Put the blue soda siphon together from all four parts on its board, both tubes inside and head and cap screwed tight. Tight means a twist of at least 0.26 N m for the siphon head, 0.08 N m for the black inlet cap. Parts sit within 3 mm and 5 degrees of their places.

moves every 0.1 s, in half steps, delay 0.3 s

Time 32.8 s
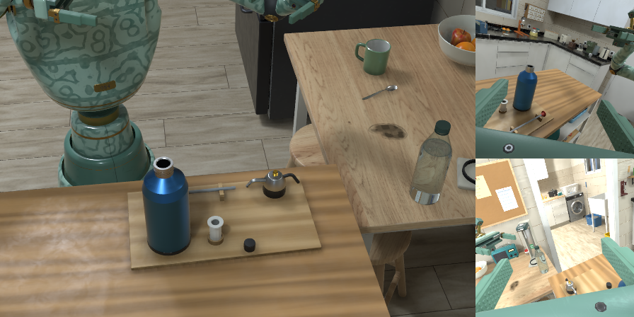C542 R435681561597507479478501402110e331724553 L518705599432507427427495568110e528750684

hold
B501500498
B505502494
R500500500 B510503489
B515504483
L501500498 B519506478
B522507474
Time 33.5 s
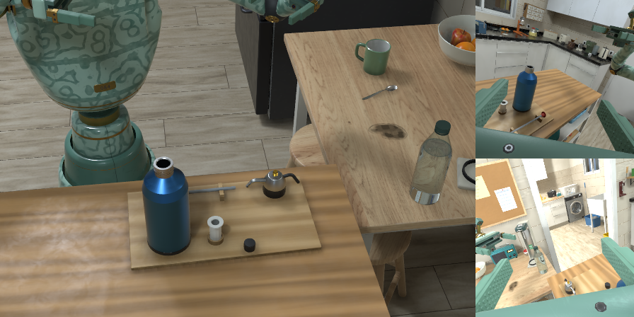C542 R434681559597507477477501403110e330724553 L519704596431507428428495569110e530750680

B524507471
B527508468
B528508467
B528508467
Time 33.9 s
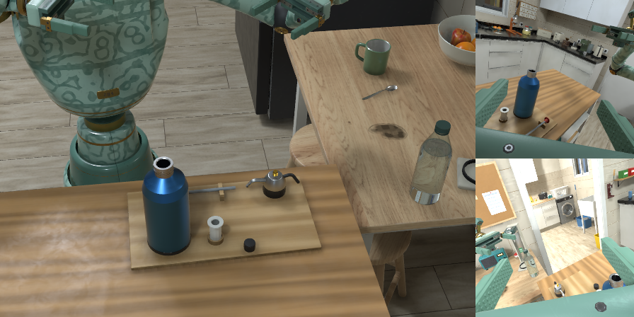C542 R433681551595507471471501404110e329724551 L519705582426507433433495574110e535750668

B527508469
B524508471
B521506474
B518505479
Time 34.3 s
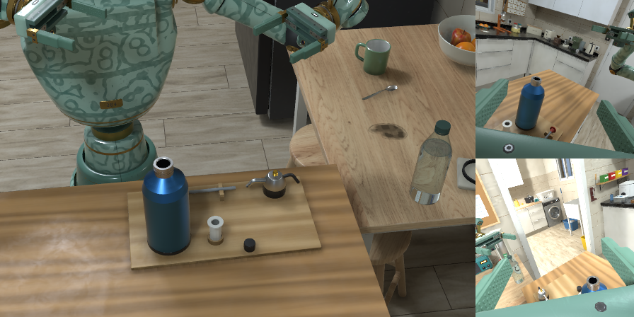C542 R429681538592507462461502408110e325724549 L518705560420507441440495580110e542750645

B514504484
B509503489
R499498504
hold
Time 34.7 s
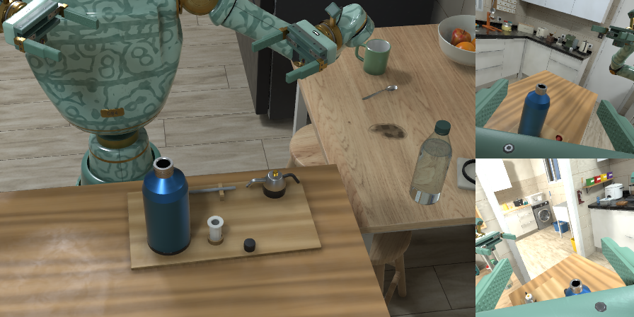C542 R425681529589507455455502411110e323724547 L516705545416507446446495584110e546750627

hold
hold
hold
hold
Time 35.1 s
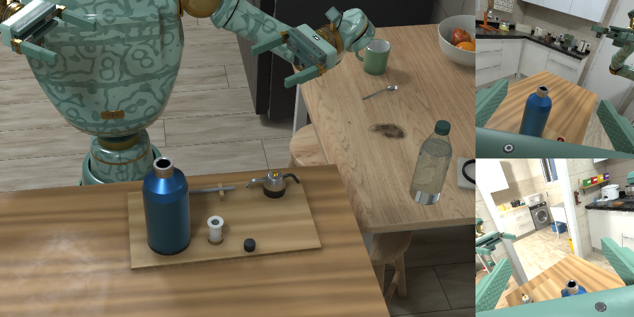C542 R425681528589507454454501411110e322724547 L515704543415507448447495585110e547750622

hold
R500504502504502499494 L497508497503498497485
R502512500509504498487 L492520490505496495471
R504522501515508497500 L484536480510492490500
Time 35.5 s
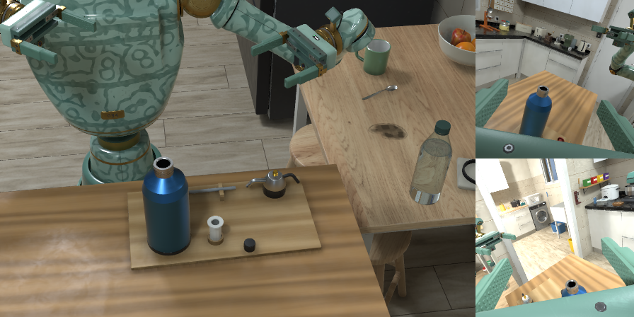C542 R425681527588507454454502411110e322724547 L515705543415507447447495585110e547750622

R504530501521512497494 L478552472516488485486
R506538499528514496500 L473566467519486480500
R506544499532516495493 L471574463521484478485
R508548500532516495500 L470578460524482477500
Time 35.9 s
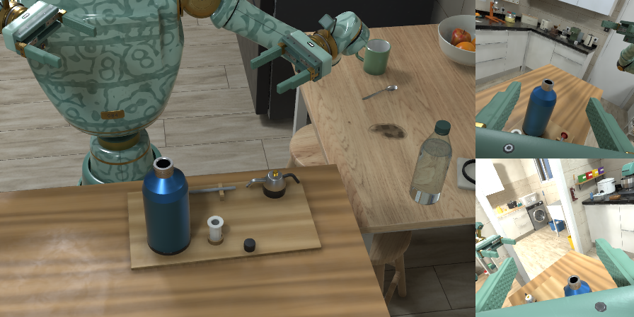C542 R425685528587510451450510414091e323725547 L513710539418515445443493582068e547750623

R508548502534518495494 L470580460524482477500e504488491
R506548501534518495500 L470580460524482477500e502490482
R508548502534516495493 L471578463524482477500e502488474
R508548502534516495500 L471578463524482477500
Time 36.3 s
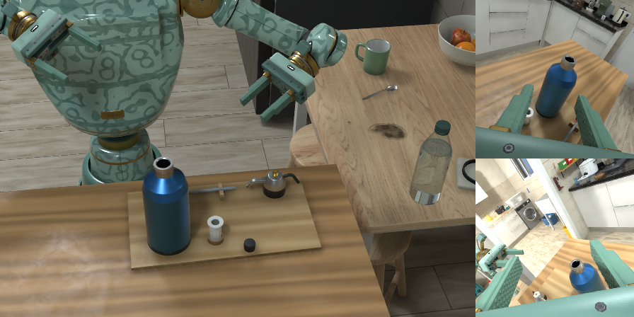C542 R427696527580520444440534427078e327728545 L505729530431540440432490572052e548747623

R508546502532518495493 L471578463524482477500
R506546501532518495500e516500493 L471576463524482477500
R505548503534516495494e503486497 L471576463524482477500
R507548504534516495500e499476496 L471576463524482477500
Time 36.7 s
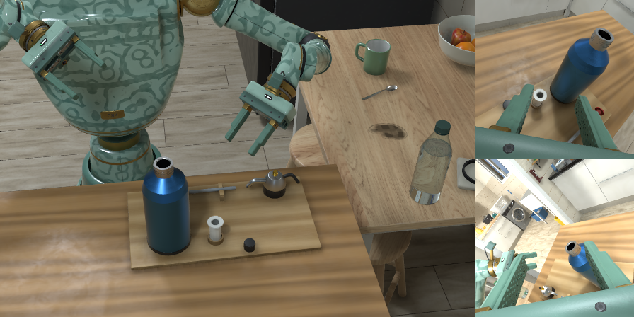C542 R428705527575530441435550443064e330729544 L500744523444558441423491563052e548745619

R507548504534518495493e505482495 L471574465522482476500
R507548504534518495500e510486494 L474568470519484480500
R507548504534516495500e505484495 L479556475518486482500
R507548506534516495500e503488497 L486540482513490487500
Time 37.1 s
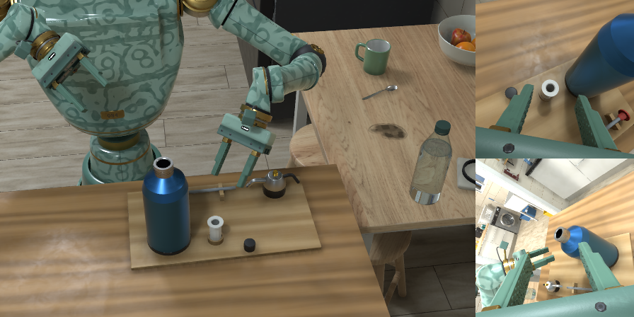C542 R430715528568542440431564467051e332727543 L493761515463576447414495552052e545746606

R507546506534516495494e507494497 L490522490508494492500
R506546508532516495500e509502498 L495510497
R507548506532516495500e507502497
R509548506534516495500e509510498 L500500500
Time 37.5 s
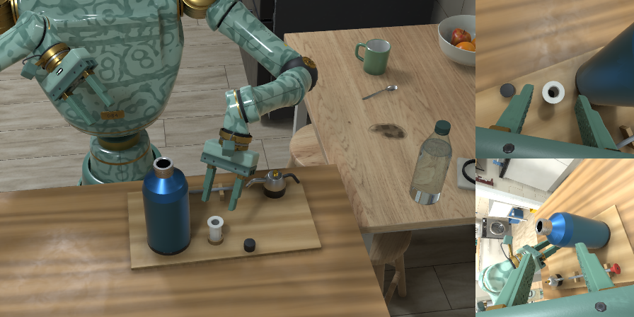C542 R432727529562556445432573496045e334725542 L489772510477586453410500543052e538747594

R509544506534516495500
R508546508534518495500
R507548506534518495500e510524500
R509546506532516493500e506516501
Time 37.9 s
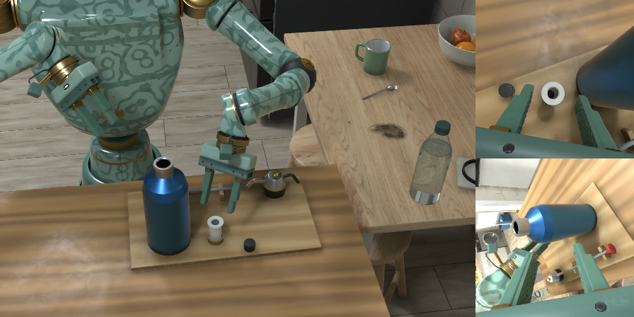C542 R434737530558566452436573523045e336727542 L489773509478586454410500543052e537747594

R509546506532516493500e507522504
R508544508532516495500
R508546508534516495500
R509546506534518495500
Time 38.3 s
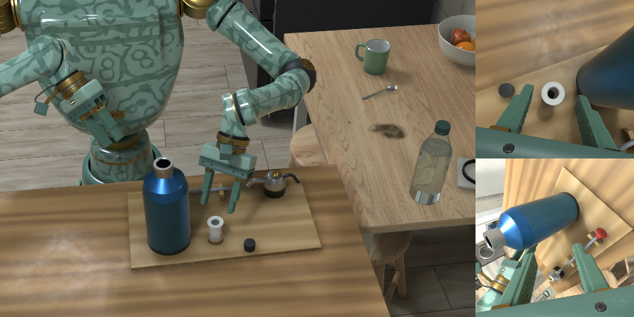C542 R436748531556574462444567548045e338732542 L489773509478586454410500543052e538747594

R509544506532518495500
R508544508532516495500
R510544508534516493500
R511544507534518493500
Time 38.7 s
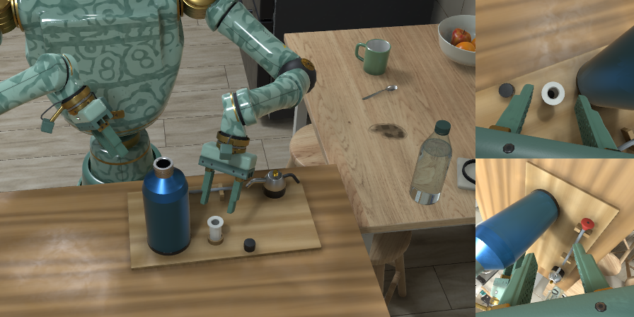C542 R438758532555580474454554570045e341741544 L489773510478586454410500543052e538747594

R510544508532518495500
R509544506532516495500
R511542507532516493500
R511542507532518493500
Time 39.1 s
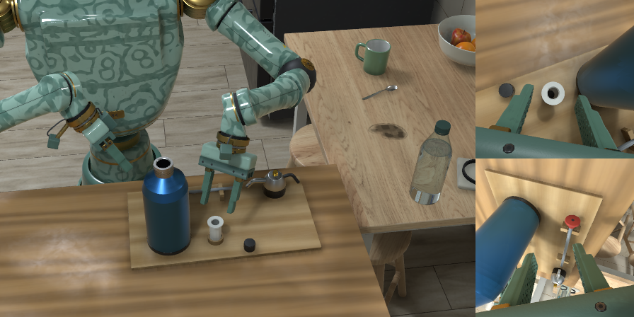C542 R440766534556582486464538585045e342747547 L489773510478586454410500543052e538747594

R510542508532518495500
R509538506530514496500
R509532506526512496500
R505524505517510496500
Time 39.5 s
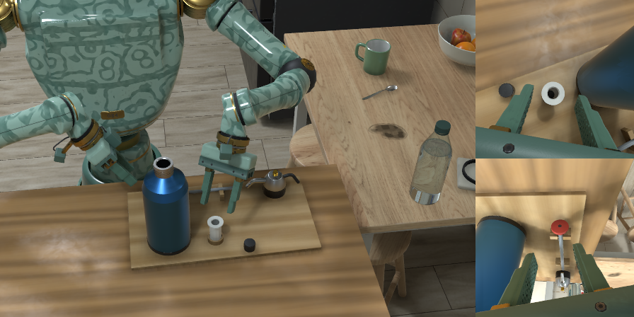C542 R442776535558581499477517596045e344756551 L489773510478586454410500543052e538747594

R503514503511506498500
R502504500504502499500
R500500502
hold
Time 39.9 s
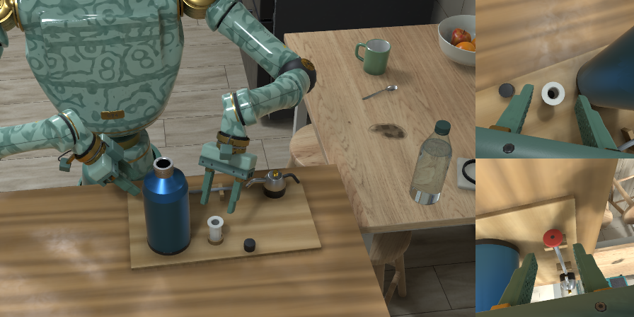C542 R444782536561579508486501599045e346762555 L489773510478586454410500543052e538747594

hold
R500500500 L498506500
L497516497
L495526493
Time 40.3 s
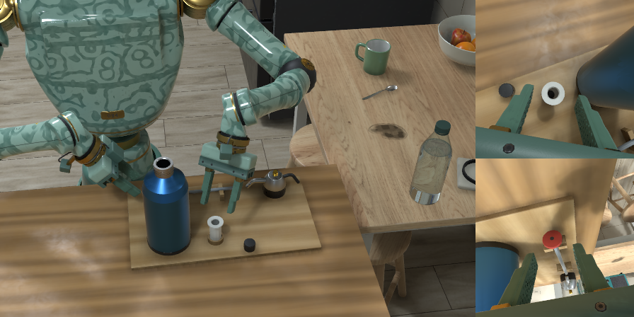C542 R444783536561579508486500599045e346763556 L489773510478586454410500543052e538747594

L494532490
L494534492
L495528493
L497518495
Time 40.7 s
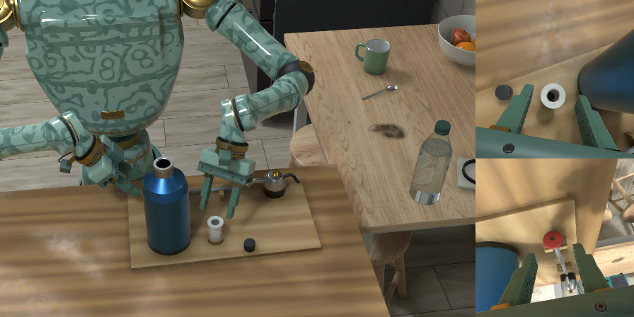C542 R444783536561579508486500599045e346763556 L488777508478586454410500543052e537748594

L498508498
hold
hold
L500500502500500500460
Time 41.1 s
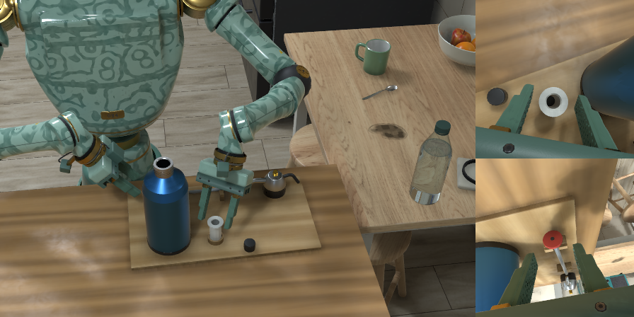C542 R444783536561579508486500599045e346763556 L487782507478586454410500543052e535751593

L500500502500500500460
L500498502500500500466
hold
hold
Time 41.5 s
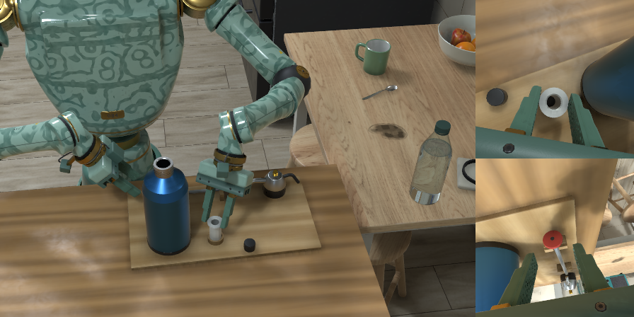C542 R444783536561579508486500599045e346763556 L487782507478586454410500543034e535751593

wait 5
L498492500
L500484502
L501468504500498500500
L502452509
L505430515500494500500
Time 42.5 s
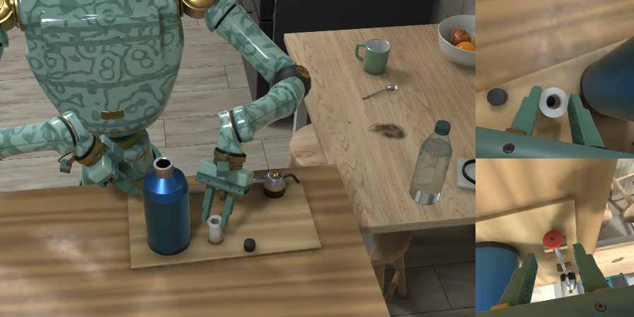C542 R444783536561579508486500599045e346763556 L487781507478586454410500543034e535751593

L505414524500492500500
L508404530500490500500e518458494
L509398535500490500500e516454493
L508394537502488500500
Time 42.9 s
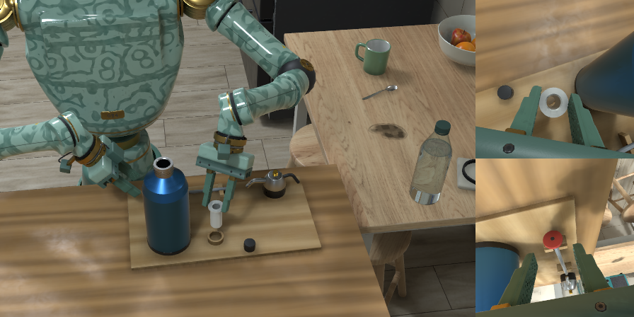C542 R444783536561579508486500599045e346763556 L488769509479586453408500540034e537746592

L509392535502488500500
L507396534500488500500
L500400529500488500500
L482414516500488500500
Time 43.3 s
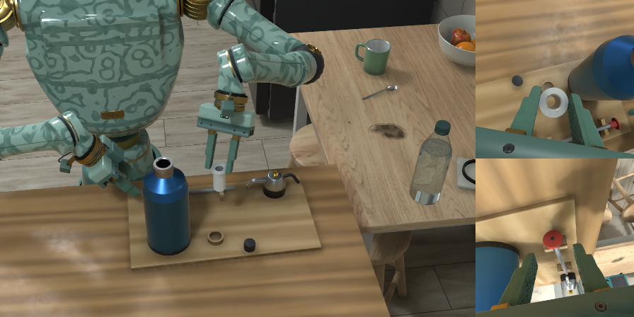C542 R444783536561579508486500599045e346763556 L490745517484586451405500531034e542733591

L461428501502488500500e482436461
L434446483500488500500e468432450
L419458469500490500500e454432442
L417470467500490502500e447444445
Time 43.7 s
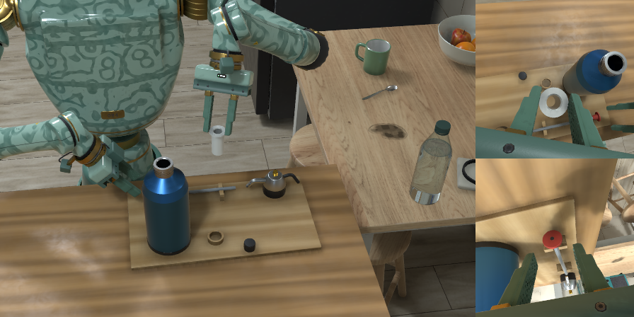C542 R444783536561579508486500599045e346763556 L488728521488586450403500524034e542723588

L427476471498490502500e447452453
L447484480e460464468
L466488486498496500500e475476482
L485494495e486488491
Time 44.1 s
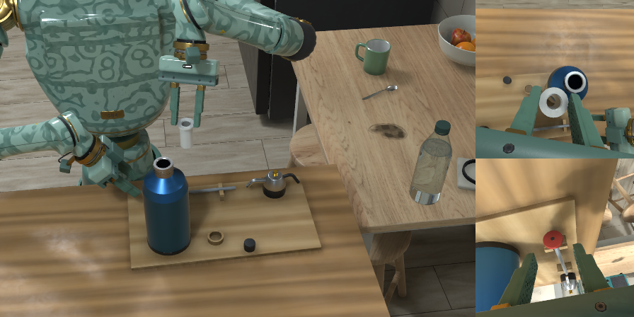C542 R444783536561579508486500599045e346763556 L470720514493586449401500515034e530707574

L494498499e500498500
hold
hold
L497500497
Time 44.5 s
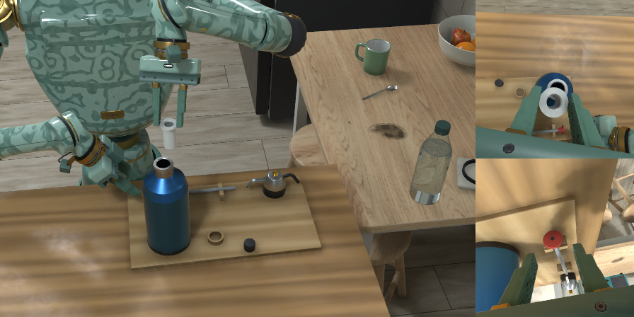C542 R444783536561579508486500599045e346763556 L466719512494586449401501513034e526703571

L494504490
L489510483502500500500
L488514479
L488516481
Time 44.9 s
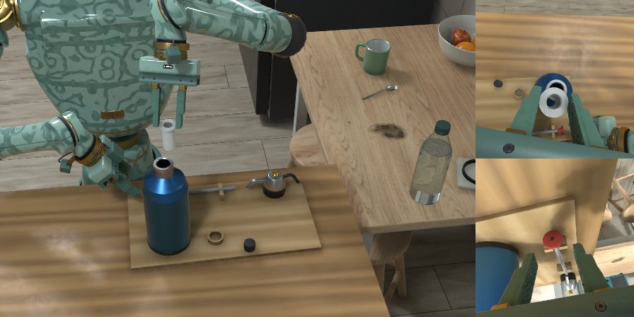C542 R444783536561579508486500599045e346763556 L465719511494586449401501513034e526703571

L489518485
L494520492e502506500
L498524498e505502503
L500528500
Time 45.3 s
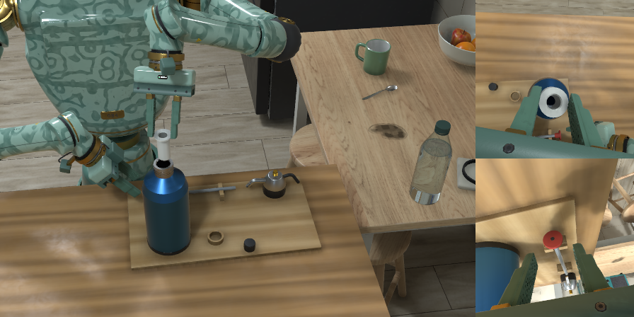C542 R444783536561579508486500599045e346763556 L463722507494586450401500513034e523705569

L500536500
L500538500
L500538502
L500530502
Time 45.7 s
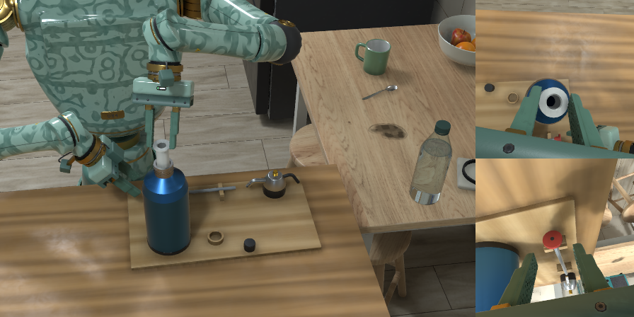C542 R444783536561579508486500599045e346763556 L462728506494586449401500513034e524706569

L500524502
L500516502
L500510502500500500513
hold
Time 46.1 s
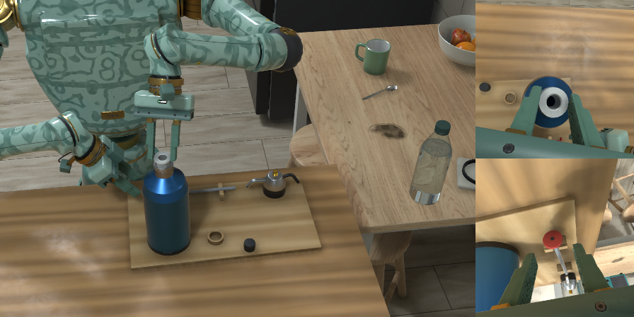C542 R444783536561579508486500599045e346763556 L462736507493586449401500513034e525712569

hold
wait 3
R502504500 L501488504
R506510501 L504476509500498500507
R510518502 L511468515502494502500
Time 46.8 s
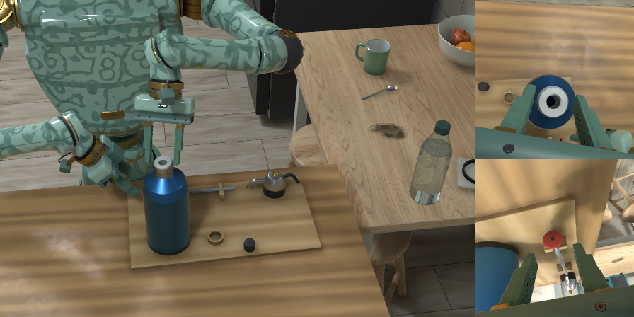C542 R444783536561579508486500599045e346763556 L462738507493586449401500513047e525713570

R512526501 L520470521503488503509
R513532499 L533478528507480506500
R512530501 L544490532509474506505
R510524502 L554502535508468508500
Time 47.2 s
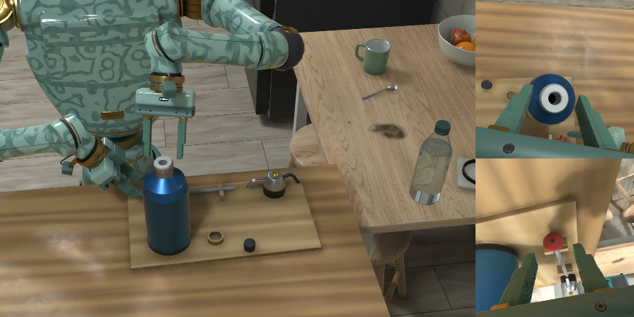C542 R445786536561579509486500599045e348764557 L464733509494586450400499510058e527709571

R508516502 L556510535510466508505
R504510501 L558514536510464508500
R502506500500500500460 L558516536510464508504
R500502502500500500460 L558516536510464508500
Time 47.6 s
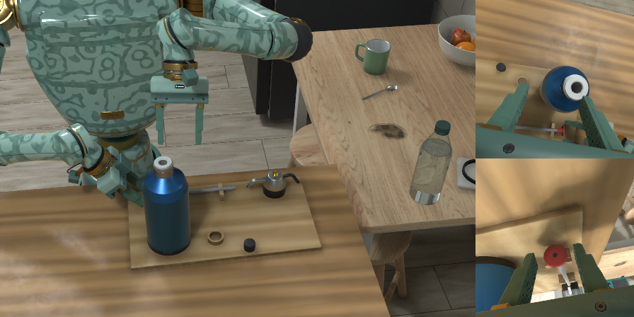C542 R448792536561579509486500599045e350767558 L474732515500589454401494489068e533708576

R500500502500500500461 L556516535510464508500
L554520535510464508500
L550526534510464508500
L546536531511464507500
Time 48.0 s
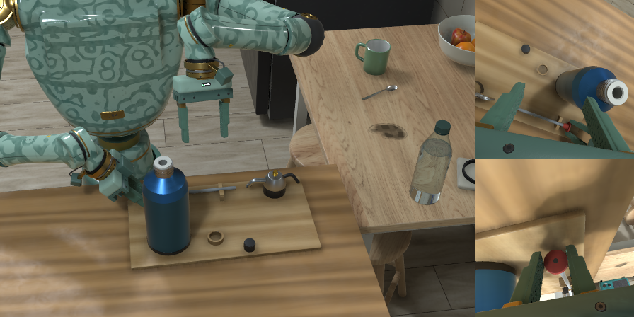C542 R448793536561579509486500599028e350767559 L485734522504592461407489466072e538710582

L543542528513464507500
L539546525510464508500
L537548525510464508500
L537550527510464508500
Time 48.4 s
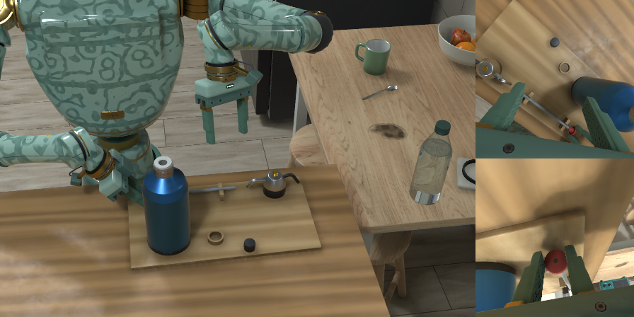C542 R448793536561579509486500599026e350767559 L496740529508595469420488441072e544713589

L539548527510464508500
L537548527510466508500
L537548527510466508500
L537548525508464508500
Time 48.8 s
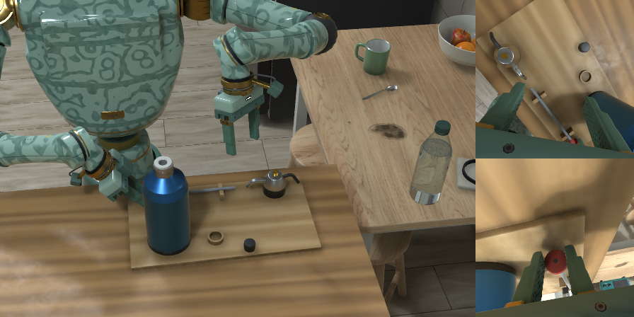C542 R448793536561579509486500599026e350767559 L505752535508598480443489419072e548719598

L537550525508464508500
L535550526510464508500
L535548526510466508500
L532542522509468506500
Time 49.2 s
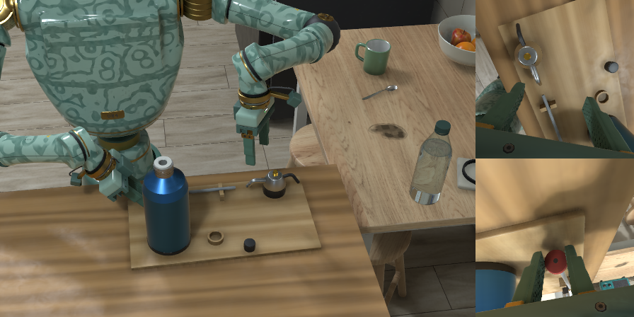C542 R448793536561579509486500599026e350767559 L513762539506599488463492407072e550723603

L526536520507472506500
L519524515505480503500
L512514509503488503500
L505506505
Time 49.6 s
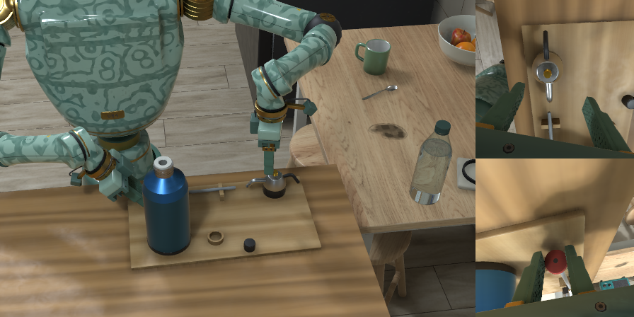C542 R448793536561579509486500599026e350767559 L520772545502600497489497401072e552726610

L502502502
hold
hold
R500492500
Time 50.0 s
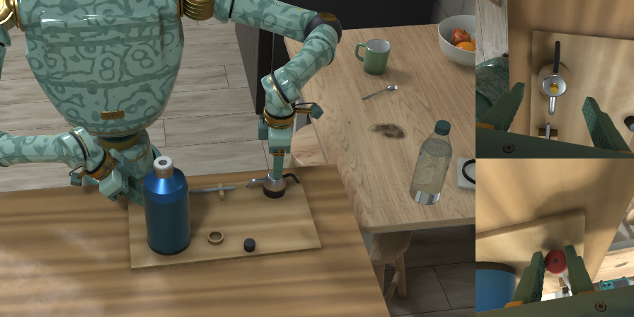C542 R448793536561579509486500599026e350767559 L523776547500600500499500400072e553727613

R500484500
R498472498496496501500
R497462495491492502500
R496450491485486505500
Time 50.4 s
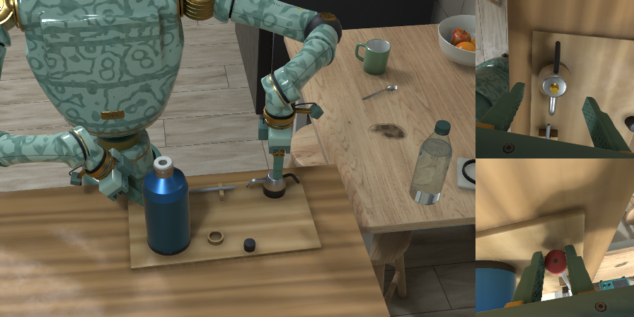C542 R448792536561579509486500599026e350766558 L523776547500600500499500400072e553727612

R495442487480482506500
R496438483476478505500
R494438480474474506500
R495436478474474508500
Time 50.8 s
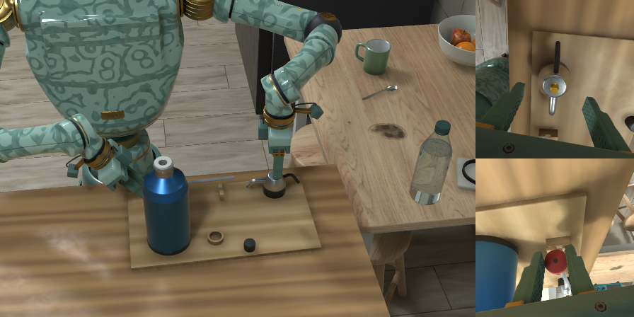C542 R448783534559581506479508597026e350762554 L523776547500600500499500400072e553727612

R495436478474474506500
R494436480474474506500
R495436478474474506500
R495436478474474506500
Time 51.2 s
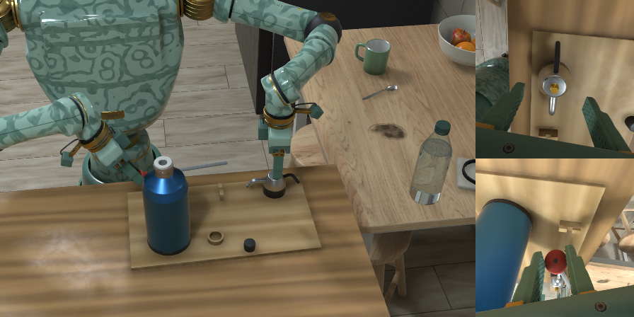C542 R446770530554584501460524589026e351750546 L523776547500600500499500400072e553727612

R495436478472474506500
R494436480472474506500
R497436479472476508500
R497436479472476508500
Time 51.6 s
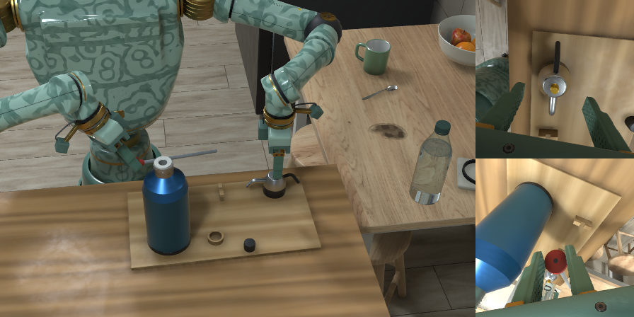C542 R445754524550586493441540570026e351733540 L523776547500600500499500400072e553727612

R495436478474474506500
R495436478474474506500
R495434478472474506500
R497434479472474506500
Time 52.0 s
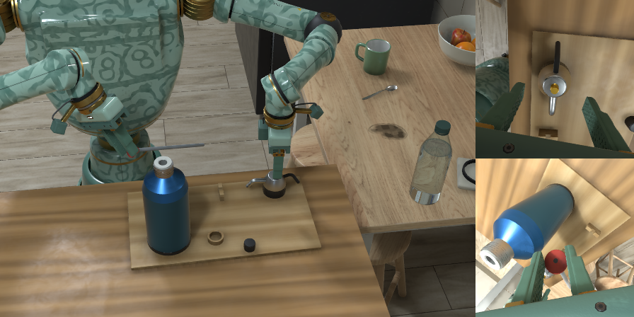C542 R444741520547587485427548548026e352721537 L523776547500600500499500400072e553727612

R497434479472476506500
R497434479474476506500
R494434480474474506500
R496436481472474506500
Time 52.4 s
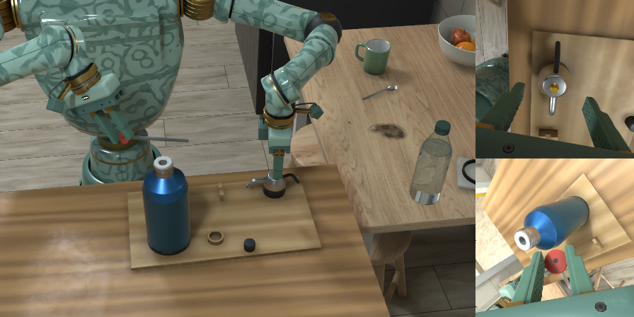C542 R444729515547585477418552526026e352712537 L523776547500600500499500400072e553727612

R497436479472474506500
R497434479472474506500
R497434479472476506500
R497434479472476506500
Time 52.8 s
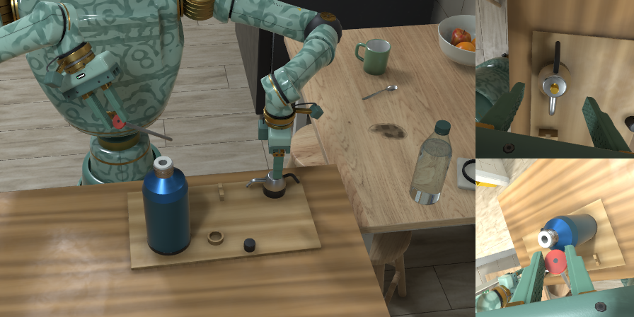C542 R443715511548582470413550499026e352701538 L523776547500600500499500400072e553727612

R496432481474474506500
R496432481474474506500
R499434479472474506500
R500436480472476506500
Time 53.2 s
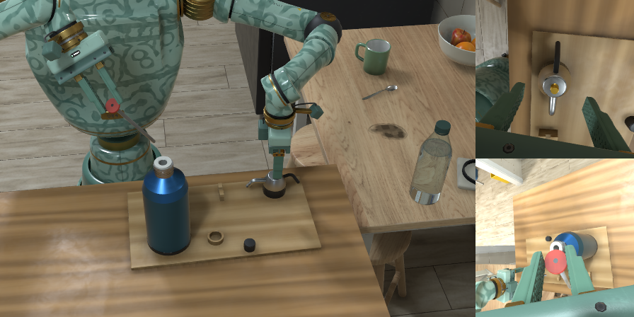C542 R442701506551578463414543472026e352692540 L523776547500600500499500400072e553727612

R504438482472476506500
R515450487472474506500
R528462492472474506500
R546476498472474506500
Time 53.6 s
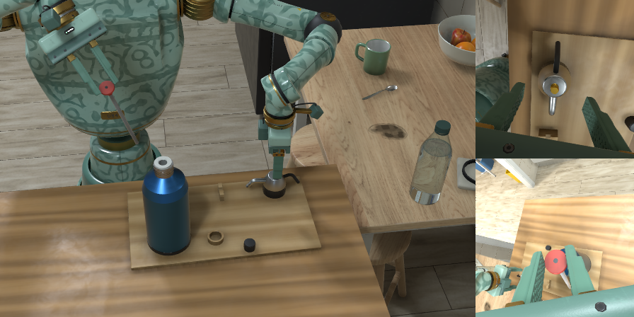C542 R442685501555572457421529446026e353683543 L523776547500600500499500400072e553727612

R557488503472476506500
R558496507476478507500
R550496505478480505500
R536496504485486503500
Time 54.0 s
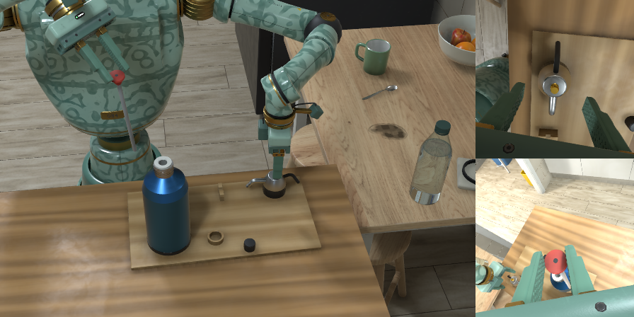C542 R449680500559567455431514429026e357681543 L523776547500600500499500400072e553727612

R522498503492492500500
R510500502496496499500
R502500502498498500500
hold
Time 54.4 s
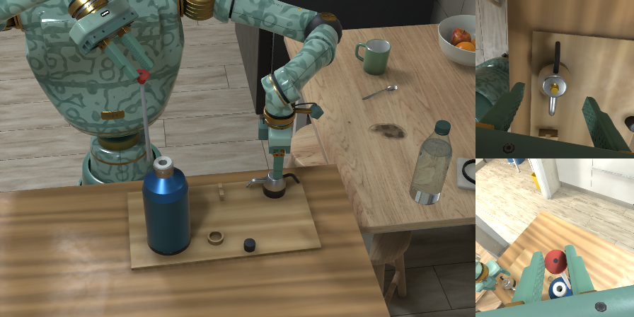C542 R459679501563563454440502420026e364681544 L523776547500600500499500400072e553727612

R500498502
hold
R503500505
R506502512
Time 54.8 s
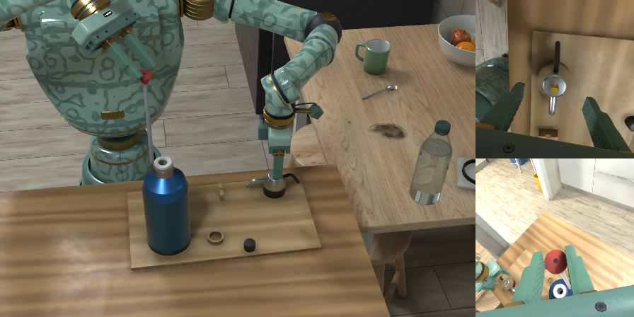C542 R460679501564562454441501419026e365682544 L523776547500600500499500400072e553727612

R510504521
R513506525
R513510525
R510514521
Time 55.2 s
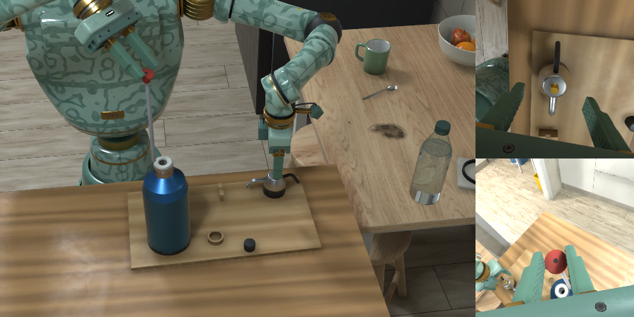C542 R461680502564562454441501419026e365682544 L523776547500600500499500400072e553727612

R505518513
R503524507
R502536502e492532488
R500548500
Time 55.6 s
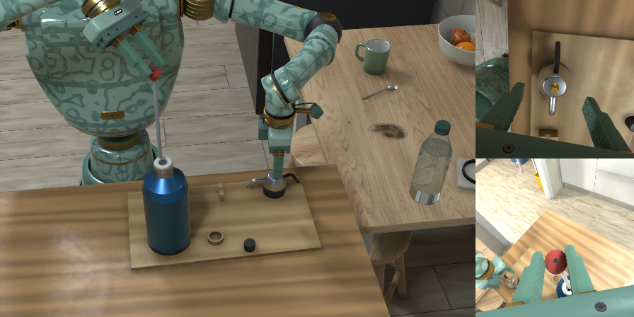C542 R464682507564562454441500419026e366682544 L523776547500600500499500400072e553727612

R498562500500500498500
R498574502
R500580502
R500582502
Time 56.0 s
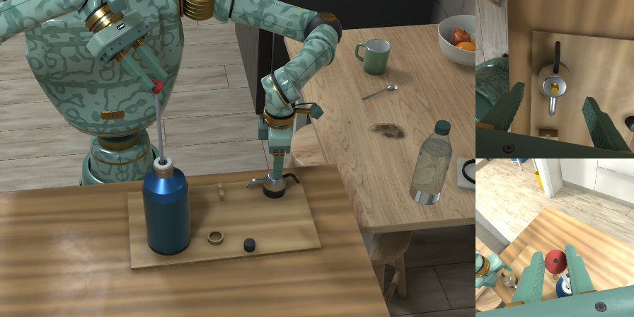C542 R464691507564562454441501419026e365688541 L523776547500600500499500400072e553727612

R502584502
R500584502
R500582500
R500578502
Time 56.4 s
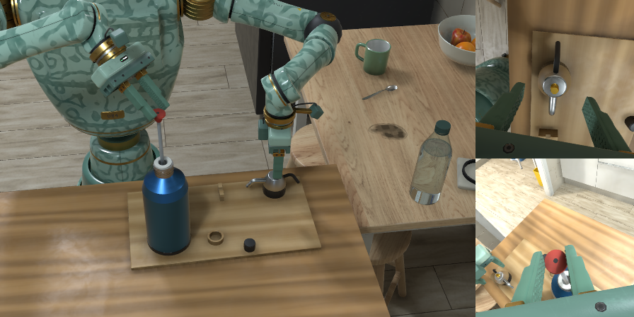C542 R464709507564561454441501419026e361698538 L523776547500600500499500400072e553727612

R500568502
R498558502
R498542502
R500528500
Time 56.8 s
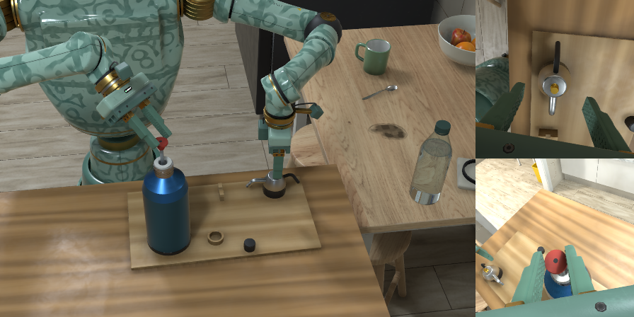C542 R464726507564561454441501419026e359709537 L523776547500600500499500400072e553727612

R500518502
R500508502500498500516
R500502502
hold
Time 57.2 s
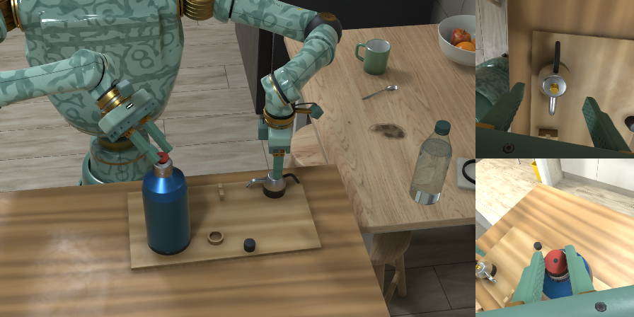C542 R464735507564561453441501420026e358715537 L523776547500600500499500400072e553727612

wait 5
R500498502
hold
hold
hold
R495490505500500500506 L500506500
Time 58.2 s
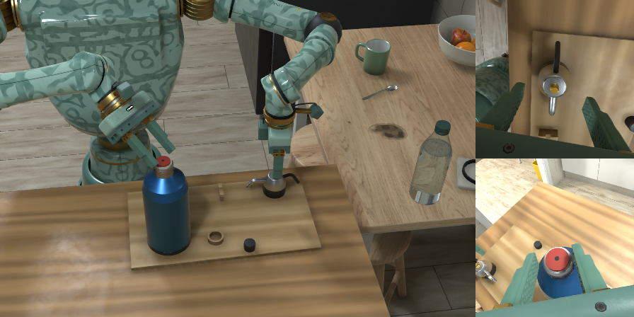C542 R464735507564561454441501419042e358716537 L523776547500600500499500400072e553727612

R488482508500500500529 L498514502
R479486512497498497500 L498524502
R472500514495496493523 L496534501
R464526514493492486500 L496544499
R460550516490488479516 L498550500
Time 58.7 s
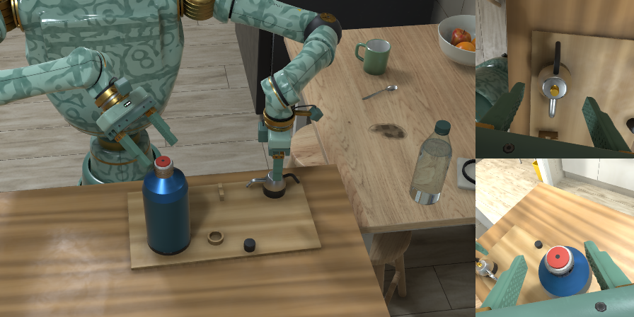C542 R462733508565561454441501419071e357715537 L523778547500600500499500400072e553728612

R455570517487484477500 L498548502e493526503
R457582517485484476500 L500540502
R464590514487484475500 L500532502
R473592512487484475500 L500524500
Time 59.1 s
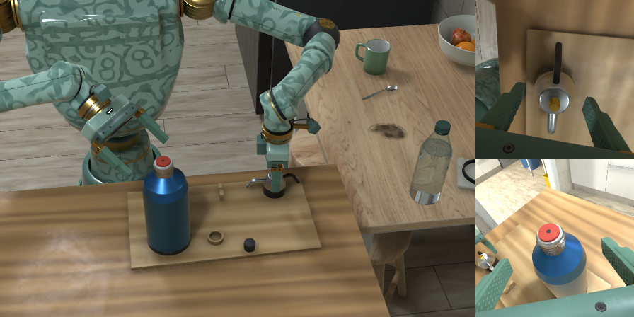C542 R455740511574550455447502415110e345724539 L522788547500600500499500400072e552731613

R484586509487486477500e469600565 L500514500
R492574506488488481500e486586560 L500506500500500500460
R497554503493492486500e497556542 L500502502500500500460
R500532502496496491500e501530523 L500500502500500500460
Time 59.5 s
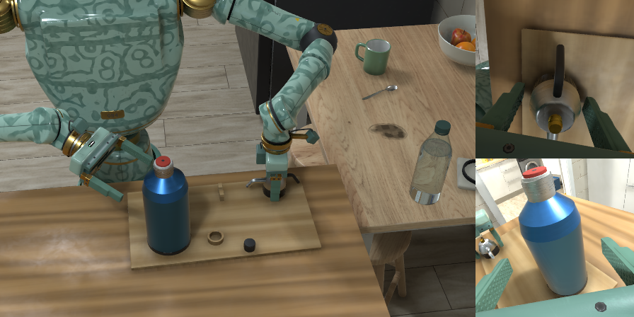C542 R447759514586531460458501409110e330746550 L522795547500600500499500400072e551735613

R502516502497498495500 L500500502500500500490
R500504500 L500500500500500500490
L500500500500500500490
hold
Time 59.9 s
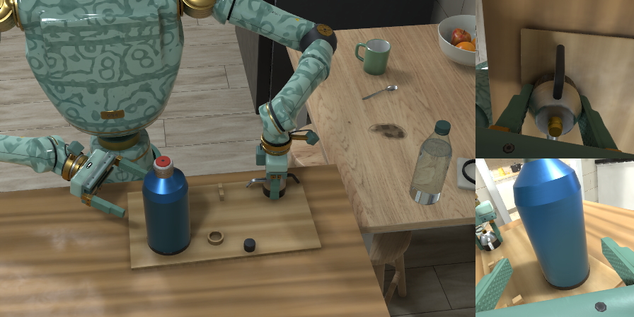C542 R447770515591521463463500407110e329759559 L522795547500600500499500400053e551735613

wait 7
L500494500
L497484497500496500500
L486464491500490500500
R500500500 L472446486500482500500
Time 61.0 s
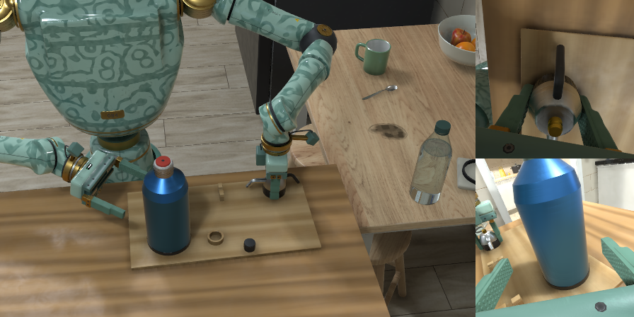C542 R447770515591521464463500407110e329759559 L522795547500600500499500400053e551735613

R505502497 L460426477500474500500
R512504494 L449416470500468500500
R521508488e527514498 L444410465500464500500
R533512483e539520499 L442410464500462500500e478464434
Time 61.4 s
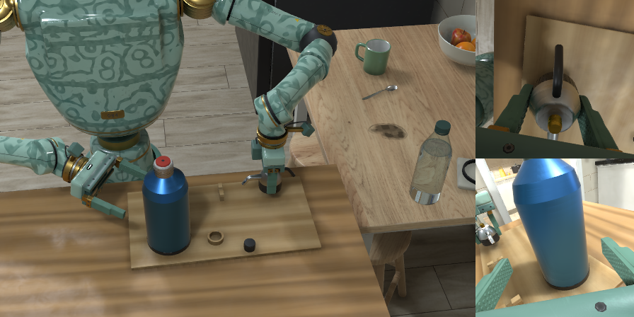C542 R447770514591521463463500407110e329759559 L518786544500600500509500400054e550734610

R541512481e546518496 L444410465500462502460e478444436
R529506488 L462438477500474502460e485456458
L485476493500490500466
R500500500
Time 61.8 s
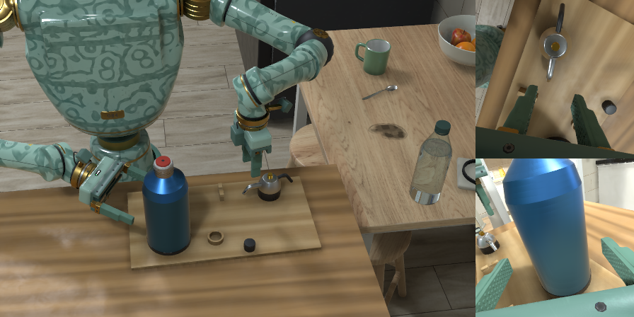C542 R453772511591521464463500407110e334762559 L507767537500600500536500407043e546729597

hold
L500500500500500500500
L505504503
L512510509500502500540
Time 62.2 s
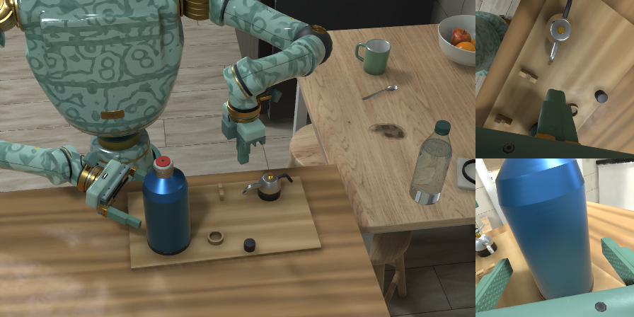C542 R455773510591521464463500407110e339763558 L504762535500600500543500410000e544724592

L526524520500504500540
L543538528500506500540
L552546532500508500540
L556548535500508500532
L544540530500506500500
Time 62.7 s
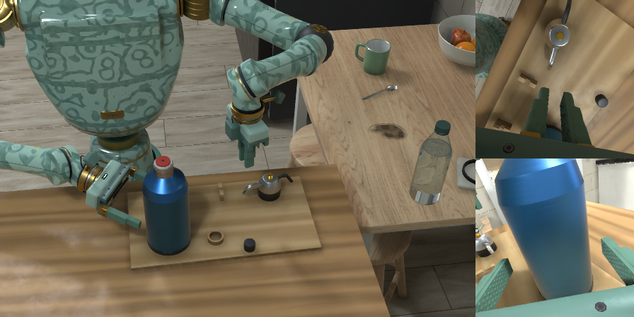C542 R455773510591521464463500407110e339763558 L506765536500600500542500409031e546725595

L530526521500504500500
L516514512
hold
hold
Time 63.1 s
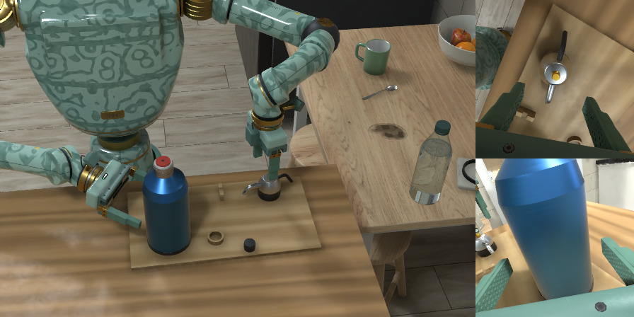C542 R456773510591521464463500407110e339763558 L517774543500600500537500407072e551727607

hold
L500506500
L500514500
L500526500
L500536500
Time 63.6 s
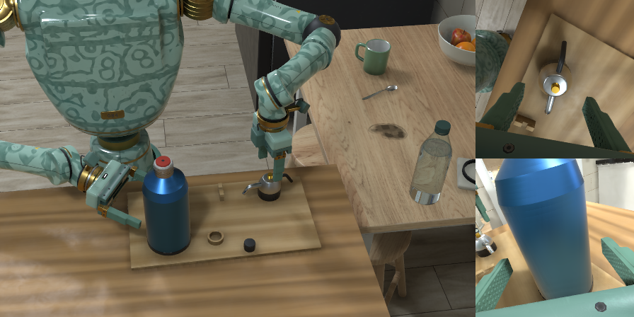C542 R455773510591521464463500407110e339763558 L519776544500600500536500407072e552727609

L500544502
L502548500
L502548500
L500542502
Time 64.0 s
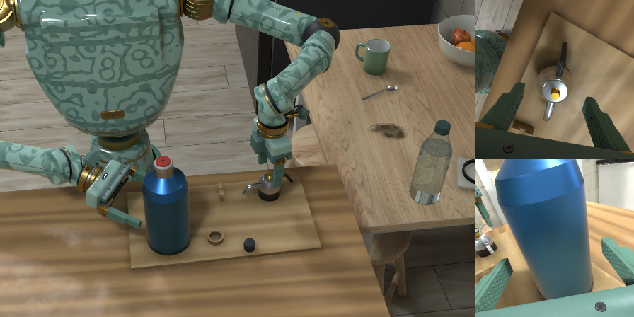C542 R455773510591521464463500407110e339763558 L519782544500600500536500407072e551729609

L500532502
L500524500
L500514500
L500506500
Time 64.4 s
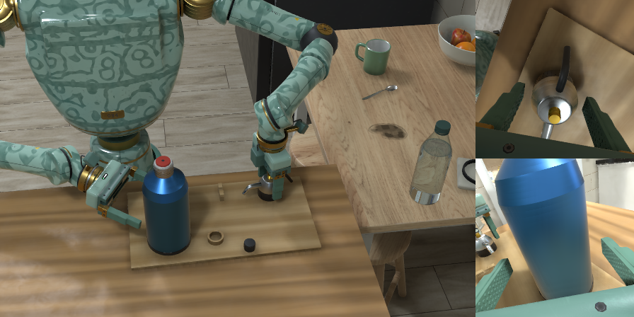C542 R455773510591521464463500407110e339763558 L519792544500600500536500407072e551733610

hold
L498500502500502500500
L498500502500502500460
L500498500500500500460
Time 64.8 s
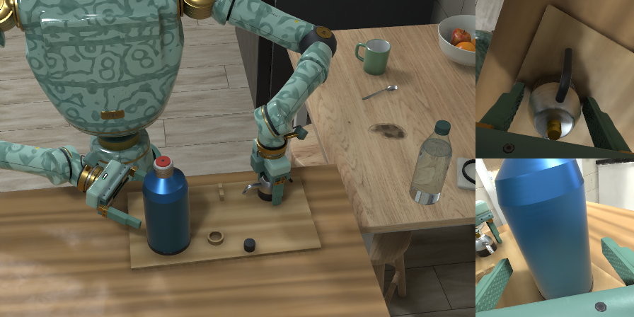C542 R455773510591521464463500407110e339763558 L520796544500600500536500407072e550735610

L500498500500500500460
L500498500500500500490
L500498502500500500490
L500498502500500500490
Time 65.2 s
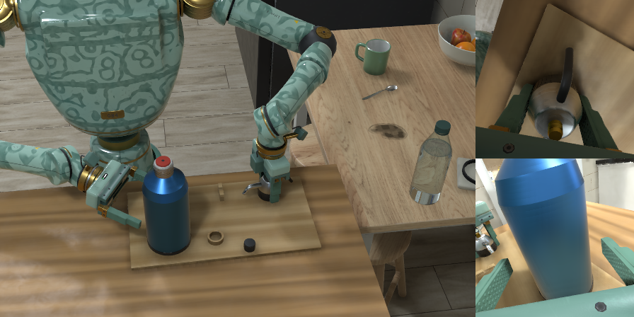C542 R455773510591521464463500407110e339763558 L519796544500600500536500407053e550735610

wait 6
L500496502
hold
hold
hold
L498492500
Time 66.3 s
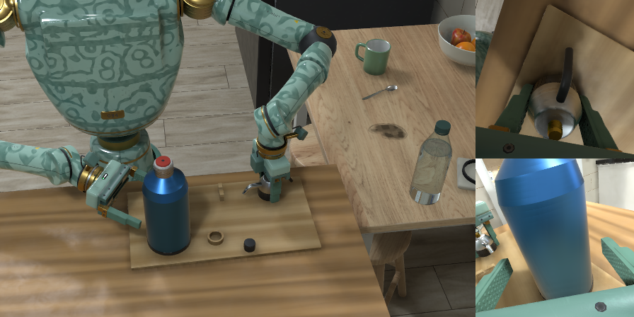C542 R455773510591521464463500407110e339763558 L519795544500600500536500407053e550735610

L494482499498498500500
L485464493498492500500
L476446486500488500500
L464428478502482500500
L453416471500478500500
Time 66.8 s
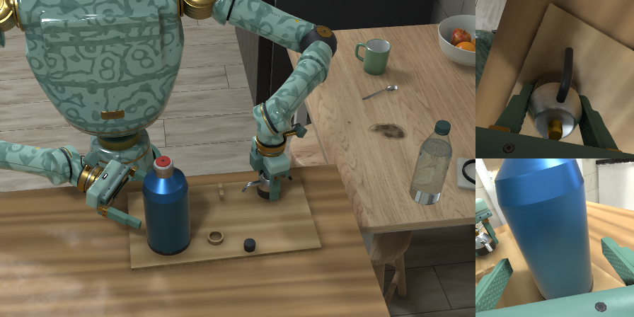C542 R456773510591521464463500407110e339763558 L519793544500600500537500407053e550734610

R504500499 L445410469500474500500
R509500498 L445408469500472500500
R518502494 L446408467500474502500e473458437
R525506489 L446408465500474502500e471446438
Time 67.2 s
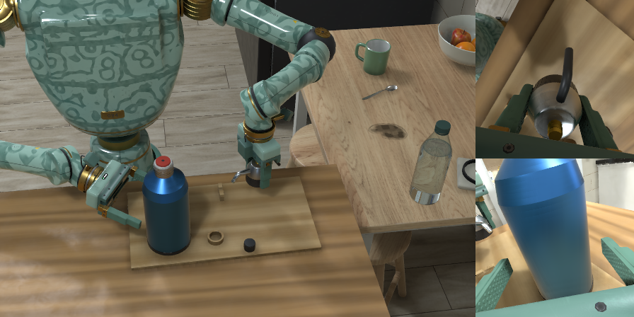C542 R456773510591521464463500407110e339763558 L509775538500600500552499415053e547730599

R532508487 L446408467500474500500e470434442
R536510486 L446408467500472500500e465426445
R534508485 L446408467500472500500e460430450
R527506488 L446408467500474502500e453432453
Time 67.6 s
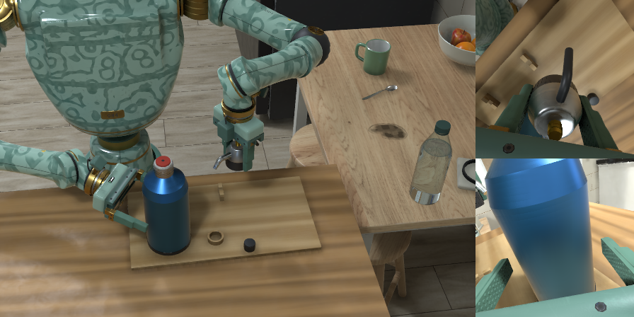C542 R460774508591521464463500407110e342762557 L499758532500600500566500425053e543723589

R518504492 L442418464500474502500e448438456
R511502496500500500460 L437430461500474500500
R505500497502500500460 L428450457498474500500
R500500498502500500460 L421468451498474500500
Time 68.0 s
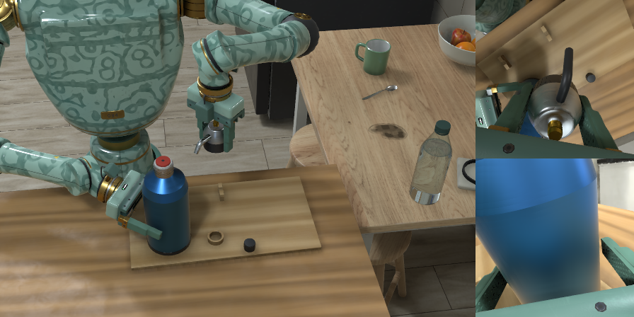C542 R467776505591521464463500407110e351761554 L486737523500600500582500442053e531704575

R500500500500500500490 L423486452498476502500
R500500500500502500490 L432496456498480502500
R500500500500502500490 L452500469498486502500
R500500500500500500500 L469500481498490500500
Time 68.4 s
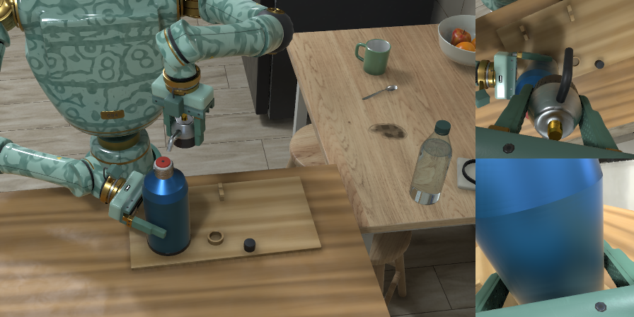C542 R468776505591521464463500407096e352761553 L472729515501600501590500457053e519698567

L486500491
hold
hold
hold
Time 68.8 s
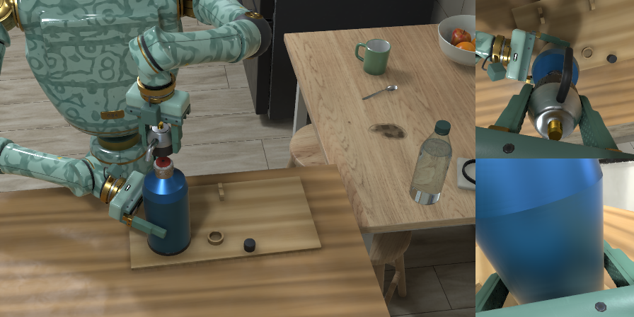C542 R468776505591521464463500407096e352762554 L462729509501600500594499467053e507697561

hold
hold
L500500500
hold
hold
L500498500
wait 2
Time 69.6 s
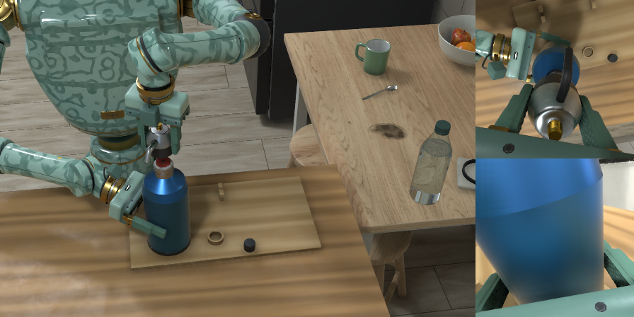C542 R468776505591521464463500407096e352762554 L462729508500600500594500467053e506698561

L500502500500496500500
L500508498500492500500
L502514498500486500500
L502520498500482500500
L503522497500484500500
L500522498500488500500
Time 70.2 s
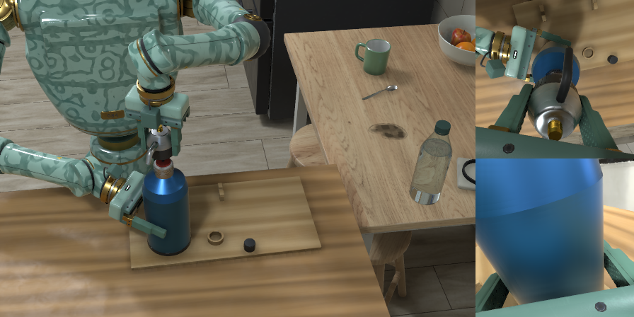C542 R468776505591521464463500407096e352762554 L462731508500600500596500471053e506698561

L500520498500492500500
L500516500
L500514500
L500514500
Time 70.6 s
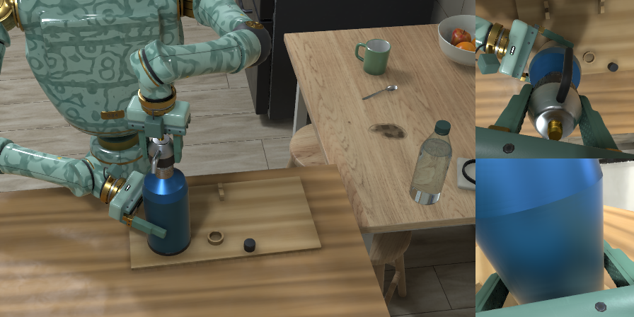C542 R468776505591521464463500407096e352762554 L463736507500600500598500482053e507703560

L500512500
L500510502
L500508502
L500504500500508500500
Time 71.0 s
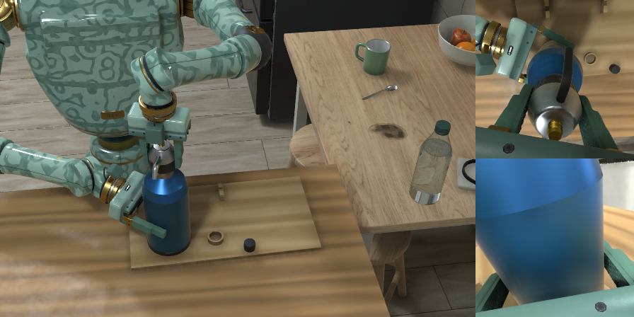C542 R468776505591521464463500407096e352762554 L463739507500600500598500482053e507705560

L500504500500546500500
L500504500500588500500
L500504500500608500500
L502504500500612500500
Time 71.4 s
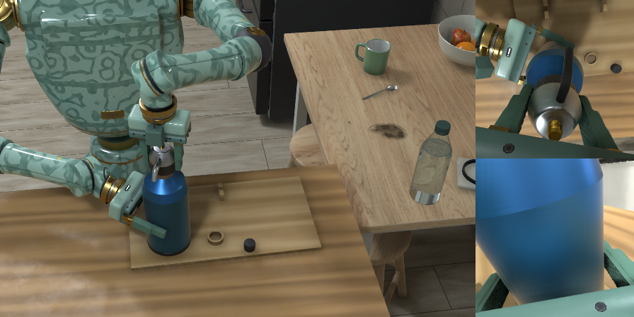C542 R468776505591521464463500407096e352762554 L463740507500600500597500476053e508706560

L502504498500612500500
L500502498500612500500
R500500500 L500502498498612500500
L500502498498612498500
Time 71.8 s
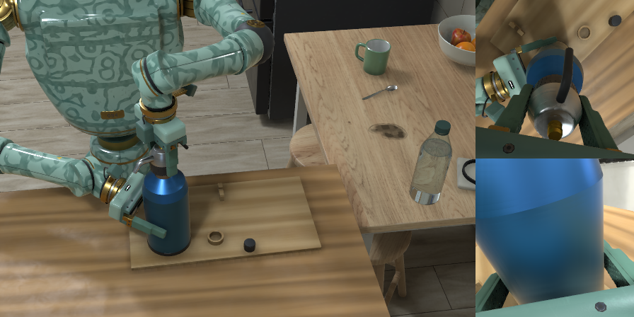C542 R468776505591521464463500407096e352761554 L463740507500600500542500409053e509701561

L500502498498610498500
L501502496498612500500
L501502496498612500500e500490502
L501502496498612500500
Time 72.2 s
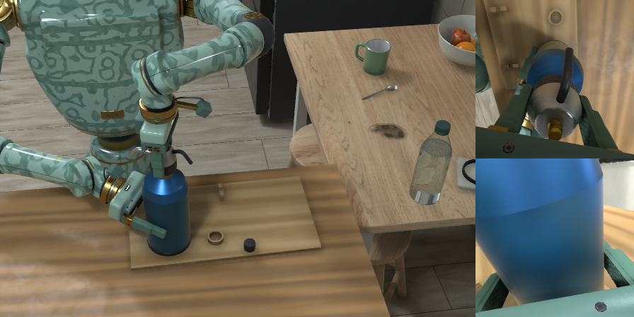C542 R468776505591521464463500407096e352761554 L463740507500600501471500404053e509698562

L500502498496610499500
L500502498496610499500
L499502496498612500500
L499500496498612500500
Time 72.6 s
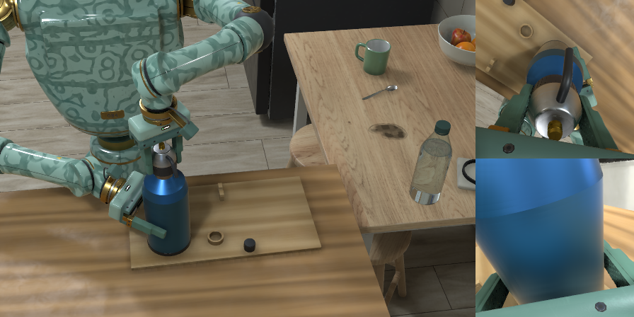C542 R468776505591521464463500407096e352761554 L463741508500600501406500466053e509694563

L498502498496612499500
L498500498496612499500
L498500498498610500500
L498500498498612500500
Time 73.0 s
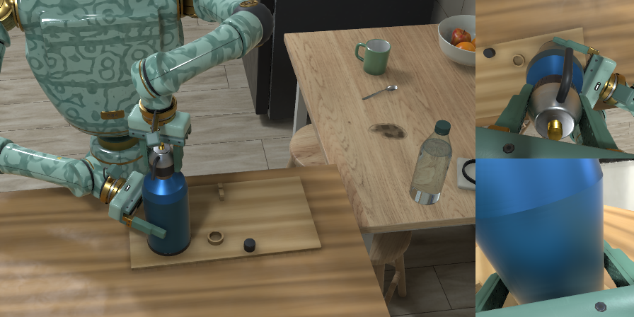C542 R468776505591521464463500407096e352761554 L463741507500600501407500537053e508692563

L498500498498612500500
L498500498498612500500e502498502
L498500498498610500500
L498500498498610502500
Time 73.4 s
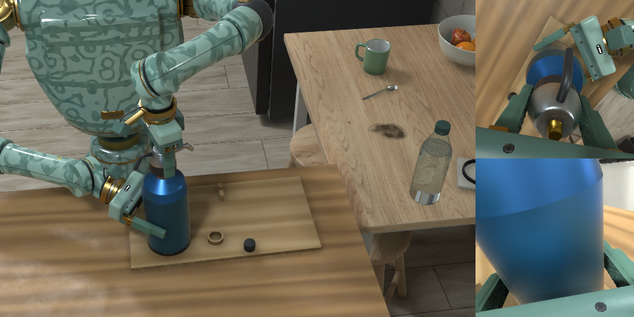C542 R468776505591521464463500407096e352762554 L463741508500600501465499594053e508689564

L498500500498612502500
L498500500498612500500
L498500500498612500500
L498500500498604500500
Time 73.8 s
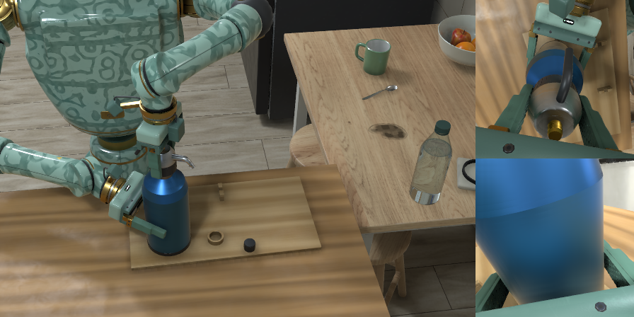C542 R468776505591521464463500407096e352761554 L463741508500600501545499589053e507688564

L498498500498566500500
L498498500
hold
L500498500498500502500
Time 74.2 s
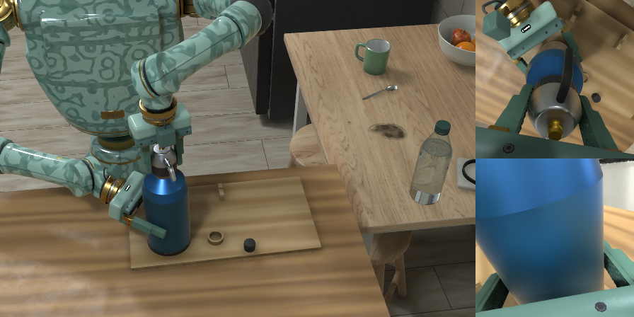C542 R468776505591521464463500407096e352762554 L463741508500600501595499533053e507686565

hold
hold
L498500500498500500514
hold
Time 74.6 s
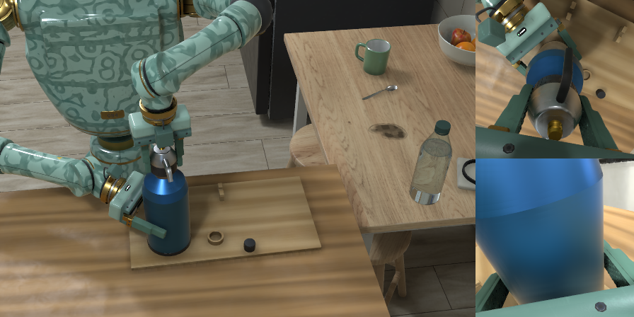C542 R468776505591521464463500407096e352762554 L463741508500600501596500529053e507686565

hold
hold
L500494500500498502500
L500466500500484502500
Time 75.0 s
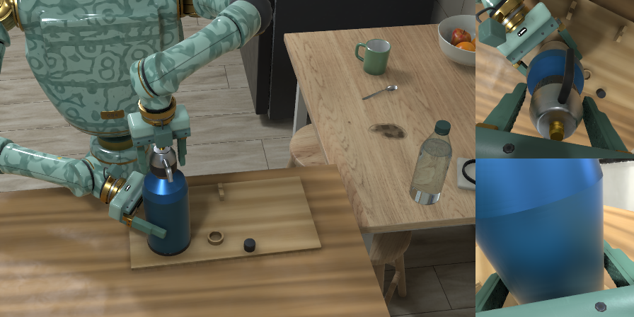C542 R468776505591521464463500407096e352761554 L463741507501600500596499528067e507686565

L500438500500470500500
L500436500500464500500
L500450500500458500500
L500472500500432500500
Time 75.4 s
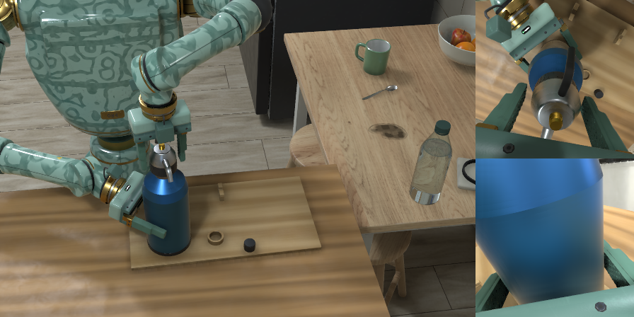C542 R468776505591521464463500407096e352761554 L463734507500600500592500539067e506683566

L500490500500404500500
L500498500500392502500
L500500502500390502500
L502500502500390500500
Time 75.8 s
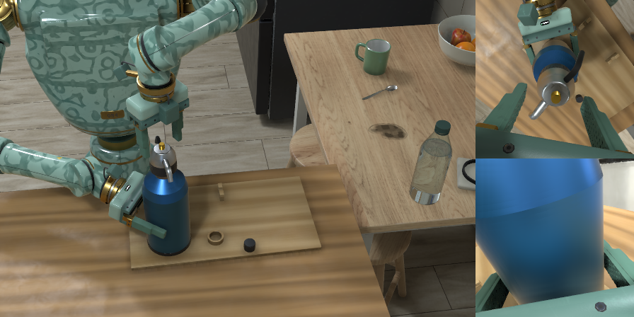C542 R468776505591521464463500407096e352761554 L463728507500600500570500572067e504680566

L502500500500390500500e505512497
L500500500500388502500
L500500500500388502500
L500498500500390500500
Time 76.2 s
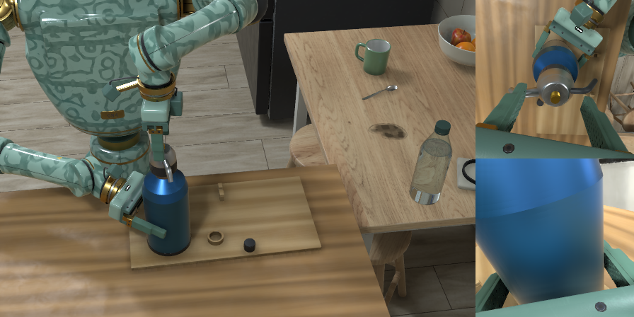C542 R468776505591521464463500407096e352761554 L463728507500600500495500600067e504680566

L500500502500390500500
L500500502500388500500
L500500500500388502500
L500500500500390502500
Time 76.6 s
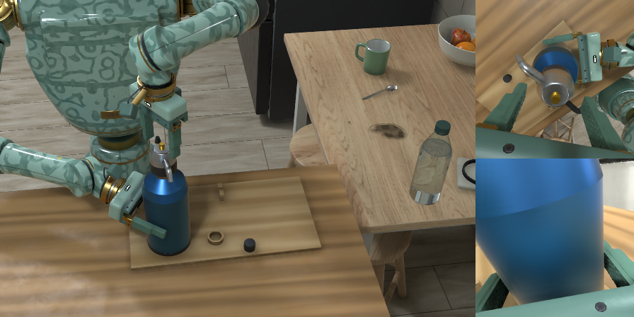C542 R468776505591521464463500407096e352761554 L463727507500600500423500564067e505683565

L500500502500390500500
L500500502500388500500e500516492
L498498500500388500500
L500500500500390502500
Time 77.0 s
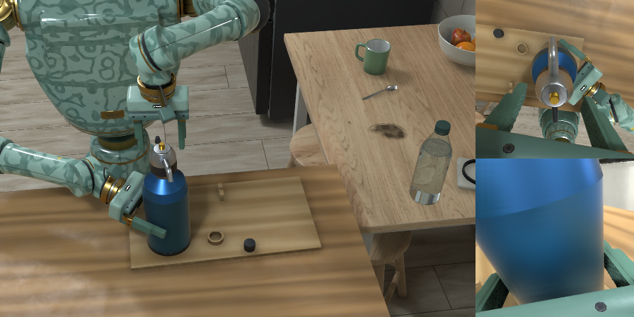C542 R468776505591521464463500407096e352761554 L463728507500600500401500486067e506684565

L500500502500390502500
L502500502502390500500
L500500500502388500500
L498500500500388500500
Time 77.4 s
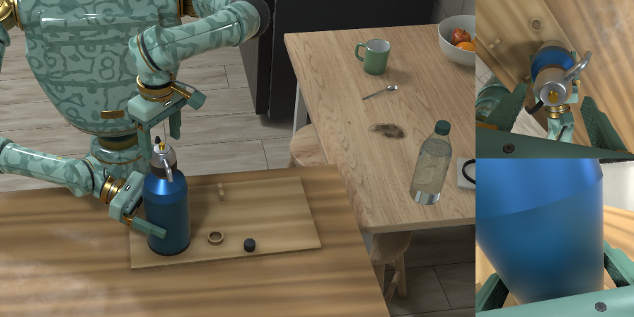C542 R468776505591521464463500407096e352761554 L463728507500600499443499418067e506687564

L500500502500390500500
L500500502500390500500
L500500500500390500500
L500500500500388502500e499524494
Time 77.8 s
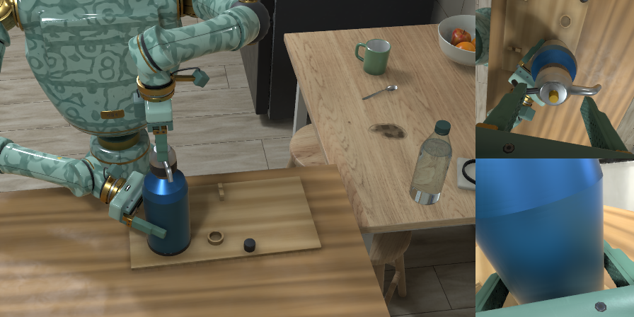C542 R468776505591521464463500407096e352761554 L463728507500600500532500405067e506691563

L500504502500396502500
L502526502500436500500
L500546500500476500500
L500552500
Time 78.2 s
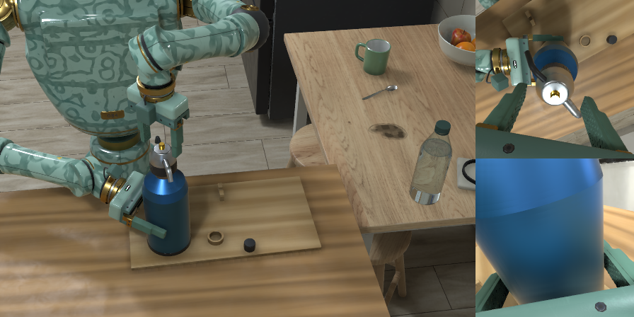C542 R468776505591521464463500407096e352762554 L463728507500600500587500450067e506694562

L500544500
L500526500
hold
L500500502
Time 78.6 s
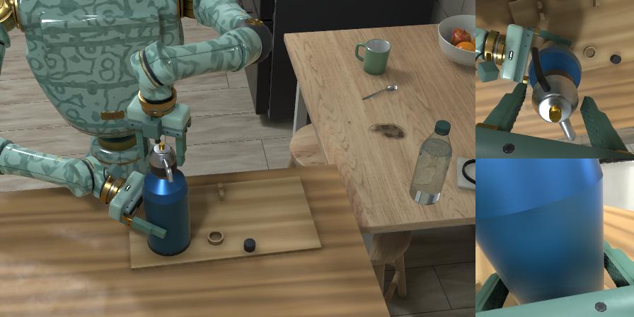C542 R468776505591521464463500407096e352762554 L463737507500600500595500468067e507701561

L500500502500502500460
L500500500500500500460
L500500500500500500460
L500500500500500500490
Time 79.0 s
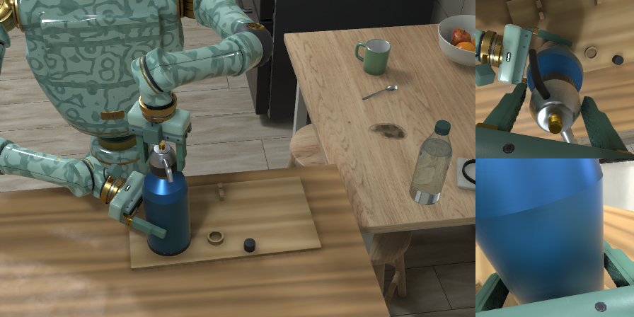C542 R468776505591521464463500407096e352762554 L463739507500600500595500468067e508703561

L500500500500508500490
L500500500500544500490
L500500500500582498500
L500500500500600498500
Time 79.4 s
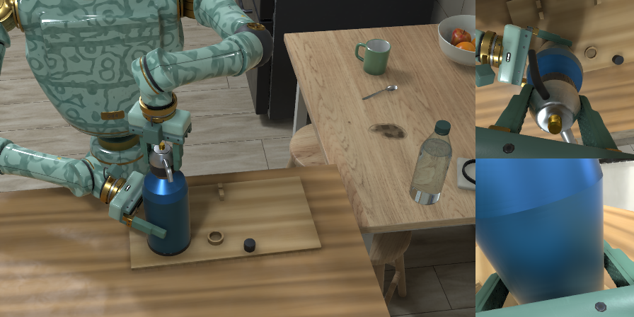C542 R468776505591521464463500407096e352762554 L463739507500600500594500466053e508703561

L500500500500604498500
L500500500500604498500
L500500500500604498500
L502500500498604500500
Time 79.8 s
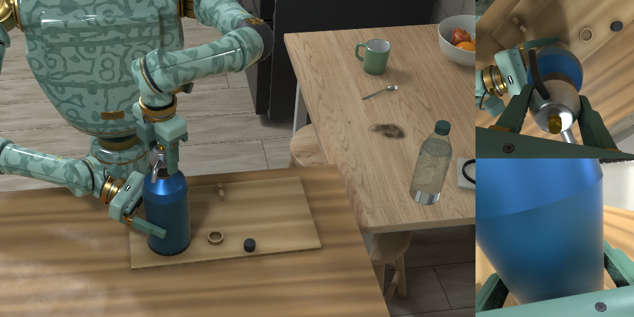C542 R468776505591521464463500407096e352762554 L463739507500600500559500419053e508701561

L502498498498604500500
L500498498498604498500
L500498498498604498500
L500498498498604500500
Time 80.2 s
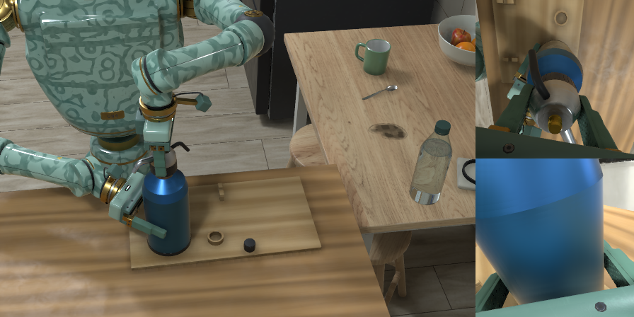C542 R468776505591521464463500407096e352762554 L463739508500600500485500401053e509697562

L500498498498604500500
L500498498498604500500e503494503
L500498498498604500500
L500498498498606500500
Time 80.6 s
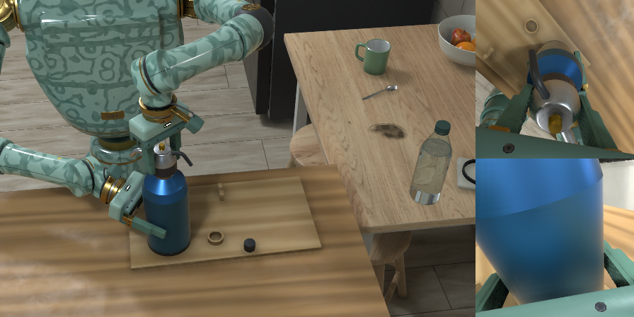C542 R468776505591521464463500407096e352762554 L463739507500600501420500440053e508693563

L500498500498606500500
L500498500498604500500
L500498498498604500500
L498498498498604500500
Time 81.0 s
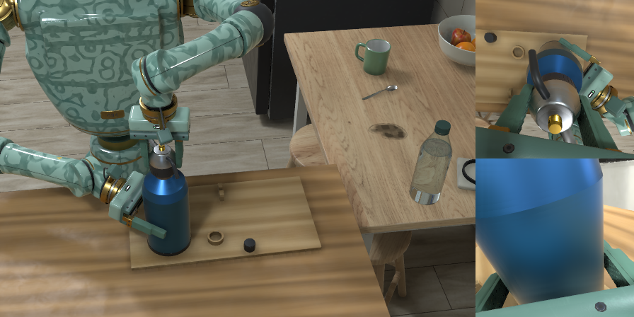C542 R468776505591521464463500407096e352761554 L463740507500600501403500524053e508691563

L498498498498604500500
L498498498498604500500
L500498498498604500500
L500498498496604499500
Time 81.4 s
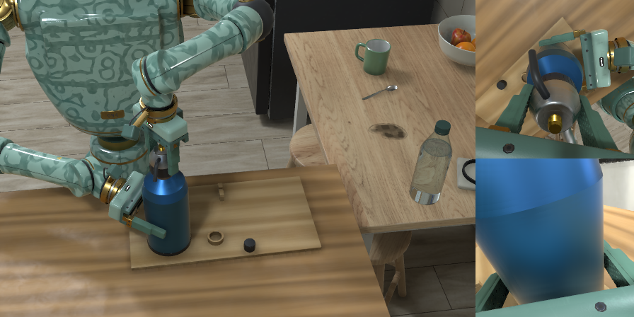C542 R468776505591521464463500407096e352761554 L463740507500600501440499580053e508689564

L498498500496604499500
L498498498496606499500
L498498498498606500500
L498498498498604500500
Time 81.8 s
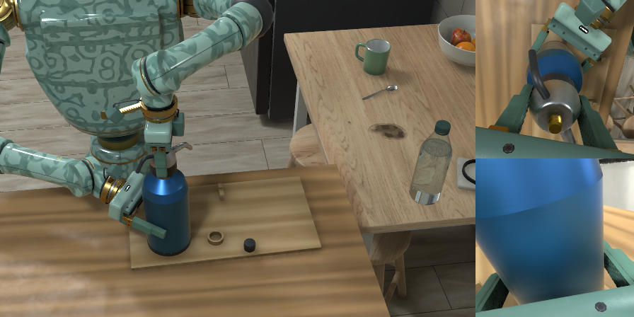C542 R468776505591521464463500407096e352761554 L463740508500600501513499599053e507687564

L498498500498604500500
L498498500498604500500
L498498500498598500500
L498498500498560500500
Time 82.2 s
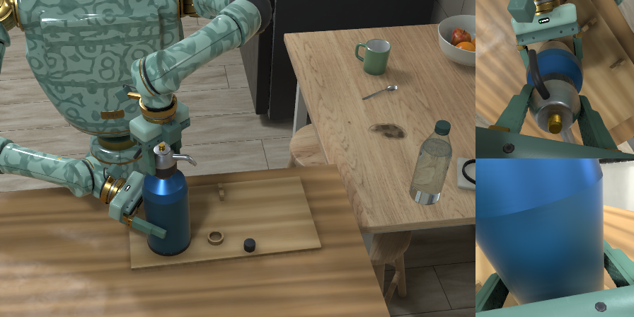C542 R468776505591521464463500407096e352761554 L463740507500600501579499561053e507686565

L498498500498522500500
hold
hold
L500498500500500500514
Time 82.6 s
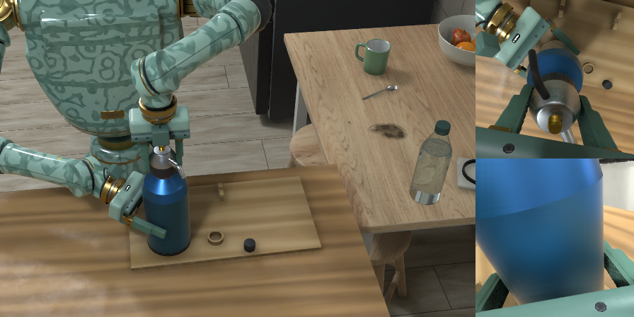C542 R468776505591521464463500407096e352761554 L463740507500600500600500510053e506684565

hold
L500498500
hold
L500494500498496500500
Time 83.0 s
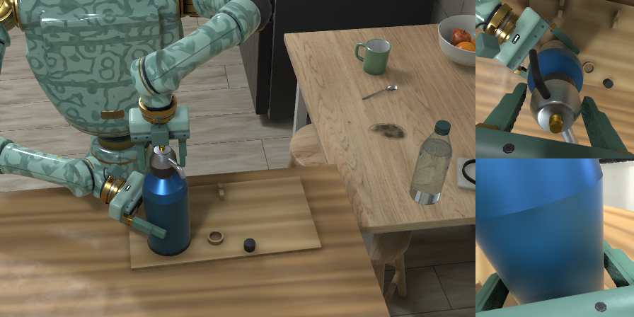C542 R468776505591521464463500407096e352762554 L463740507500600500600500509067e506684565

L500472500500484500500
L500448502500470502500
L500446502500464502500
L500456502500458500500
L500476500500434500500
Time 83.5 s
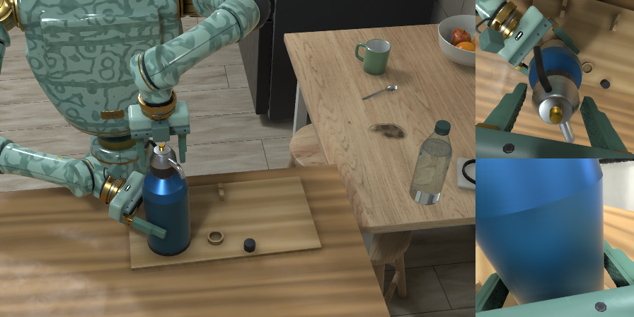C542 R468776505591521464463500407096e352762554 L463734507500600500598500520067e505682566

L500492500500410500500e500506498
L500500500500398502500
L500500502500396502500
L500498502500396500500
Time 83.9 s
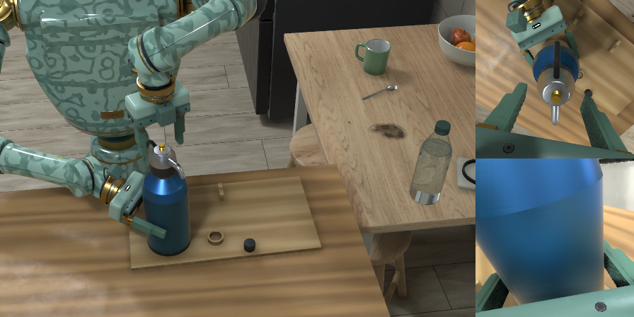C542 R468776505591521464463500407096e352762554 L463728507500600500583500556067e504679567

L502500502502396500500
L500500500500394502500
L500500500500394502500
L500500500500396502500
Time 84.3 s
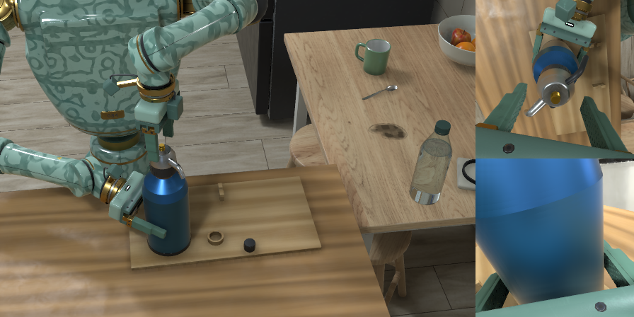C542 R468776505591521464463500407096e352762554 L463728507501600500521500598067e504681566

L500500500500396500500
L500498502500396500500
L500498502500396500500
L502500500500394500500e505514497
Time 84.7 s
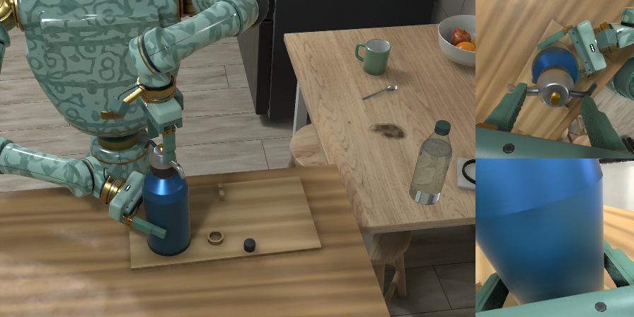C542 R468776505591521464463500407096e352762554 L463728507500600500445500584067e505682566

L500500500500394500500
L500500502500396500500
L500500502500396502500
L500500500500396502500
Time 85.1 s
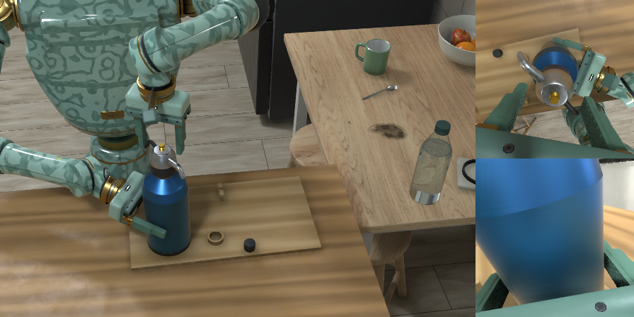C542 R468776505591521464463500407096e352762554 L463728507500600500402500521067e505684565

L500500500500396500500
L500500502500394500500
L500504502500400500500
L500524500500424500500
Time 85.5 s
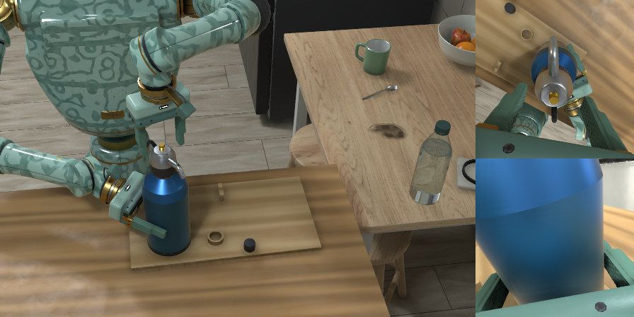C542 R468776505591521464463500407096e352762554 L463728507500600500416500446067e506686564

L500546500500448500500
L500554500500460500500
L500546500500466500500e510538494
L500526502500480500500e509528498
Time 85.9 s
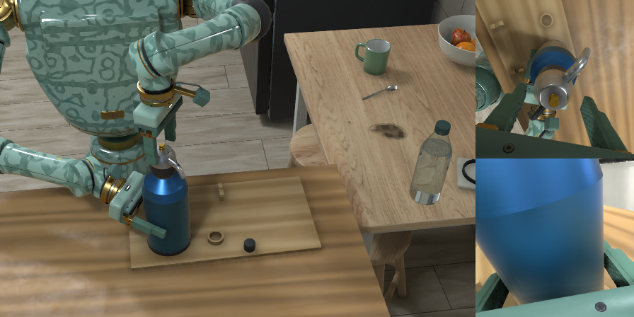C542 R468776505591521464463500407096e352762554 L463732507500600500465500406067e507689564

L500508502500492500500
hold
L500498500500500500460
L500498500500502500460
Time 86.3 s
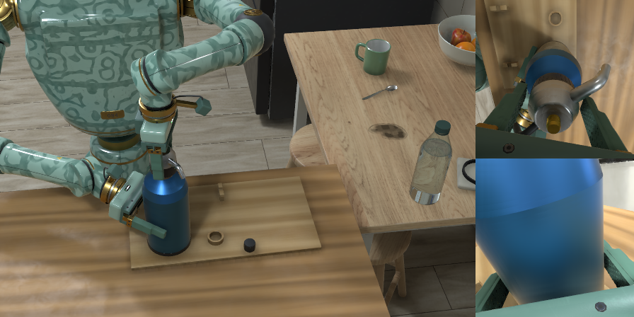C542 R468776505591521464463500407096e352762554 L463740507500600500485500401067e509696562

L500500500500502500460
L500500500500500500490
L500500500500508500490
L500500500500546500490
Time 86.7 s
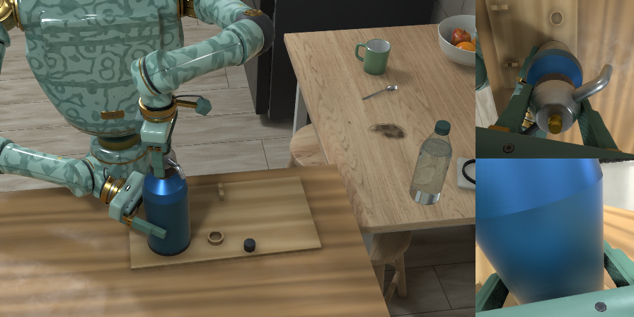C542 R468776505591521464463500407096e352762554 L463740507500600500485500401053e509696562

L500500500500586500500
L500500500500604500500
L500500498500608500500
L500500498500608498500
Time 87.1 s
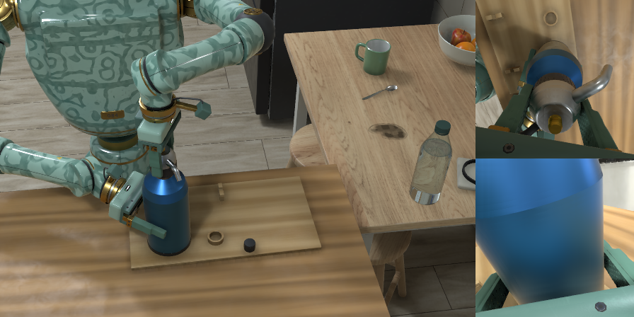C542 R468776505591521464463500407096e352762554 L463740507500600500453500411053e509695563

L500500500498608498500
L500500500498608500500
L500500498498608500500
L500498498498608498500
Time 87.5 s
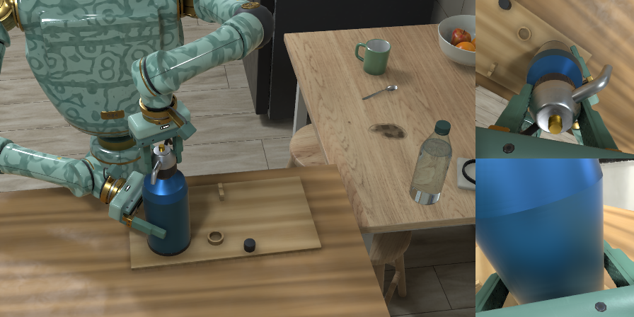C542 R468776505591521464463500407096e352761554 L463740507500600501407500463053e508693563

L500498498498608498500
L500498498498608498500
L500498498497608497500
L500498498497610497500
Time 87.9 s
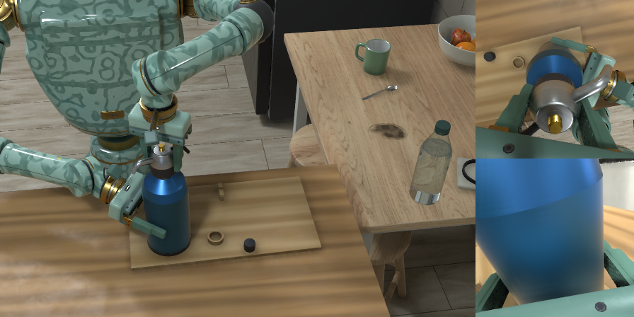C542 R468776505591521464463500407096e352762554 L463740507500600501409499542053e508690564

L500498498496610499500
L498498498496608499500
L498498498496608499500
L498498498496608499500
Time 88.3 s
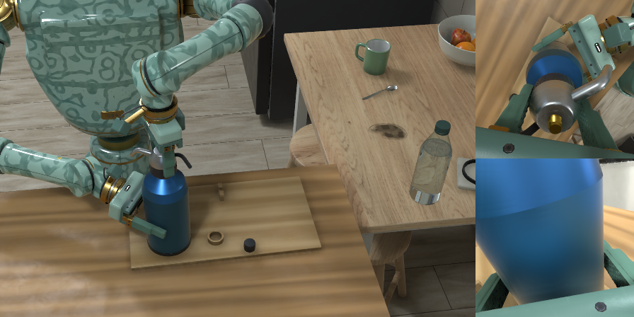C542 R468776505591521464463500407096e352762554 L463740508500600501468499595053e508688564

L500498498496608499500
L498498498496608499500
L498498498496608499500
L498498498498608502500
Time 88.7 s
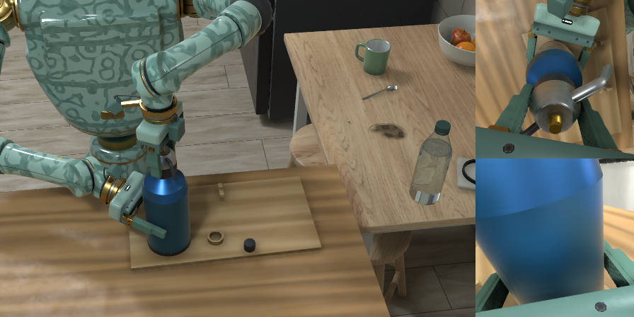C542 R468776505591521464463500407096e352762554 L463740508500600501546499589053e507686565

L498498498498602502500
L498498498498564502500
L498498500498524502500
hold
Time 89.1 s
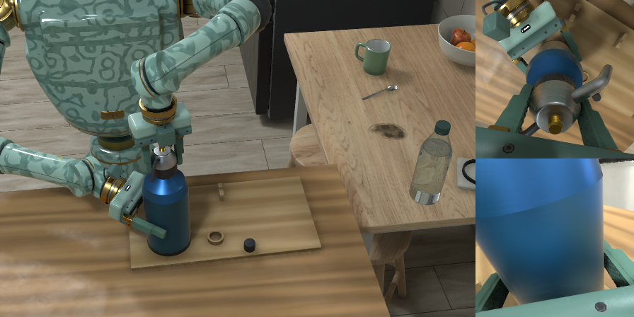C542 R468776505591521464463500407096e352762554 L463741507501600501596499528053e506685565

hold
L498498498498498502514
hold
hold
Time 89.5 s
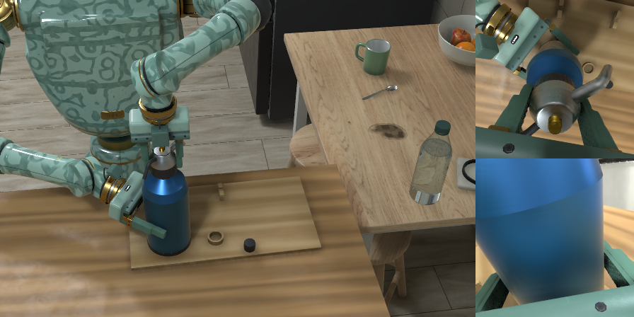C542 R468776505591521464463500407096e352762554 L463741507501600501600499509053e506684565

hold
L502494502
L500472502
L500448502
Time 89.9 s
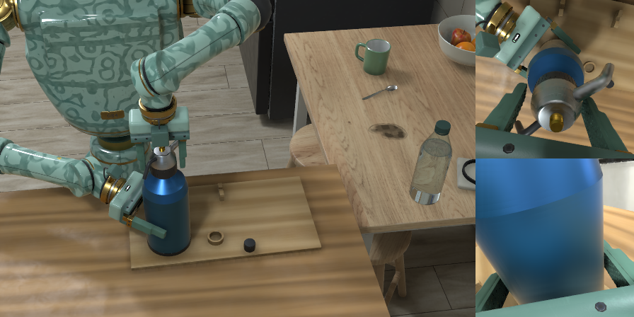C542 R468776505591521464463500407096e352762554 L463740507500600500600500509067e506684565

L500444502
L500456502502498500500
L500476500502484500500
L500492500500466500500
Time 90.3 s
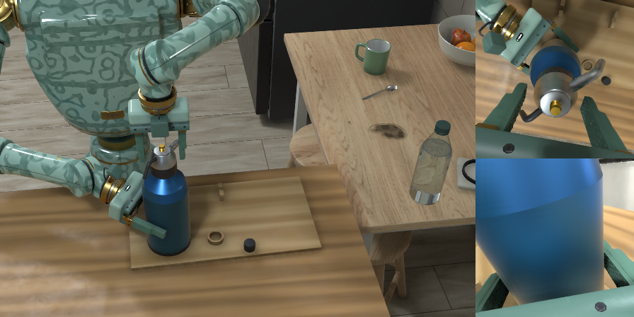C542 R468776505591521464463500407096e352762554 L463732507500600499600500510067e505680567

L500498502500436500500
L500498502500410500500e505510497
L500500500500398500500
L500500500500396500500
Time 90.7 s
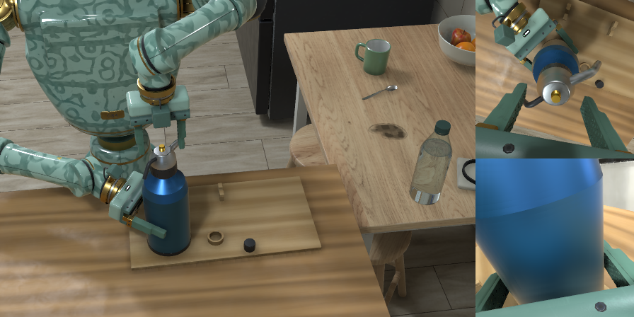C542 R468776505591521464463500407096e352762554 L463729507500600500596500527067e504679567

L500500500500396502500
L500500500500396502500
L502500502500396500500
L502500502500396500500
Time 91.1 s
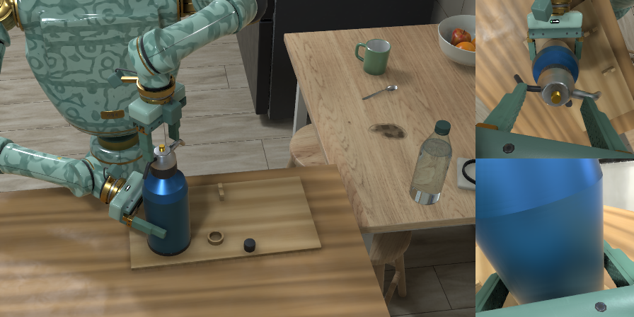C542 R468776505591521464463500407096e352761554 L463729507500600500551500586067e504680566

L500498500500396500500
L500498500500396502500
L500500502500396502500
L500500502500396500500
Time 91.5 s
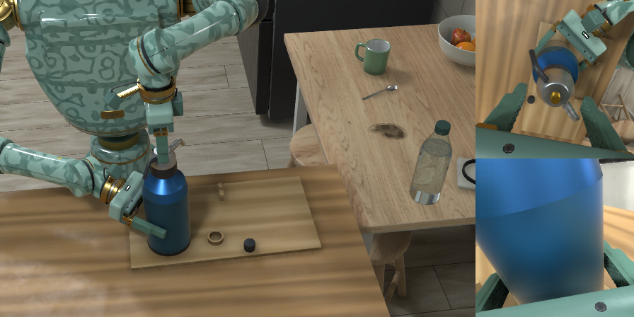C542 R468776505591521464463500407096e352761554 L463729507500600500476500597067e505681566

L500500500500396500500
L500500500500396500500
L500500500500396500500
L500498502500396500500
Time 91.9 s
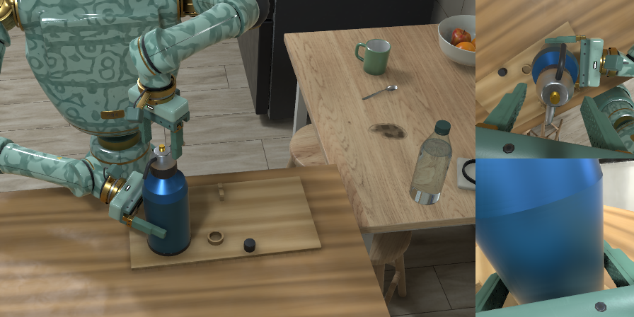C542 R468776505591521464463500407096e352761554 L463729507500600500415500553067e505682565

L500498502500396500500
L500500502500394502500e505516495
L500500500500396502500
L500500500500396500500
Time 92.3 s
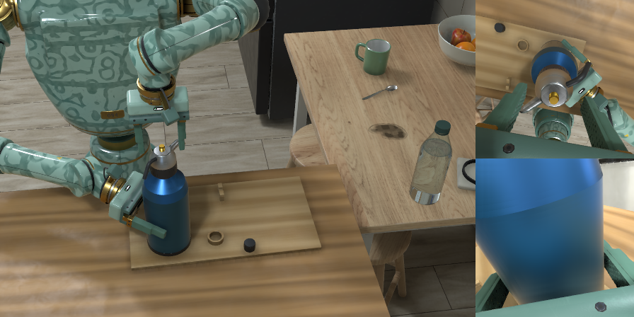C542 R468776505591521464463500407096e352761554 L463729507500600500402500478067e505684565

L500500502500396500500
L500500502500396500500
L502500500500396500500
L500498502502396500500
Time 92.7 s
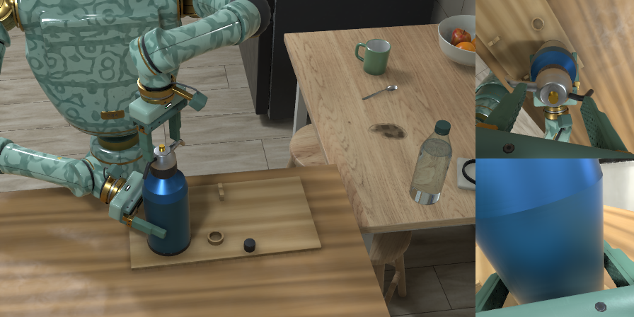C542 R468776505591521464463500407096e352762554 L463729507500600500455500411067e506687564

L500500502502396502500
L500500500500396500500
L500500500500396500500
L498504502500400500500e502522492
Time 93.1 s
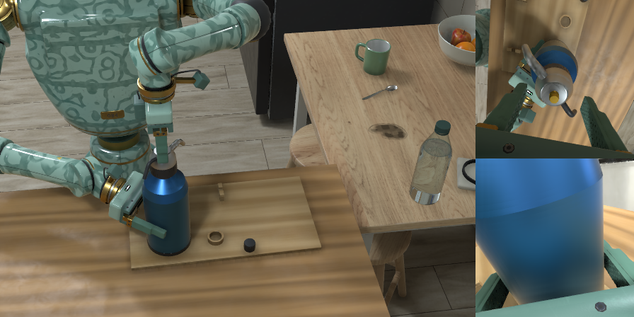C542 R468776505591521464463500407096e352762554 L463729507500600500530500405067e506689563

L500526502500424500500
L500548500500448500500
L500554500500460500500
L502544500500466500500
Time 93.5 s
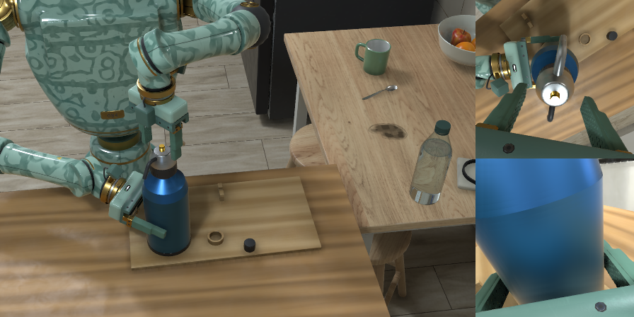C542 R468776505591521464463500407096e352761554 L463731507500600500584500446067e507694562

L502524500500480502500
L500508500
L500502502500500500500
L498500502500500500460
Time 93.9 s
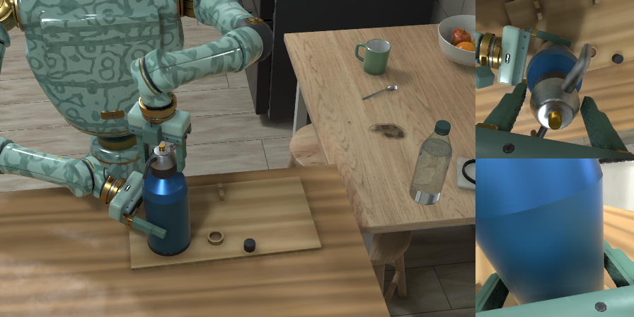C542 R468776505591521464463500407096e352762554 L463740507500600500595500468067e509701561

L500498502500500500460
L500498500500500500460
L500498500500500500490
L500498500500508500490
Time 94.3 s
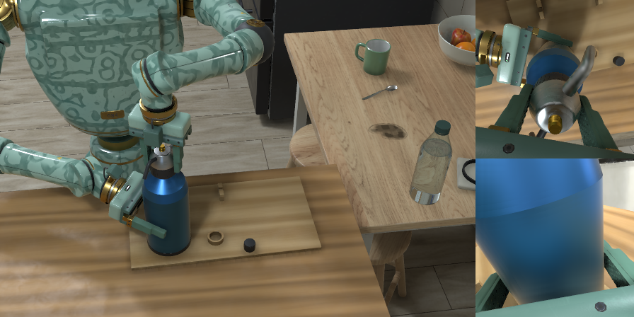C542 R468776505591521464463500407096e352762554 L463740507500600500595500469053e509702561

L500498500500544500490
L500498500500582500500
L500498500500600498500
L500498500500602498500
L502498500498602498500
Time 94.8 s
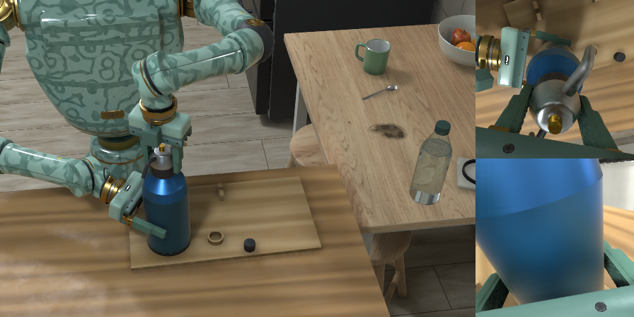C542 R468776505591521464463500407096e352761554 L463740507500600500590500456053e509701561

L502498500498604498500
L502498500498604498500
L500498498498604498500
L502498498498604498500
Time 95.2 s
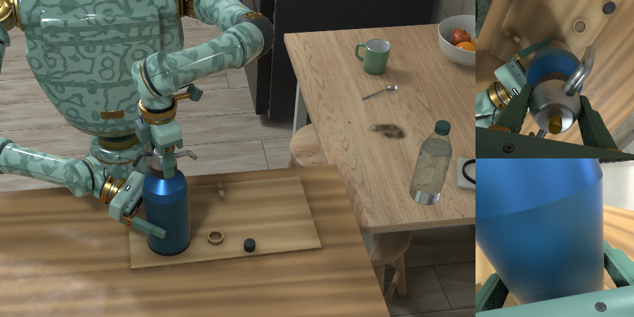C542 R468776505591521464463500407096e352761554 L463741507499600500535501406053e509697562

L500498498498602500500
L500498498498602500500
L500498498496604499500
L500498498496604499500
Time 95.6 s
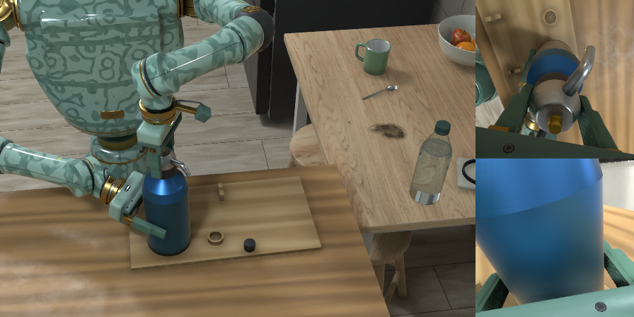C542 R468776505591521464463500407096e352761554 L463741507500600501459501409053e508694563

L500498498498600500500
L500498498498584500500
L500498498498566500500
L500498498498558500500
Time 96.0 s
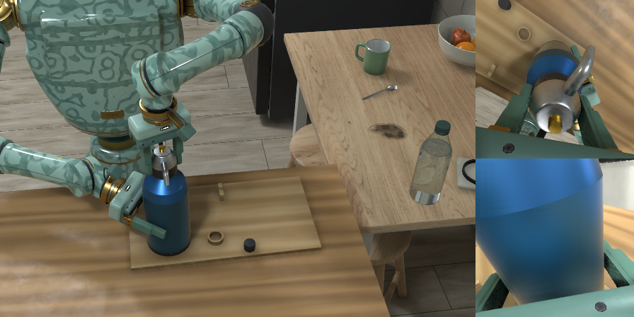C542 R468776505591521464463500407096e352761554 L463741507500600501407500463053e508691563

L498498498498556500500
L498498500498558500500
L498498500498556500500
L500498500500540500500
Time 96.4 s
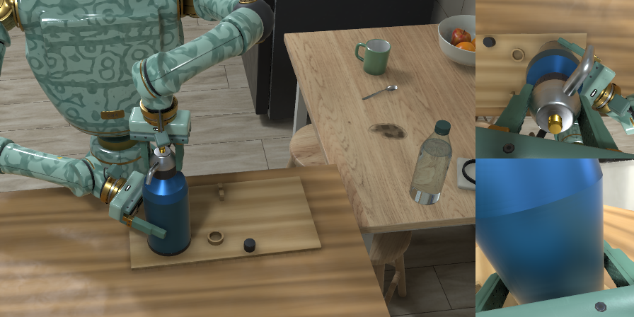C542 R468776504590521463462500408096e352762554 L463741507500600501401500515053e508690564

L500498502
hold
hold
hold
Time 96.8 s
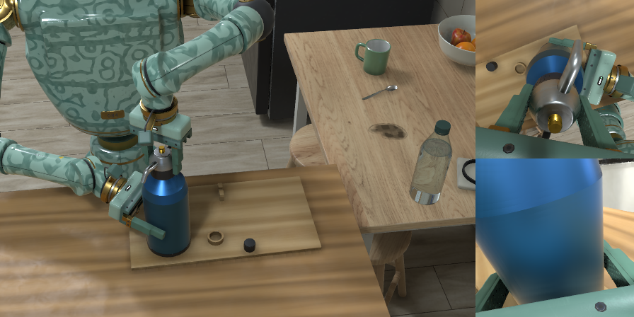C542 R468776504590520460460500409096e353764556 L463741507500600500411500546053e508689564

hold
hold
L500496502
hold
hold
L500496502500506500514
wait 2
L500500502
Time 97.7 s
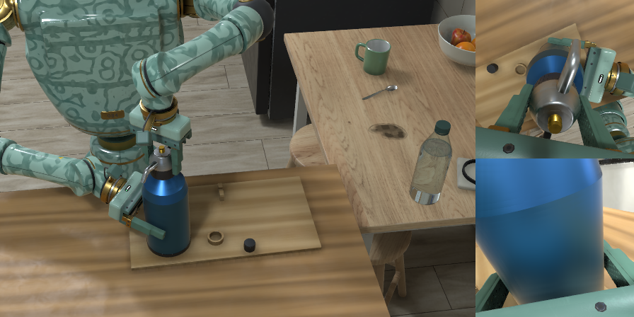C542 R468776504590520461460500408096e353764556 L463741507500600500412500548053e508689564

L499494504
L500482502
L500462502500498500500
L500442502500496500500
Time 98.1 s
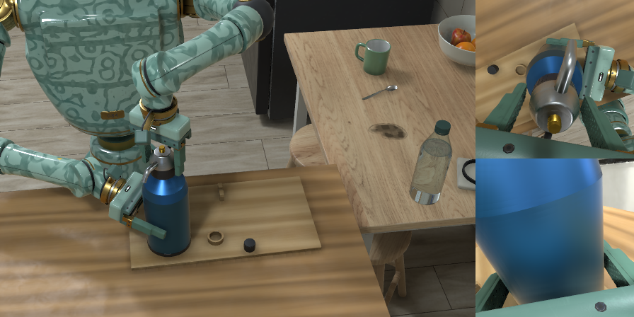C542 R468776504591520463462500407096e352762554 L463741507500600500413500550067e508689564

L502434500500490500500
L505436497500482500500
L512448492500474500493
L522466486500468500500
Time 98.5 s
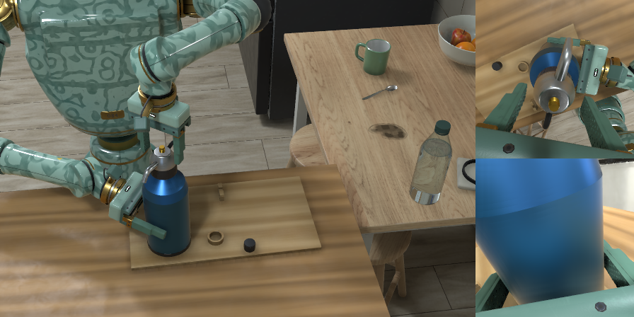C542 R468776504591520463462500407096e352762554 L463731507500600500412500548067e506685565

L529482482500464500500
L532490478500462500500
L533494479498462500494
L533500481498462500500
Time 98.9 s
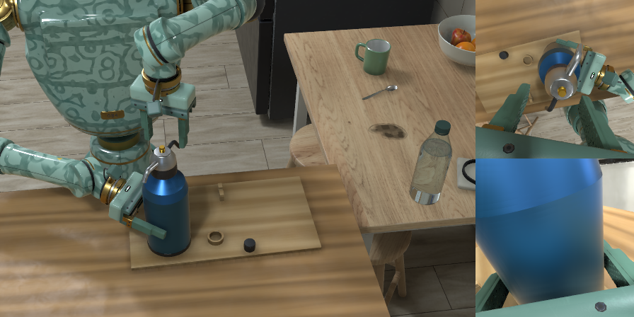C542 R468776504591520463462500407096e352762554 L466722505500600500404500529060e503679566

L533506483500462500500
L530510486500462500500
L529512488500462498493
L529516490500462500500
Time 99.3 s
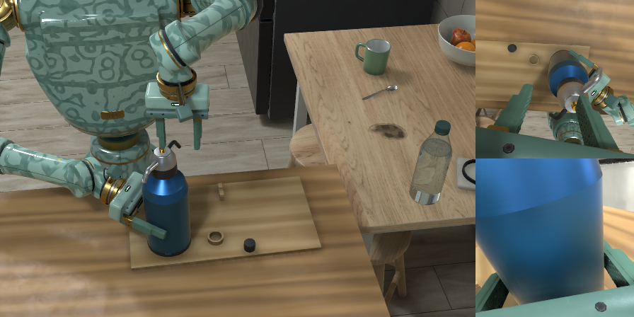C542 R468776504591520463462500407096e352762554 L474722499500600500400500497054e502680565

L528522492500462500500
L530526494500460500500
L530532494500462500500
L530538496498462500500e526528496
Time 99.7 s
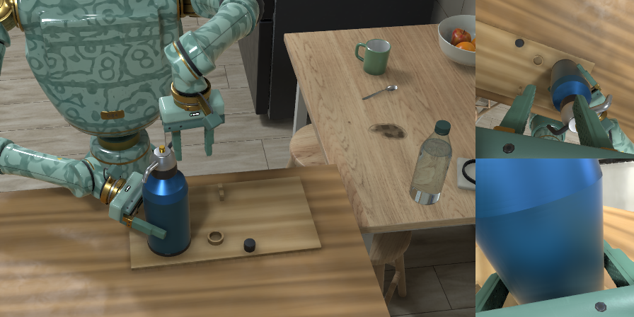C542 R468776504591520463463500407096e352762554 L480726497500600500405500468047e503683564

L529542498500462500494e527534498
L529544498500462500500
L529546500500462500500
L530550503500462500500
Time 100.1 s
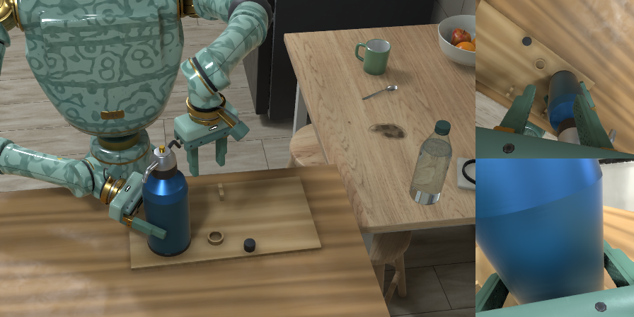C542 R468776504591520463463500407096e352762554 L487734495500600500418500442045e508689564

L530552505500462500500
L527552506500462500500
L527556506498462500500
L527562508500462500500
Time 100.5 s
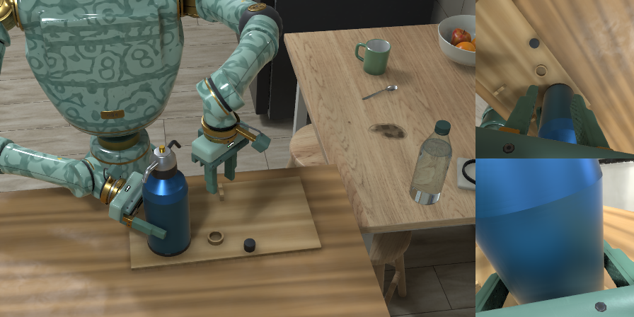C542 R468776504591520463463500407096e352761554 L492743495500600500435500424041e512694565

L526568510500462500500
L526576510500462500500
L528586512500462500500
L526592514500462500500
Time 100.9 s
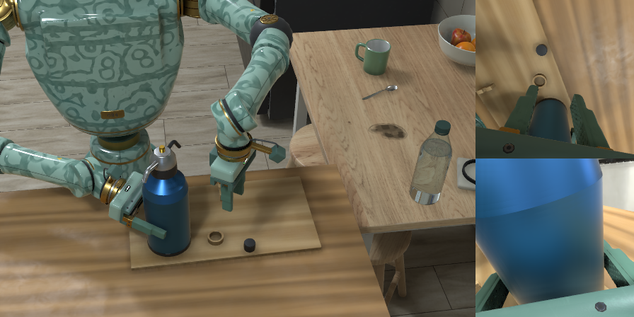C542 R468776504591520463463500407096e352761554 L498756497500600500459500409041e518702566

L524588514500464500500
L522578513500468500500
L516560510498476500500
L510540508498484498500
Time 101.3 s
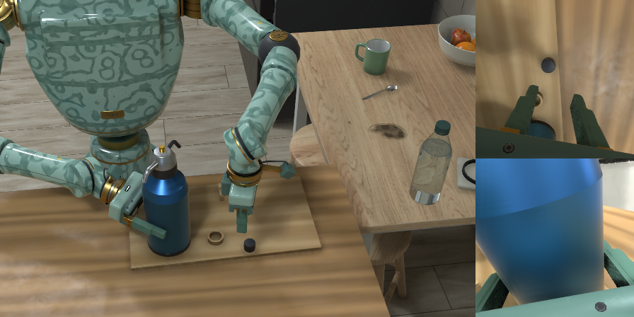C542 R468776504591521463463500407096e352761554 L504775499500600500487500401041e523712568

L507522506500490498500
L502508502500496500500
hold
hold
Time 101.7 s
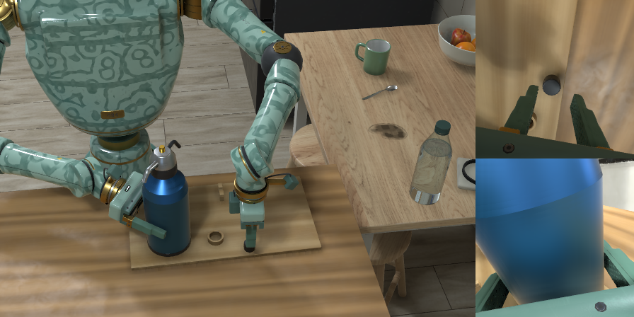C542 R468776504591521463463500407096e352761554 L507787501500600500503500400041e525720570

L500504502
L499510504
L499520506
L497526505
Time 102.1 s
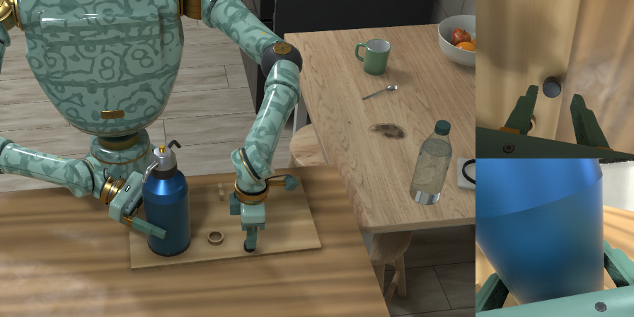C542 R468776504591521463463500407096e352761554 L507788501500600500504500400041e525721570

L497526503
L500522502
L500514502
L500508502
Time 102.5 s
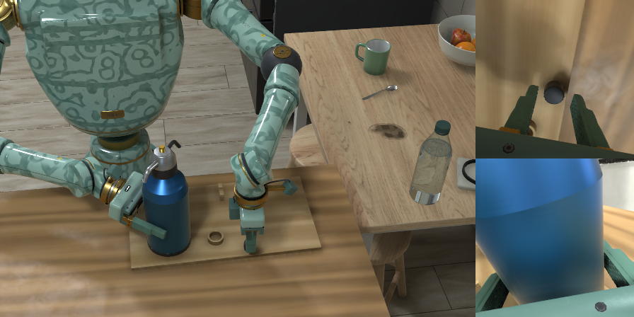C542 R468776504591521463463500407096e352761554 L507792502500600500504500400041e525723571

hold
hold
L500498500500500500460
hold
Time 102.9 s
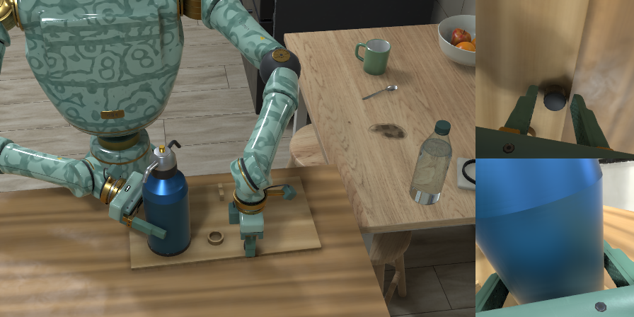C542 R468776504591521463463500407096e352761554 L507795502500600500504500400041e525725571

hold
hold
hold
hold
L500492502
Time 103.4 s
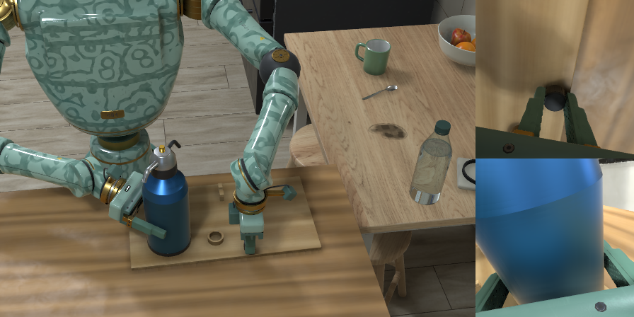C542 R468776504591521463463500407096e352761554 L507795502500600500504500400024e525725570

L498480502500498500500
L492460500500494500500
L484440498500488500500
L476418497500482500500
L470402497500478500500
L466394496500476500500
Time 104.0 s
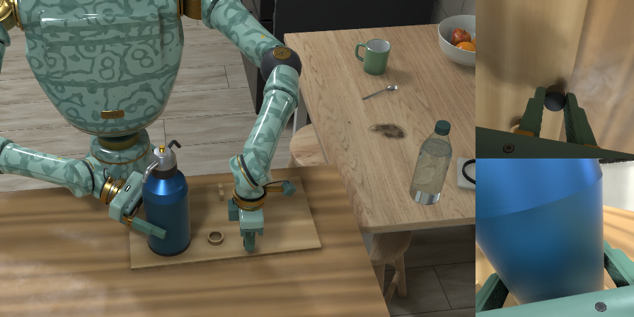C542 R468776504591521464463500407096e352761554 L506791502500600500506500400024e525723571

L466394498502474502500
L464394498502472502500
L461394499500470500500
L459396501500470500500
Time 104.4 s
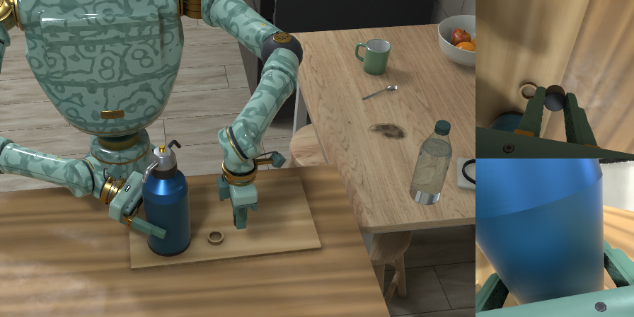C542 R468776504591521464463500407096e352761554 L499769501500600499524499403024e524710569

L456398502500468500500
L456404504502466500500
L452410506502466500500
L449418509500464502500
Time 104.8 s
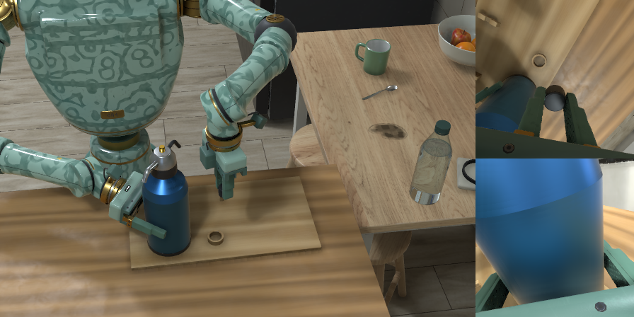C542 R468776504591521463463500407096e352761554 L492749500500600500542499409024e520701567

L448424511500462500500
L450434513500462500500
L449446515500462500500
L449466517500462502500
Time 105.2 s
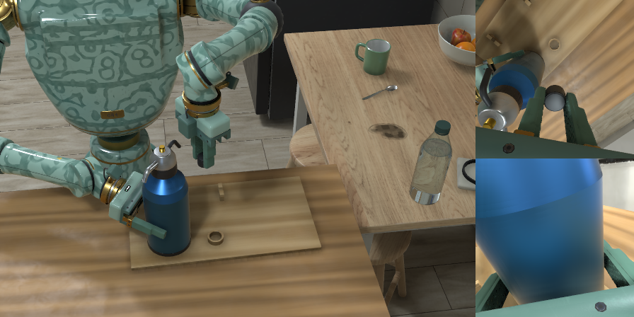C542 R468776504591521463463500407096e352761554 L482730501500600500565500424024e512690566

L450482520500464502500
L455500519500468500500
L464508516500472500500
L475510513502478500500
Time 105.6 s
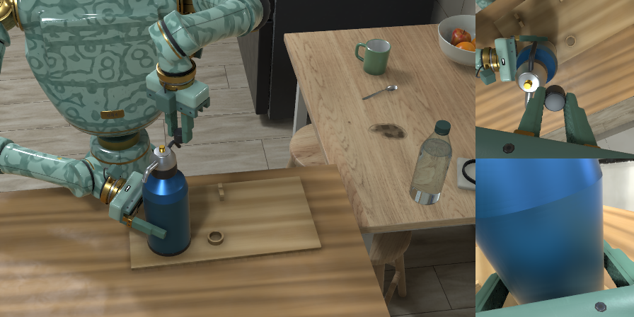C542 R468776504591521463463500407096e352761554 L470718505500600500586500448024e505684565

L484506509502486502500
L491504504
hold
hold
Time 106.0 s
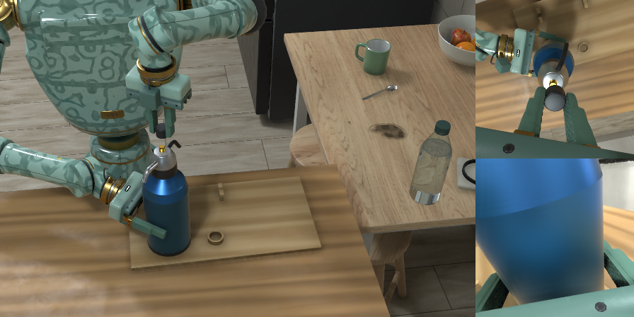C542 R468776504591521463463500407096e352761554 L463719508500600500594500466024e504685564

hold
L502502500500496500500
L502506500500492498500
L502512498500488498500
L503518497498484500500
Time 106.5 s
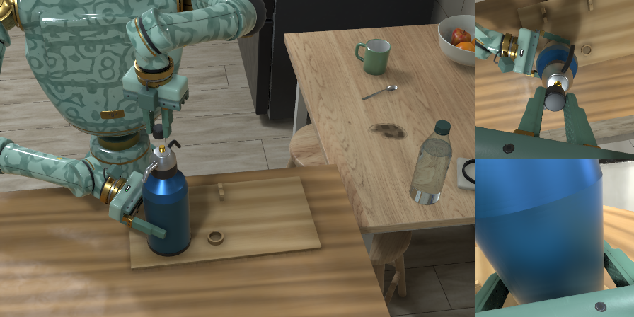C542 R468776505591521463463500407096e352761554 L462720508500600500594500467024e504686564

L503522497498484500500
L502522498500486500500
L502518498
L502514500
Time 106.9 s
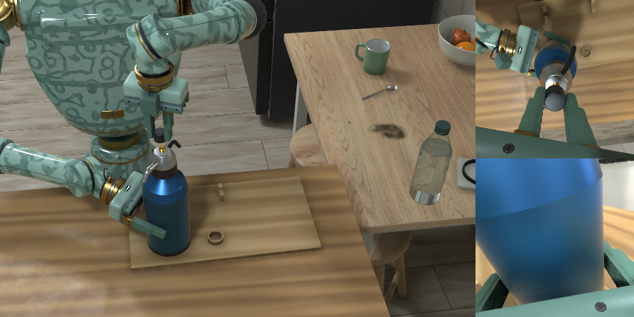C542 R468776505591521463463500407096e352761554 L462722507500600500597500475024e504688563

L500512500
L500510502
L500508500
L500506500500506500500
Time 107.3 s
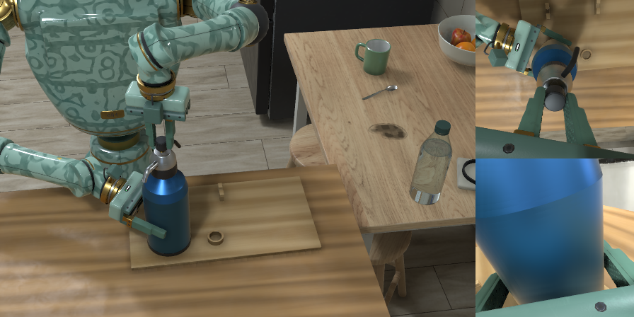C542 R468776505591521463463500407096e352761554 L463726507500600500598500481024e505691562

L500506500500546500500
L500506500500588500500
L500506500500608500500
L500506500500612500500
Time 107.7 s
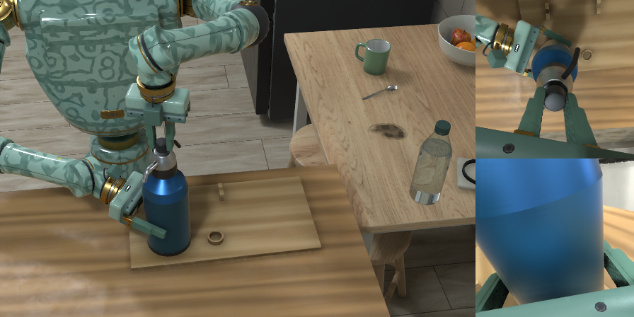C542 R468776505591521463463500407096e352761554 L463727507500600500598500480024e506691562

L500506500500614500500
L500506500498614500500
L500506500498612500500
L500506500500612498500
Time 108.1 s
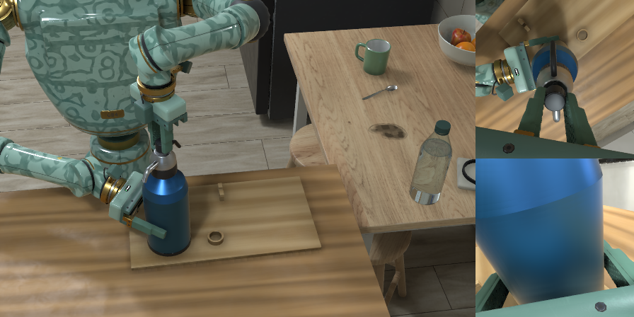C542 R468776505591521463463500407096e352761554 L463728507500600500560500420024e506689563

L500506500498614498500
L500506500498614500500
L500506498500612500500
L500506498498612500500
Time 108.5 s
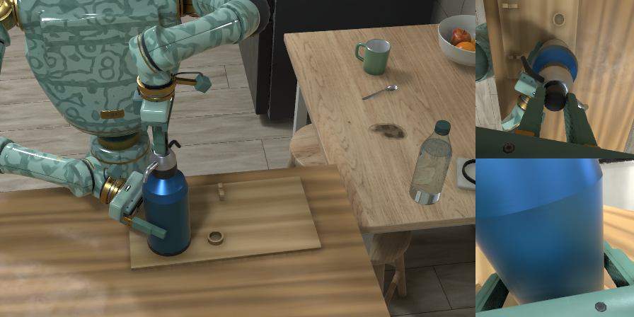C542 R468776505591521463463500407096e352761554 L463728507500600500482500402024e505686564

L500506500498614500500
L500506498498614500500e502500500
L500506498498614498500
L500506498498614498500
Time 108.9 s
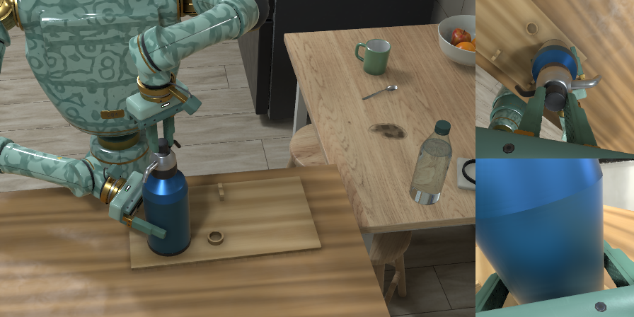C542 R468776505591521463463500407096e352761554 L463728508500600500410500456024e505683565

L500506498500614498500
L500504498500612498500
L500504498498612498500
L500506498498614500500
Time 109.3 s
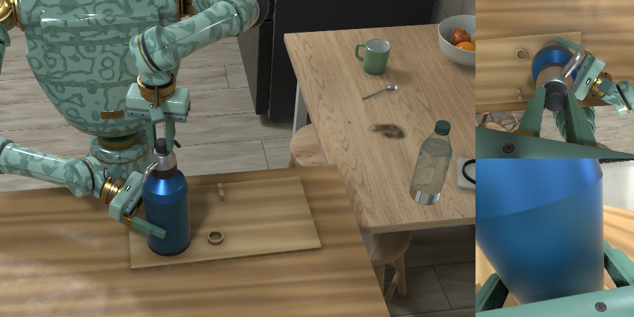C542 R468776505591521463463500407096e352762554 L463728507500600500404500527024e505682566

L500504498498614498500
L500504498498614498500
L500504498498612500500
L500504498498612500500
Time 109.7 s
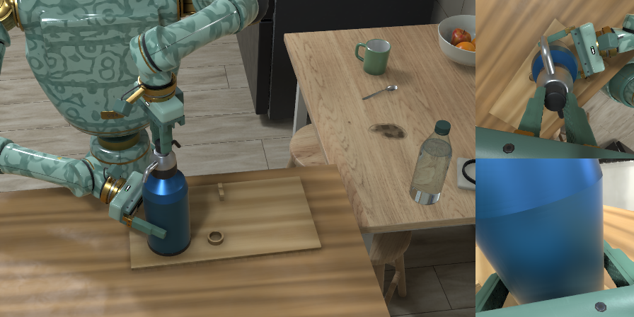C542 R468776505591521463463500407096e352761554 L463728507499600501455499589024e505680566

L498504498498614500500
L498504498498614500500
L498504498498614500500
L498504498498606500500
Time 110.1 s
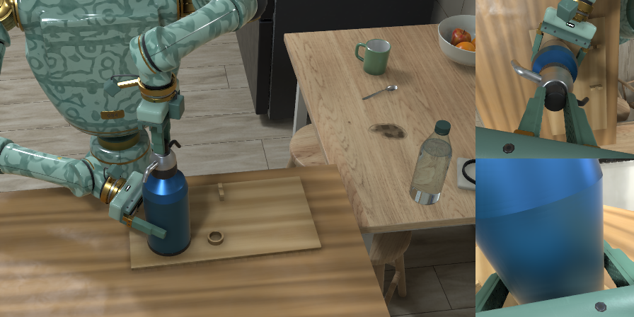C542 R468776505591521464463500407096e352762554 L463728507500600501535499593024e504679567

L500504498498566500500
L500504498498526500500
hold
hold
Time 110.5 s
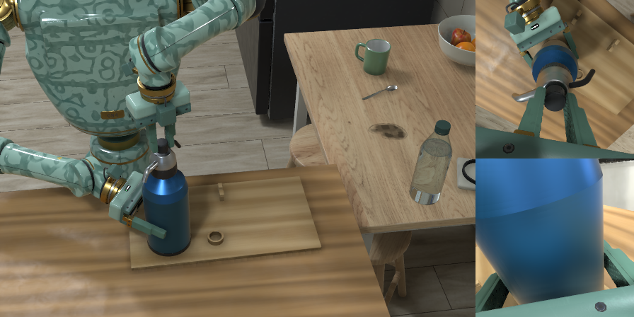C542 R468776505591521464463500407096e352761554 L463728507500600501592500538024e503678567

L500504498498500500514
hold
hold
hold
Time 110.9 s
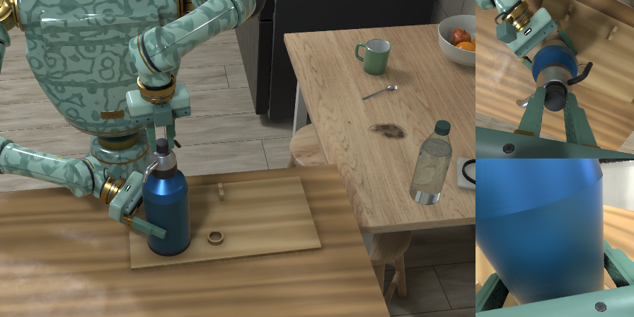C542 R468776505591521464463500407096e352761554 L463728507500600501596500528024e503678567

L500498502500498500500
L500496502500484500500
L500496502500466500500
L500496502500434502500
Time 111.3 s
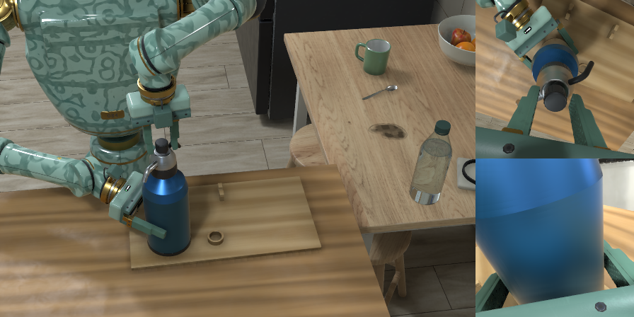C542 R468776505591521464463500407096e352762554 L463729507500600500596500528038e504678567

L500498502500408502500
L500500502500396500500
L500500502500392500500
L500500502500390502500e507510497
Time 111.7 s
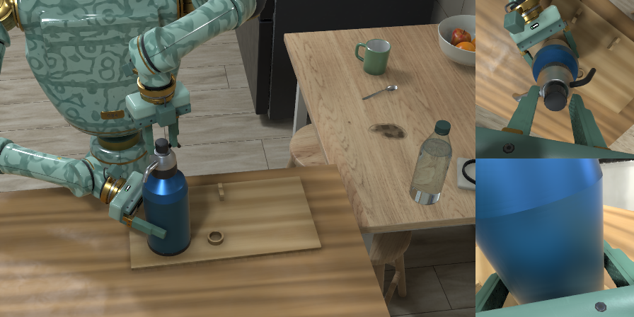C542 R468776505591521464463500407096e352761554 L463728507500600500585500553038e504678567

L500500500500392502500
L500500500500392500500
L500498500500392500500
L500498502500392502500
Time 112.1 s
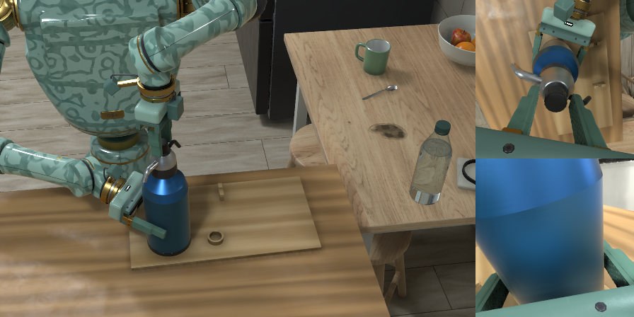C542 R468776505591521464463500407096e352762554 L463728507500600500522500598038e504679567

L500500502500392502500
L500500502500392500500
L500500500500392500500
L500500500500392500500
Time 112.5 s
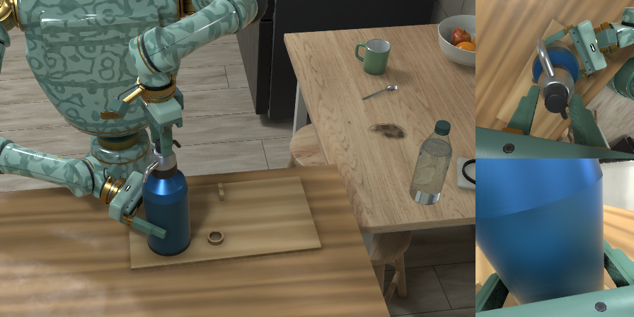C542 R468776505591521464463500407096e352761554 L463728507500600500445500583038e505681566

L502500500500392500500
L500498502500392502500e505514495
L500498502500392502500
L500500502500392500500
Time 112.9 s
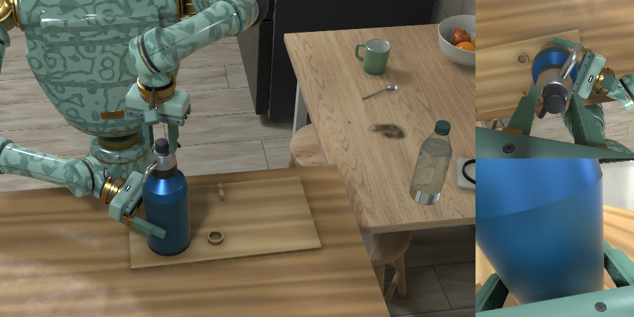C542 R468776505591521464463500407096e352762554 L463728507500600500402500518038e505682566

L500500502500392500500
L500500502500392500500
L500500500500392500500
L500500500500392502500
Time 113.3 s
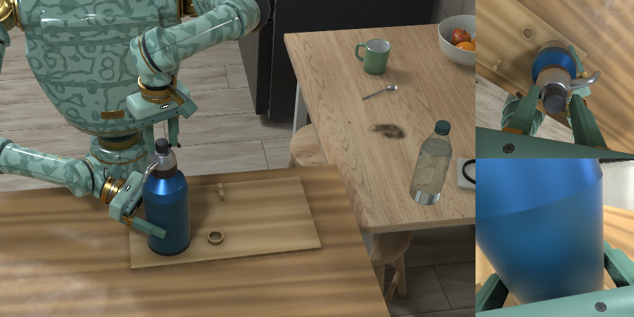C542 R468776505591521464463500407096e352761554 L463728507500600500425500434038e506685565

L500500502500392502500
L500500502502392500500
L500500500502392500500
L500498500500392500500
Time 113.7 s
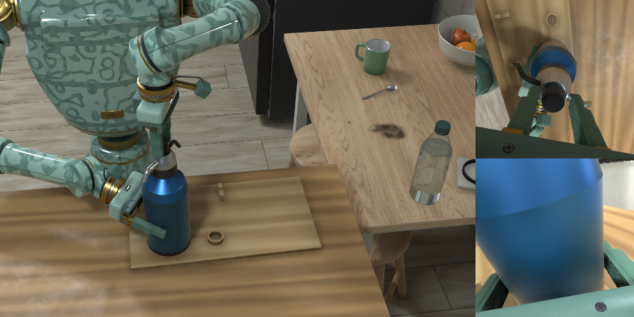C542 R468776505591521464463500407096e352761554 L463728507500600499486499401038e506686564

L500500502500392500500
L500500502500392502500e502520492
L500500502500400502500
L500500502500436500500
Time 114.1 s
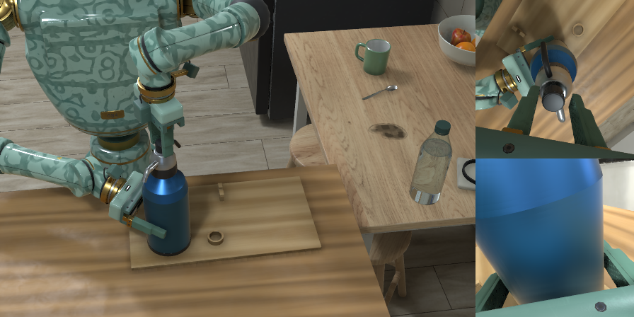C542 R468776505591521464463500407096e352761554 L463728507500600500569500428038e506689563

L500500500500476500500
hold
L500498502500502500462
L500498502
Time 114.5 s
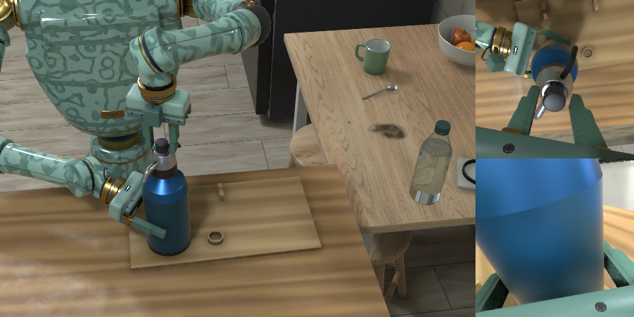C542 R468776505591521464463500407096e352761554 L463728507500600500597500477038e506692562

L500500500500500500500
hold
L500500502500508500500
L500500502500544500500
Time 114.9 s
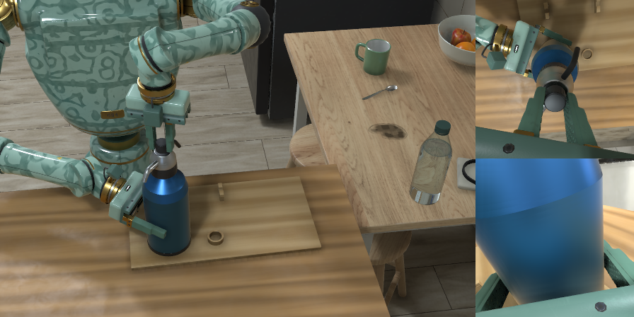C542 R468776505591521464463500407096e352761554 L463728507500600500598500478024e506692562

L500500500500582500500
L500498500500600500500
L502498500500604500500
L502498500500606498500
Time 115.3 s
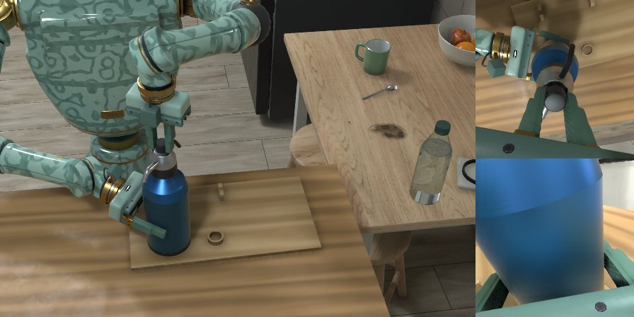C542 R468776505591521464463500407096e352761554 L463728507500600500591500458024e506691563

L502498500498606498500
L500498500498604498500
L500498500498604498500
L500498500498604498500
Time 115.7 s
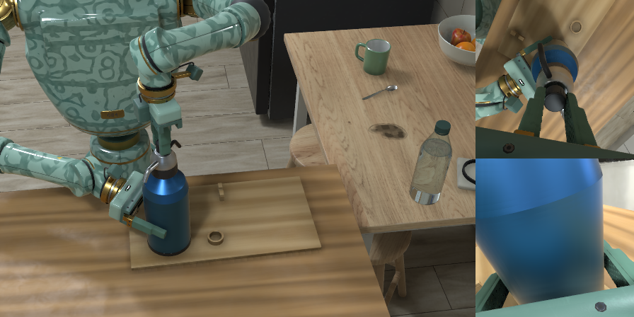C542 R468776505591521464463500407096e352761554 L463728507500600500535500406024e506688563

L502498500498606500500
L502498498498606500500
L500498498498604500500
L500498498498604498500
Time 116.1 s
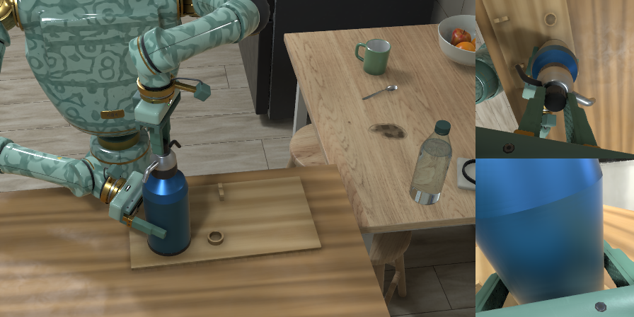C542 R468776505591521464463500407096e352761554 L463728507500600501459501409024e506685564

L500498498498606500500
L500498498498606500500
L500498500498604500500
L500498500498604500500
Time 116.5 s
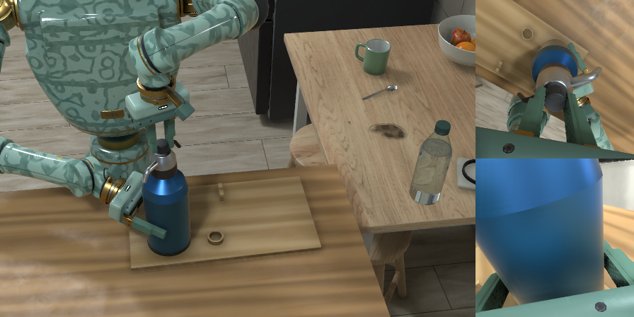C542 R468776505591521464463501407096e352761554 L463728507500600501403500474024e505683565

L500498498498606500500
L500498498498606500500
L500498498496604499500
L500498498496604499500
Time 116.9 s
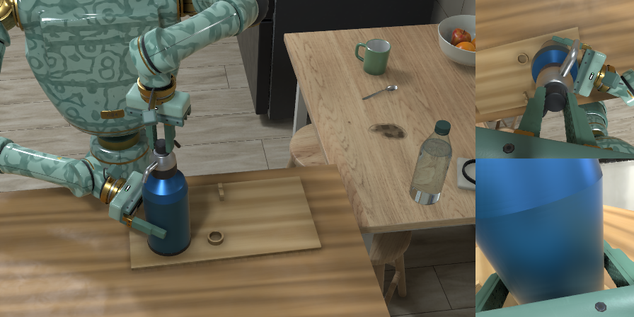C542 R468776505591521464463500407096e352761554 L463729507500600501409499540024e505682566

L500498498498606500500
L498498498498606500500
L498498498496604499500
L498498500496604499500
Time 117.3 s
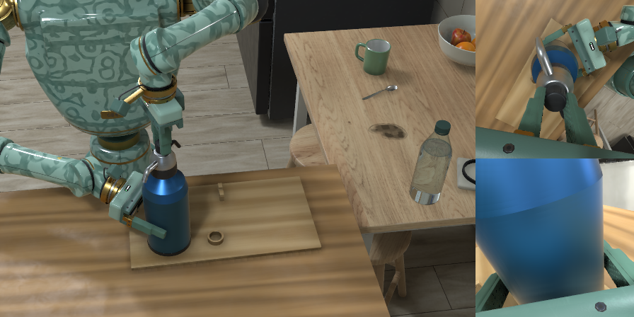C542 R468776505591521464463500407096e352761554 L463729507500600501464499593024e505680566

L498498500498606500500
L498498500498606500500
L498498500498604500500
L498498500498604500500
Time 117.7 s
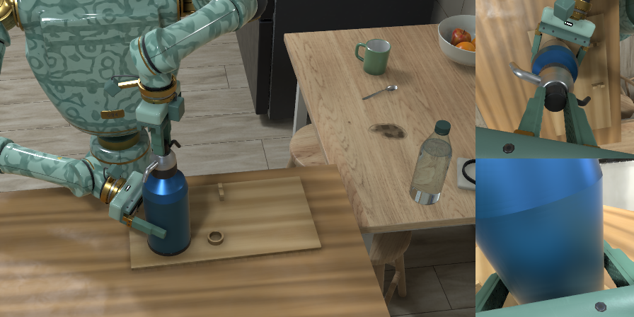C542 R468776505591521463463500407096e352761554 L463729507500600501540499592024e504679567

L498498500498598500500
L498498500498562500500
hold
L500498500500504500500
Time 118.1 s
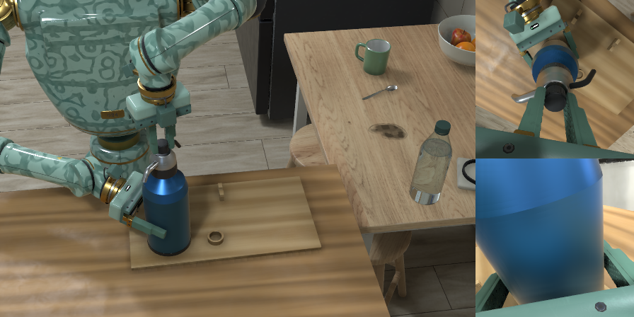C542 R468776505591521464463500407096e352761554 L463729507500600500596500530024e504678567

hold
hold
L500498500498500500514
hold
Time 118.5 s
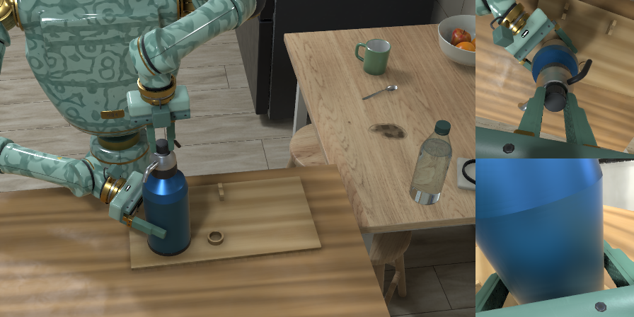C542 R468776505591521464463500407096e352761554 L463729507500600500598500520024e504678567

hold
L500498502
L500498502500496500500
L500498502500484500500
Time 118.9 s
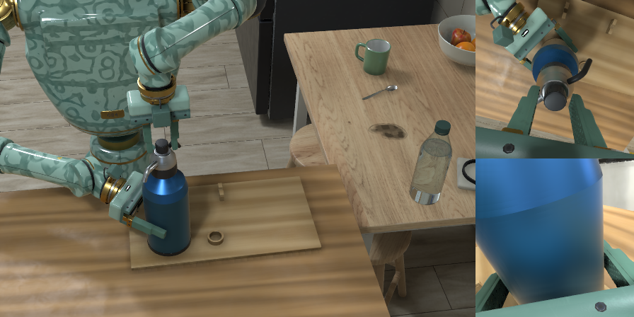C542 R468776505591521464463500407096e352761554 L463729507500600500598500520038e504678567

L500500500500466500500
L500500500500434500500e503510497
L500500502500406502500
L500500502500394502500
L500500500500390502500
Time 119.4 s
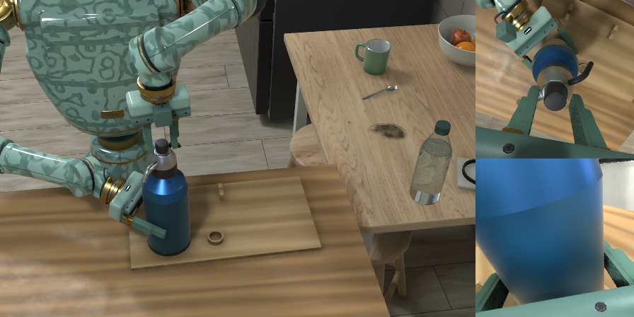C542 R468776505591521464463500407096e352761554 L463729507500600500595500532038e504678567

L500500500500390502500
L500498500500390502500
L500498502502390500500
L500500502502390500500
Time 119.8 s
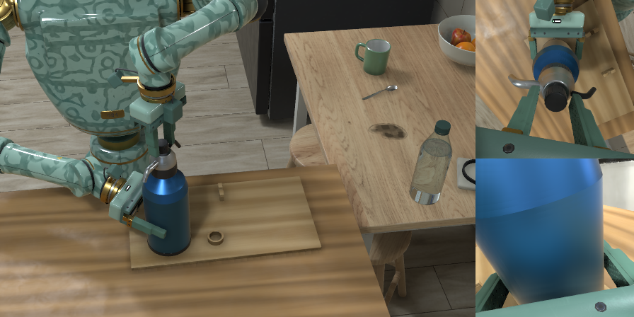C542 R468776505591521464463500407096e352761554 L463729507500600500548500588038e504680567

L500500500500390502500
L500500500500390502500
L500500502500392500500
L500498502500392500500
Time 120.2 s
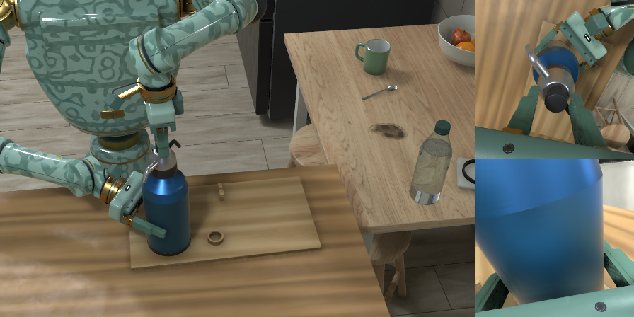C542 R468776505591521464463500407096e352761554 L463729507500600500468500595038e504680566

L500498502500390500500
L502500500500390500500
L500500500500390500500
L500500500500390500500
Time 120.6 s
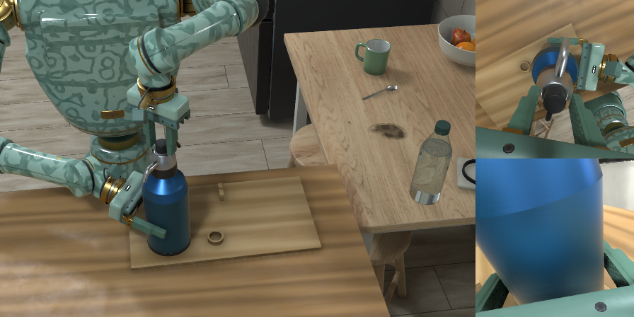C542 R468776505591521464463500407096e352761554 L463729507500600500409500542038e505682566

L500500502500390500500
L500500502500392502500
L500498502500392502500e504518493
L500500500500390500500
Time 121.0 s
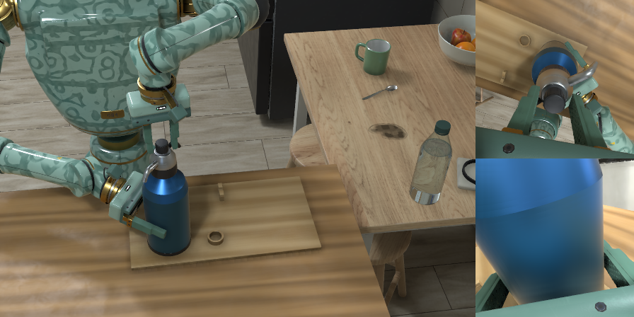C542 R468776505591521464463500407096e352761554 L463729507500600500407500463038e505683565

L500500500500390500500
L500498502500390500500
L500500502500390500500
L500500500502390502500
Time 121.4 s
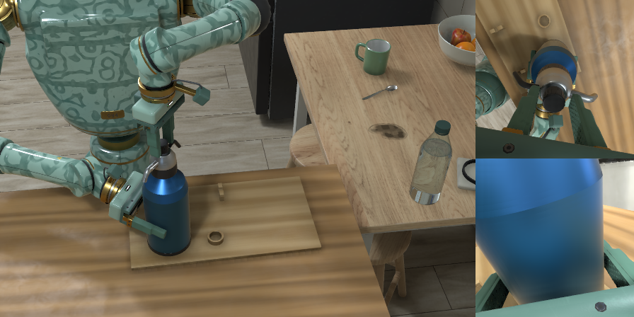C542 R468776505591521464463500407096e352762554 L463729507500600500473500404038e506687564

L500500500500392502500
L500500502500392500500
L500500502500390500500
L500500502500398502500
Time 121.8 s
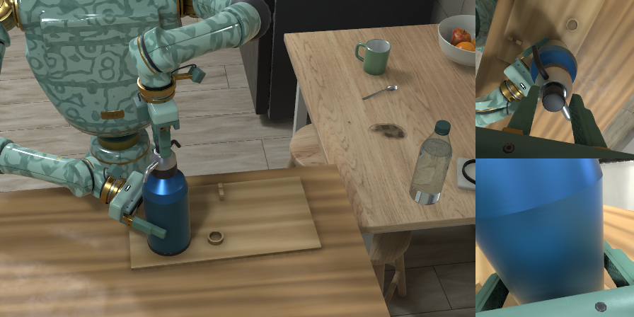C542 R468776505591521464463500407096e352762554 L463728507500600500552500415038e506689563

L500500500500436500500
L500498500502476500500
hold
L500500502500502500462
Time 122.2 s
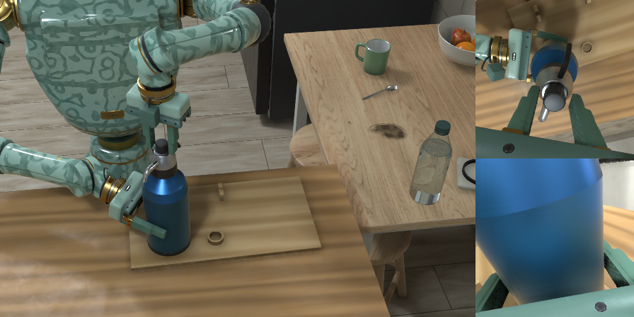C542 R468776505591521464463500407096e352761554 L463729507500600499595500468038e507691563

hold
hold
hold
L500500500500506500500
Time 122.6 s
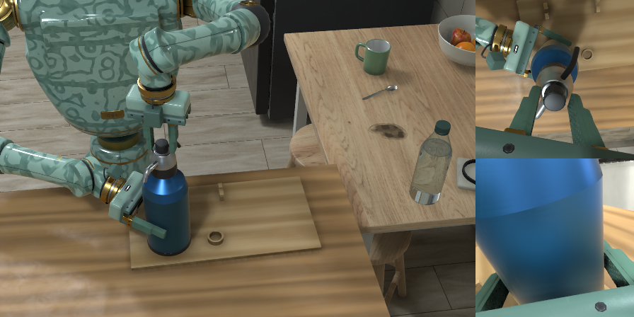C542 R468776505591521464463500407096e352761554 L463729507500600500597500478024e506691562

L500500500500542500500
L500500500500582500500
L500500500500602500500
L502500500500606500500
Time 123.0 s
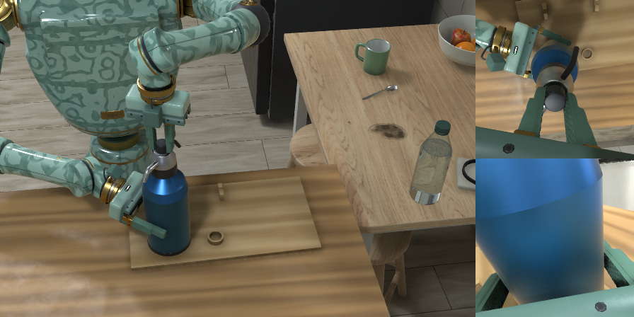C542 R468776505591521464463500407096e352761554 L463729507500600500596500472024e506691562

L502500500500604500500
L502500500498604500500
L500500500498606498500
L500500500498606498500
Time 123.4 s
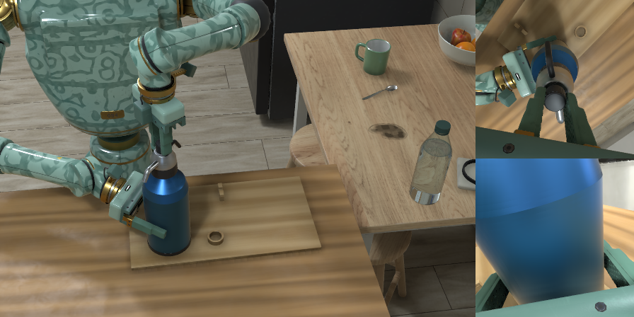C542 R468776505591521464463500407096e352761554 L463729507500600500551500414024e506689563

L500500498498604498500
L502500498498604500500
L502500498498604500500
L500500498498604500500
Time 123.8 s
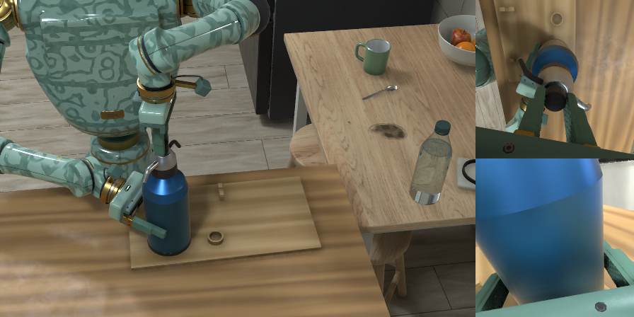C542 R468776505591521464463500407096e352761554 L463729507500600501467501406024e506685564

L500500498498606500500
L500500498498606500500
L500500498498604500500
L500500498496604499500
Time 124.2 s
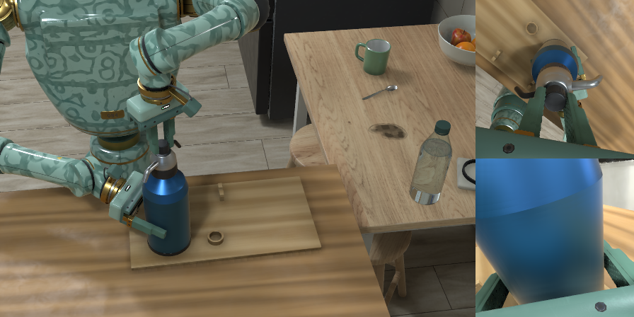C542 R468776505591521464463500407096e352761554 L463729507500600501415500448024e505684565

L500500498498606500500
L500498498498606500500
L498498498498604500500
L498498498498604500500
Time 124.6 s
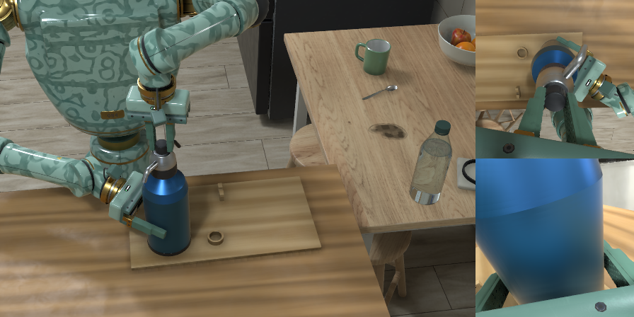C542 R468776505591521464463500407096e352761554 L463729508500600501405500532024e505682566

L500498498498606500500
L500498498498606500500
L500498498498604500500
L498498500498604500500
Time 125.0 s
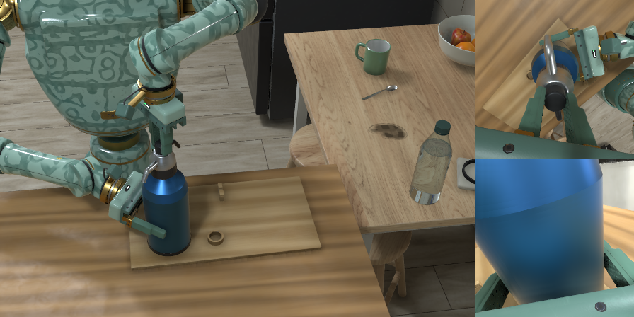C542 R468776505591521464463500407096e352762554 L463729507500600501456499590024e504680566

L498498500496606499500
L498498500496606499500
L498498498498604500500
L498498500498604500500
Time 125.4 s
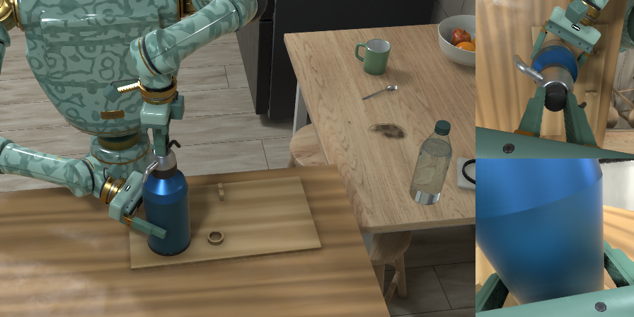C542 R468776505591521464463500407096e352762554 L463729507500600501522499598024e504679567

L498498500498606500500
L498498500498598500500
L498498500498562500500
hold
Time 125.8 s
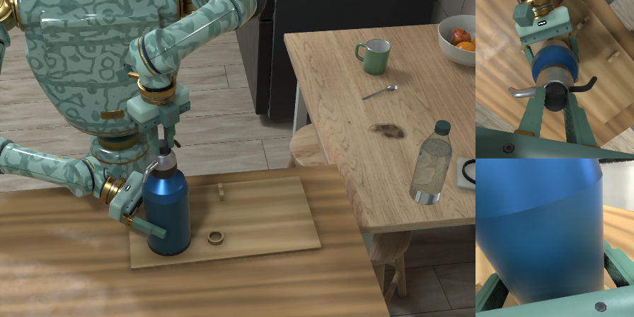C542 R468776505591521463463500407096e352762554 L463729507500600501584500554024e504678567

hold
hold
L500498500500500500515
hold
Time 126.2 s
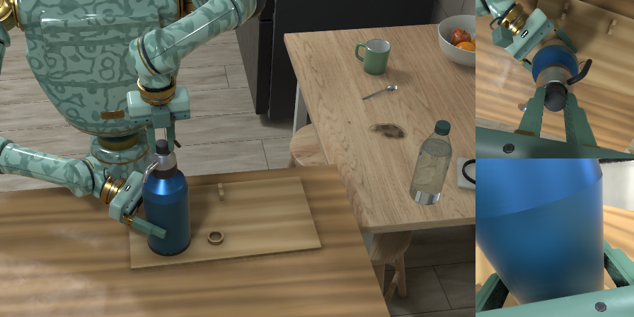C542 R468776505591521464463500407096e352762554 L463729507500600500598500519024e504678567

hold
hold
L500500500498492500500
L500500502500476500500
L500498502500450500500
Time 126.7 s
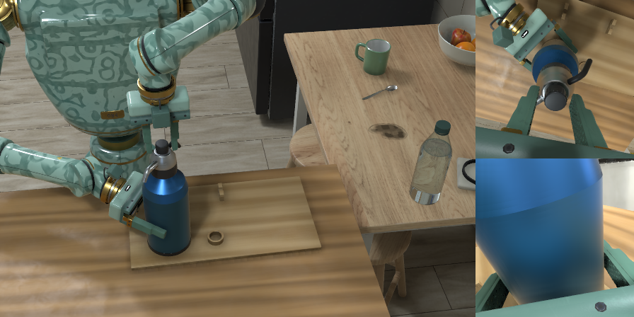C542 R468776505591521464463500407096e352762554 L463729507500600500598500519039e503678567

L500498500500418502500
L500500500500398502500
L500500502500392502500e507510497
L500500502500390500500
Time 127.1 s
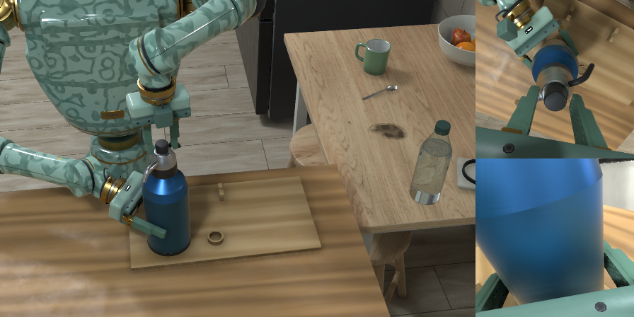C542 R468776505591521464463500407096e352762554 L463729507500600500589500545039e504678567

L500500500500390500500
L500498500500392500500
L500498502500392502500
L500500502500390502500
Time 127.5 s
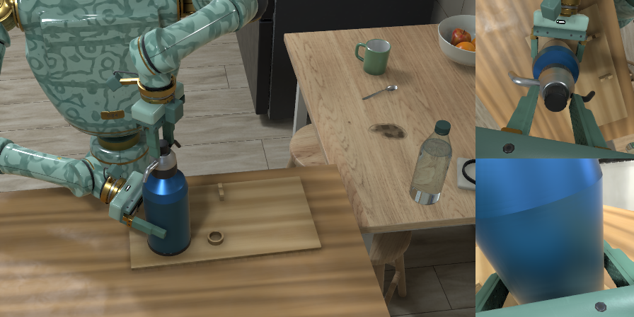C542 R468776505591521464463500407096e352762554 L463729507500600500539500592039e504680567

L500500500500390502500
L500500500500390500500
L500500500500390500500
L500500502500416500500
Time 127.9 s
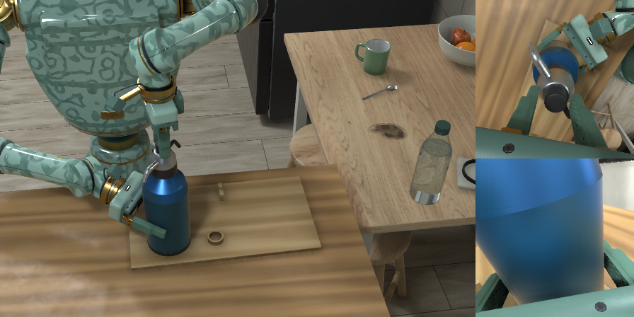C542 R468776505591521464463500407096e352762554 L463729507500600500451500587039e505681566

L500498502500458500500
hold
hold
L500500500500502500462
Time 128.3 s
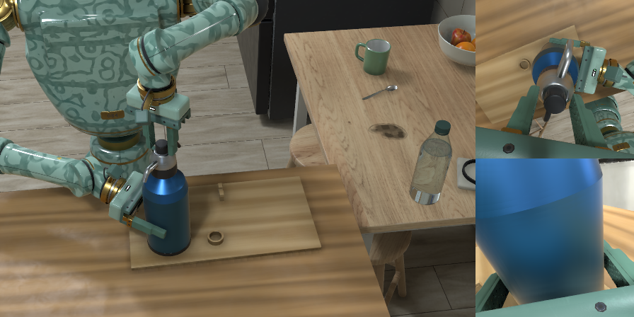C542 R468776505591521464463500407096e352762554 L463729507500600500408500540039e505681566

hold
hold
hold
L502500500500524500500
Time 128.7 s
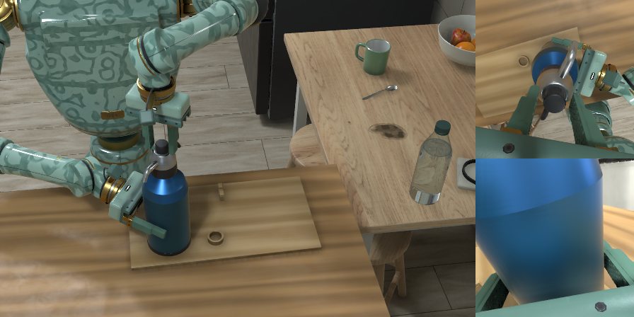C542 R468776505591521464463500407096e352762554 L463729507500600500407500536027e505681566

L502500500500564500500
L500500500500594500500
L500500500500604500500
L502500500500604500500
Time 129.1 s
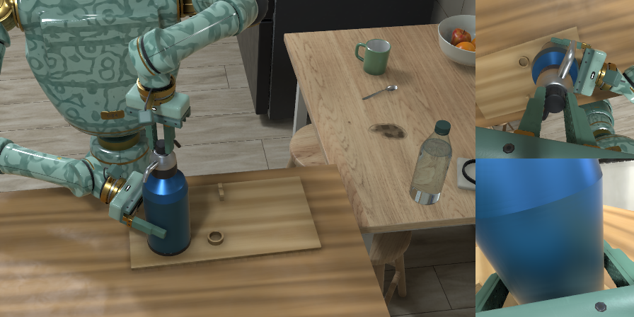C542 R468776505591521464463500407096e352762554 L463729507500600500409500542024e505681566

L502500500498604498500
L502500500498594498500
L502500498498576498500
L502500498498562498500
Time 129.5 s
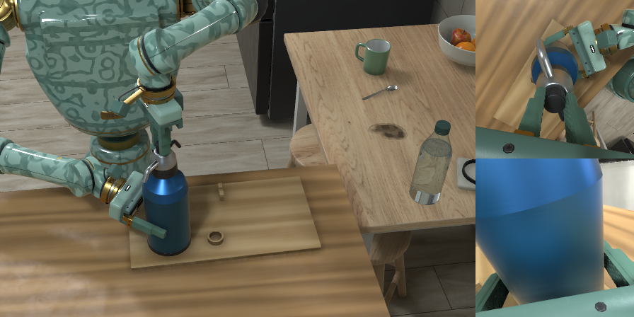C542 R468776505591521464463500407096e352762554 L463729507500600500469500595024e504680566

L502500498498556498500
L498500500500560500500
L498500498500560500500
L500500498500546500500
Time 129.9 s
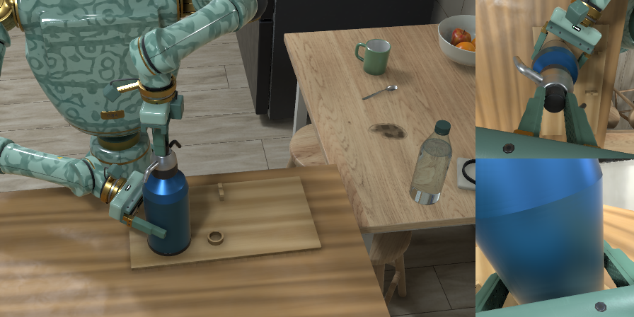C542 R468776505590521463462500408096e352762554 L463729507500600500517500599024e504679567

L500500500500524500500
hold
hold
hold
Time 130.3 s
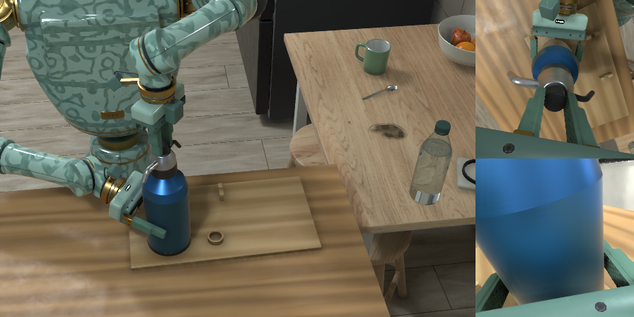C542 R468776505590521463462500408096e352763555 L463729507500600500553500585024e504679567

hold
hold
L498502498
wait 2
R500500502500498500514 L498502500498502500522
hold
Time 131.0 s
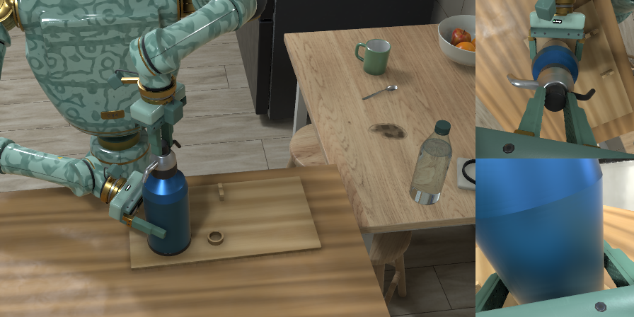C542 R468776505590521463462501408096e352763555 L463729507500600501555500583024e504679567

hold
hold
L502496502500500500508
R493496505 L502490502
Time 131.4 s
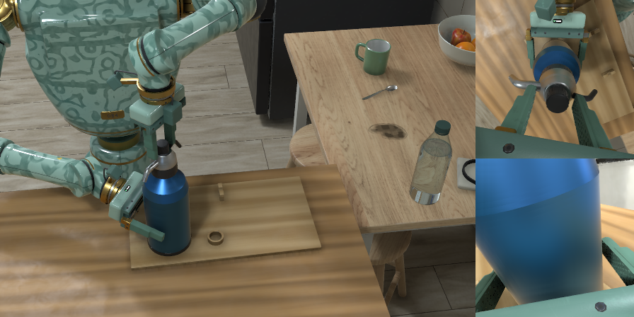C542 R468777505591521463462501407110e352762554 L463729507500600500556500583046e504679567

R484496507 L501480504500500502509
R470492514 L508470512495500503500
R457488519 L517464524490500506509
R445486525 L530464542485500511500
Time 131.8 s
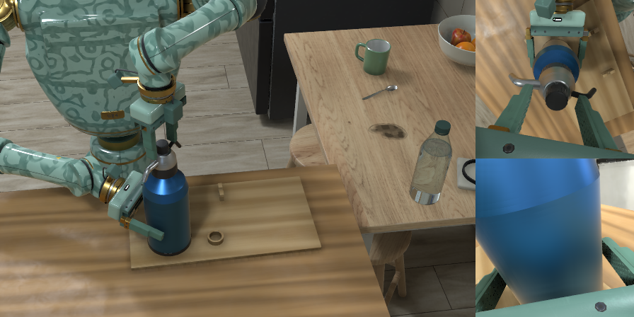C542 R466776505591521464463501407110e350762554 L463727507500600500556500583063e504678567

R437482527 L539468554480500514500e600508557
R430478529 L548478562478500518500e610522568
R426476530 L549482566477500519509
R430476529 L545484563480502518500
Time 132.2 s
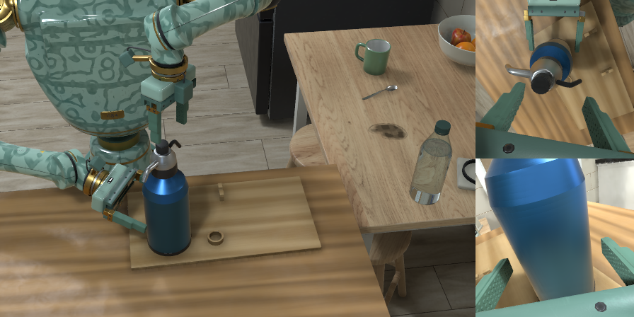C542 R455773510591521463462500407110e339763558 L469720515493599489555513582072e519677576

R439476527e435474516 L539488554482500514500
R454482520e452476512 L529492537488500510500
R471488512e470484508 L517494524492500506500
R487494505e487494503 L508498512
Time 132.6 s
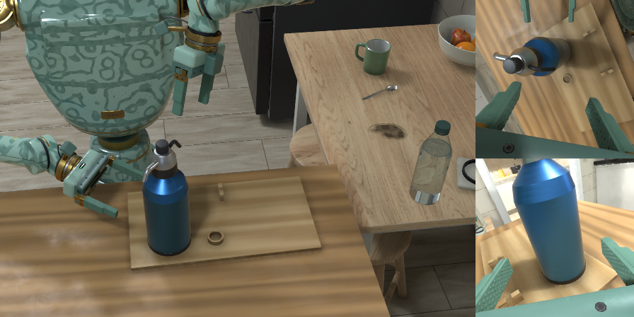C542 R440768516591521463462500407110e323760563 L478717528480594473552533578081e539683592

Re496498501
hold
hold
hold
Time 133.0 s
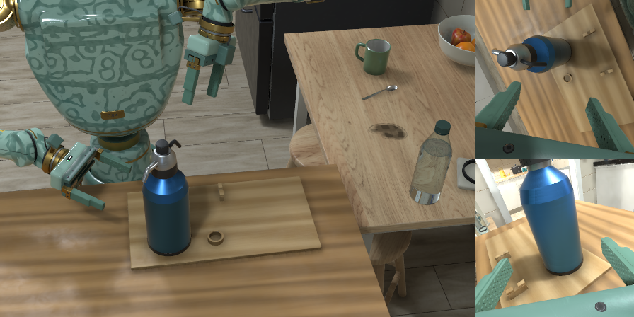C542 R436766517591521463463500407110e319758564 L481716531477593470551538577081e542685597

hold
hold
hold
L500498502
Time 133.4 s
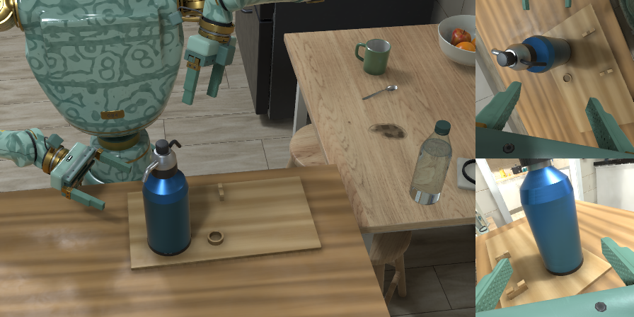C542 R436767517591521464463500407110e319758564 L481716531477593470551538577081e542685597

hold
hold
hold
hold
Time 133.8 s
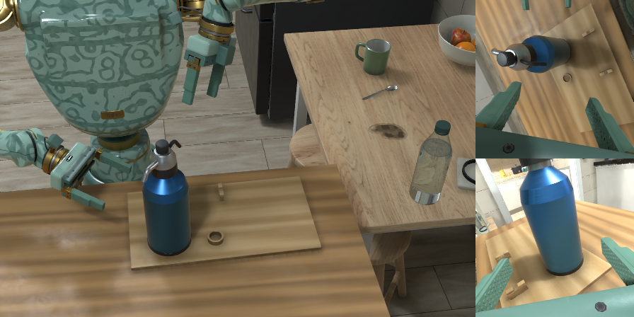C542 R436767517591521464463500407110e319758564 L481716531477593470551537577081e542685597

done
